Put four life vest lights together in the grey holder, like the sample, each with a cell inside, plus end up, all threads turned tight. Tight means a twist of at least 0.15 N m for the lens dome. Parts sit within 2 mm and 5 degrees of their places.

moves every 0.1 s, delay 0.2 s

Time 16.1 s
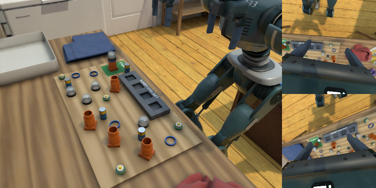C539 R520582466501600500535500406110e522538540 L563577416499600501535501406110e611536359

hold
B504499502
B514495507
B527490513
B540485518
B549482522
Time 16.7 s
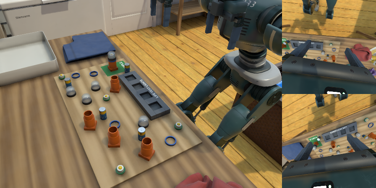C539 R515582464500600500537500407110e515538538 L559577415499600501537501407110e607536359

B555480526
B557480527
B555480526
B549482523
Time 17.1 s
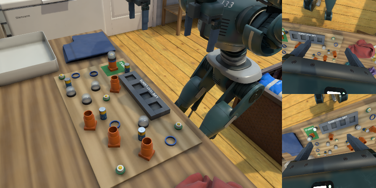C539 R491582455501600500544500410110e486538529 L539577410499600501543501410110e592536358

B541485519
B529490513
B515495507
hold
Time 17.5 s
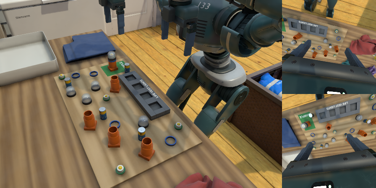C539 R474582448501600500548500413110e468538522 L524577405499600501548501412110e582536356

hold
hold
hold
hold
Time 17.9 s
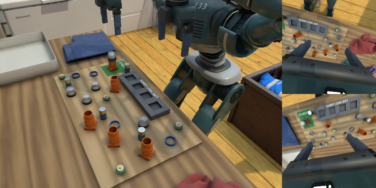C539 R473582447501600500549500413110e463538520 L523577405499600501549501413110e579536356

hold
hold
R500513500 L496509492
R499527501500500500460 L492519484500500500460
R498539501500500500460 L489528476500500500460
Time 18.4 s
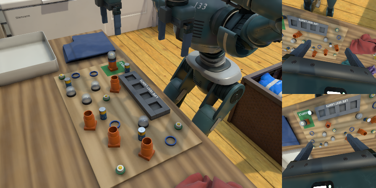C539 R473584447500600500549500413110e463539520 L522578403499600501549501413110e580537355

R498547501500500500460 L487533472500500500460
R499550501500500500460e492519501 L486535470500500500460e503519491
R499550502500500501460e494518501 L486535469500500500460e503517493
R499550502500500501463e494520499 L486535469500501500467e501517494
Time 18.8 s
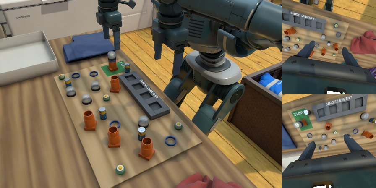C539 R472600447501600500549500413087e460545521 L518590393500600501549501413083e580543352

R499549502e494521497 L486536470
R498547501 L485535470
R499542501 L486535470
R500530501 L486536470
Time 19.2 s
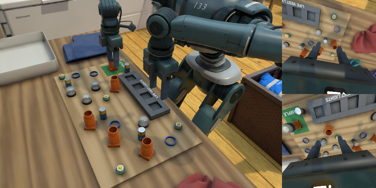C539 R472624448500600500549500413047e457556520 L511608378500600501548501412046e580553348

R500518500 L487536471
R500508500 L488535474
L490533480
L495526488499500500500e493506500
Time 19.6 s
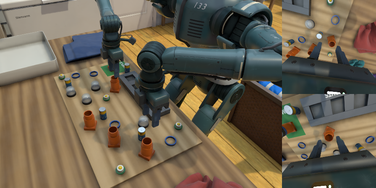C539 R472634448500600500549500413046e456561519 L506622366500600501548501413046e579558347

L499516496
L499507500
hold
hold
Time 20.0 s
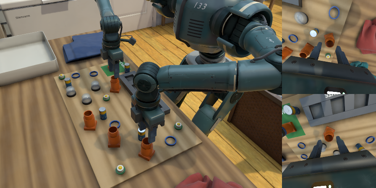C539 R472633448500600500549500413046e456561519 L504632362500600500548500413046e576562347

hold
R500513500 L501508499
R500524500 L501516497
R500523500 L501520497
R500513500 L500518499
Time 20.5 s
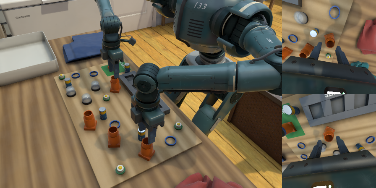C539 R472635448500600500549500413046e455562519 L504633362500600500548500413046e576562347

R500506501 L501513500
L500507500
R500500500 L500503500
hold
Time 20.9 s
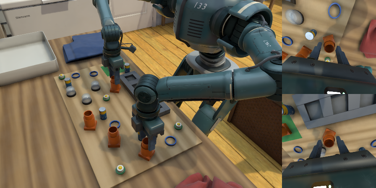C539 R472642448500600500549500413046e455566518 L504641361500600500548500413046e575566347

hold
R500500500500500500460 L500500500500500500460
R500500500500500500460 L500500500500500500460
R500500500500500500460 L500500500500500500460
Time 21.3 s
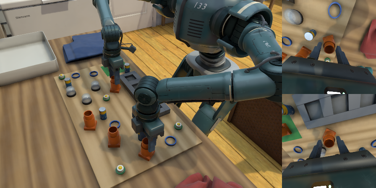C539 R472642448500600500549500413046e455566518 L504641361500600500549500413046e575566347

R500500500500500500465
hold
hold
R500498500 L500498500
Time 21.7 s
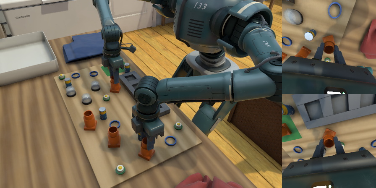C539 R472642448500600500549500413031e455566518 L504641361500600500549500413031e575566347

R500490500 L500489500
R501481501500499500500 L500478501500501500500
R507478506500493500500 L501466508500504500500
R513479512500486500500e502486511 L503459517500507500500
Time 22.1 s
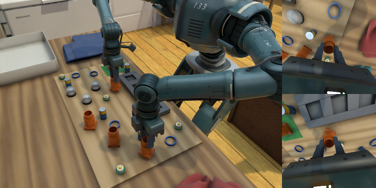C539 R472639448500600500549500413031e455565518 L504638361500600500548500412031e575565347

R518484517500482500500e502488513 L506466530500509500500
R521489519500482500500e502492514 L508479542500510500500
R522493520500483500500 L508491549500510499500e489489504
R521495520501482500500 L508496551501510499500e484490505
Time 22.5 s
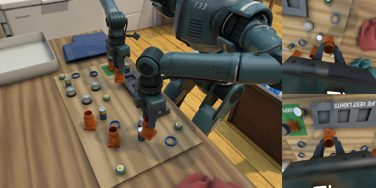C539 R478631454500600500566500425031e456559523 L506623371499600500539500408031e577560347

R520500519501482500500 L509498551501510500500e482491506
R517505516500482499500 L510500550501510500500
R510509509500483499500 L509503550501509500500
R503511503500484500500 L509507549501509500500
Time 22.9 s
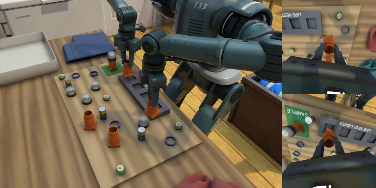C539 R487630463500600500584500445031e456558528 L509622393500600500524500403031e571555349

R501508500501489500500 L507516541500510500500
L505524530501510500500
R500500500500500500500 L503523516501510500500e484506506
L502516505501509500500e493504503
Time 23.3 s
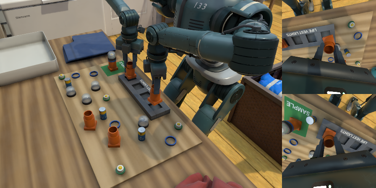C539 R488634464500600500593500463031e456560529 L513628414500600500508500400031e555556355

R500500500 L500507500500506500500e498504500
hold
hold
hold
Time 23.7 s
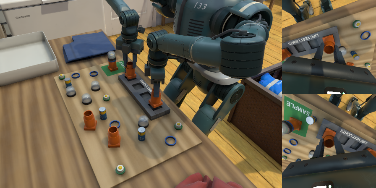C539 R488634464500600500593500462031e456561529 L513633415500600500499500400031e554557355

R500502500500499500500 L500503500
R499505500 L500506499
R499510500 L500510500
R500512500 L500512500
R500509500 L500509500
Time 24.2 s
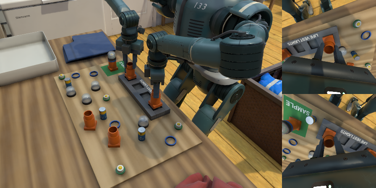C539 R488635464500600500593500463031e456562529 L513634415500600500499500400031e553559355

R499505500500500500513 L500505500500500500513
R500502500 L500502500
hold
hold
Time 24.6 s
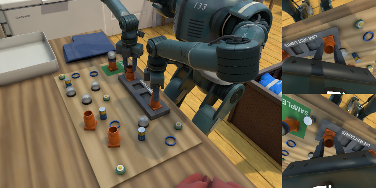C539 R488639464500600500593500463039e455563528 L513638415500600500499500400039e552560355

R500498500500501500500 L500498500
R500489500499507500500 L500489500500495500500
R500479502499513500500 L498480497500491500500
R497479514500516500500 L486479484500489500503
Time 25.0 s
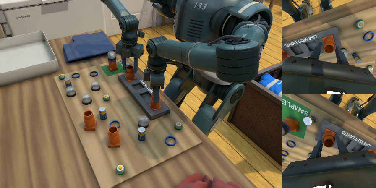C539 R488638464500600500592500461044e456563529 L513637415500600500500500400044e553559355

R493485528500517500496 L472484470500488500500e510493497
R491496536499518500500 L465492462500488499500
R491507538500517500500e512504545 L463497460500488499500
R492517531500517500500 L463500460500489500500
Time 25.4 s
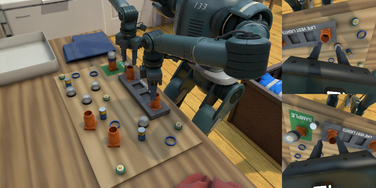C539 R487631470500600499582500443040e457560538 L507630408500600500514500401047e556557354

R494523523500516500500 L463501459499489500500
R497522513500510500500 L463502459499489500500
R499516504 L463503460499489500500e486505506
R500508500 L467508463499488500500e483506508
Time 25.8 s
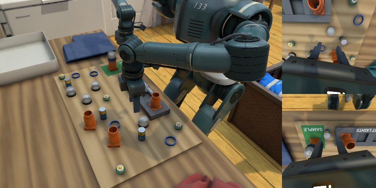C539 R483637483500600498565499424040e462564554 L491629390501600501531500405047e555559354

L471512469499489500500e484509508
L483514482e489510505
R500500500 L494512495500498501500e497506501
L500508501
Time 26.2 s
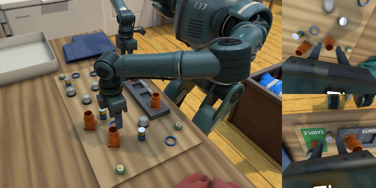C539 R483641484500600498563499422040e462566554 L476632373502600500548500412047e547563358

L500503501
L500501500
hold
L500501500
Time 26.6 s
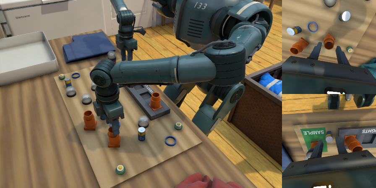C539 R483641484500600498563499422040e462566554 L476635373501600501549500413047e547564357

L500509500
L499516500
L500515500
L500509500
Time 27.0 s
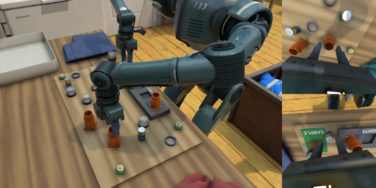C539 R483641484500600498563499422040e462566554 L475639373501600500549500413047e546566358

hold
hold
L500500500500500500460
L500500500500500500460
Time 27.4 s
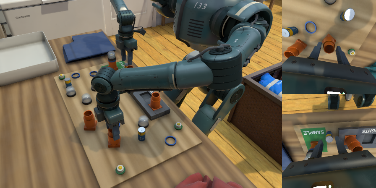C539 R483641484500600498563499422040e462566554 L475641373501600500549500413047e546567358

L500500500500500500460
L500500500500500500467
hold
hold
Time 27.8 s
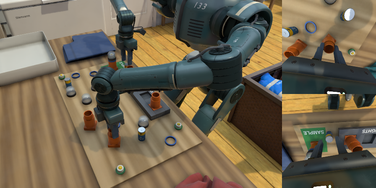C539 R483641484500600498563499422040e462566554 L475641373501600500549500413031e546567358

L500499500
L500490500
L501480502
L506470513500497500500
L512465525500493500500
L518469536499492500500
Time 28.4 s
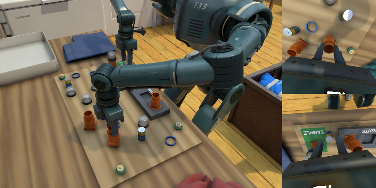C539 R483641484500600498563499422040e462566554 L476635373501600500549500413031e548563357

L522478543499492499500e505480502
L523484545500492499500e502482504
L523486547501492500500e499485505
L523487547501492500500e497486506
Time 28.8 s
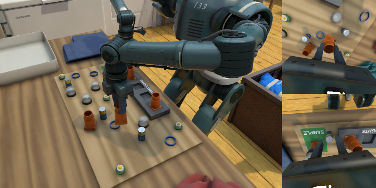C539 R483641484500600498563499422040e462566554 L484624390501600499559499419031e550555358

L523487547500492500500e494485509
L523488547500492500500e491486512
L523492546500492499500e488487514
L522504544501492499500e484492515
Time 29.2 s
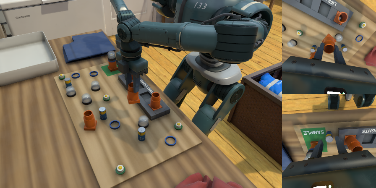C539 R483641484500600499563499422040e462566554 L494618411500600500568500427031e548548362

L520517540501492500500
L514531527500492500500
L507538514500492500500
L503531505501492500500
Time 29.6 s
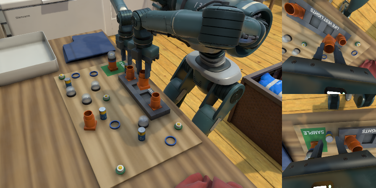C539 R483641484500600498563499422040e462566554 L503622429501600500577499436031e540547368

L501519501501493500500
L500508500500496500500
hold
hold
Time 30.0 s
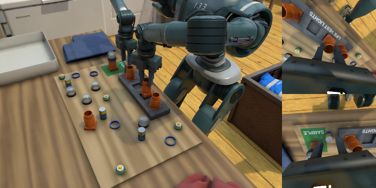C539 R483641484500600498563499422040e462566554 L504634431501600500583499445031e536552369

hold
R500506500 L499501500
R500511500 L499504500500499500500
R500510500 L499508500
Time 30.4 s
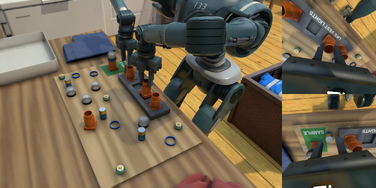C539 R483641484500600498563499422040e462566554 L504634431501600500583499445031e536552369

R500506500 L500511500e497503502
R500503500 L500509501
L500505501
hold
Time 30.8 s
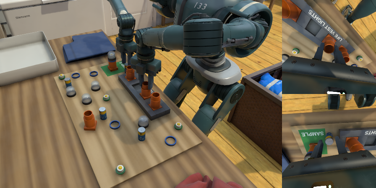C539 R483645484500600498563499422040e461568553 L504638431501600500584499446031e535554370

hold
R500500500500500500460 L500500500500500500513
hold
hold
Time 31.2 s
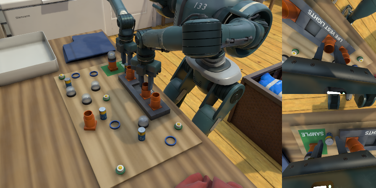C539 R483645484500600498563499422040e461568553 L504638431501600500584499446031e535554370

hold
hold
hold
R500498500 L500498500500501500500
R500490500 L500488500500504500500
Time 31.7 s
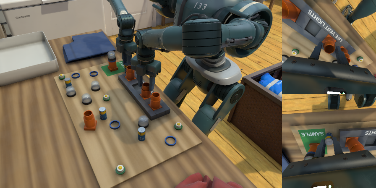C539 R483645484500600498563499422025e461568553 L504638431501600500584499446044e535554370

R500480499 L497479497500507501503
R501468495500502500500 L483479487500509501500
R503459490500504500500 L468484477500509500500
R505457483500504499500e498475486 L460492471501509499500
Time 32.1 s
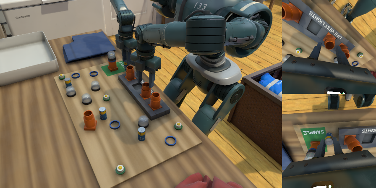C539 R483637484500600498562499421025e462565554 L501631429500600500579500438047e537551368

R506460477500504499500e496474477 L458497469500509500500
R507464470500505500500e494476470 L458500469500509500500
R509472467499505500500e495480465 L457501470500509500500
R508492471499505500500e495489467 L457501469500510501500
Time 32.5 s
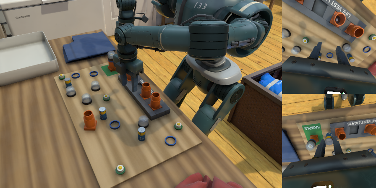C539 R486620474500600499556499417025e460554545 L483629416501600501570500428047e537555367

R505512478500504500500 L457501469500510501500
R502519488500504499500 L457501469500509501500
R501515496499504499500 L458503470499509501500
R500508500 L461507473499509501500
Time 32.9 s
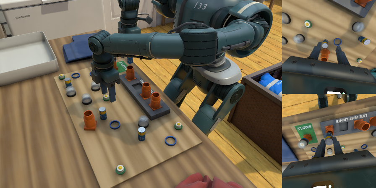C539 R488621465500600499551499414025e458553533 L464629402501600501559500419047e532561371

R500503501500501500500 L467511477500509500500
L480513486500506501500
L493513495
L499508500
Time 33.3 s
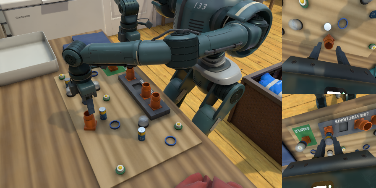C539 R488623465500600498549498413025e458554533 L452632392501600501550501413047e525566377

L500503501
hold
hold
R499501500 L500508500
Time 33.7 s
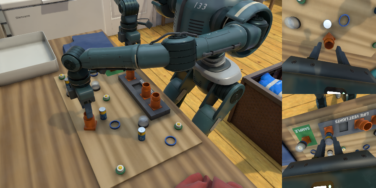C539 R488623465500600498549498413025e458554533 L451635392500600501549501413047e524569378

R498504500 L501516501
R499508500 L501516501
R500511500 L500510500
R500519500
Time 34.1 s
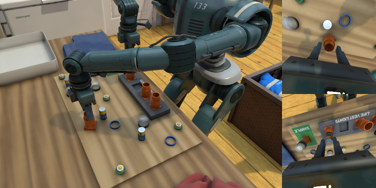C539 R488625465501600498548498413025e457555533 L451640392500600501549501413047e524571379

R500526500 L500501500
R500520500
R500510500
hold
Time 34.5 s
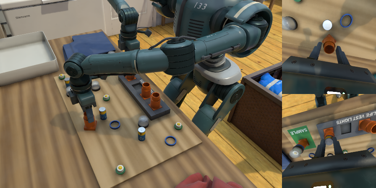C539 R488634465501600498549498413025e456560531 L451641392500600501549501413047e524572379

hold
R500500500500500500513 L500500500500500500460
L500500500500500500460
L500500500500500500460
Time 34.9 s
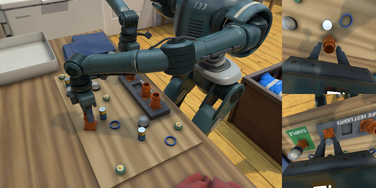C539 R488635465501600498549498413029e456560531 L451641392500600501549501413043e524572379

L500500500500500500466
hold
hold
R500498500 L500497500
R500492500500501500500e502491500 L500485500
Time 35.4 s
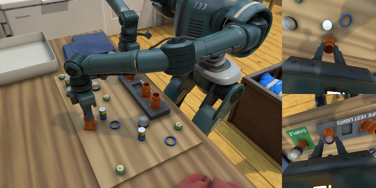C539 R488635465501600498549498413038e456560531 L451641392500600501549501413031e524572379

R498487500500502500517e502490503 L501470501
R489489502500503500500 L506459507500496500500
R476494505500503500500 L512456515500493499500e509470495
R463502507500503500500 L521467527500491499500e511472493
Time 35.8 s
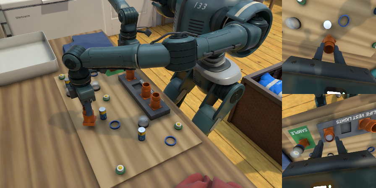C539 R487631464500600498547498412043e457558531 L452632392500600500549501413031e525568378

R454508508500503500500 L529482537500491500500e512478491
R450512509501503500500 L534494541500491500500e511484492
R450513509501503500500 L535500542500491499500e507487497
R451513509500503500500 L534503542500491499500
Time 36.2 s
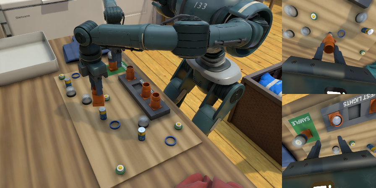C539 R467633468501600498542498409055e458561541 L464620408499600500562500421031e530555374

R451513509500503501500 L534503543500491500500
R451513509501503501500 L534503544501491500500
R451513509501503500500 L534503543501492500500
R451513508500503500500 L534505542500491500500
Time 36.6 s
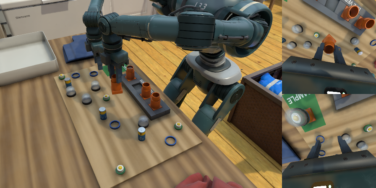C539 R449638471501600499539499408055e458564543 L477621424500600500571500429031e531552374

R452514508500503501500 L533509541500491499500e491491517
R457517507500503501500 L527518534501491499500
R465520505 L520525525501491500500
R479518502500501500500 L511523513500491500500
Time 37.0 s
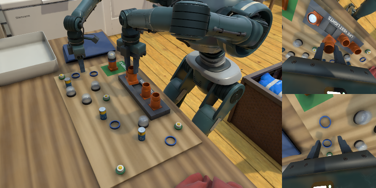C539 R425646475501600499534499406055e456570540 L492626444500600500580500440031e527548382

R493514500e499503494 L504516505500492500500
R500508499 L501508501500495500500
L500503499500498500500
hold
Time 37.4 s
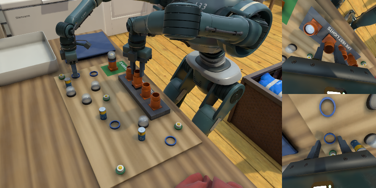C539 R420652475501600499533499406055e456572537 L495634447500600500586500450031e525550384

hold
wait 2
R500505499 L500501501
R500510498 L500503501
R500510499 L500508501
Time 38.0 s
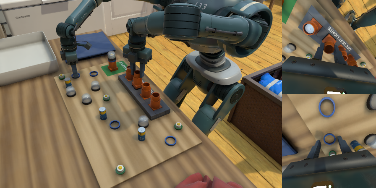C539 R420652475501600499533499406055e456573536 L495634447500600500587500450031e525551384

R499506500 L500511500
L500509500
L499505500
hold
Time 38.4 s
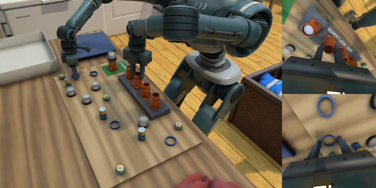C539 R420656475501600499533499406055e455574535 L495638447500600500587500450031e524553385

hold
R500500500500500500460 L500500500500499500513
R500500500500500500460
R500500500500500500460 L500500500500500500500
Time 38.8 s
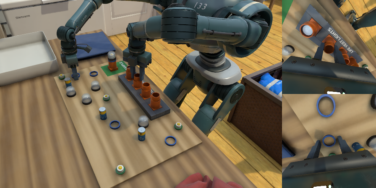C539 R420656475501600499533499406055e455574535 L495638447500600500587500450031e523553385

R500500500500500500460
R500500500500500500490
R500500500500500500490
R500499500500500500490 L500498500500501500500
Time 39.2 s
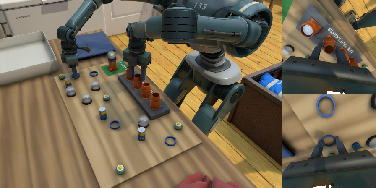C539 R420656475501600499533499406040e455574535 L495638447500600500587500451044e523553385

R500491500 L500488500500505500500
R503481499 L498479497500510500500
R518475497500499500500 L487480483500512500500
R533476494500498500500 L476487468500512500496
R542480493500497500500 L470496459500512500500e511505481
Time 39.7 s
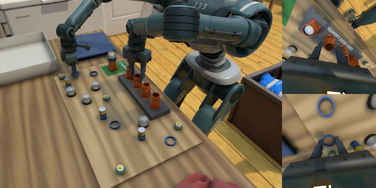C539 R420652475501600499533499406040e456572536 L494634447500600500583500444044e525551384

R545483492500497500500 L468502458500512500500e508508485
R546486492500498500500 L467505458500512500500
R547487492500497499500 L467506457500512500500
R546486492500497499500 L468507457500512500500
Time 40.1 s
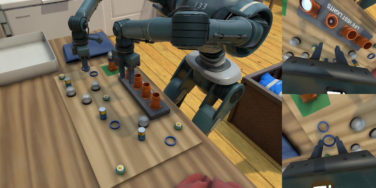C539 R437642472500600499537499407040e457567542 L482631431500600500571500430040e529553377

R547486492500497499500e501488496 L468508458500512501500
R547486492500497500500 L470511462500512501500
R547487492500497500500 L475514468500511501500
R547487492500497499500 L485515482499507500500
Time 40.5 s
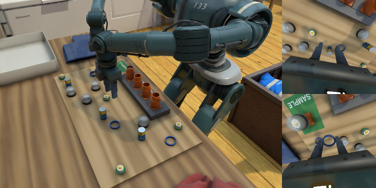C539 R460636468500600499541499409040e458561541 L467634410500600501556501417040e530562373

R547488492500497499500 L495514495499503500500
R544493492500497500500 L500508501
R538500493500497500500 L500503501500500501500
R522507496500497499500 L500500500
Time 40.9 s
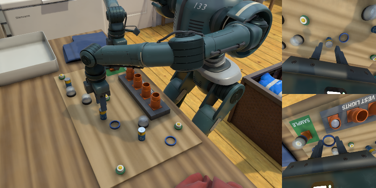C539 R480630466500600499545499411040e457558534 L462640403500600500549500413040e528566374

R507511499500498499500
R501508500
R500503500500499500500
hold
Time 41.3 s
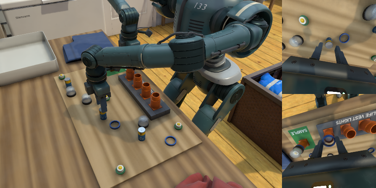C539 R489633464501600500548499412040e456559530 L462640403500600500549500413040e528566374

hold
R499501500
R498503500
R498504500
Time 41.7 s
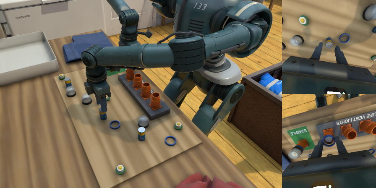C539 R488634464501600500549499413040e456559530 L462640403500600500549500413040e528566374

R499504500500496500500e500498499
R501502500500477500500
R501502500500464501500
R500502500500493500500
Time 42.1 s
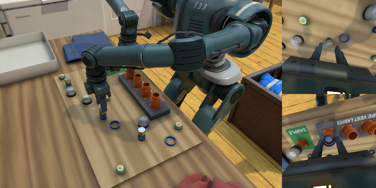C539 R488635464501600499561499421040e456559529 L462640403500600500549500413040e528566374

R499501499500533500500
R499500500500552500500e500496500
R499500501499551500500
R500500501499532500500
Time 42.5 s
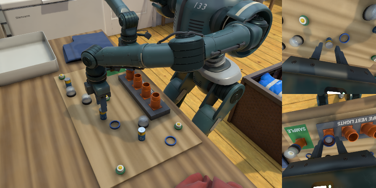C539 R488636464500600500537500407040e456560529 L462640403500600500549500413040e528566374

R500501500
R500500500500502500500
R500500500
hold
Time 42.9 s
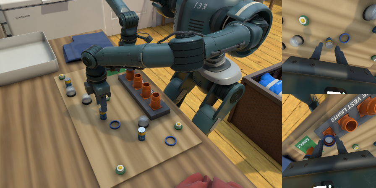C539 R488636464500600499509499400040e456560530 L462640403500600500549500413040e528566374

R500501500 L500501500
R500506500 L500506500
R501511500 L500511500
R501510500 L500510500
R500505499 L500506500
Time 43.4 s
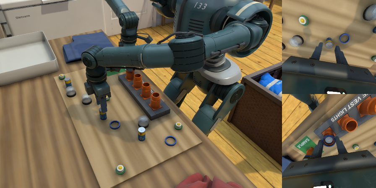C539 R488637464500600499509499400040e456561529 L462642403500600500549500413040e528567374

L500503500
R500501500
hold
R500500500500500500513 L500500500500500500460
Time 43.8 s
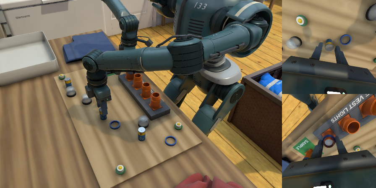C539 R488639464500600499509499400040e456562528 L462644403500600500549500413040e528568374

hold
hold
hold
R500498500 L500498499
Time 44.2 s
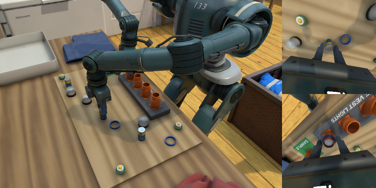C539 R488639464500600499509499400052e456562528 L462644403500600500549500413026e528568374

R500488500500504500500 L500490499
R497478500500509499500 L502480501
R482478498500511500500 L515473510e508479494
R464485495500510500487 L528470519e514473490
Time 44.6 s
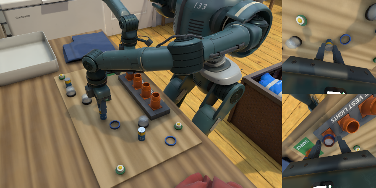C539 R488636464500600499505499400053e456560530 L462642403500600500549500413025e529566373

R454494493500510500500 L537473524
R452500493501510500500e500501503 L540477525
R452503493501510500500e499503500 L541479526
R451504492500511500500e499503496 L542479527
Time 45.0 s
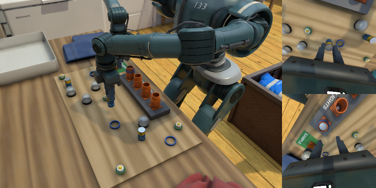C539 R475631462500600499491499400040e457559533 L472631410499600500549501413025e533558370

R452505492500511500500 L542480527
R452504492500510500500 L542482527
R452504493500510501500 L540489525500500500500e506484502
R452504493500510501500 L534497522e502488504
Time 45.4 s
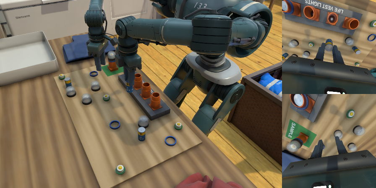C539 R451633458501600500473500404040e456561530 L492621423499600500549501413025e540548367

R451505493500510501500 L521506514
R453506492500510500500 L507511505
R457511493500511500500
R465514494500510501500 L500502500
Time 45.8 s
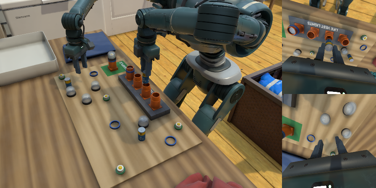C539 R430634455501600500459500409040e455565522 L504621431499600500549500413025e540546368

R479515496500506501500 L500500500
R493513498
R500508499
hold
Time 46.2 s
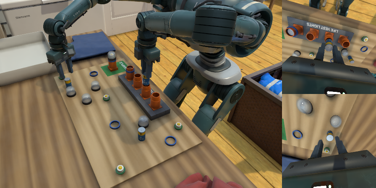C539 R418640452501600500448501414040e455570515 L504623431500600500549500413025e540546368

R500500500
hold
R500501500
R500506500 L500502501
R500511500 L500504502
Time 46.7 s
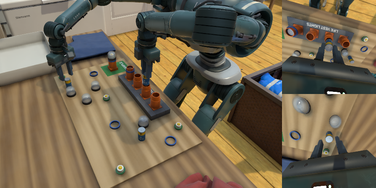C539 R418641452501600500448500414040e455570515 L504623431500600500549500413025e540546368

R500510500 L500507502
R500506500 L500510501
L500519500
L501526500
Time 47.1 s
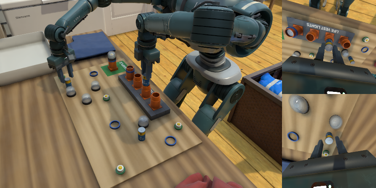C539 R418645452501600500448500414040e455572515 L504624431500600500549500413025e539547369

L500521500
R500500500 L500510501
hold
hold
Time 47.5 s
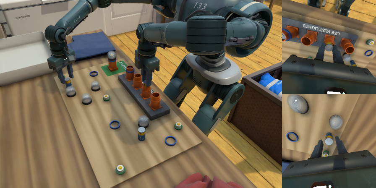C539 R418645452501600500448500414040e455572515 L504634431500600500549500413025e536552369

R500500500500500500460 L500500500500500500513
hold
hold
hold
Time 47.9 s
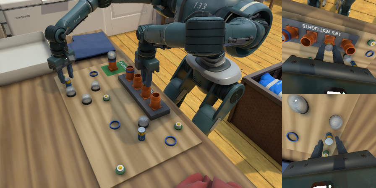C539 R417645452501600500448500414030e455572515 L504634432499600500549500413030e536552369

R500499500 L500499499
R500491500 L500493499
R503481499500499500500 L500487498
R518476498500494500500 L499487490
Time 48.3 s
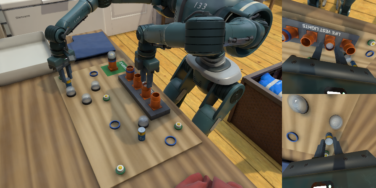C539 R418645452501600500449500414025e455571515 L504634431500600500549500413038e537552369

R534477498500488500500 L498491479500500500503e517494488
R542481498500485500500e501482516 L497497466
R546484497500484499500 L496501457
R547487496500485499500 L496504454
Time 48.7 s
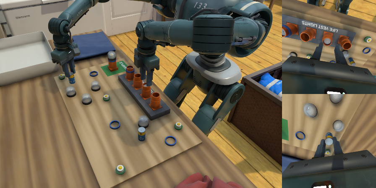C539 R427635452500600499459500409025e455565521 L503629425499600500549500413041e544550364

R547488496500485500500 L496506454
R548488497500484500500 L496507453
R547488497500484499500 L496507454
R547488497500485499500 L496507454
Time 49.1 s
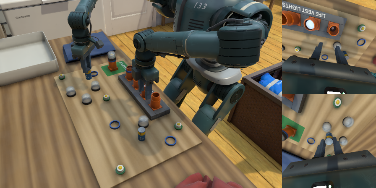C539 R448630450500600499482499402025e456560524 L502631405499600500549501413041e556554355

R548488497500485500500e503488494 L495508454e518506491
R548488497500485500500 L496511459
R548488496500485499500 L497514466
R548489496500484499500 L498515480
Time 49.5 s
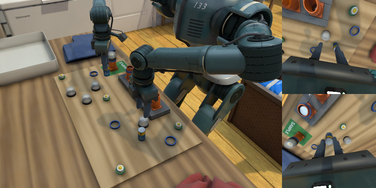C539 R469624450500600499505499400025e457555522 L500634385499600500549501413041e564558350

R547490497500484500500 L499514494
R543495497500485500500 L500508500
R538501498500485499500e504495480
R523507498500485499500
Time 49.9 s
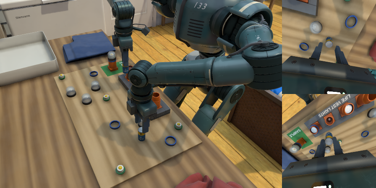C539 R489620449500600499528500404025e458552515 L500640378500600500549500413041e565561350

R508510499500486500500
R501508500500491500500
hold
R499500500
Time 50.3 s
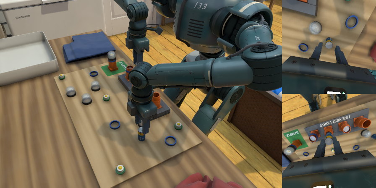C539 R497623448501600500548499412025e458553511 L500640378499600500549500413041e565561350

hold
L500501500
R499502500 L500506500
R498504500 L500511500
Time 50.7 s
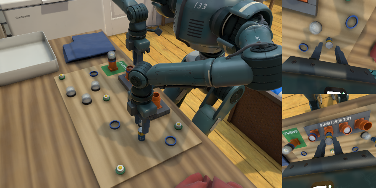C539 R497623448501600500549499413025e458553511 L500640378499600500549500413041e565561350

R499507500 L500510500
R500510500 L500507500
R500519501
R500527501
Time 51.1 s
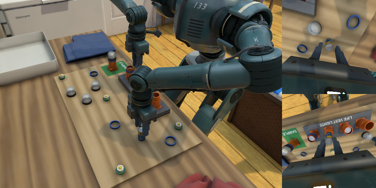C539 R497626448501600500548499413025e458555511 L500644378499600500549500413041e564563350

R500521500
R500511500
hold
hold
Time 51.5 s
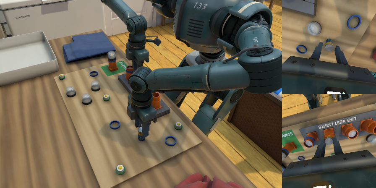C539 R497635448501600500548499413025e457560509 L500644378499600500549500413041e564563350

R500500500500500500513 L500500500500500500460
hold
hold
hold
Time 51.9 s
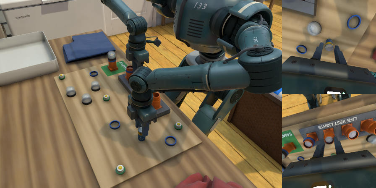C539 R497635448501600500548499412038e457560509 L500644378499600500549500413027e564563350

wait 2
R500499500 L500498500
R500492500 L500490500
R498487499 L500480502
R488490495 L504472511
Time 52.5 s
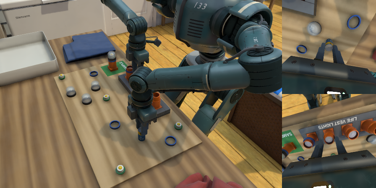C539 R497634448501600500548499413038e457559509 L500644378499600500549500413025e565562350

R476497489500500500497 L508469521e503482503
R465507484 L510471529
R457515480e499508496 L513474534
R454519478e500511490 L514477536
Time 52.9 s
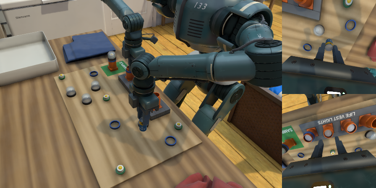C539 R492631446501600499548499413035e457559511 L501633382499600500549500413025e566557350

R455519478 L514479537
R459523480500500500500 L514481539
R466524484 L514484538
R481521491 L513493534
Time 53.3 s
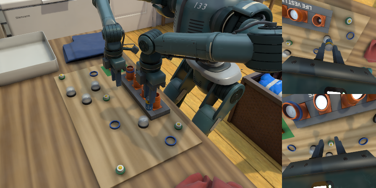C539 R470640435501600500548499412035e457566506 L508622400499600500549500413025e563549353

R494515496 L511501530e484491511
R499509499 L507508518
L502511506
L501508501
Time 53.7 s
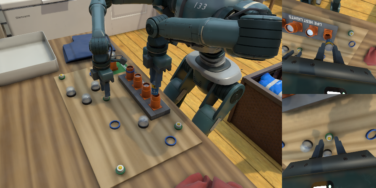C539 R463648432501600500548499412035e457570503 L513620414499600500549500413025e557546357

L500503500
hold
hold
R500507500 L500501500
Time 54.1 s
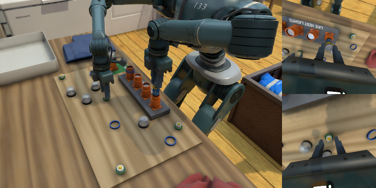C539 R463648432501600499548499413035e457571503 L513623415500600500549500413025e557547357

R500514500 L500502501
R501513500 L500506501
R501508500 L500510501
L501519500
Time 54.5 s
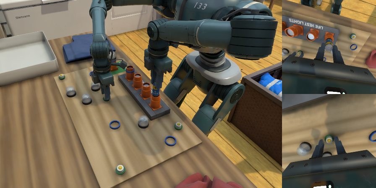C539 R463652432501600500548499412035e457573503 L513624415499600500549500413025e556547357

L500526500
L500521500
L500511500
R500500500 L500505501
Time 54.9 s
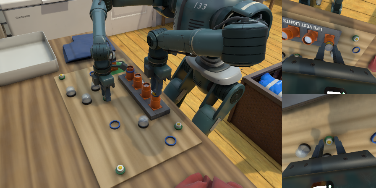C539 R464653432501600499548499412035e457573503 L513633415500600500549500413025e553552357

hold
hold
R500500500500500500465 L500500500500500500513
hold
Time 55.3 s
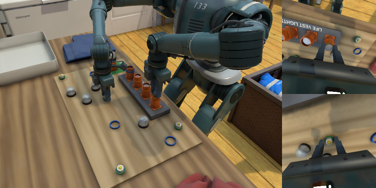C539 R463653432501600499548499412035e457573503 L513634415500600500549500413025e552553357

hold
hold
hold
hold
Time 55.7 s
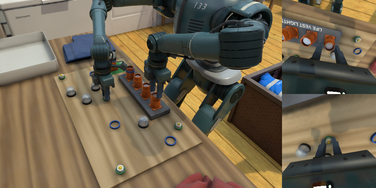C539 R464653432501600499548499412020e457573503 L513634415500600500549500413038e552553357

R500498500 L500498500
R500490500 L500492500
R501481501 L500486498500500500517e506490500
R508473510 L503484491
R515469520 L506486481
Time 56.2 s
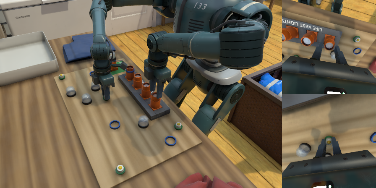C539 R463650432501600499548499412020e457571503 L513632415500600500549500413038e554551357

R521471527 L509496467
R524475530 L513509457
R525478531 L514517452
R525479532e501483526 L514520453e541516488
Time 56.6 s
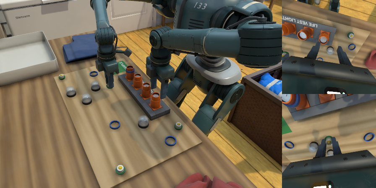C539 R469639439501600499548499412020e456565511 L515628407499600500549500413055e563551353

R525480533e503483526 L513523454e538515491
R525483533 L512526457e533522493
R524491531 L510530464e527526494
R520501526 L508532473
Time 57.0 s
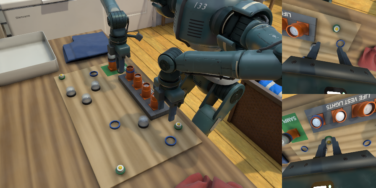C539 R480630453500600499548499413020e456558523 L521636386499600500549501413055e582558347

R512509515 L504526486
R504512505 L501517496
R500508500 L500508500
R500503500
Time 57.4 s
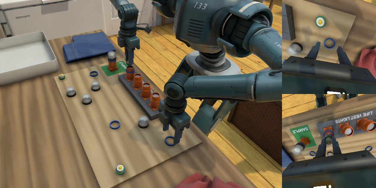C539 R488630464501600500548499412020e457558530 L525650374500600500549500413055e589567345

hold
hold
R500501500 L500505500
R500502500 L500510500
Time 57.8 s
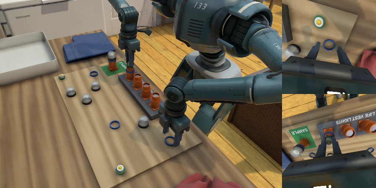C539 R488631464501600500548499412020e456558530 L525651374500600500549500413055e589568345

R500505500 L500509500
R500507500 L500506500
R500506500
R500503500
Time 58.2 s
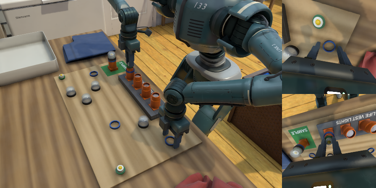C539 R488632464501600500548499413020e456559530 L525654374500600500549500413055e588569345

hold
hold
R500500500500500500513 L500500500500500500460
L500500500500500500460
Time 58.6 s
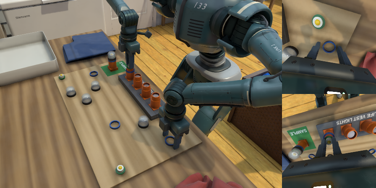C539 R488634464501600500548499412020e456559530 L525655374500600500549500413055e587569345

L500500500500500500460
L500500500500500500460
L500500500500500500490
L500500500500500500490
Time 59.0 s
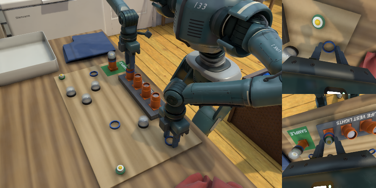C539 R488634464501600500548499412033e456559530 L525655374500600500549500413040e587569345

R500495500 L500495500500500500490
R500487500 L500486500
R492481503500500500522 L498475506
R479480507 L495467517
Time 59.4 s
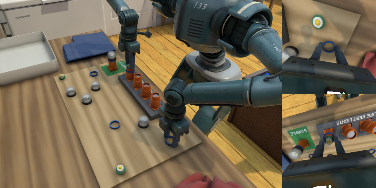C539 R488633464501600500548499412033e456559530 L525654374500600500549500413040e588569345

R468489511 L491466528
R461503513 L489470536
R459514514 L488475540
R459518514e503510517 L488478541
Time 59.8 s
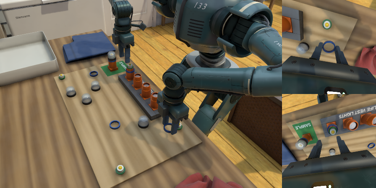C539 R478626467501600499548499413055e458559540 L522640383499600500549500413040e583563346

R459519513e503508514 L487479542
R459520513 L487480543
R460521514 L488489541e461488515
R462522513 L489501536e463493516
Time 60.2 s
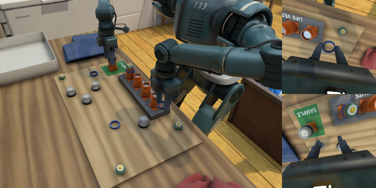C539 R460634473501600499548499413055e459563547 L517630401500600500549500413040e566556350

R467525511 L492511525e472500512
R473529509501500501500 L497514512
R482527506 L500511502
R493520502
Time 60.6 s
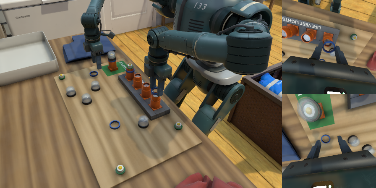C539 R445644478501600499548499412055e459568548 L513631415500600500549500413040e554555355

R499511500
hold
R500501500
hold
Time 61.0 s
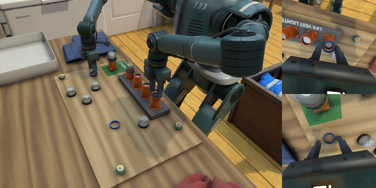C539 R442652479501600500548500412055e458571547 L513633415500600500549500413040e554556355

hold
L500501501
L500502501
L500503500
L500504500500497500500
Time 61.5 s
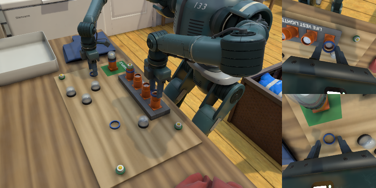C539 R442652479501600500548500412055e458571547 L513633415500600500549500413040e553556355

L501503500500477500500
L501502501500464500500
L500501500500493500500e500499500
L499501499500532500500
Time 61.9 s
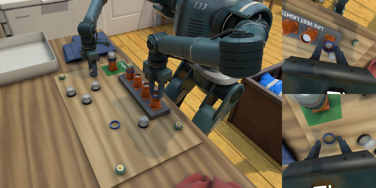C539 R442652479501600500548500412055e458571547 L513634415500600500572500430040e553557355

L499501500500551500500
L499501501500551500500e498501501
L499500500500533500500
L500500500500512500500
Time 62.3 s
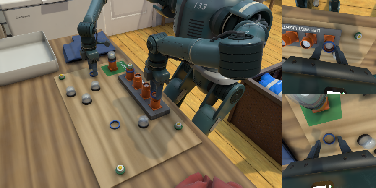C539 R442652479501600500548500412055e458571547 L513635415500600500520500402040e553558355

L500500500
hold
R500501500 L500501500
R500505500 L500506500
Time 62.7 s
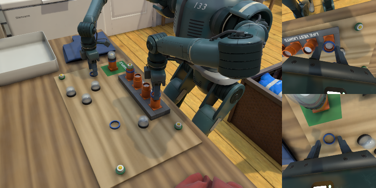C539 R442652479501600500548500412055e458571547 L513635415500600500509500400040e553558355

R500510499 L501510500
R500509499 L500509500
R500505500 L500505500
R500502500
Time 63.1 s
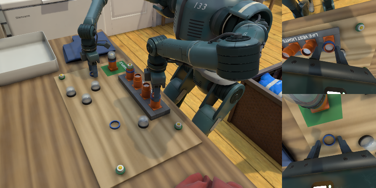C539 R442655479501600500548500412055e458572546 L513638415500600500509500400040e552559355

hold
hold
R500500500500500500460 L500500500500500500513
R500500500500500500460
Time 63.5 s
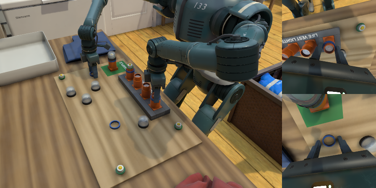C539 R442655479501600500548500412055e458572546 L513639415500600500509500400040e552560355

R500500500500500500460
R501500500500500500460
R501500500500500500490
R500500500500500500490
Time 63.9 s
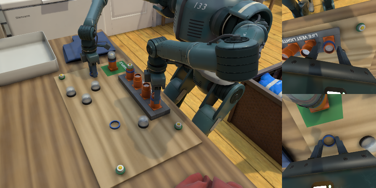C539 R442655479501600500548500412040e458572546 L513639415500600500509500400053e552560355

R500499500500500500490 L500498500
R500491500 L500489500500496500500
R501480499 L498479498500493500503
R509468495 L485480491500491500500
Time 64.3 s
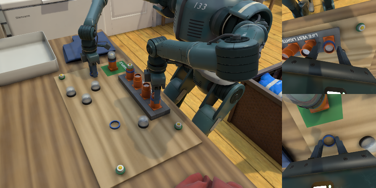C539 R442654479501600500548500412039e458572547 L513637415500600500511500401053e552559355

R519461489e501482499 L470488484500490500500
R529465483e500480495 L462501480500491500500
R536473479 L461511479500491500500
R541478477500500499500 L460516479500491500500e485510506
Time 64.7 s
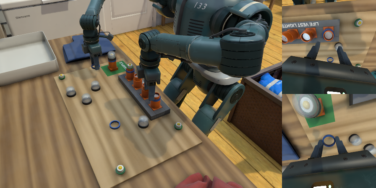C539 R447641475500600500548500412039e459567547 L504631410500600500524500403056e553557355

R543480475 L459518479500491500500e483509508
R542483476 L461519479500491500500
R543483476 L462521479500491500500
R543482475 L467524482499491501500
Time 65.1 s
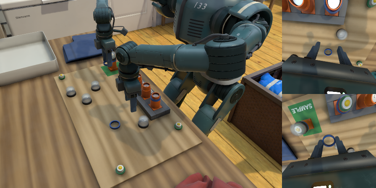C539 R468631465501600500548500412039e457560537 L485639400501600501538500408056e545562359

R543484475 L474527486499492501500
R544488475499500500500 L485523492500495501500
R542495476e503490461 L495516498
R534511481e503498464 L500508500
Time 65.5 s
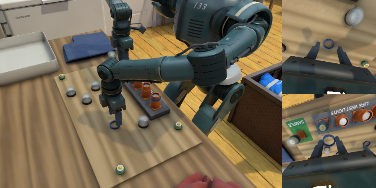C539 R486624454500600500548500412039e457555522 L474649393500600501548500412056e538570363

R523525487
R511526493
R503517498
R500508500
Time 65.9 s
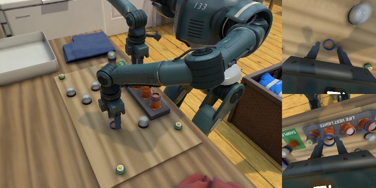C539 R497631448501600500548500412039e458557509 L474651393500600500548501412056e538571363

hold
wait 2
R499501500
R498503500
R498504500
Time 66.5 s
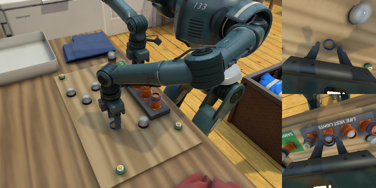C539 R497633448501600500548499412039e457558509 L474651393499600500548501412056e538571363

R499504500500496500500
R501503500500476500500
R501502500500463500500
R500502500500493500500e500498500
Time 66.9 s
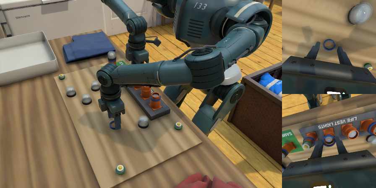C539 R497635448501600500550499414040e457559509 L474651393499600500548501412056e538571363

R499501499500533500500
R499500499500551500500
R500500501500551500500
R500500501500533500500
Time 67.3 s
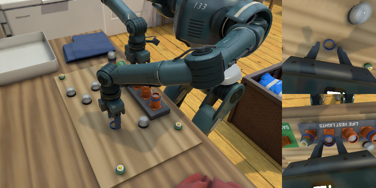C539 R497636448501600500546499411039e457559508 L474651393499600500548501412056e538571363

hold
hold
hold
R500506500 L500506500
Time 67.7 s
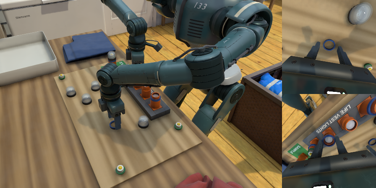C539 R497636448501600500509500400039e457559509 L474651393499600500548501412056e538571363

R501512500 L500510500
R501510500 L500510499
R500505500 L500505499
L500502500
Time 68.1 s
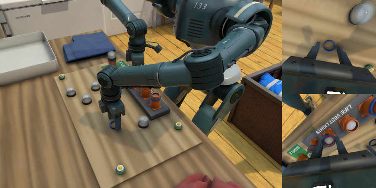C539 R497639448501600500509500400039e457561508 L474653393499600500548501412056e538572363

hold
hold
R500500500500500500513 L500500500500500500460
L500500500500500500460
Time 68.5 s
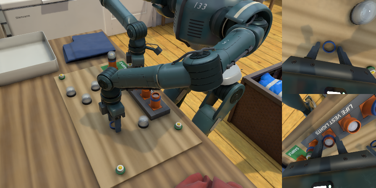C539 R497639448501600500509500400039e457561508 L474654393499600500548501412056e538573363

L500500500500500500460
L500500500500500500460
L500500500500500500490
L500500500500500500490
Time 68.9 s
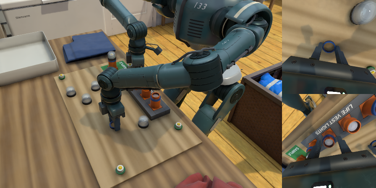C539 R497639448501600500509500400052e457561508 L474654393499600500548501412040e538573363

R500498500 L500498500500500500490
R500485500 L500490500
R498471501e502482508 L502481502
R486466504500499500500e502480517 L510473512
R471470507500499500482 L520469524
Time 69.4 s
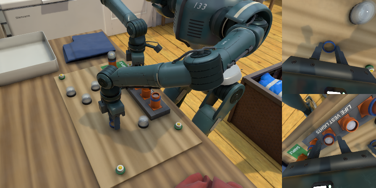C539 R496633448501600500509500400052e457557509 L474650393499600500548501412040e538570363

R458484510500499499500 L526471532
R452498512 L528476535e504478501
R449507513 L529479536e501481503
R449510513500499501500 L530480537e499484505
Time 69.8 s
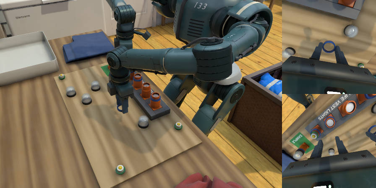C539 R483625451501600500511499401036e457554519 L483639404499600500548501412040e541564362

R449511513 L531481538
R449510513501499500500 L530482537
R449509513 L528490534
R450510513500499501500 L524500529
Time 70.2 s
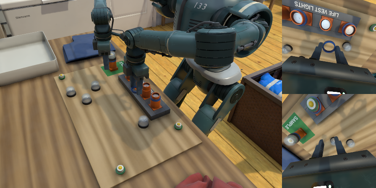C539 R461629457501600499512499401034e456559530 L496631421499600500548501412040e541556363

R450510513500499501500 L514508518
R450510512e499506499 L505511506
R449510512500499500500 L501508500
R450510512
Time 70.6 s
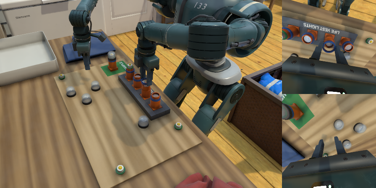C539 R436634463501600500513500401034e456564533 L504632431500600500548500412040e537555367

R451510512500499501500 L499501500
R452512511500499501500
R457518510500499500500 L500500500
R467523508500499500500
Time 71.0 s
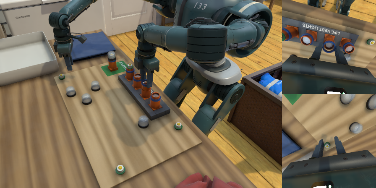C539 R414639468501600500515500401034e455569528 L504633431500600501548501412040e537556367

R482521504500499501500
R494515500
R499508499
hold
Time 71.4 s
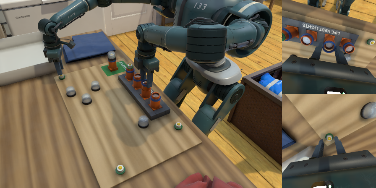C539 R404647470501600500516500401034e454575523 L504633431500600501548501412040e537555367

hold
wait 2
L500501500
L500503500
L500504500
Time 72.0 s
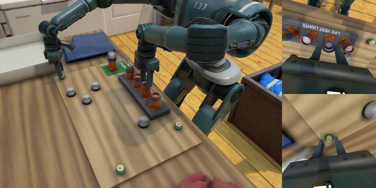C539 R404648470501600500516500401034e454575523 L504633431500600501548501412040e537556367

L500504500499496500500
L500502500499477500500e498495503
L500501500500464500500
L500501500500493500500
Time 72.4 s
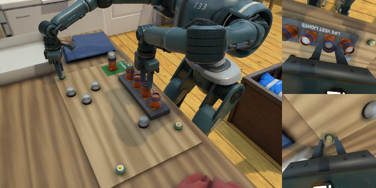C539 R404648470501600500516500401034e454575523 L504634431500600500550500414040e537556367

L500501499500532500500
L499501500500552500500e500505498
L499501501500551500500
L499500501500532500500
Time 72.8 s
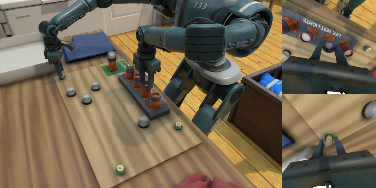C539 R404648470501600500516500401034e454575522 L504635431500600500546500411040e536556367

hold
L500500500500502500500
hold
hold
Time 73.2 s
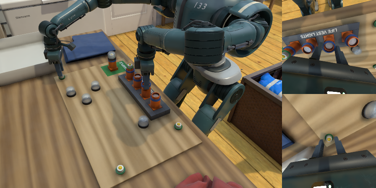C539 R404648470501600500516500401034e454575522 L504635431500600500509500400040e536557367

R499507500 L500506500
R499514500 L501511500
R500514500 L500510500
R500507500 L500505500
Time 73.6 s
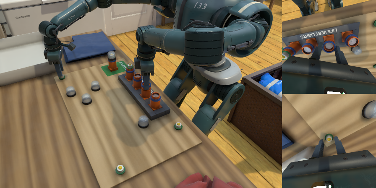C539 R404650470501600500516500401034e454577522 L504637431500600500509500400040e536559367

R500503500 L500502500
hold
hold
R500500500500500500465 L500500500500500500513
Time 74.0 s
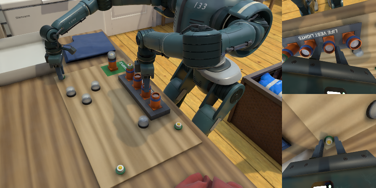C539 R404653470501600500516500401034e455578521 L504639431500600500509500400040e535559367

hold
hold
hold
hold
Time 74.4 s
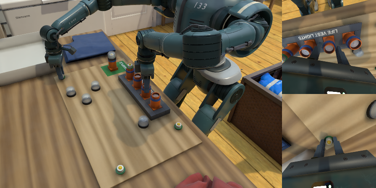C539 R404653470501600500516500401020e455578521 L504639431500600500509500400053e535559367

hold
R500498500 L500498500
R500490500 L500489500500497500500e503492499
R503481499 L502479498500493500500e507485498
R518477495500498500500 L509474489500492500500e518483489
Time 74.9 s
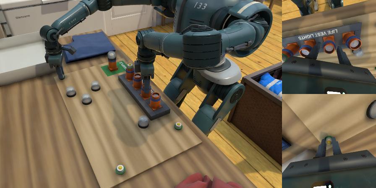C539 R404653470501600500516500401020e455578521 L504639431500600500509500400053e535559367

R534478491500496500500 L516475478500492500482e529486480
R544482489500495500500 L523486468500492500500e538493474
R548486489500496500500 L526498464500492500500e542500473
R549489488500496499500 L528506462500492499500e545506474
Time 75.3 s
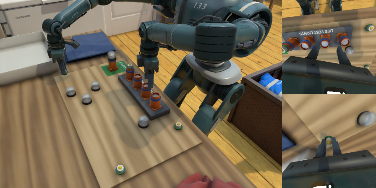C539 R414643467500600500520500402020e455570529 L508627424499600500521500402044e547553360

R549489488500495499500 L528508462500492500500e548508477
R549490487500495499500 L527509463500492500500
R550489487500495500500e501489498 L527510463499493500500
R549489488500496500500e501488496 L526514465499493499500
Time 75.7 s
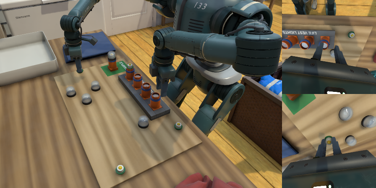C539 R436638462501600500527500404020e456566533 L521630408499600501533501406035e569556350

R549490488500496499500e501489493 L524520468500492499500
R549490487500495499500 L518527476500492500500
R549489487500495499500 L511531485500493500500
R548489488500495499500 L505525493499495500500
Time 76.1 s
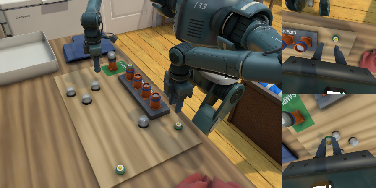C539 R455634458500600500532500405020e456562531 L531636395500600501542501409035e585562346

R548490488500496500500 L502517498499498500500
R549490488500496500500 L500508500
R549491487500495500500 L500502500
R545497488499495499500 L500500500
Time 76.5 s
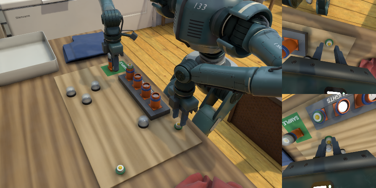C539 R476629453501600500539500408020e456558524 L534647391500600500549500413035e589568345

R539503490499495499500e503496474
R523509495500496499500
R508511498500496500500
R500508500
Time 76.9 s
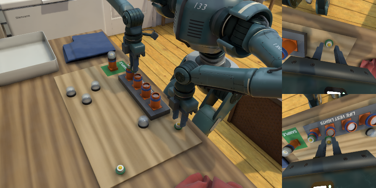C539 R497628448501600500546500411020e458556510 L534647391500600500548500413035e588567345

R499503500
hold
hold
R499502500 L500507500
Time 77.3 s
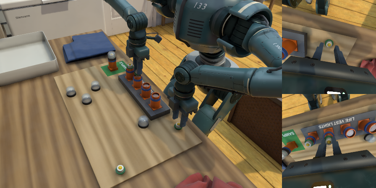C539 R497631448501600500548499412020e457557509 L534647391500600500549500413035e588568345

R499503500 L500514500
R499505500 L500513500e498508499
R500507500 L500508500e501509499
R500506500
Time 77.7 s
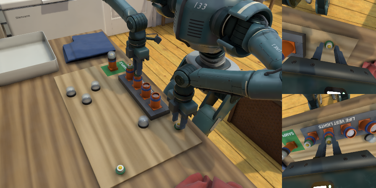C539 R497632448501600500548500412020e457558509 L534652391500600500549500413035e587570345

R500503500 L500501500
hold
hold
R500500500500499500513 L500500500500500500465
hold
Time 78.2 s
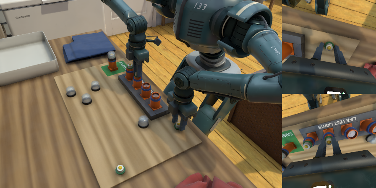C539 R497634448501600500548499412020e457559509 L534653391500600500549500413035e588571345

R500500500500500500500
hold
hold
hold
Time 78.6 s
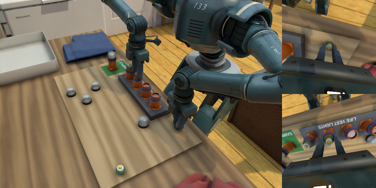C539 R497634448501600500549499413033e457559509 L534653391500600500549500413020e588571345

R500499500 L500498500
R500490500500501500500 L500490500
R497482500500503500522 L500480501
R480483499500503500500 L496469506
R462489497500503500500 L490461512
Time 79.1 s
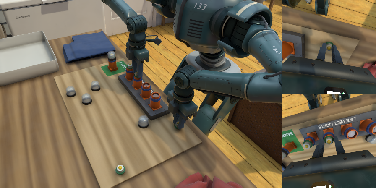C539 R497631448501600500548499412033e457557510 L534650391500600500548500413020e589570345

R452498495500503500500 L483463522
R450505495501503500500e498505511 L478470530e457477506
R449509495501503500500e498506506 L474476534
R449510495500503500500e498509504 L472480536
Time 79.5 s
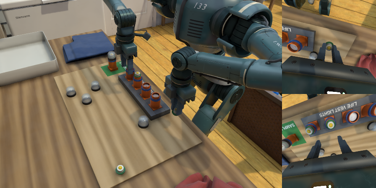C539 R480628446501600500543499410055e456558516 L529634398499600500549500413020e578562347

R449509495e498510502 L472483537
R449509495500503500500e498511498 L472484538
R449509495500503501500e499509493 L471487539
R450510495500503501500 L472492538
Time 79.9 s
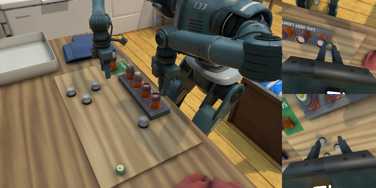C539 R458632444502600500540499408055e455562517 L516625414500600500549500413020e556554355

R450510495500503501500 L476506532
R451510494500503500500 L483518524
R455514494500503500500 L491521512
R463518496500502501500 L497516503
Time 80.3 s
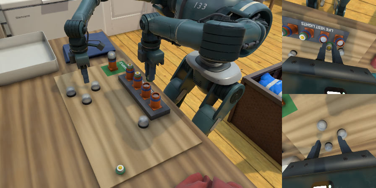C539 R439636442501600500536500407055e455566513 L506623428500600499549500413020e542553364

R479518497 L500508500
R494514498
R500508499
hold
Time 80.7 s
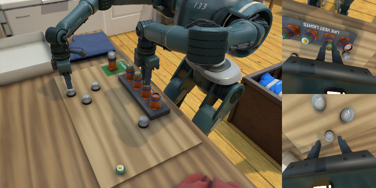C539 R423642440502600500533500406055e456572505 L504630431499600500549500413020e538556366

hold
R500499500500501500500
R500499500
hold
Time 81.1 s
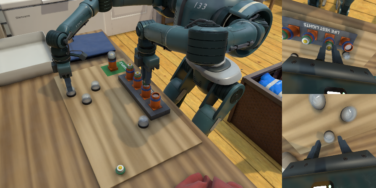C539 R423644440501600500533500406055e456574505 L504630431499600500549500413020e538556366

R500502499 L500501500
R500508500 L500502500
R500516500 L500503500
R499521500 L500505500
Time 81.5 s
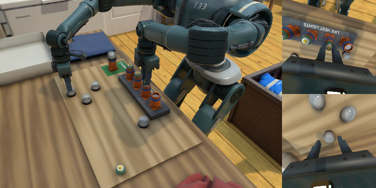C539 R423645439501600500532500405055e457574504 L504630431499600500549500413020e537557366

R500523500 L500507500
R500517500 L500505500
R500510500 L500503500
hold
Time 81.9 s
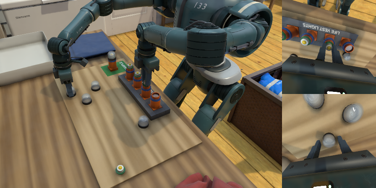C539 R423654440501600500532500405055e457579503 L504633431499600500549500413020e537558366

hold
R500500500500500500460 L500500500500500500513
R500500500500500500460
R500500500500500500460
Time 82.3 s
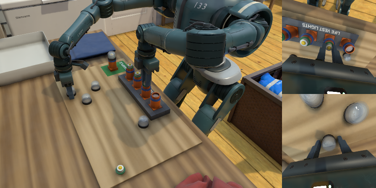C539 R423655439501600500532500405054e457580503 L504633431499600500549500413020e537558366

R500500500500500500460
hold
hold
R500498500 L500499500
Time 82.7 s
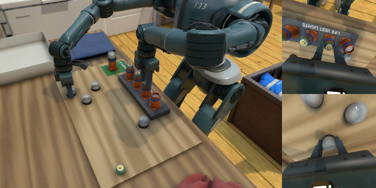C539 R423655439501600500532500405039e457580503 L504633431499600500549500413033e537558366

R501490500 L500491500500498500500
R503481500 L499483496500497500503
R515472498 L495483480500496500500
R529469497 L491489462500496500500e525495482
R541473495500499500500e498476513 L488498451500496500500
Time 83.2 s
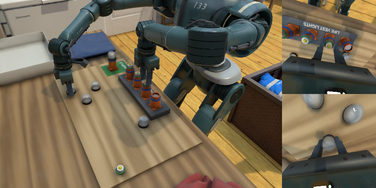C539 R424650439501600500532500405039e456575505 L503628429499600500551500414033e540556364

R547480495 L487506449500496500500
R550485495 L487510449500496499500
R550487495 L487510449500496500500
R551487494 L487510449500497500500
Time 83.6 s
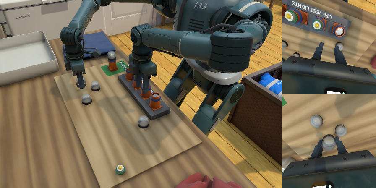C539 R443639438500600500533500406039e456566510 L498628408500600500556500417036e552558356

R551487494 L488510449499497500500
R551487494 L487510449499496500500
R550487495 L487510450500496500500
R551487494e506486486 L487510449500496500500e504505497
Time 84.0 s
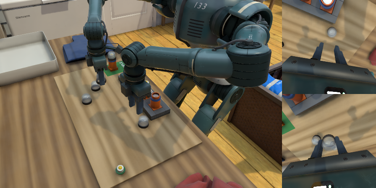C539 R465633436501600500533500406039e457562508 L493632386500600500561500420036e559562352

R551487494 L487510449499496500500
R551487495499499500500 L487510449499496500500
R550489495 L488512451500496500500
R547495495 L488515456500496501500
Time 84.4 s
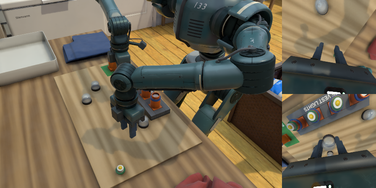C539 R487627434501600500533500406039e460556501 L488637363500600500565500424036e559566351

R540502496 L490519463499497501500
R523508497 L494518479499498500500
R508511499 L497514494
R501508500 L498508501
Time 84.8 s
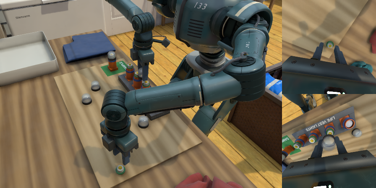C539 R505626432500600500534500406039e463555492 L484644345500600500569500428036e556571352

hold
L500500500
hold
R499501500
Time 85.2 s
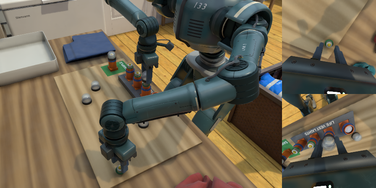C539 R506629432501600500534500406039e463556491 L483647345500600500569500428036e555572352

R499503499
R499506499
R499511500e501502497
R500514500500496500500
R500510500500477500500
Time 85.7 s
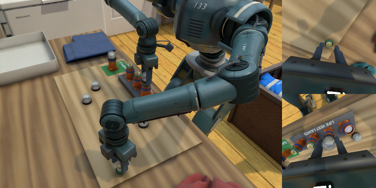C539 R506631432501600500534500406039e463557491 L483647345500600500569500428036e555572352

R500505500500456500500
R500502500500446500500
R499502500500445500500
R500501499500445500500
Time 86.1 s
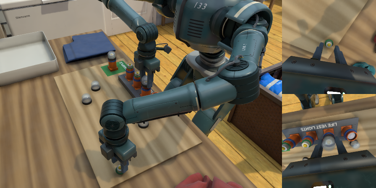C539 R506635432501600500571499429039e463560491 L483647345500600500569500428036e555572352

R501501500500444501500e500502499
R501501501500444501500
R500501501500448500500
R500501501500467500500
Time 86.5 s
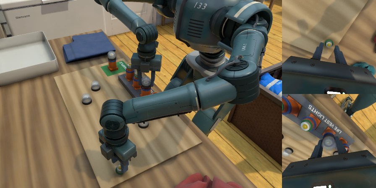C539 R506635432501600500600499505039e462562490 L483647345500600500569500428036e555572352

R500501500500488500500
hold
hold
R500501500
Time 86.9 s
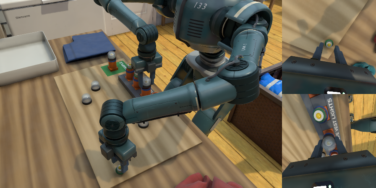C539 R506636432501600500590499543039e462563491 L483647345500600500569500428036e555572352

R500502499500504500500
R500502499500523500500
R500502500500544500500 L500500500
R500502500499554499500e501496500
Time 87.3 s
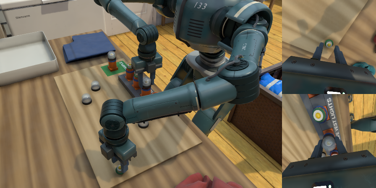C539 R506636432500600501595499530039e462563490 L483646345500600500569500428036e555572352

R500502500499556499500
R500502500499557500500
R500502500500556500500
R500502500500556499500e501496500
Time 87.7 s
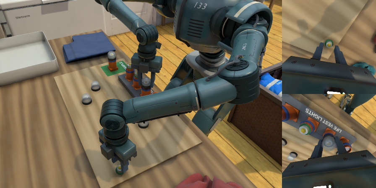C539 R506636432501600500592499461039e462562490 L483646345500600500569500428036e555572352

R500502500499557500500
R500502500499557500500
R500502500500556500500
R500502500500557500500e502495498
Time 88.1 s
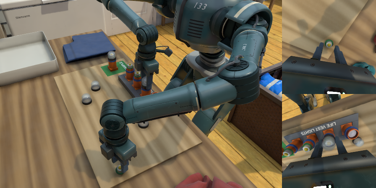C539 R506636432501600500524500403039e463560490 L483646345500600500569500428036e555572352

R500502500499556500500
R500502500499556500500
R500502499500556500500e503494497
R500502499500556500500
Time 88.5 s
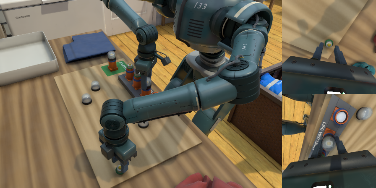C539 R506636432501600500453501412039e463558490 L483646345500600500569500428036e555572352

R500502500500557500500
R500502500499557500500e503492499
R500502500500556500500
R500502499500556500500
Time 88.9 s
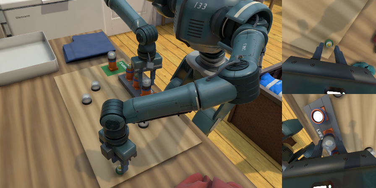C539 R506636432501600500403501476039e464556489 L483646345500600500569500428036e555572352

R500502499500557500500
R500502500500557500500e505490497
R500502500500556500500
R500502500500556500500
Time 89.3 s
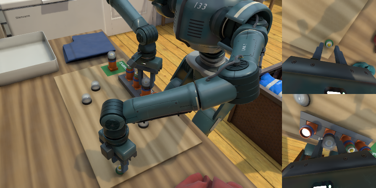C539 R506636432501600500417501555039e466552489 L483646345500600500569500428036e555572352

R500502500500556500500
R500502499500557500500e506490496
R500502499500556500500
R500502500500556499500
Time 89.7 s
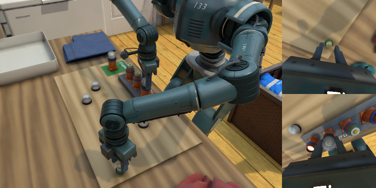C539 R506636432501600500484500599039e468548488 L483646345500600500569500428036e555572352

R500502500500553499500e508488496
R500502500500534500500
hold
hold
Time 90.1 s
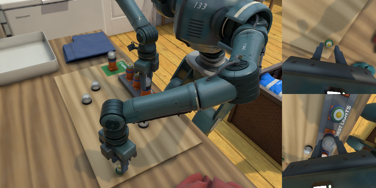C539 R506636432501600500560499580039e472542486 L483646345500600500569500428036e555572352

hold
R500502500500501500510
hold
hold
hold
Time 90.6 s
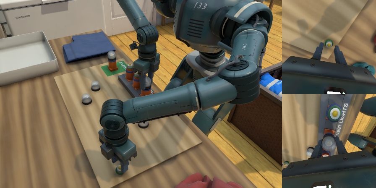C539 R506636432500600500561499579043e472542486 L483646345500600500569500428036e555572352

R500500500500488500500
R500500500500466500500
R500500500500451500500
R500500500500446500500
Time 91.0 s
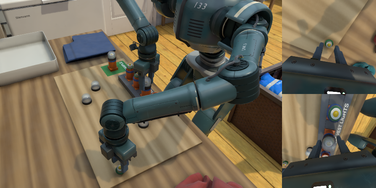C539 R506637432501600500550499587049e471544486 L483646345500600500569500428036e555572352

R500500500500445500500
R499500500500446500500
R500500500500445500500
R500500500500445500500
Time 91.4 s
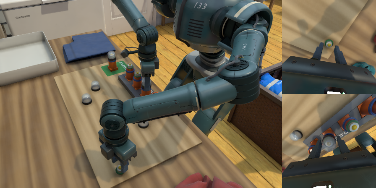C539 R506637432501600500472500596049e467549488 L483646345500600500569500428036e555572352

R500500500500446500500
R500500500500445500500
R500500500500445500500
R500500500500445500500e498503502
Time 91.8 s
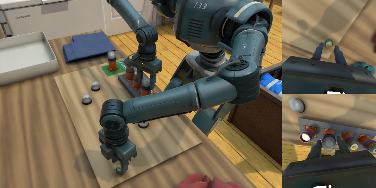C539 R506637432501600500411501545049e465553489 L483646345500600500569500428036e555572352

R500500500500445500500
R500499500500445500500
R500499500499445500500
R500500500499446500500
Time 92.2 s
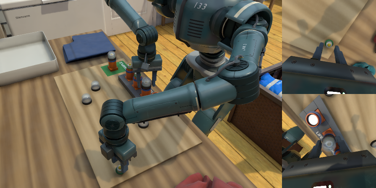C539 R506636432501600501406501465049e464556489 L483647345500600500569500428036e555572352

R500500501500445500500
R500500500500445501500
R500500500500445501500
R500500500500445500500e499502501
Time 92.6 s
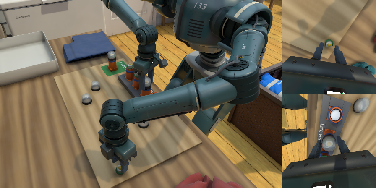C539 R506636432501600500461500408049e463559490 L483646345500600500569500428036e555572352

R500500500500446500500
R500500500500445500500
R500500500500458500500
R500500500500480500500
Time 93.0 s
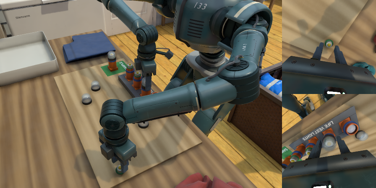C539 R506636432501600500542499409049e463561490 L483646345500600500569500428036e555572352

R500500500
hold
R500500500500500500460
R500500500500500500460
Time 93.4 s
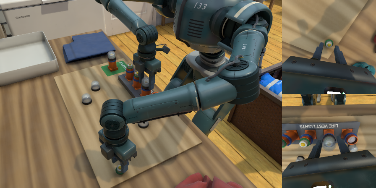C539 R506636432501600500565499424049e463561490 L483646345500600500569500428036e555572352

R500500500500500500460
R500500500500500500460
hold
hold
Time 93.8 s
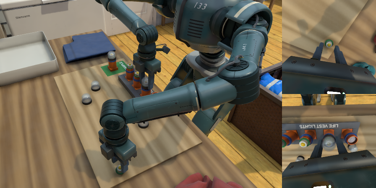C539 R506636432501600500565499424040e463561490 L483646345500600500569500428036e555572352

R500500500500513500500
R500500500500535500500
R500500500500550500500
R500500500500555500500e502492499
R500500500500556500500
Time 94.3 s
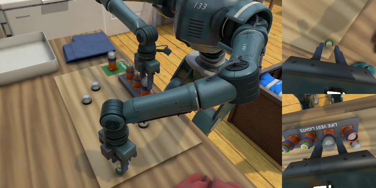C539 R506636432501600500537499407040e463561490 L483646345500600500569500428036e555572352

R500500500500555500500
R500500500500555499500
R500500500500556499500e502493499
R500500500500556500500
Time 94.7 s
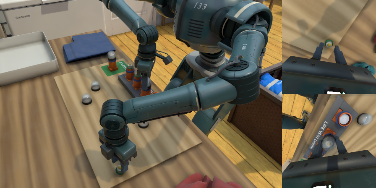C539 R506636432501600500466500406040e463558490 L483647345500600500569500428036e555572352

R500500500500556500500
R500500500500555500500
R500500500500555500500e503491499
R500500500500556500500
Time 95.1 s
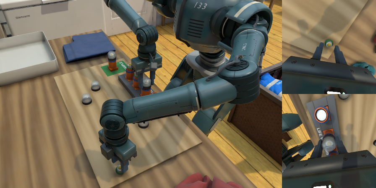C539 R506636432501600500404501473040e464555489 L483647345500600500569500428036e555572352

R500500500500556500500
R500500500500555500500
R500500499500556500500e505490497
R500500499500556500500
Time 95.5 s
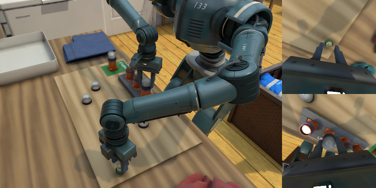C539 R506636432501600500415501552040e466552488 L483647345500600500569500428036e555572352

R500500499499555500500
R500500500499556500500
R500500499499556500500
R500500499500555500500e508487496
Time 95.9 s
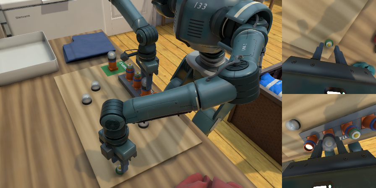C539 R506636432501600500482500598040e468548487 L483646345500600500569500428036e555572352

R500500499500556500500
R500500500499543500500
R500500500499521500500
hold
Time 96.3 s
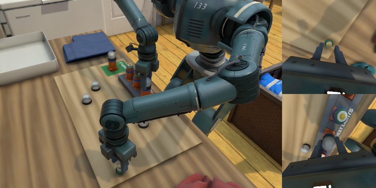C539 R506637432501600501559499581040e471543486 L483646345500600500569500428036e555572352

hold
R500500500500500500510
R500500500500500500509
hold
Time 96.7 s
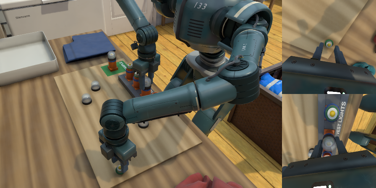C539 R506637432501600500567499574040e471542486 L483646345500600500569500428036e555572352

hold
R500500500500496500500
R500500500500477500500
R500500500500456500500
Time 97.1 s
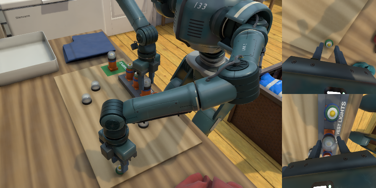C539 R506637432501600500567499575049e471542486 L483646345500600500569500428036e555572352

R500500500500446500500
R500500500500445500500
R500500500500445501500
R500500500499444500500
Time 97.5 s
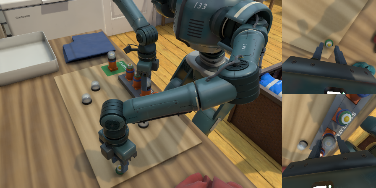C539 R506636432501600500509500600049e468547487 L483646345500600500569500428036e555572352

R500500500500444500500
R500500500500444500500
R500500500500445501500e498507500
R500501500500445500500
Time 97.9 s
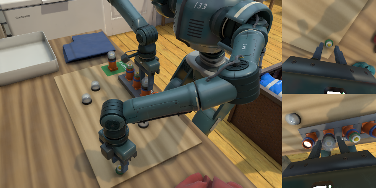C539 R506636432501600500432501573049e466552488 L483646345500600500569500428036e555572352

R500500500500444500500
R499500500500444500500
R500500500500444500500e498505501
R500500500500445500500
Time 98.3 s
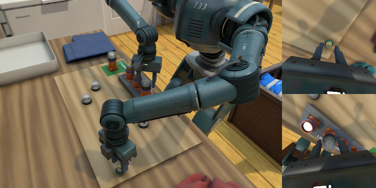C539 R506637432501600500400501510049e465555489 L483647345500600500569500428036e555572352

R500500500500445500500
R500501500500444500500
R500500500500444500500
R500500500500445500500
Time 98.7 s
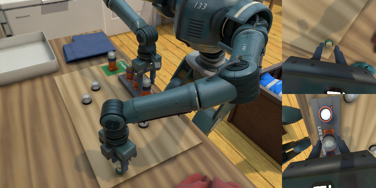C539 R506637432501600500434501425049e464558489 L483646345500600500569500428036e555572352

R500500500500444500500e499502501
R500500500500444500500
R500500500500445500500
R500500500500448500500
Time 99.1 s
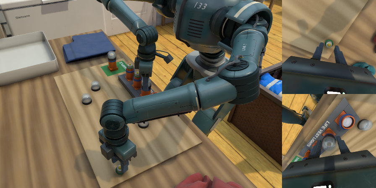C539 R506637432501600500511500401049e463560490 L483647345500600500569500428036e555572352

R500500500500468500500
R500500500500489500500
R500500500500498500500
R500500500500500500460
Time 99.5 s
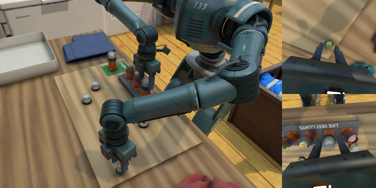C539 R506637432501600500565499424049e463562490 L483646345500600500569500428036e555572352

R500500500500500500460
R500500500500500500460
R500500500500500500460
R500500500500504500500
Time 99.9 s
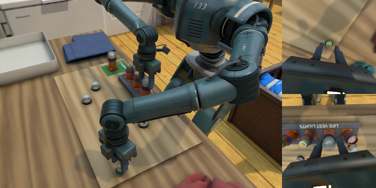C539 R506637432501600500566499424040e463562490 L483646345500600500569500428036e555572352

R500500500500523500500
R500500500500544500500e501494500
R500500500500554500500
R500500500500556500500
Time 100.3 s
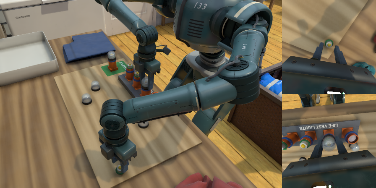C539 R506637432501600500554500416040e463562490 L483646345500600500569500428036e555572352

R500500500500555500500
R500500500500555500500e502493499
R500500500500555500500
R500500500500556500500
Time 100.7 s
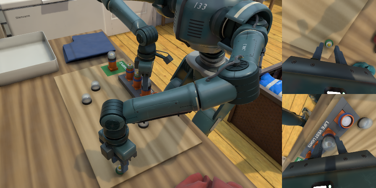C539 R506637432501600500466501406040e464558490 L483647345500600500569500428036e555572352

R500500500500556500500
R500500500500556500500e503492498
R500500500500555500500
R500500500500555500500
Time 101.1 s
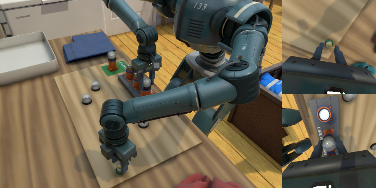C539 R506637432501600500407501463040e464556489 L483646345500600500569500428036e555572352

R500500500500556500500
R500500500500556500500e504490498
R500500500500555500500
R500500500500556500500
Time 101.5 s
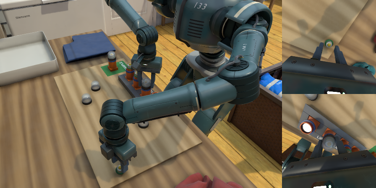C539 R506637432501600500406501534040e465554489 L483647345500600500569500428036e555572352

R500500500500556500500
R500500500500556500500
R500500500500555500500e506488498
R500500500500555500500
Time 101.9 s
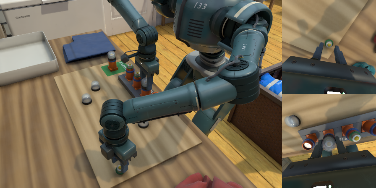C539 R506637432501600500472500596040e467549488 L483647345500600500569500428036e555572352

R500500500500556500500
R500500500500552500500
R500500500500532500500
R500500500500512500500
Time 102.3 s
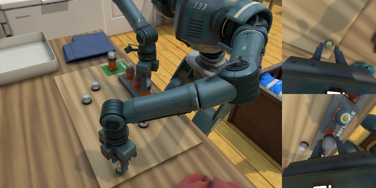C539 R506637432501600500551499586040e470544486 L483646345500600500569500428036e555572352

hold
hold
R500500500500499500510
R500500500500500500509
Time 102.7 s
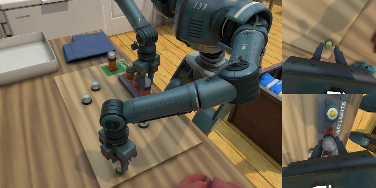C539 R506637432501600500567499574040e471544486 L483646345500600500569500428036e555572352

hold
hold
R500500500500496500500
R500500500500476500500
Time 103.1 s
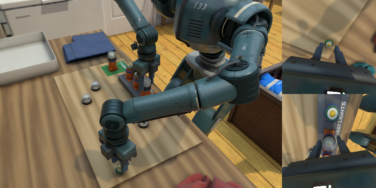C539 R506637432501600500567499574049e471544486 L483646345500600500569500428036e555572352

R500500500500456500500
R500500500499446500500
R500500500499445500500
R500500500500445501500
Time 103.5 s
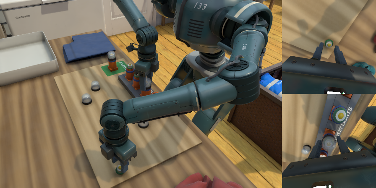C539 R506637432501600501538499592049e469546487 L483646345500600500569500428036e555572352

R500500500500444501500
R500500500500444500500
R500500500500445500500e497506501
R500500500500444500500
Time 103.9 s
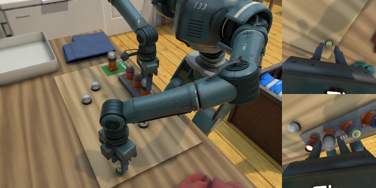C539 R506637432501600500448500586049e466552488 L483647345500600500569500428036e555572352

R500500500500444500500
R500500500500444500500
R500500500500444500500
R500500500500445501500
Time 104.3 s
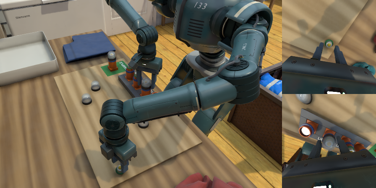C539 R506637432501600500404501529049e465554489 L483647345500600500569500428036e555572352

R500500500500445500500
R500501500500444500500e498504502
R500500500500444500500
R500500500500445500500
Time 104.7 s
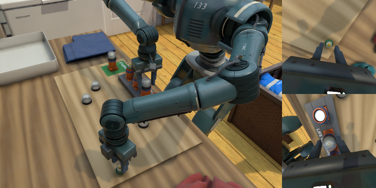C539 R506637432501600500414501449049e464557489 L483647345500600500569500428036e555572352

R500500500500445500500
R500500500500444500500
R500500500500444500500
R500500500500444500500e499502501
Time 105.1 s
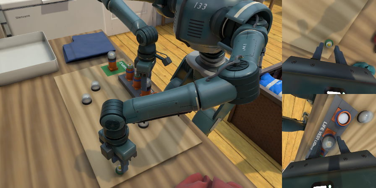C539 R506637432501600500490500401049e463560490 L483646345500600500569500428036e555572352

R500500500500448500500
R500500500500468500500
R500500500500488500500
hold
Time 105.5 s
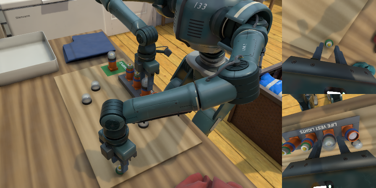C539 R506637432501600500562499422049e463562490 L483646345500600500569500428036e555572352

R500500500500500500460
R500500500500501500460
R500500500500501500460
R500500500500500500490
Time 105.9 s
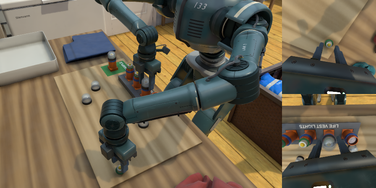C539 R506637432501600500566499425045e463562490 L483646345500600500569500428036e555572352

R500500500500503500490
R500500500500522500490
R500500500500543500500
R500501500500552500500
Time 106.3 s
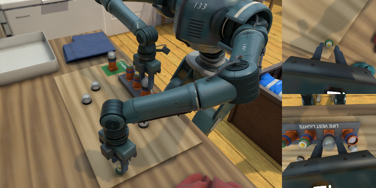C539 R506637432501600500561499421039e463562490 L483647345500600500569500428036e555572352

R500501500500553500500e501493500
R500501500500554500500
R500500500500554500500
R500500500500554500500
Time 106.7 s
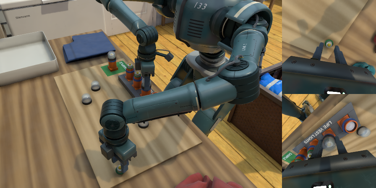C539 R506637432501600500489500401039e463559490 L483646345500600500569500428036e555572352

R500500500500554500500e502493499
R500500500500554500500
R500500500500554500500
R500500500500554500500
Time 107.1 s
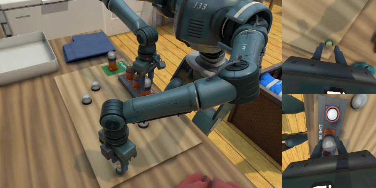C539 R506637432501600500421501439039e464557489 L483647345500600500569500428036e555572352

R500500500500554499500e503492499
R500500500500554499500
R500500500500554500500
R500500500500554500500
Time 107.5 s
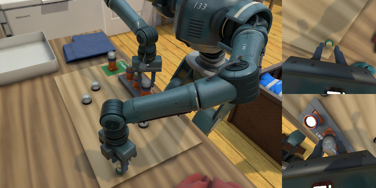C539 R506637432501600500400501505039e465555489 L483647345500600500569500428036e555572352

R500500500500553500500
R500500500500554500500
R501500500500554500500e505489497
R501500500500554500500
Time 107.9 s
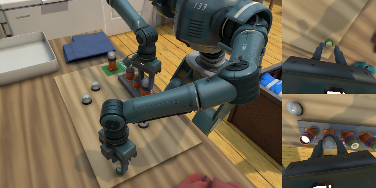C539 R506637432501600500443500582039e466551488 L483646345500600500569500428036e555572352

R500500499500554500500
R500500499500554500500
R500500499499550500500
R500500499499533500500
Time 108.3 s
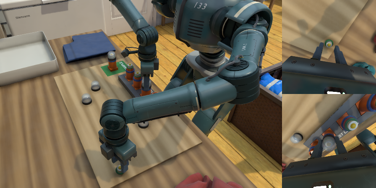C539 R506637432501600501519499598039e469547487 L483646345500600500569500428036e555572352

R500500500500513500490
R500500500500503499490
R500500500499501499490
hold
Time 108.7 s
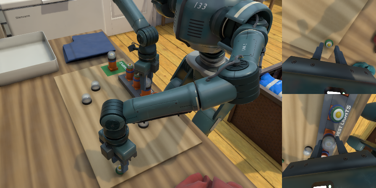C539 R506637432501600501554499584040e469546486 L483647345500600500569500428036e555572352

R500500500500501500500
hold
hold
L500508500
L500514500
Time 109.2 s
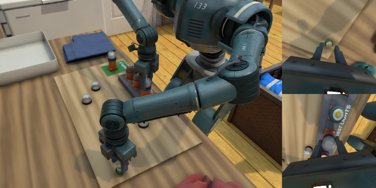C539 R506637432501600500554499584040e469546487 L483646345500600500569500428036e555572352

L500513500
L500508500
hold
hold
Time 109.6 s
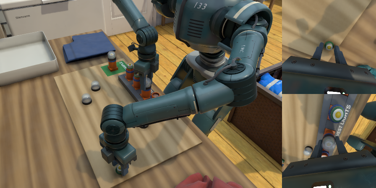C539 R506637432501600500554499584040e469546487 L483651345500600500569500428036e555574352

R500500500500501500513 L500500500500500500464
hold
hold
hold
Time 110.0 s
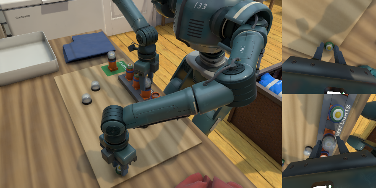C539 R506637432501600500555499584053e469546487 L483652345500600500569500428024e555575353

hold
hold
R500499500500499500500 L500498500
R500492500500493500500 L500490500
R500483500500487500500 L502481502
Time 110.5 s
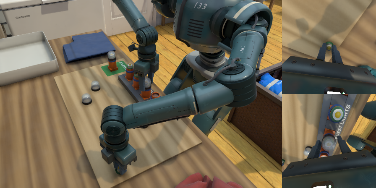C539 R506637432501600500554499584053e469546487 L483651345500600500569500428019e555575353

R500476500500484500500 L508476517500502500500
R497473500500483500503 L515476534500504500500
R480479499500483501500 L519480544500504500500e518483494
R461489498500484501500 L520484546500504500500e515484496
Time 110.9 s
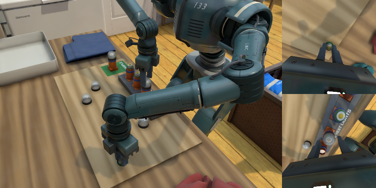C539 R505628432501600500534500594055e469543491 L486642352500600500567500426019e560569351

R450501498501484500500 L520486548501504500500
R448509498501484500500 L521487548501504499500
R448512497500483500500 L521487547500504499500
R448513497500483500500 L521487547500504500500
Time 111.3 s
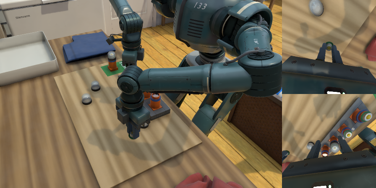C539 R486627431501600500511499599056e463547498 L495636373499600500563500422019e565564349

R448514498500483500500 L521487548501505500500
R449513498500483501500 L521487548501505499500e492488505
R449513497500484501500 L521487548501504499500
R450515497500484500500 L521489547500504500500
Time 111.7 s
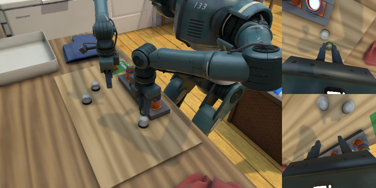C539 R464632429501600501485500599056e460556501 L504630394499600500557500418019e564560350

R456519498500483500500 L519494543500504500500
R464521498499484501500 L516500538501504500500
R479519498499490501500 L510507523501505500500
R494515498 L504510508501505500500
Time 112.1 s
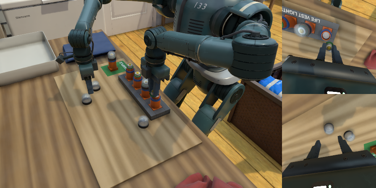C539 R445640428501600500462500593056e459565499 L512628413499600500552500415019e556556354

R501508499 L501508501
hold
R500500500500500500500
hold
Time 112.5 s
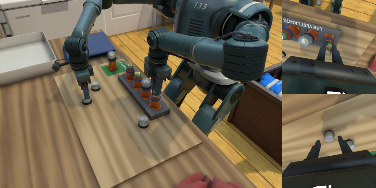C539 R443644428501600500459500591056e459568498 L513631415500600501548501413019e555558354

hold
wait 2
R500507499 L499501500
R500516499 L499502501
R500522500 L500505501
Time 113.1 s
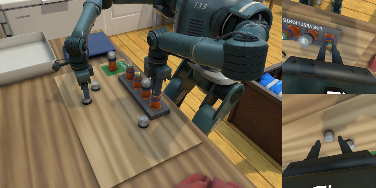C539 R443644428501600500459500591056e459568498 L513631415500600500549501413019e555558354

R500523500 L501507500e497499503
R500517500 L501506500e498499502
R500509500 L500503500500500500500
R500504500 L500501500
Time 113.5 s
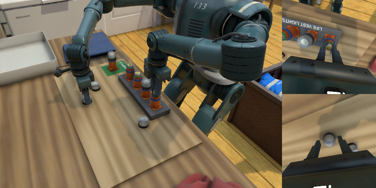C539 R443654427501600500459500591056e459573496 L513633415500600500548500413019e554558355

hold
hold
R500499500500500500460 L500500500500500500514
R500499500500500500460
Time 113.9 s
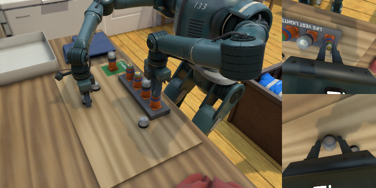C539 R443655427501600500459500591056e459574496 L513633415500600500549500413019e554558355

R500500500500500500460
R500500500500500500460
R500500500500500500490
R500500500500500500490
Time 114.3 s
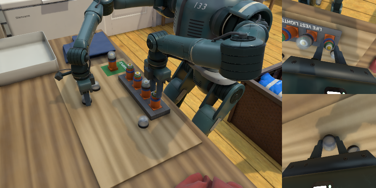C539 R443655427501600500459500591039e459574496 L513633415500600500549500413033e554558355

R500499500500500500490 L500499500
R500490500 L500492500
R502480501500499500500 L501483497500500500517
R515473506500493500500e498476511 L506477484
R529470510500486500500e497473517 L511477469
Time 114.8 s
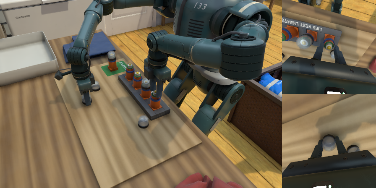C539 R443652427501600500459500591039e459571497 L513631415500600500549500413033e555557354

R538471514500483500500e497475521 L514480460
R542475515500482499500 L515483458
R544479516500482499500 L516485457499500500500
R545479517500482500500 L516486458
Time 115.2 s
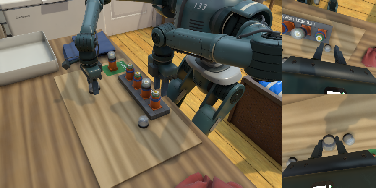C539 R456640432500600500442500581039e458561505 L518621401499600501548501413042e574556348

R545479517500483500500 L512489465
R545479516501483499500 L508493475
R545481516501482499500 L504496487
R545483516500482499500
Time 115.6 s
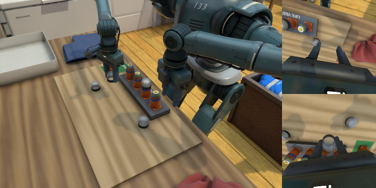C539 R475631440500600499423501563039e458553510 L524616385499600501548501413050e590560346

R542491516500483500500e504489498 L500500500
R535500513500483500500e503493495
R521508507500482499500
R507512502500480499500
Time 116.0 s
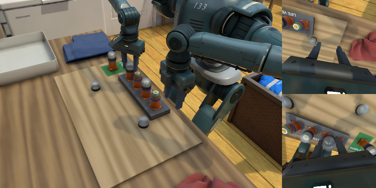C539 R492625446500600500410501544039e459549511 L525615383499600500548501413050e591560346

R500509500500467500500
R500503500500453500500
R500500500500446500500
R500500500500445500500e499505500
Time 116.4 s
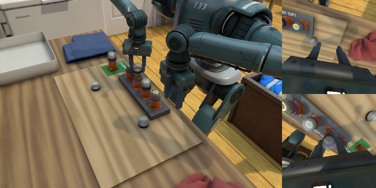C539 R497629448501600500400501499039e459553509 L525615383499600500548500413050e591560346

R499500500500445500500
R500500500500445500500
R500500500500444500500
R500500500500444500500e499504500
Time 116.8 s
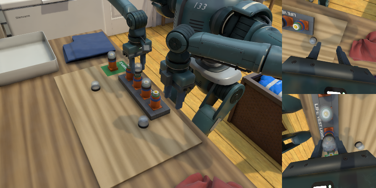C539 R497629448501600500425501433039e458555510 L525615383499600500548500413050e591560346

R500500499500444500500
R500500500500448500500
R500500500500467500500
hold
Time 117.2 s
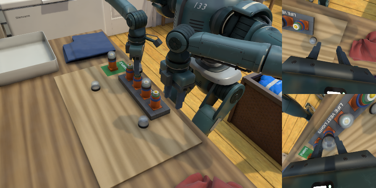C539 R497629448501600500509500400039e457558510 L525615383499600500548500413050e591560346

hold
R500500500500500500500
hold
hold
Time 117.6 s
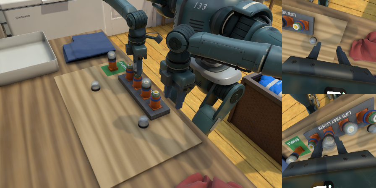C539 R497629448501600500528500404039e457559510 L525615383499600500548500413050e591560346

R500502500
R500505500
R500511500
R500515500500496500500
R500511501500477500500e499504499
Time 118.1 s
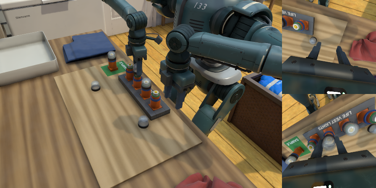C539 R497630448501600500528500404039e457559510 L525615383499600500548500413050e591560346

R500505500499456500500e500501500
R499502500499447500500
R499501500500444501500
R500501500500444501500
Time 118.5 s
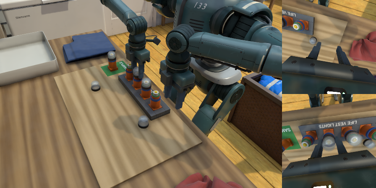C539 R497635448501600500574499432039e457562510 L525615383499600500548500413050e591560346

R501501500500445500500
R500501500500444500500
R500501501500448500500e500500500
R500501501500467500500
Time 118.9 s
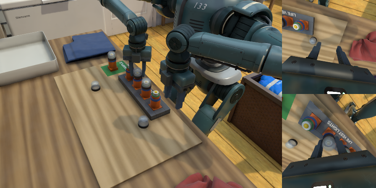C539 R497635448501600500600499509039e456564510 L525615383499600500548500413050e591560346

hold
hold
hold
R500501500
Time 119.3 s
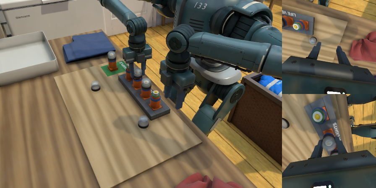C539 R497635448501600500593499537039e456563510 L525615383499600500548500413050e591560346

R500503500500503500500
R500503500501523500500
R500502500501544500500
R500502500500554500500
R500502500500556500500e501499498
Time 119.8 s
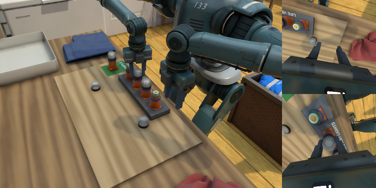C539 R497636448501600500600499505039e456564509 L525615383499600500548500413050e591560346

R500502500500556500500
R500502500500556500500
R500502500500556500500e501499498
R500502500500557500500
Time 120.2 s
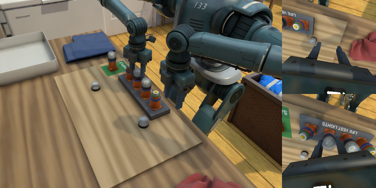C539 R497636448501600500579499438039e456563509 L525615383499600500548500413050e591560346

R500502500500556500500e500498500
R500502500500556500500
R500502500500557500500e501497498
R500502500500557500500
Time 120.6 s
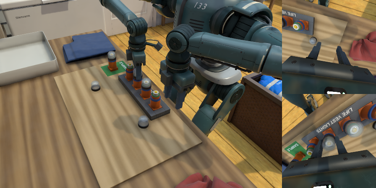C539 R497636448501600500497500400039e457562509 L525615383499600500548500413050e591560346

R500502500500556500500
R500502500500556500500
R500502500500556500500e500497500
R500502500500556500500
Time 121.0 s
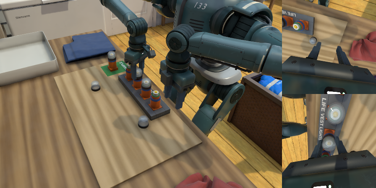C539 R497636448501600500424501435039e457562509 L525615383499600500548500413050e591560346

R500502500500557500500
R500502500499556500500e501498499
R500502500499556500500
R500502500500556500500
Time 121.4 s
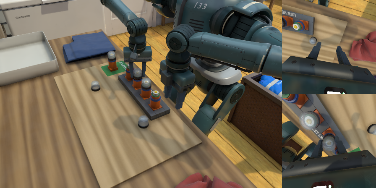C539 R497636448501600500400501502039e457561508 L525615383499600500548500413050e591560346

R500502500500556499500e501497499
R500502500500556500500
R500502500500557500500
R500502500500557500500
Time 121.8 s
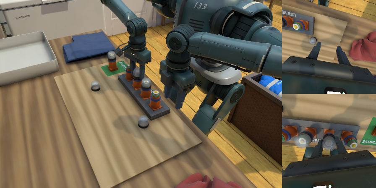C539 R497636448501600500442500581039e457559508 L525615383499600500548500413050e591560346

R500502500499556500500e501496500
R500502500500556500500
R500502500500556500500
R500502500500552500500
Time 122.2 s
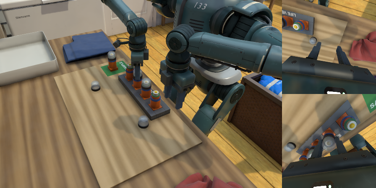C539 R497636448501600500521499598039e458558508 L525615383499600500548500413050e591560346

R499502500500533500500
R499502500500513500500
hold
hold
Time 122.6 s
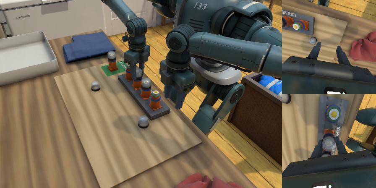C539 R497636448501600500565499576039e458558508 L525615383499600500548500413050e591560346

R500502500500500500510
hold
hold
hold
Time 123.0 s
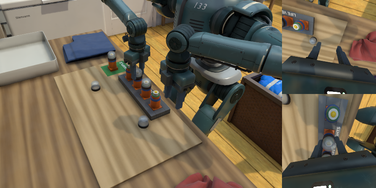C539 R497636448502600500565499576048e458558508 L525615383499600500548500413050e591560346

R500500500499496501500
R500500500499477501500
R500499500500457500500e500500500
R500499500501447500500
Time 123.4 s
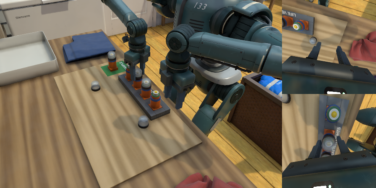C539 R497637448501600500560500580049e458558508 L525615383499600500548500413050e591560346

R499500500500444500500
R500501500500444500500
R500500500500444500500
R500500500500444500500e500500500
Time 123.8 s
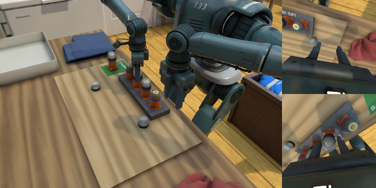C539 R497636448501600500486500599049e457559508 L525615383499600500548500413050e591560346

R500500500500444500500
R500500500500445500500
R500500500500445500500
R500499500499445500500
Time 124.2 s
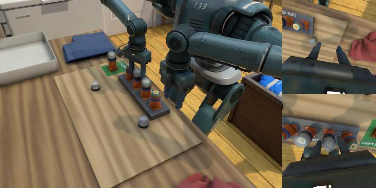C539 R497636448501600500412501547049e457560508 L525615383499600500548500413050e591560346

R500499500500444500500e499500502
R500500500500444500500
R500500500500445500500
R500500500500445500500
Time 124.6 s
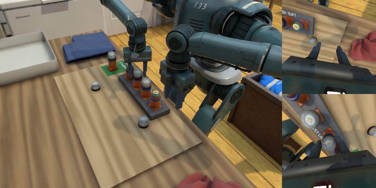C539 R497636448501600500406501467049e457561509 L525615383499600500548500413050e591560346

R500500500500444500500e500500500
R500500500500444500500
R500500500500445500500
R500500500500444500500
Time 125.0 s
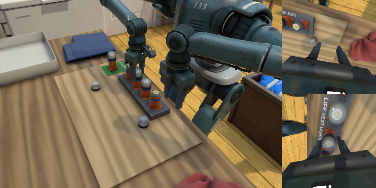C539 R497636448501600500452501413049e457562509 L525615383499600500548500413050e591560346

R500500500500445500500e500499500
R500500500500445500500
R500500500500448500500
R500500500500467500500
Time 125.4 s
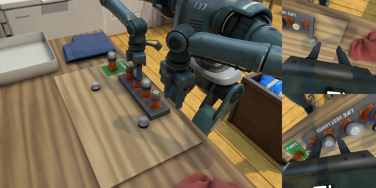C539 R497636448501600500532500405049e456563509 L525615383499600500548500413050e591560346

hold
R500500500
R500500500500500500460
R500500500500500500460
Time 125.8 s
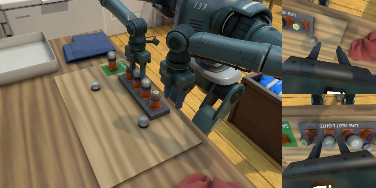C539 R497636448501600500566500425049e456563509 L525615383499600500548500413050e591560346

R500500500500500500460
R500500500500500500490
R500500500500504500490
R500500500500523500490
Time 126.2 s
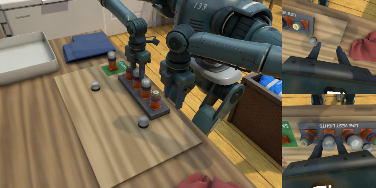C539 R497636448501600500566500425040e456563509 L525615383499600500548500413050e591560346

R500500500500544500500
R500500500500554500500e500497500
R500500500500556500500
R500500500500555500500
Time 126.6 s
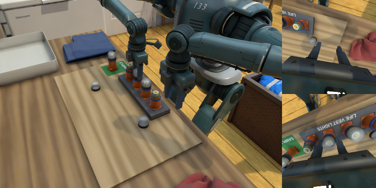C539 R497636448501600500518500402040e456563509 L525615383499600500548500413050e591560346

R500500500500556500500e501497499
R500500500500556500500
R500500500500556500500
R500500500500556500500
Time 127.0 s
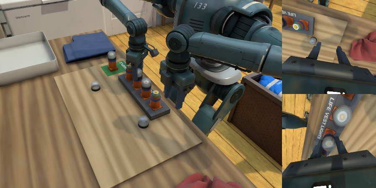C539 R497636448501600500439501421040e457562509 L525615383499600500548500413050e591560346

R500500500500556500500e501496499
R500500500500555500500
R500500500500556500500
R499500500500556500500
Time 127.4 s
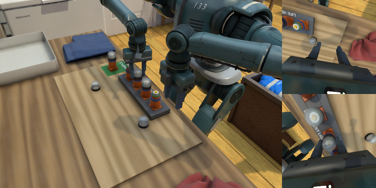C539 R497636448501600500400501491040e457561509 L525615383499600500548500413050e591560346

R499500500500556500500e501494500
R500500500500556500500
R500500500500556501500
R500500500500556501500
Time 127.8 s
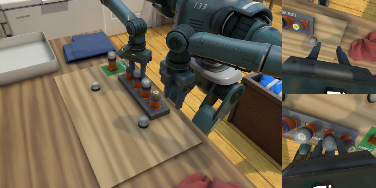C539 R497636448502600500427501568040e457560509 L525615383499600500548500413050e591560346

R500500500500556500500
R499500500500555500500e501495499
R499500500500556500500
R500500500500556500500
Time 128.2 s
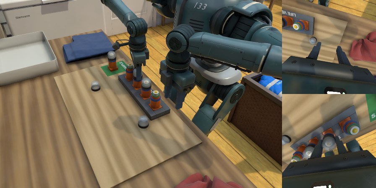C539 R497636448501600500501500600040e457559508 L525615383499600500548500413050e591560346

R500500500500552500500
R500500500500533500500
hold
Re501496499
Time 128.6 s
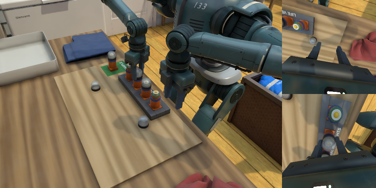C539 R497636448501600500565499576040e458558508 L525615383499600500548500413050e591560346

R500500500500500500500
hold
R500500500500500500510
R500500500500500500509
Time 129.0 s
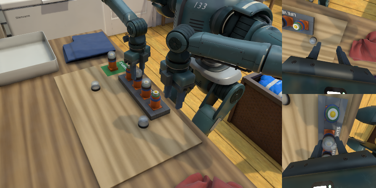C539 R497636448501600500566499575040e458557508 L525615383499600500548500413050e591560346

hold
hold
R500500500500496500500
R500500500500477500500
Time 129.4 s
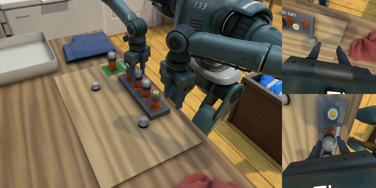C539 R497636448501600500566499575049e458557508 L525615383499600500548500413050e591560346

R500500500500456500500
R500500500500447500500
R500500500500445500500
R500500500500444500500
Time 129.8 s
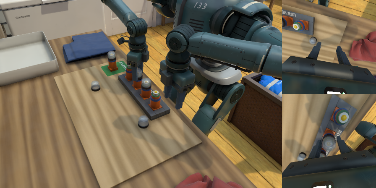C539 R497636448501600500518500598049e457558508 L525615383499600500548500413050e591560346

R500500500500444500500e500501500
R500500500500445500500
R500500500500444500500
R500500500500444500500
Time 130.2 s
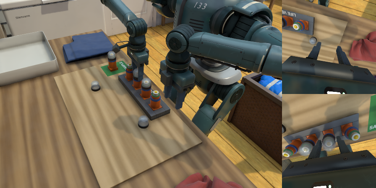C539 R497636448501600500440501580049e457560508 L525615383499600500548500413050e591560346

R500500500500444500500
R500500500500444500500e500500500
R500500500499445500500
R500500500499444500500
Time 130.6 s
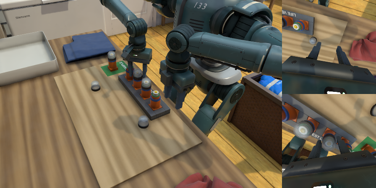C539 R497636448501600500400501509049e457561508 L525615383499600500548500413050e591560346

R500500500500444500500
R499500500500444501500
R500500500500444500500e500499500
R500500500500445500500
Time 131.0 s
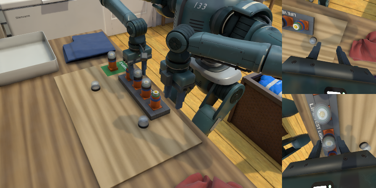C539 R497636448501600500427501432049e457562509 L525615383499600500548500413050e591560346

R500500500500445500500
R500500500500444500500
R500500500500444500500
R500500500500444500500e500500500
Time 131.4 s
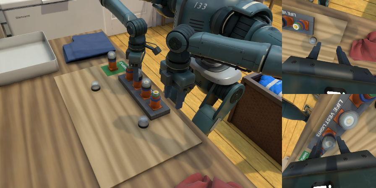C539 R497636448501600500501500400049e456563509 L525615383499600500548500413050e591560346

R500500500500448500500
R500500500500467500500
R500500500500488500500
hold
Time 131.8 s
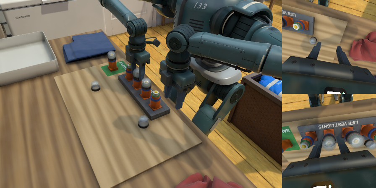C539 R497636448501600500565499424049e456563509 L525615383499600500548500413050e591560346

R500500500500500500460
R500500500500500500460
R500500500500500500460
R500500500500501500490
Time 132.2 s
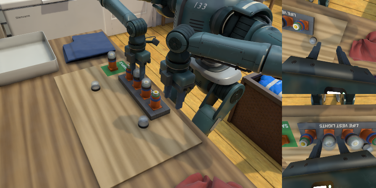C539 R497636448501600500566499425040e456563509 L525615383499600500548500413050e591560346

R500500500500504500490
R500500500500523500490
R500500500500544500500
R500500500500554500500e501496499
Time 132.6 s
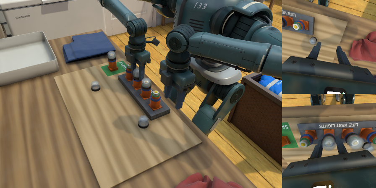C539 R497636448501600500561499421040e456563509 L525615383499600500548500413050e591560346

R500500500500555500500
R500500500500555500500
R500500500500556500500
R500500500500556500500e500497500
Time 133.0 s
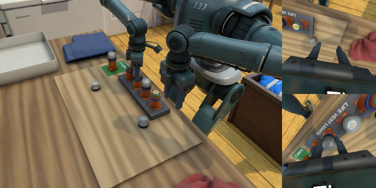C539 R497636448501600500476500403040e457562509 L525615383499600500548500413050e591560346

R500500500500556500500
R500500500500555500500
R500500500500556500500e501497499
R500500500500556500500
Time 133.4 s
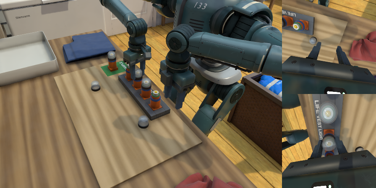C539 R497636448501600500418501443040e457562509 L525615383499600500548500413050e591560346

R500500500500556500500
R499500500500555500500
R499500500500556500500e501496499
R499500500500556501500
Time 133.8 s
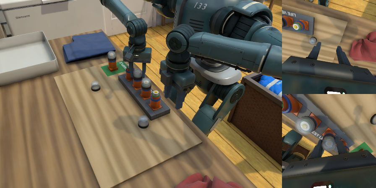C539 R497636448502600500405501532040e457561509 L525615383499600500548500413050e591560346

R499501500500556501500
R499501500500555500500e501495500
R499500500500556500500 L500500500
R500501500500556501500
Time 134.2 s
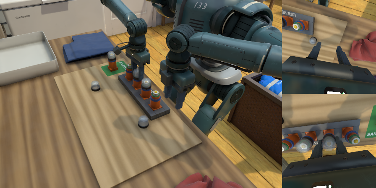C539 R497637448502600500460501592040e457559509 L525615383499600500548500413050e591560346

R500501500500556500500
R499500500500555500500
R499501500500552500500
R500501500500533500500e501495499
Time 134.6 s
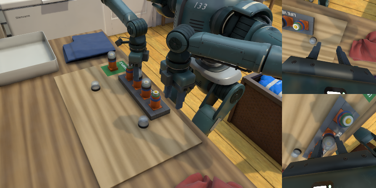C539 R497637448501600500541500591040e457559508 L525615383499600500548500413050e591560346

R499500500500512500500
hold
hold
R500501500500500500510
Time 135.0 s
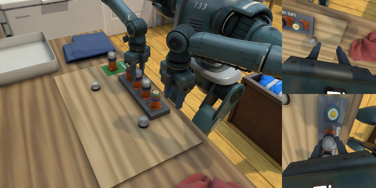C539 R497637448501600500566499575040e458557508 L525615383499600500548500413050e591560346

R500501500500500500509
R500500500
hold
R500500500500487501500
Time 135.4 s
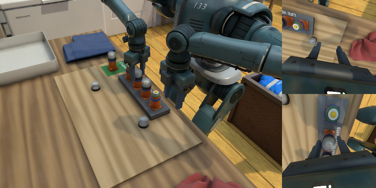C539 R497637448502600500566499575049e458558508 L525615383499600500548500413050e591560346

R500500500500465501500
R501500500500450500500
R500500500500446500500
R500500500500445500500
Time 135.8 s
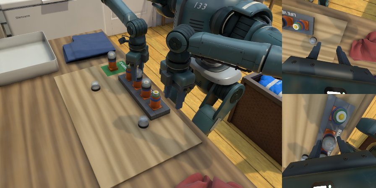C539 R497637448501600500527500596049e457559508 L525615383499600500548500413050e591560346

R500500500500444500500
R500500500500444500500e500500500
R500500500500445500500
R500500500500445501500
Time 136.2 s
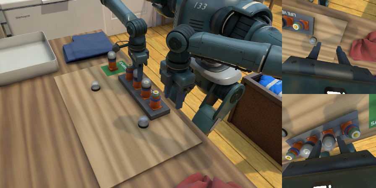C539 R497637448501600500447501585049e457560508 L525615383499600500548500413050e591560346

R500500500500444500500
R500500500500444500500
R500500500500445500500
R500500500500444500500e500500500
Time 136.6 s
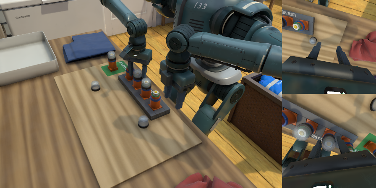C539 R497637448501600500402501518049e457561509 L525615383499600500548500413050e591560346

R500500500500444500500
R500500500500445500500
R500500500500445500500
R500500500500444500500e500501500
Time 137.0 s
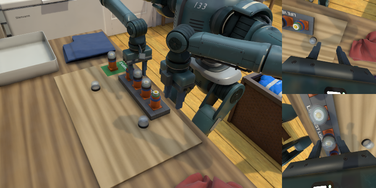C539 R497637448501600500415501448049e457562508 L525615383499600500548500413050e591560346

R500500500500444500500
R500500500500445500500
R500500500500444500500
R500500500500444500500e500499500
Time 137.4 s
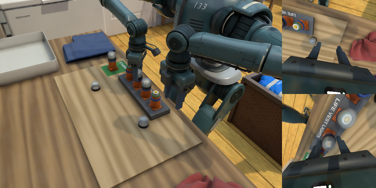C539 R497637448501600500492500400049e456563509 L525615383499600500548500413050e591560346

R500500500500445500500
R500500500500457500500
R500500500500479500500
hold
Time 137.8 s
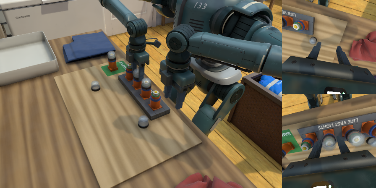C539 R497637448501600500563499422049e456563509 L525615383499600500548500413050e591560346

R500500500500499500500
R500500500500500500460
R500500500500500500460
R500500500500500500460
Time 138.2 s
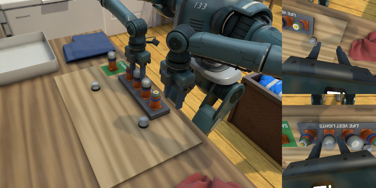C539 R497637448501600500567499426048e456563509 L525615383499600500548500413050e591560346

R500500500500500500460
hold
hold
R500500500500512500500
R500500500500534500500
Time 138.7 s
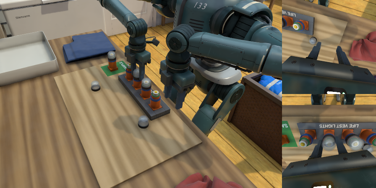C539 R497637448501600500567499426040e456563509 L525615383499600500548500413050e591560346

R500501500500549500500e500498500
R500501500500554500500
R500500500500554500500
R500500500500554500500e500498500
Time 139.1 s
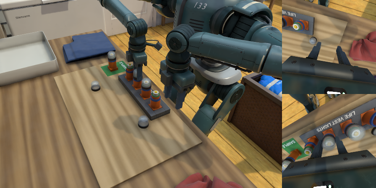C539 R497637448501600500510500401040e456563509 L525615383499600500548500413050e591560346

R500500500500554500500
R500500500500554500500
R500500500499554500500e501497500
R499500500499554500500
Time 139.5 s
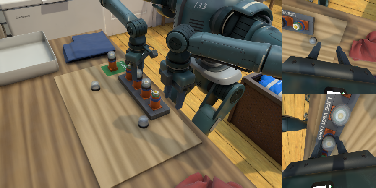C539 R497637448501600501435501424040e457563508 L525615383499600500548500413050e591560346

R499500500500554500500
R499501500500554500500e501496499
R500501500500554500500
R500500500500554501500
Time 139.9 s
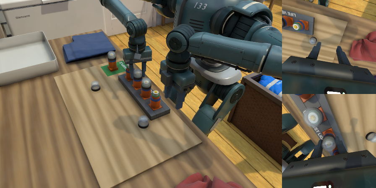C539 R497637448502600500400502495040e457561509 L525615383499600500548500413050e591560346

R500500500500554500500
R499500500500554500500
R499500500500554500500e502496497
R499501500500554500500
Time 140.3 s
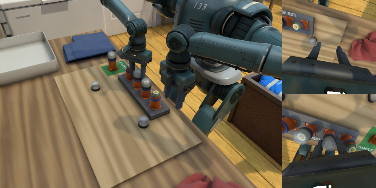C539 R497637448501600500427501568040e457561509 L525615383499600500548500413050e591560346

R500500500500554500500
R500500500500554500500
R500501500501554500500e501496498
R500501500501554500500
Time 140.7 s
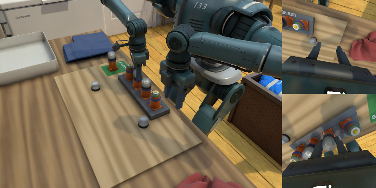C539 R497637448501600500489501599040e457560509 L525615383499600500548500413050e591560346

R500500500500543500500
R500500500500522500500
R500500500500507500500
hold
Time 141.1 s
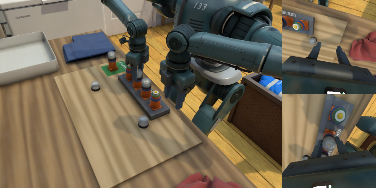C539 R497637448501600500553499585040e457559508 L525615383499600500548500413050e591560346

hold
R500500500500501500513
hold
hold
hold
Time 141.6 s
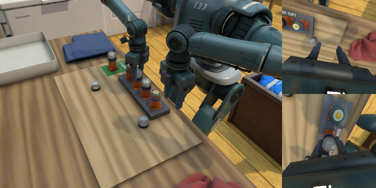C539 R497637448501600500554499584046e457559508 L525615383499600500548500413050e591560346

R500496500500497500500 L497503502500496500505
R500488500500490500500 L490509505500490500500e486495501
R500479500500485500500 L483516508500485500500
R500474500500485500500 L478521511500484500500
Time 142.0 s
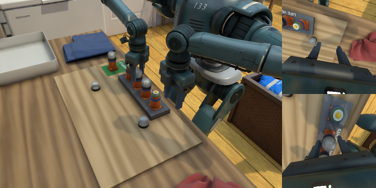C539 R497636448501600500551499586053e458557508 L524616383499600500552500415055e588559346

R490476501500485500503 L475524513500484500500
R472483501500484500500 L474525513500484500500
R457495503500484499500 L474525513500484500500
R452506503500485499500 L475525513500484501500
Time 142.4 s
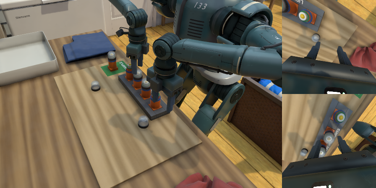C539 R494626448501600500530500595056e458554514 L514626388500600500571500430055e574559348

R451513503500485500500 L477525512500484501500e470507508
R451516503500484501500 L481525510500484501500e474508508
R451518503500484501500 L487523507501488500500e483508505
R452518503500484500500 L494518503
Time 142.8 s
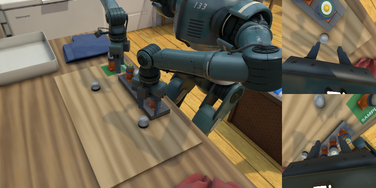C539 R473628449502600500507500600056e456560522 L503637393500600499586500449055e561563351

R456520503501484500500 L499511500
R464524502500485501500 L501504500500500501500
R476524501500488501500
R489520501 L500500500500500500500
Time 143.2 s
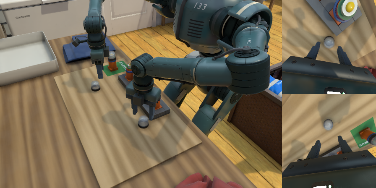C539 R453637450502600501484500599056e455566523 L501644394500600500590500456055e558565351

R498512499
hold
hold
hold
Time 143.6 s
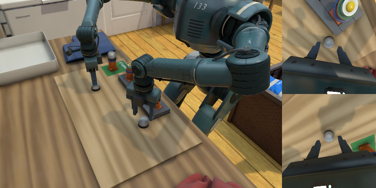C539 R449644450501600501476500597056e455570522 L501644394500600500590500456055e558565351

hold
R500508500e500500498 L500507500
R500516500 L500516500
R500522499 L500522500
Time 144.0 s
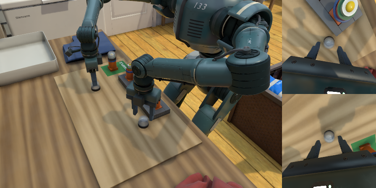C539 R449645450501600501476500597056e455569522 L501644394500600500590501456055e558565351

R500523500 L500523500
R500517500 L500517500
R500509500 L500509500
hold
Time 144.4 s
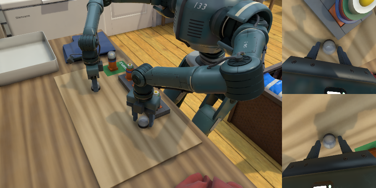C539 R449654450501600501476499597056e454574520 L501653394500600500590500456055e556570352

R500501500500499500500 L500501500
R500500500500499500460 L500500500500500500460
R500500500500500500460 L500500500500500500460
R500500500500500500460 L500500500500500500460
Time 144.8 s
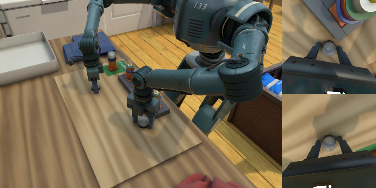C539 R449655450501600501476500597055e454574520 L501654394500600500590500456054e556571352

R500500500500500500460 L500500500500500500460
R500500500500500500490
R500500500500500500490
R500498500500500500490 L500498500
R500490500 L500490500
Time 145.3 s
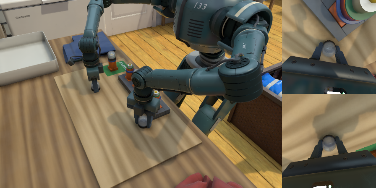C539 R449655450501600501476500597040e454574520 L501654394500600500590500456039e556571352

R502480500500499500500 L500480500500499500500
R512470504499495500500 L501468502500495500500
R523465508500491500500 L503460505500491500500e506479500
R532465511500489500500 L506457510499490500500e507476500
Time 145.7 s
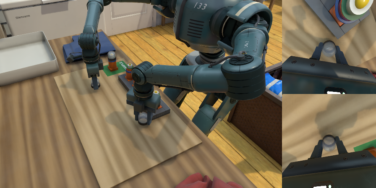C539 R451647451501600500472500596040e455570522 L501646395499600500591501459039e558567351

R537469513500488499500 L509458514499489500500e505477502
R539472514500488499500 L512462519500489499500
R540473513500488499500 L514465523500489499500
R541475514501488499500e504482507 L517471528500489500500
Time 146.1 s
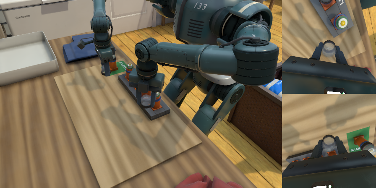C539 R466633456501600500456501590040e456563529 L505628401499600500597501474039e560557352

R541478514501488500500e503484506 L518480530500490500500
R538489513500488500500e502492502 L515501524501490500500
R532502510500488499500 L510521516501489500500
R518510505500488499500 L504525508501489500500
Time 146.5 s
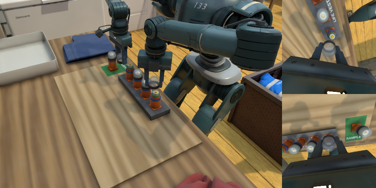C539 R483625463500600500441500580040e457557532 L512620413499600500599501490039e558551355

R506512502500485499500 L501517503500486500500
R501508501500470499500 L500508500500470500500e498499502
R499503500500454500500 L500502500500454500500e500494502
R499500499500447500500 L500500500500447500500
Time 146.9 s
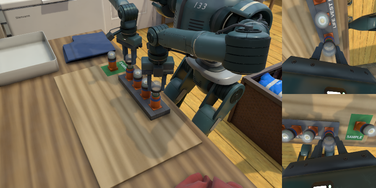C539 R488629464502600500419501559040e456559531 L513628415499600500598501519039e555554355

R500500499500445500500e499501500 L500500500500445500500
R500500500499445500500 L500500500500444500500
R500500500499444500500 L500499500500444500500e500493502
R500500500500444500500 L500500500500445500500
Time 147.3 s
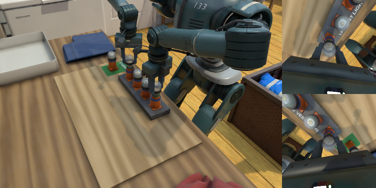C539 R488629464501600501400501493040e456560531 L513628415499600500563500578039e555552356

R500500500500445500500 L500500500500449500500
R500500500500445500500e500502500 L500500500500468500500
R500500500500445500500 L500500500500488500500
R500500500500444500500
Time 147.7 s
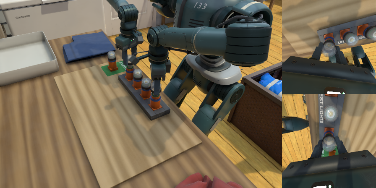C539 R488629464501600500447501415040e456562531 L513628415499600500489500599039e555550356

R500500500500448500500e500501499
R500500500500467500500
R500500500500488500500
hold
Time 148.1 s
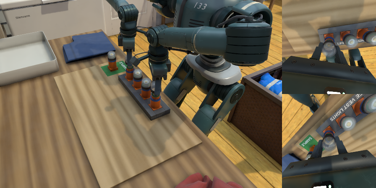C539 R488629464501600500510500401040e456563531 L513628415499600500486500599039e555550356

hold
R500503500500500500500 L500502500
R501506501 L501505500
R501511501 L501510500e497502501
R500514500500496500500 L500514500500496500500e495503502
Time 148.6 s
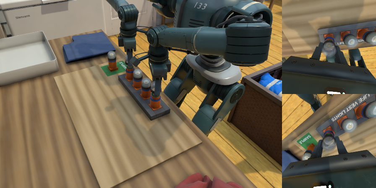C539 R488629464501600500515500401040e456563531 L513629415499600500486500599039e555550356

R500511500500477500500 L500511500500477500500e495501503
R500505500500456500500 L500505500500456500500
R500502500500446500500 L501501500500447500500
R499501500500445500500 L501502501500445499500
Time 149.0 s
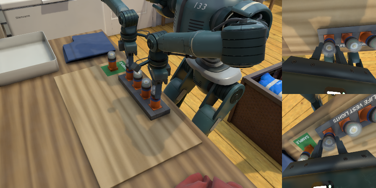C539 R488634464501600500538500407040e455566530 L513634414499600500463500593039e553551357

R499501500500445500500e500499500 L500502500500444499500e498496503
R500501500500444500500 L499502500500444499500
R501501501500444500500 L499501500500445500500
R500501501500449500500 L500501499499448500500e499496502
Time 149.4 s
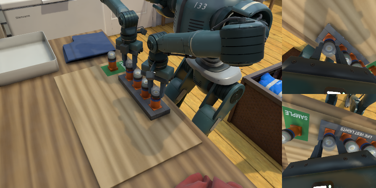C539 R488635464501600500594499465040e455566531 L513634415500600500407500536039e553550358

R500501501500468500500 L500500499500468500500
L500500500500488500500
R500500500500498500500
R500500500
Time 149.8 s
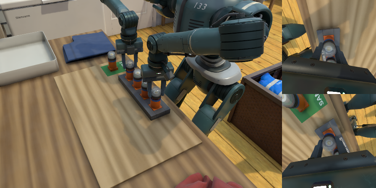C539 R488635465501600500597499523040e455567531 L513635414500600500402500479039e553549358

hold
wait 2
R500501500
R500503499500504500500
R500503499500523500500e500499497 L500501500
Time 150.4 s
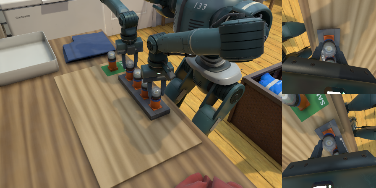C539 R488635465501600500597499525040e455567531 L513635414500600500403500477039e552549358

R500501500501543500500 L500503500500504500500
R500501500500553500500 L500503500500523500500
R500501500500556500500e500501500 L500502500500543500500
R500501500500556500500 L500502500501553500500
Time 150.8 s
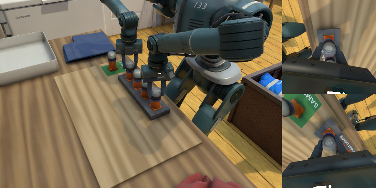C539 R488636464501600500598499482040e455567530 L513635415500600500401499483039e552550358

R500501500500556500500 L500502500501555500500
R500501500500556500500e500499499 L500502500500556500500e500503499
R500502500500555500500 L500502500500556500500
R500501500501555500500 L500502500501556500500
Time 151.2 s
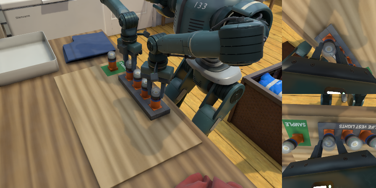C539 R488636464501600500561499421040e455568531 L513635415499600500412500548039e552551357

R500501500501556500500 L500502500501556500500e501504499
R500502500500556500500e500499500 L500502500500556500500
R500502500500555500500 L500502500500556500500
R500501500500555500500 L500502500500556500500
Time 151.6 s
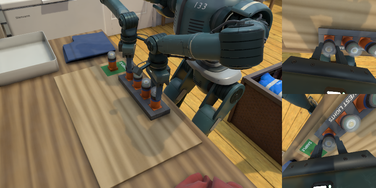C539 R488636464501600500483500401040e455568530 L513635414499600500476500597039e553552357

R500501500501556500500 L500502500500556500500
R500502500500555500500e500500500 L500502500500555500500e499502500
R499502500500555500500 L500502500500555499500
R499501500500555499500 L500502500500555499500
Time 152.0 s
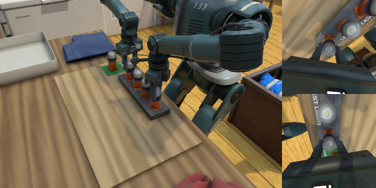C539 R488636464501600500411501455040e455568530 L513635415499600500563501577039e553554356

R499501500500556499500e500500500 L500502500500556500500e500503499
R500502500500556500500 L500502500501556500500
R500502500500555500500 L500502500500556500500
R499501500500556500500 L500502500500556500500e500501500
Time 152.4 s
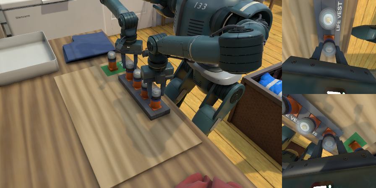C539 R488636464501600500406501535040e455568530 L513635415499600500600501507039e553555356

R499501500500555500500e500499500 L500502500500556500500
R499501500500555500500 L500502500500555500500
R499501500500556500500 L500502500500556500500
R500502500500556500500 L500502500500556500500
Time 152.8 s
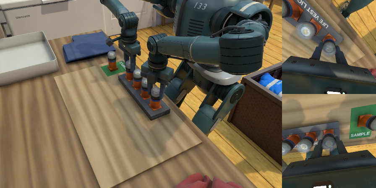C539 R488636464501600500453500588040e455568530 L513635415499600500579500439039e553555356

R500502501500556500500e500499501 L500502500500556500500
R500501501500556500500 L500502500500556500500
R500501500500552500500 L500502500500556500500e500501500
R499501500500532500500 L500502500500556500500
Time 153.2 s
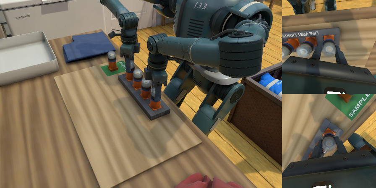C539 R488636464501600500543499590040e455568531 L513635415500600500499500400039e553557355

R499501500500512500500 L500502500500552500500
L500502500500533500500
hold
hold
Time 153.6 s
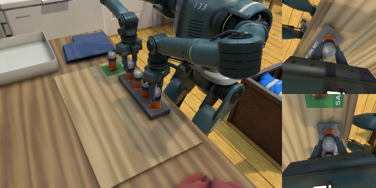C539 R488636464501600500575499566040e455569531 L513635415500600500430499429039e553558355

hold
R500501500500499500510 L500501500501500500510
R500501500500499500509
hold
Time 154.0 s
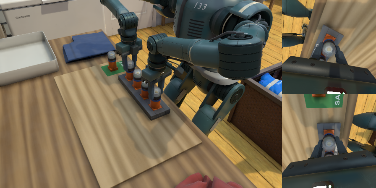C539 R488636464501600500575499566040e455569531 L513636415500600500427500432042e553558355

hold
R500500500 L501500500500488500500e499496502
L500500500500466500500
R500500500500488500500 L500500500500451500500
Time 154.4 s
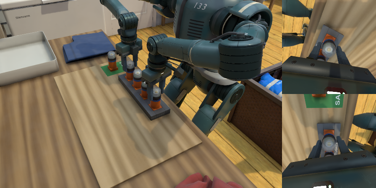C539 R488636464501600500575499567049e455569531 L513636415500600500428500430049e553558355

R500500500500465500500 L500500500500445500500e499497502
R500500500500450500500 L500500500500445500500
R500500500500445500500e500497499 L500500500500445500500
R500500500500444500500 L500500500500444499500
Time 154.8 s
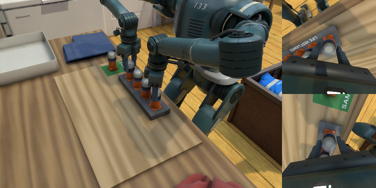C539 R488636464501600500548499588049e455569531 L513636415499600500492500400049e553557355

R500500500500444500500 L500500500500444499500
R500500500500444500500 L500500500500445500500e500497501
R500500500500444500500 L500500500500444500500
R500500500500444500500e500497500 L500500500500444500500
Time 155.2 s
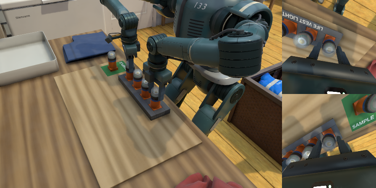C539 R488636464501600501458500591049e455569530 L513636415500600500575500434049e553556356

R500500500500445500500 L500500500500445500500
R500500500500444500500 L500500500500444500500e499496502
R500500500500444499500 L500500500500444500500
R500500500500445499500 L500500500500445500500
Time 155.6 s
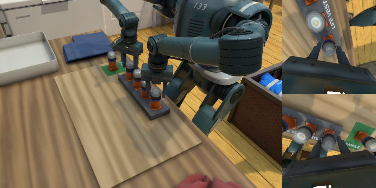C539 R488636464501600501405500530049e455568530 L513636415499600500599500512049e553555356

R499500500500445500500 L500500500500445500500e500497501
R500500500499444500500 L500500500500444500500
R500499500500444500500e500497500 L500500500500445499500
R500499500500444500500 L500500500500445499500
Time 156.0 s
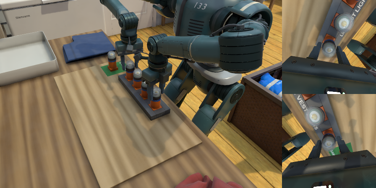C539 R488636464501600500414501449049e455568531 L513636415499600500558500581049e553554356

R500500499500444500500 L500500500500445500500e499495502
R500500500500444499500 L500500500499445500500
R500500500500445500500 L500499500499445500500
R500500500500445500500e500497500 L500500500500457500500e500497501
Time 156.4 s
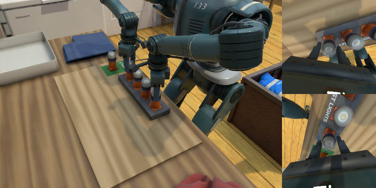C539 R488636464501600500480501402049e455568530 L513636415500600500480500598049e552553357

R500500500500444500500 L500500500500479500500
R500500500500456500500 L500500500500494500500
R500500500500479500500
hold
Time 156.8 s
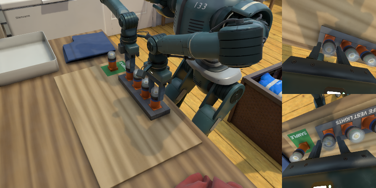C539 R488636464501600500553500415049e455567530 L513636415500600500443500582049e552552357

hold
R500500500500500500460 L500500500500500500460
R500500500500500500460 L500500500500500500460
R500500500500500500460 L500500500500500500460
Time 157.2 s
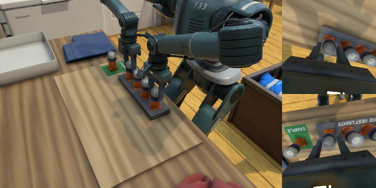C539 R488636464501600500557500418047e455567530 L513635415499600500443500582047e552552357

R500500500500500500460 L500500500500501500490
L500500500500500500490
L500500500500500500490
hold
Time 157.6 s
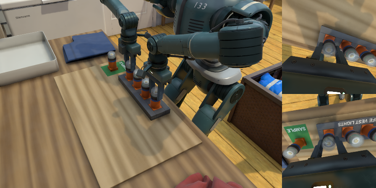C539 R488636464501600500557500418039e455567530 L513635415499600500444500583040e552552357

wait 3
R500500500500523500500
R500500500500547500500e500499500 L500500500500504500500
R500500500500555500500 L500500500500523500500
R500500500500555500500 L500500500500544500500
R500500500500555500500e500500500 L500500500500553500500e501502499
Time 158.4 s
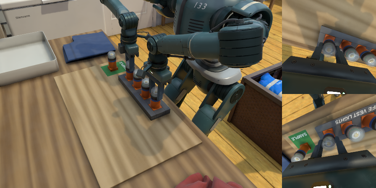C539 R488636464501600500516500401039e455567530 L513635415499600500449500586040e552552357

R500500500500556500500 L500500500500556500500
R500500500500556500500 L500500500500556500500
R500500500500556500500e500500500 L500500500500556500500e500502499
R500500500500556500500 L500500500500556500500
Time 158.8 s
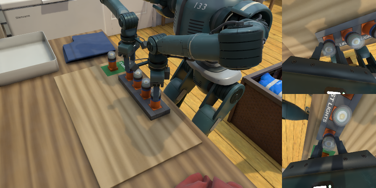C539 R488636464501600500438501421039e455568530 L513636415500600500526500597040e552554357

R500500500500556501500 L500500500500555500500
R499500500500556501500e500499500 L500500500501555500500e501502499
R499500500500556500500 L500500500501556500500
R499500500500556500500 L500500500500556500500
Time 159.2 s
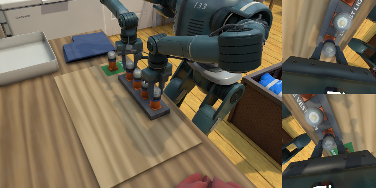C539 R488636464501600500400501493039e455568530 L513636415499600500588501547040e553555356

R500500500500555500500e501500498 L500500500500556500500
R500500500500556501500 L500500500500556500500e501501499
R500500500501556501500 L500500500500555500500
R500501500500556500500 L500500500500556500500
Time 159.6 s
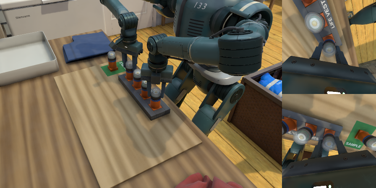C539 R488636464501600500428501569039e455568531 L513636415499600500594500465040e553556356

R500501500500555500500 L500500500500556500500e500501500
R500500500500555500500 L500500500500556500500
R500500500500555500500e500499500 L500500500500555500500
R500500501500556500500 L500500500500556500500
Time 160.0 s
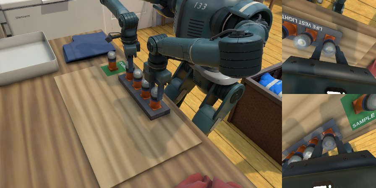C539 R488636464501600500492500600039e455569531 L513636415499600500547500412040e553557355

R500500500501552500500 L501500500500556500500e500500500
R500500500501533500500 L500500500500556500500
R500500500500512500500 L500500500500552500500
L500500500500533500500
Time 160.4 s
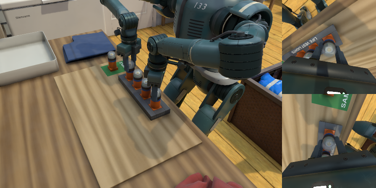C539 R488636464501600500567499574039e455569531 L513636415499600500466500406040e553557355

hold
hold
hold
R500500500500500500510 L500500500500500500510
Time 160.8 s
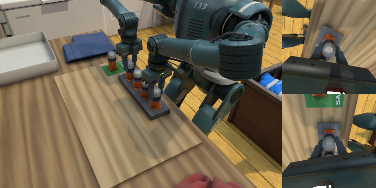C539 R488636464501600500574499567039e455569531 L513636415499600500425500434040e553558355

hold
hold
hold
L500500500500488500500
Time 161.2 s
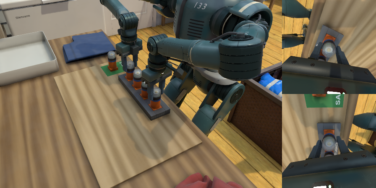C539 R488636464501600500574499567049e455569531 L513636415499600500425500434050e553558355

L500500500500466500500e499496502
R500500500500487500500 L500500500500450500500
R500500501500465500500 L500500500500445499500
R500500500500450500500e500497499 L501500500500444499500e499498501
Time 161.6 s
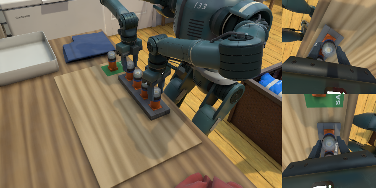C539 R488636464501600500573499568049e455569531 L513636414499600500451500413050e553557355

R500500500500445500500 L500500500500444500500
R500500500500445500500 L500500500500445500500
R500501500500445500500 L500500500500445500500e500497501
R500500500500445500500 L500500500500444500500
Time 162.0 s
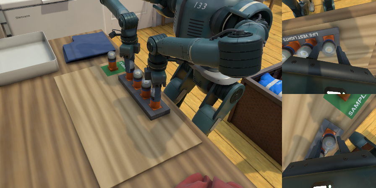C539 R488636464501600500518500598049e455568530 L513636415500600500522500402050e553557355

R500500500500444500500e500497499 L500500500500444500500
R500500500500444500500 L500500500500444500500
R500500500500444500500 L500500500500444500500e500496501
R500500500500444500500 L500500500500444500500
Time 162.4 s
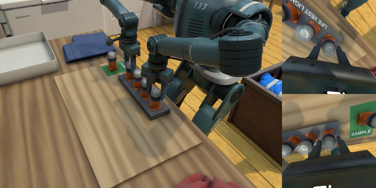C539 R488636464501600500432500573049e455568530 L513636415500600500591500459050e553556356

R500500500500444500500 L500500500500444500500
R500500500500444500500e500497500 L500500500500444500500e499496502
R500500500500444499500 L500500500500445500500
R500500500500445499500 L500500500500445500500
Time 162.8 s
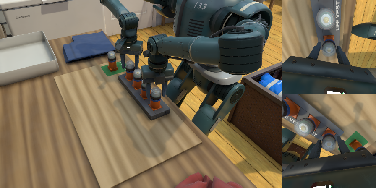C539 R488637464501600500400501498049e455568530 L513636415499600500591501541050e553555356

R500500500500445500500 L500500500500444500500
R499500500500444500500e500498500 L500500500500444500500e499496502
R500500500500444500500 L500500500500445500500
R500500500500445500500 L500500500500445499500
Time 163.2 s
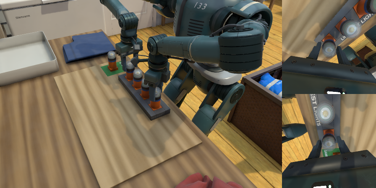C539 R488637464501600500434501425049e455568530 L513636415499600500531500595050e553554357

R500500500500444500500 L500500500500444499500e499496502
R500500500500444499500 L500500500500456500500
R500499500500444499500e500497501 L500500500500479500500
R500500500500457500500 L500500500
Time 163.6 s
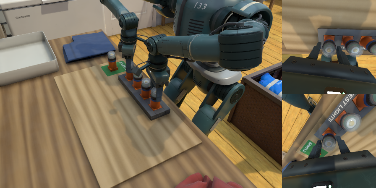C539 R488637464501600500501500400049e455568530 L513636414500600500460500592050e552553357

R500500500500479500500
hold
hold
R500500500500501500460 L500500500500500500460
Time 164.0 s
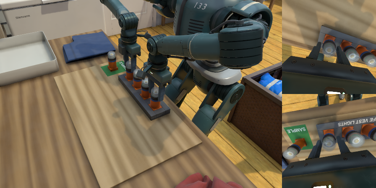C539 R488636464501600500557500418049e455567530 L513636415500600500444500583050e552552357

R500500499500501500460 L500500500500500500460
R500500500500500500460 L500500500500500500460
R500500500500500500460 L500500500500500500490
L500500500500500500490
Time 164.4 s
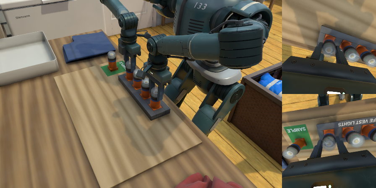C539 R488636464501600500557500418040e455567530 L513636415500600500444500583041e552552357

L500500500500500500490
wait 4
R500500500500523500500
R500500500500546501500 L500500500500504500500
R500500500500555501500e500500499 L500500500500523500500
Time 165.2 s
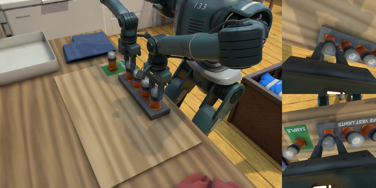C539 R488636464501600500554500416039e455567530 L513636415500600500444500583040e552552357

R500500500500555500500 L500500500500544500500
R499500500500556500500e500498501 L500500500500554501500
R499500500500556500500 L500500500500555501500
R500500500500556501500 L500500500500555500500e501502498
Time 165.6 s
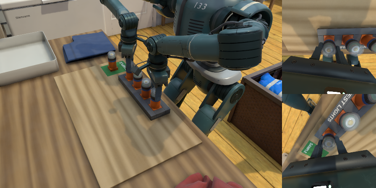C539 R488636464501600501466501406039e455568530 L513636415500600500495500600040e552554357

R500500500500555501500 L500500500500555500500
R500500500500556500500 L500500500501556500500e501500500
R499500500500556500500 L500500500501556500500
R499500500500556501500e500498500 L500500501500555500500
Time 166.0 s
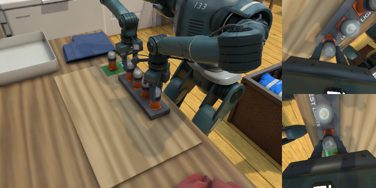C539 R488637464501600500412501453039e455568530 L513636414499600500562501578040e552555356

R499500500500556501500 L500500501500555500500
R500500500500555501500 L500500500500556500500
R500500500500556501500e500499499 L500500500500556499500e500501499
R500500500500556501500 L501500500500556499500
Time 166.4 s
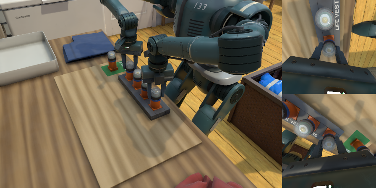C539 R488637464502600500410501543039e455569531 L513636414499600500600501496040e553556356

R499501500500555500500 L501500500500555500500
R500501501501555500500 L501500500501555500500e501500500
R500500500501556500500 L500500500500556499500
R500500501501556500500e500499499 L500500500500556499500
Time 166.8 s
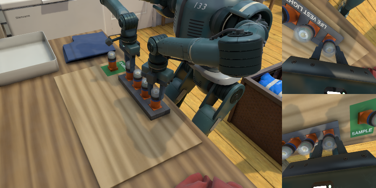C539 R488637464501600500471500596039e455569531 L513636414499600500565501424040e553556356

R500501501500556500500 L500500500500555500500
R500501501500556500500 L500500500500555500500
R500501500501552500500e499499500 L500500500500556500500
R500500500501532500500 L500500500500556500500
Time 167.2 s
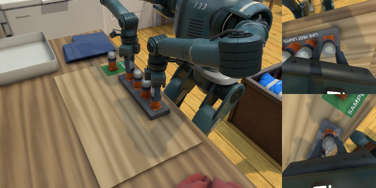C539 R488637464501600500552500585039e455570531 L513636415499600500487500401040e553558355

R500500500500512500500 L500500500500552500500
R500500500500502500500 L500500500500533500500e500499500
L500499500500512500500
hold
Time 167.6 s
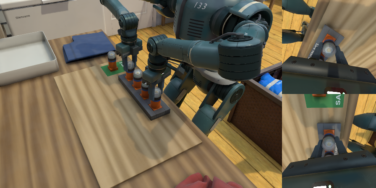C539 R488637464501600500575499567039e455569531 L513636415500600500427500432040e553558355

L500500500
R500500500500500500510 L500500500499500500510
L500500500500500500509
hold
hold
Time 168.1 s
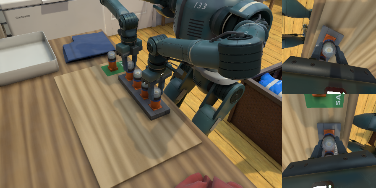C539 R488637464501600500574499567039e455569530 L513636415500600500425500433043e553558355

L500500500500496500500
L500500500500477500500
R500500500500496500500 L500500500499456500500e499497501
R500500500500477500500 L500500500499446500500
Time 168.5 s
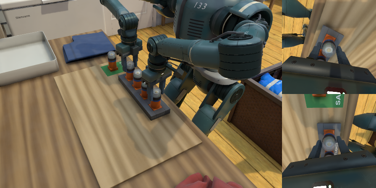C539 R488637464501600500574499567049e455569530 L513636415500600500430500429049e553558355

R500500500500456500500 L500500500500445500500
R500500500500446500500 L500500500501444500500e501498500
R500500500500445500500 L500500500500444500500
R500500501500444500500e500497501 L500500500500444500500
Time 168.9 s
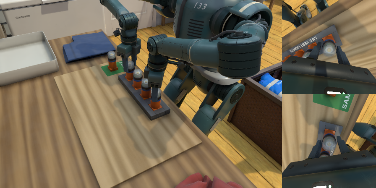C539 R488637464501600500539499592049e455569530 L513636415499600500501500400049e553557355

R500500500500444500500 L500500500500444500500
R500500500500444500500 L500500500500444500500e500497501
R500500500500445500500 L500500500500445500500
R500500500500445500500e500498500 L500500500500445500500
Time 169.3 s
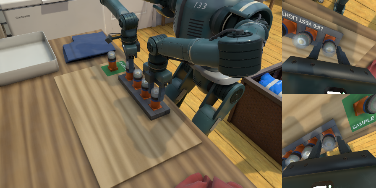C539 R488637464501600500458500591049e455569530 L513636415499600500575500434049e553556356

R500500500500444500500 L500500500500444500500
R500500500500444500500 L500500500500444500500e500497500
R500500500500444499500 L500500500500444500500
R500500500500444500500 L500500500500444500500e500496501
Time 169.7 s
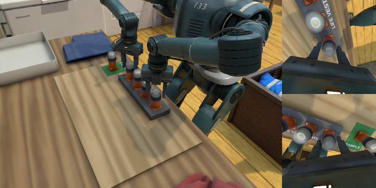C539 R488637464501600500405501530049e455568530 L513636415499600500599501511049e553556356

R500500500500444500500 L500500500500444500500
R500500500500444500500e500497500 L500500500500445500500
R500500500500445500500 L500500500500445500500
R500500500500445500500 L500500500500444500500e499495502
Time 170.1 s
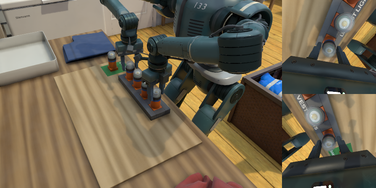C539 R488637464501600500414501449049e455568530 L513636415499600500558500581049e552555356

R500500500500444500500 L500500500500444500500
R500500500500444500500 L500500500500444500500
R500500500500444500500 L500500500500448500500e500497501
R500500500500444500500 L500500500500468500500
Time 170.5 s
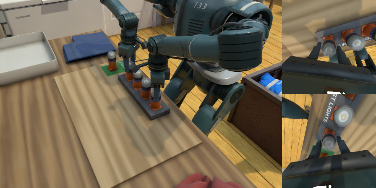C539 R488637464501600500480500402049e455568530 L513636415499600500479500598049e552554357

R500500500500448500500e500496500 L500500500500488500500
R500500500500467500500
L500500500
hold
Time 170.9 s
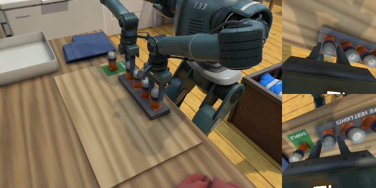C539 R488637464501600500554499416049e455567530 L513636414499600500443499582049e552553357

R500500500501500500460 L500500500500500499460
R500500500501500500460 L500500500500500499460
R500500500500500500460 L500500500500500500460
R500500500500500500490 L500500500500500500460
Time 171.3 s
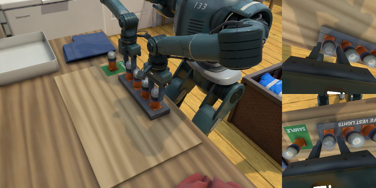C539 R488637464501600500557500418046e455567530 L513636414500600500443500582048e552553357

R500500500500500500490
R500500500500500500490
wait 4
R500500500500523500500
R500500500500545500500
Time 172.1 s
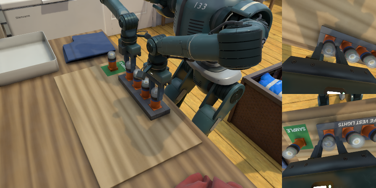C539 R488637464501600501558500418040e455567530 L513636414500600500443500582040e552553357

R500500500500553500500
R500500500500554500500e500499501 L500500500500504501500
R500500500500554500500 L500500500500523501500
R500500500500554500500 L500500500500543500500
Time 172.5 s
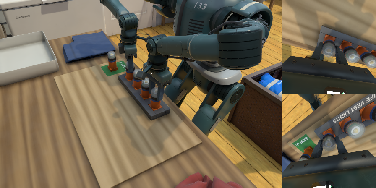C539 R488637464501600501509500400040e455568530 L513636414500600500443500582040e552553357

R499500500500554501500 L500500500500552500500e499501500
R499500500500554501500 L500500500500554500500
R500500500500554501500e500499499 L500500500500554500500
R500500500500554500500 L500500500500554500500
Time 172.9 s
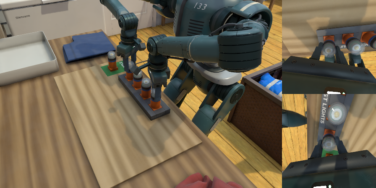C539 R488637464501600500426501432040e455568530 L513636414499600500503500600040e552554357

R500500500500554500500 L500500500500554500500
R500500500500554500500e500499500 L500500500500554500500e500501500
R500500500500554500500 L500500500500554500500
R500500500500554501500 L500500500500554500500
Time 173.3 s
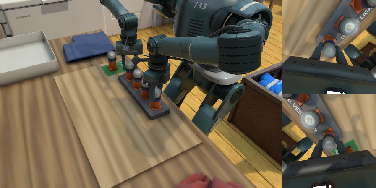C539 R488637464501600500400501496040e455569530 L513636415499600500567501574040e552555356

R500500500500554501500 L500500500500554500500e501501499
R500500500500554500500 L500500500500555500500
R499500500500554500500e500500500 L500500500500554499500
R499500500501554500500 L500500500500554499500
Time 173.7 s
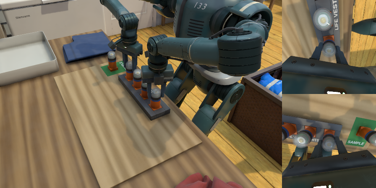C539 R488637464501600500436501577040e455569531 L513636415499600500600501493040e553556356

R500500500501554500500e500497498 L501500500500554500500
R500500500500554500500 L501500500500554500500
R500500501500554500500 L500500500500555500500e500500500
R500500501501551500500 L500500500500554500500
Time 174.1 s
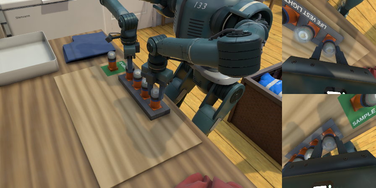C539 R488637464501600500511500599040e455569531 L513637415499600500563500423040e553557355

R500501500501533500500 L500500500500554500500
R500501500500512500490 L500500500500554500500e500500500
R500500500500503500490 L500500500500555500500
R500500500500501500490 L500500500500551500500
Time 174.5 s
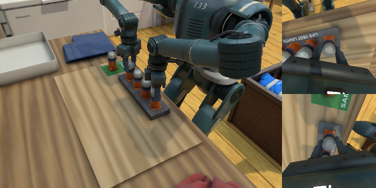C539 R488637464501600500563499578040e455569531 L513637415499600500487500401040e553558355

L500500500500532500500
L500500500500513500500
hold
hold
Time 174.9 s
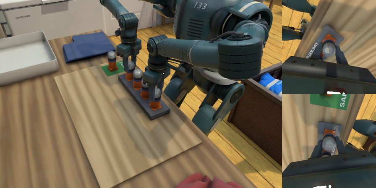C539 R488637464501600500563499577039e455569531 L513637414500600500436500423040e553558355

hold
hold
R500500500500501500514 L500500500500501500513
hold
hold
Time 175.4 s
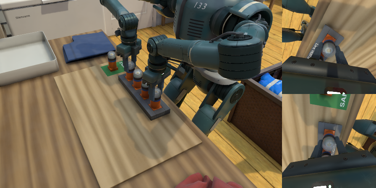C539 R488637464501600500564499577040e455569531 L513637414500600500435500424044e553558355

hold
R500496500 L500495500500498500500
R500488500 L500488500500494500500
R500480500 L500480500500491500500
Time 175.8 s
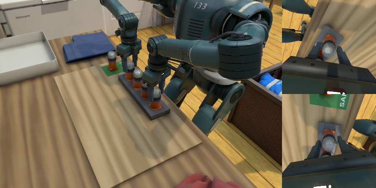C539 R488637464501600500564499577053e455569531 L513636414500600500436500424053e553558355

R500475500 L500475500500490500500
R495473507 L503474491500490500500e516485497
R485475520 L509476476499490500500
R478480531 L513480464500490500500
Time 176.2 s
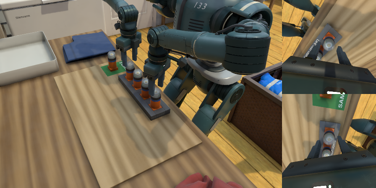C539 R487626465501600500564499577053e456564533 L513626413499600500447500415053e557553355

R474485535 L515485459500490499500
R473488536 L515488457500490499500
R472489537 L515489457499491500500
R476491533 L514491461499491500500e541506495
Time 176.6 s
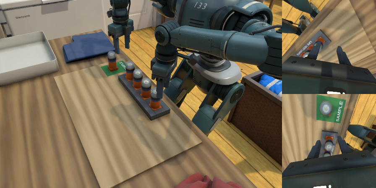C539 R476619479501600500564499577053e461564553 L520618396499600501460500408053e577554348

R482493525 L511494471499490499500
R488495516 L506496481500492499500
R494498506
hold
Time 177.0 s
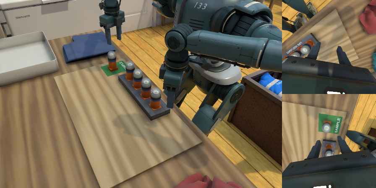C539 R468616490501600499564500577053e468566566 L525615383500600501473500404053e591557347

L500500500499500500500
hold
hold
hold
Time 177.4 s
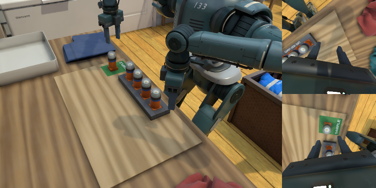C539 R468616491501600500564499577053e468566566 L525615383500600500474500404053e591557347

hold
hold
hold
hold
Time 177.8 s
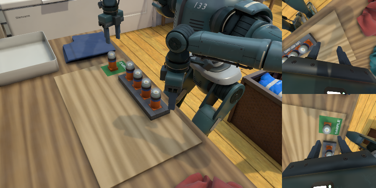C539 R468616491501600500564499577053e468566566 L525615383500600500474500404053e591557347

hold
hold
hold
hold
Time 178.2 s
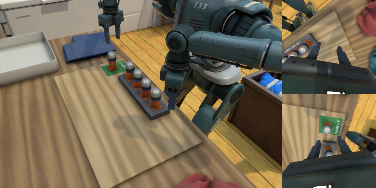C539 R468616491501600500564499577053e468566566 L525615383500600500474500404053e591557347

done
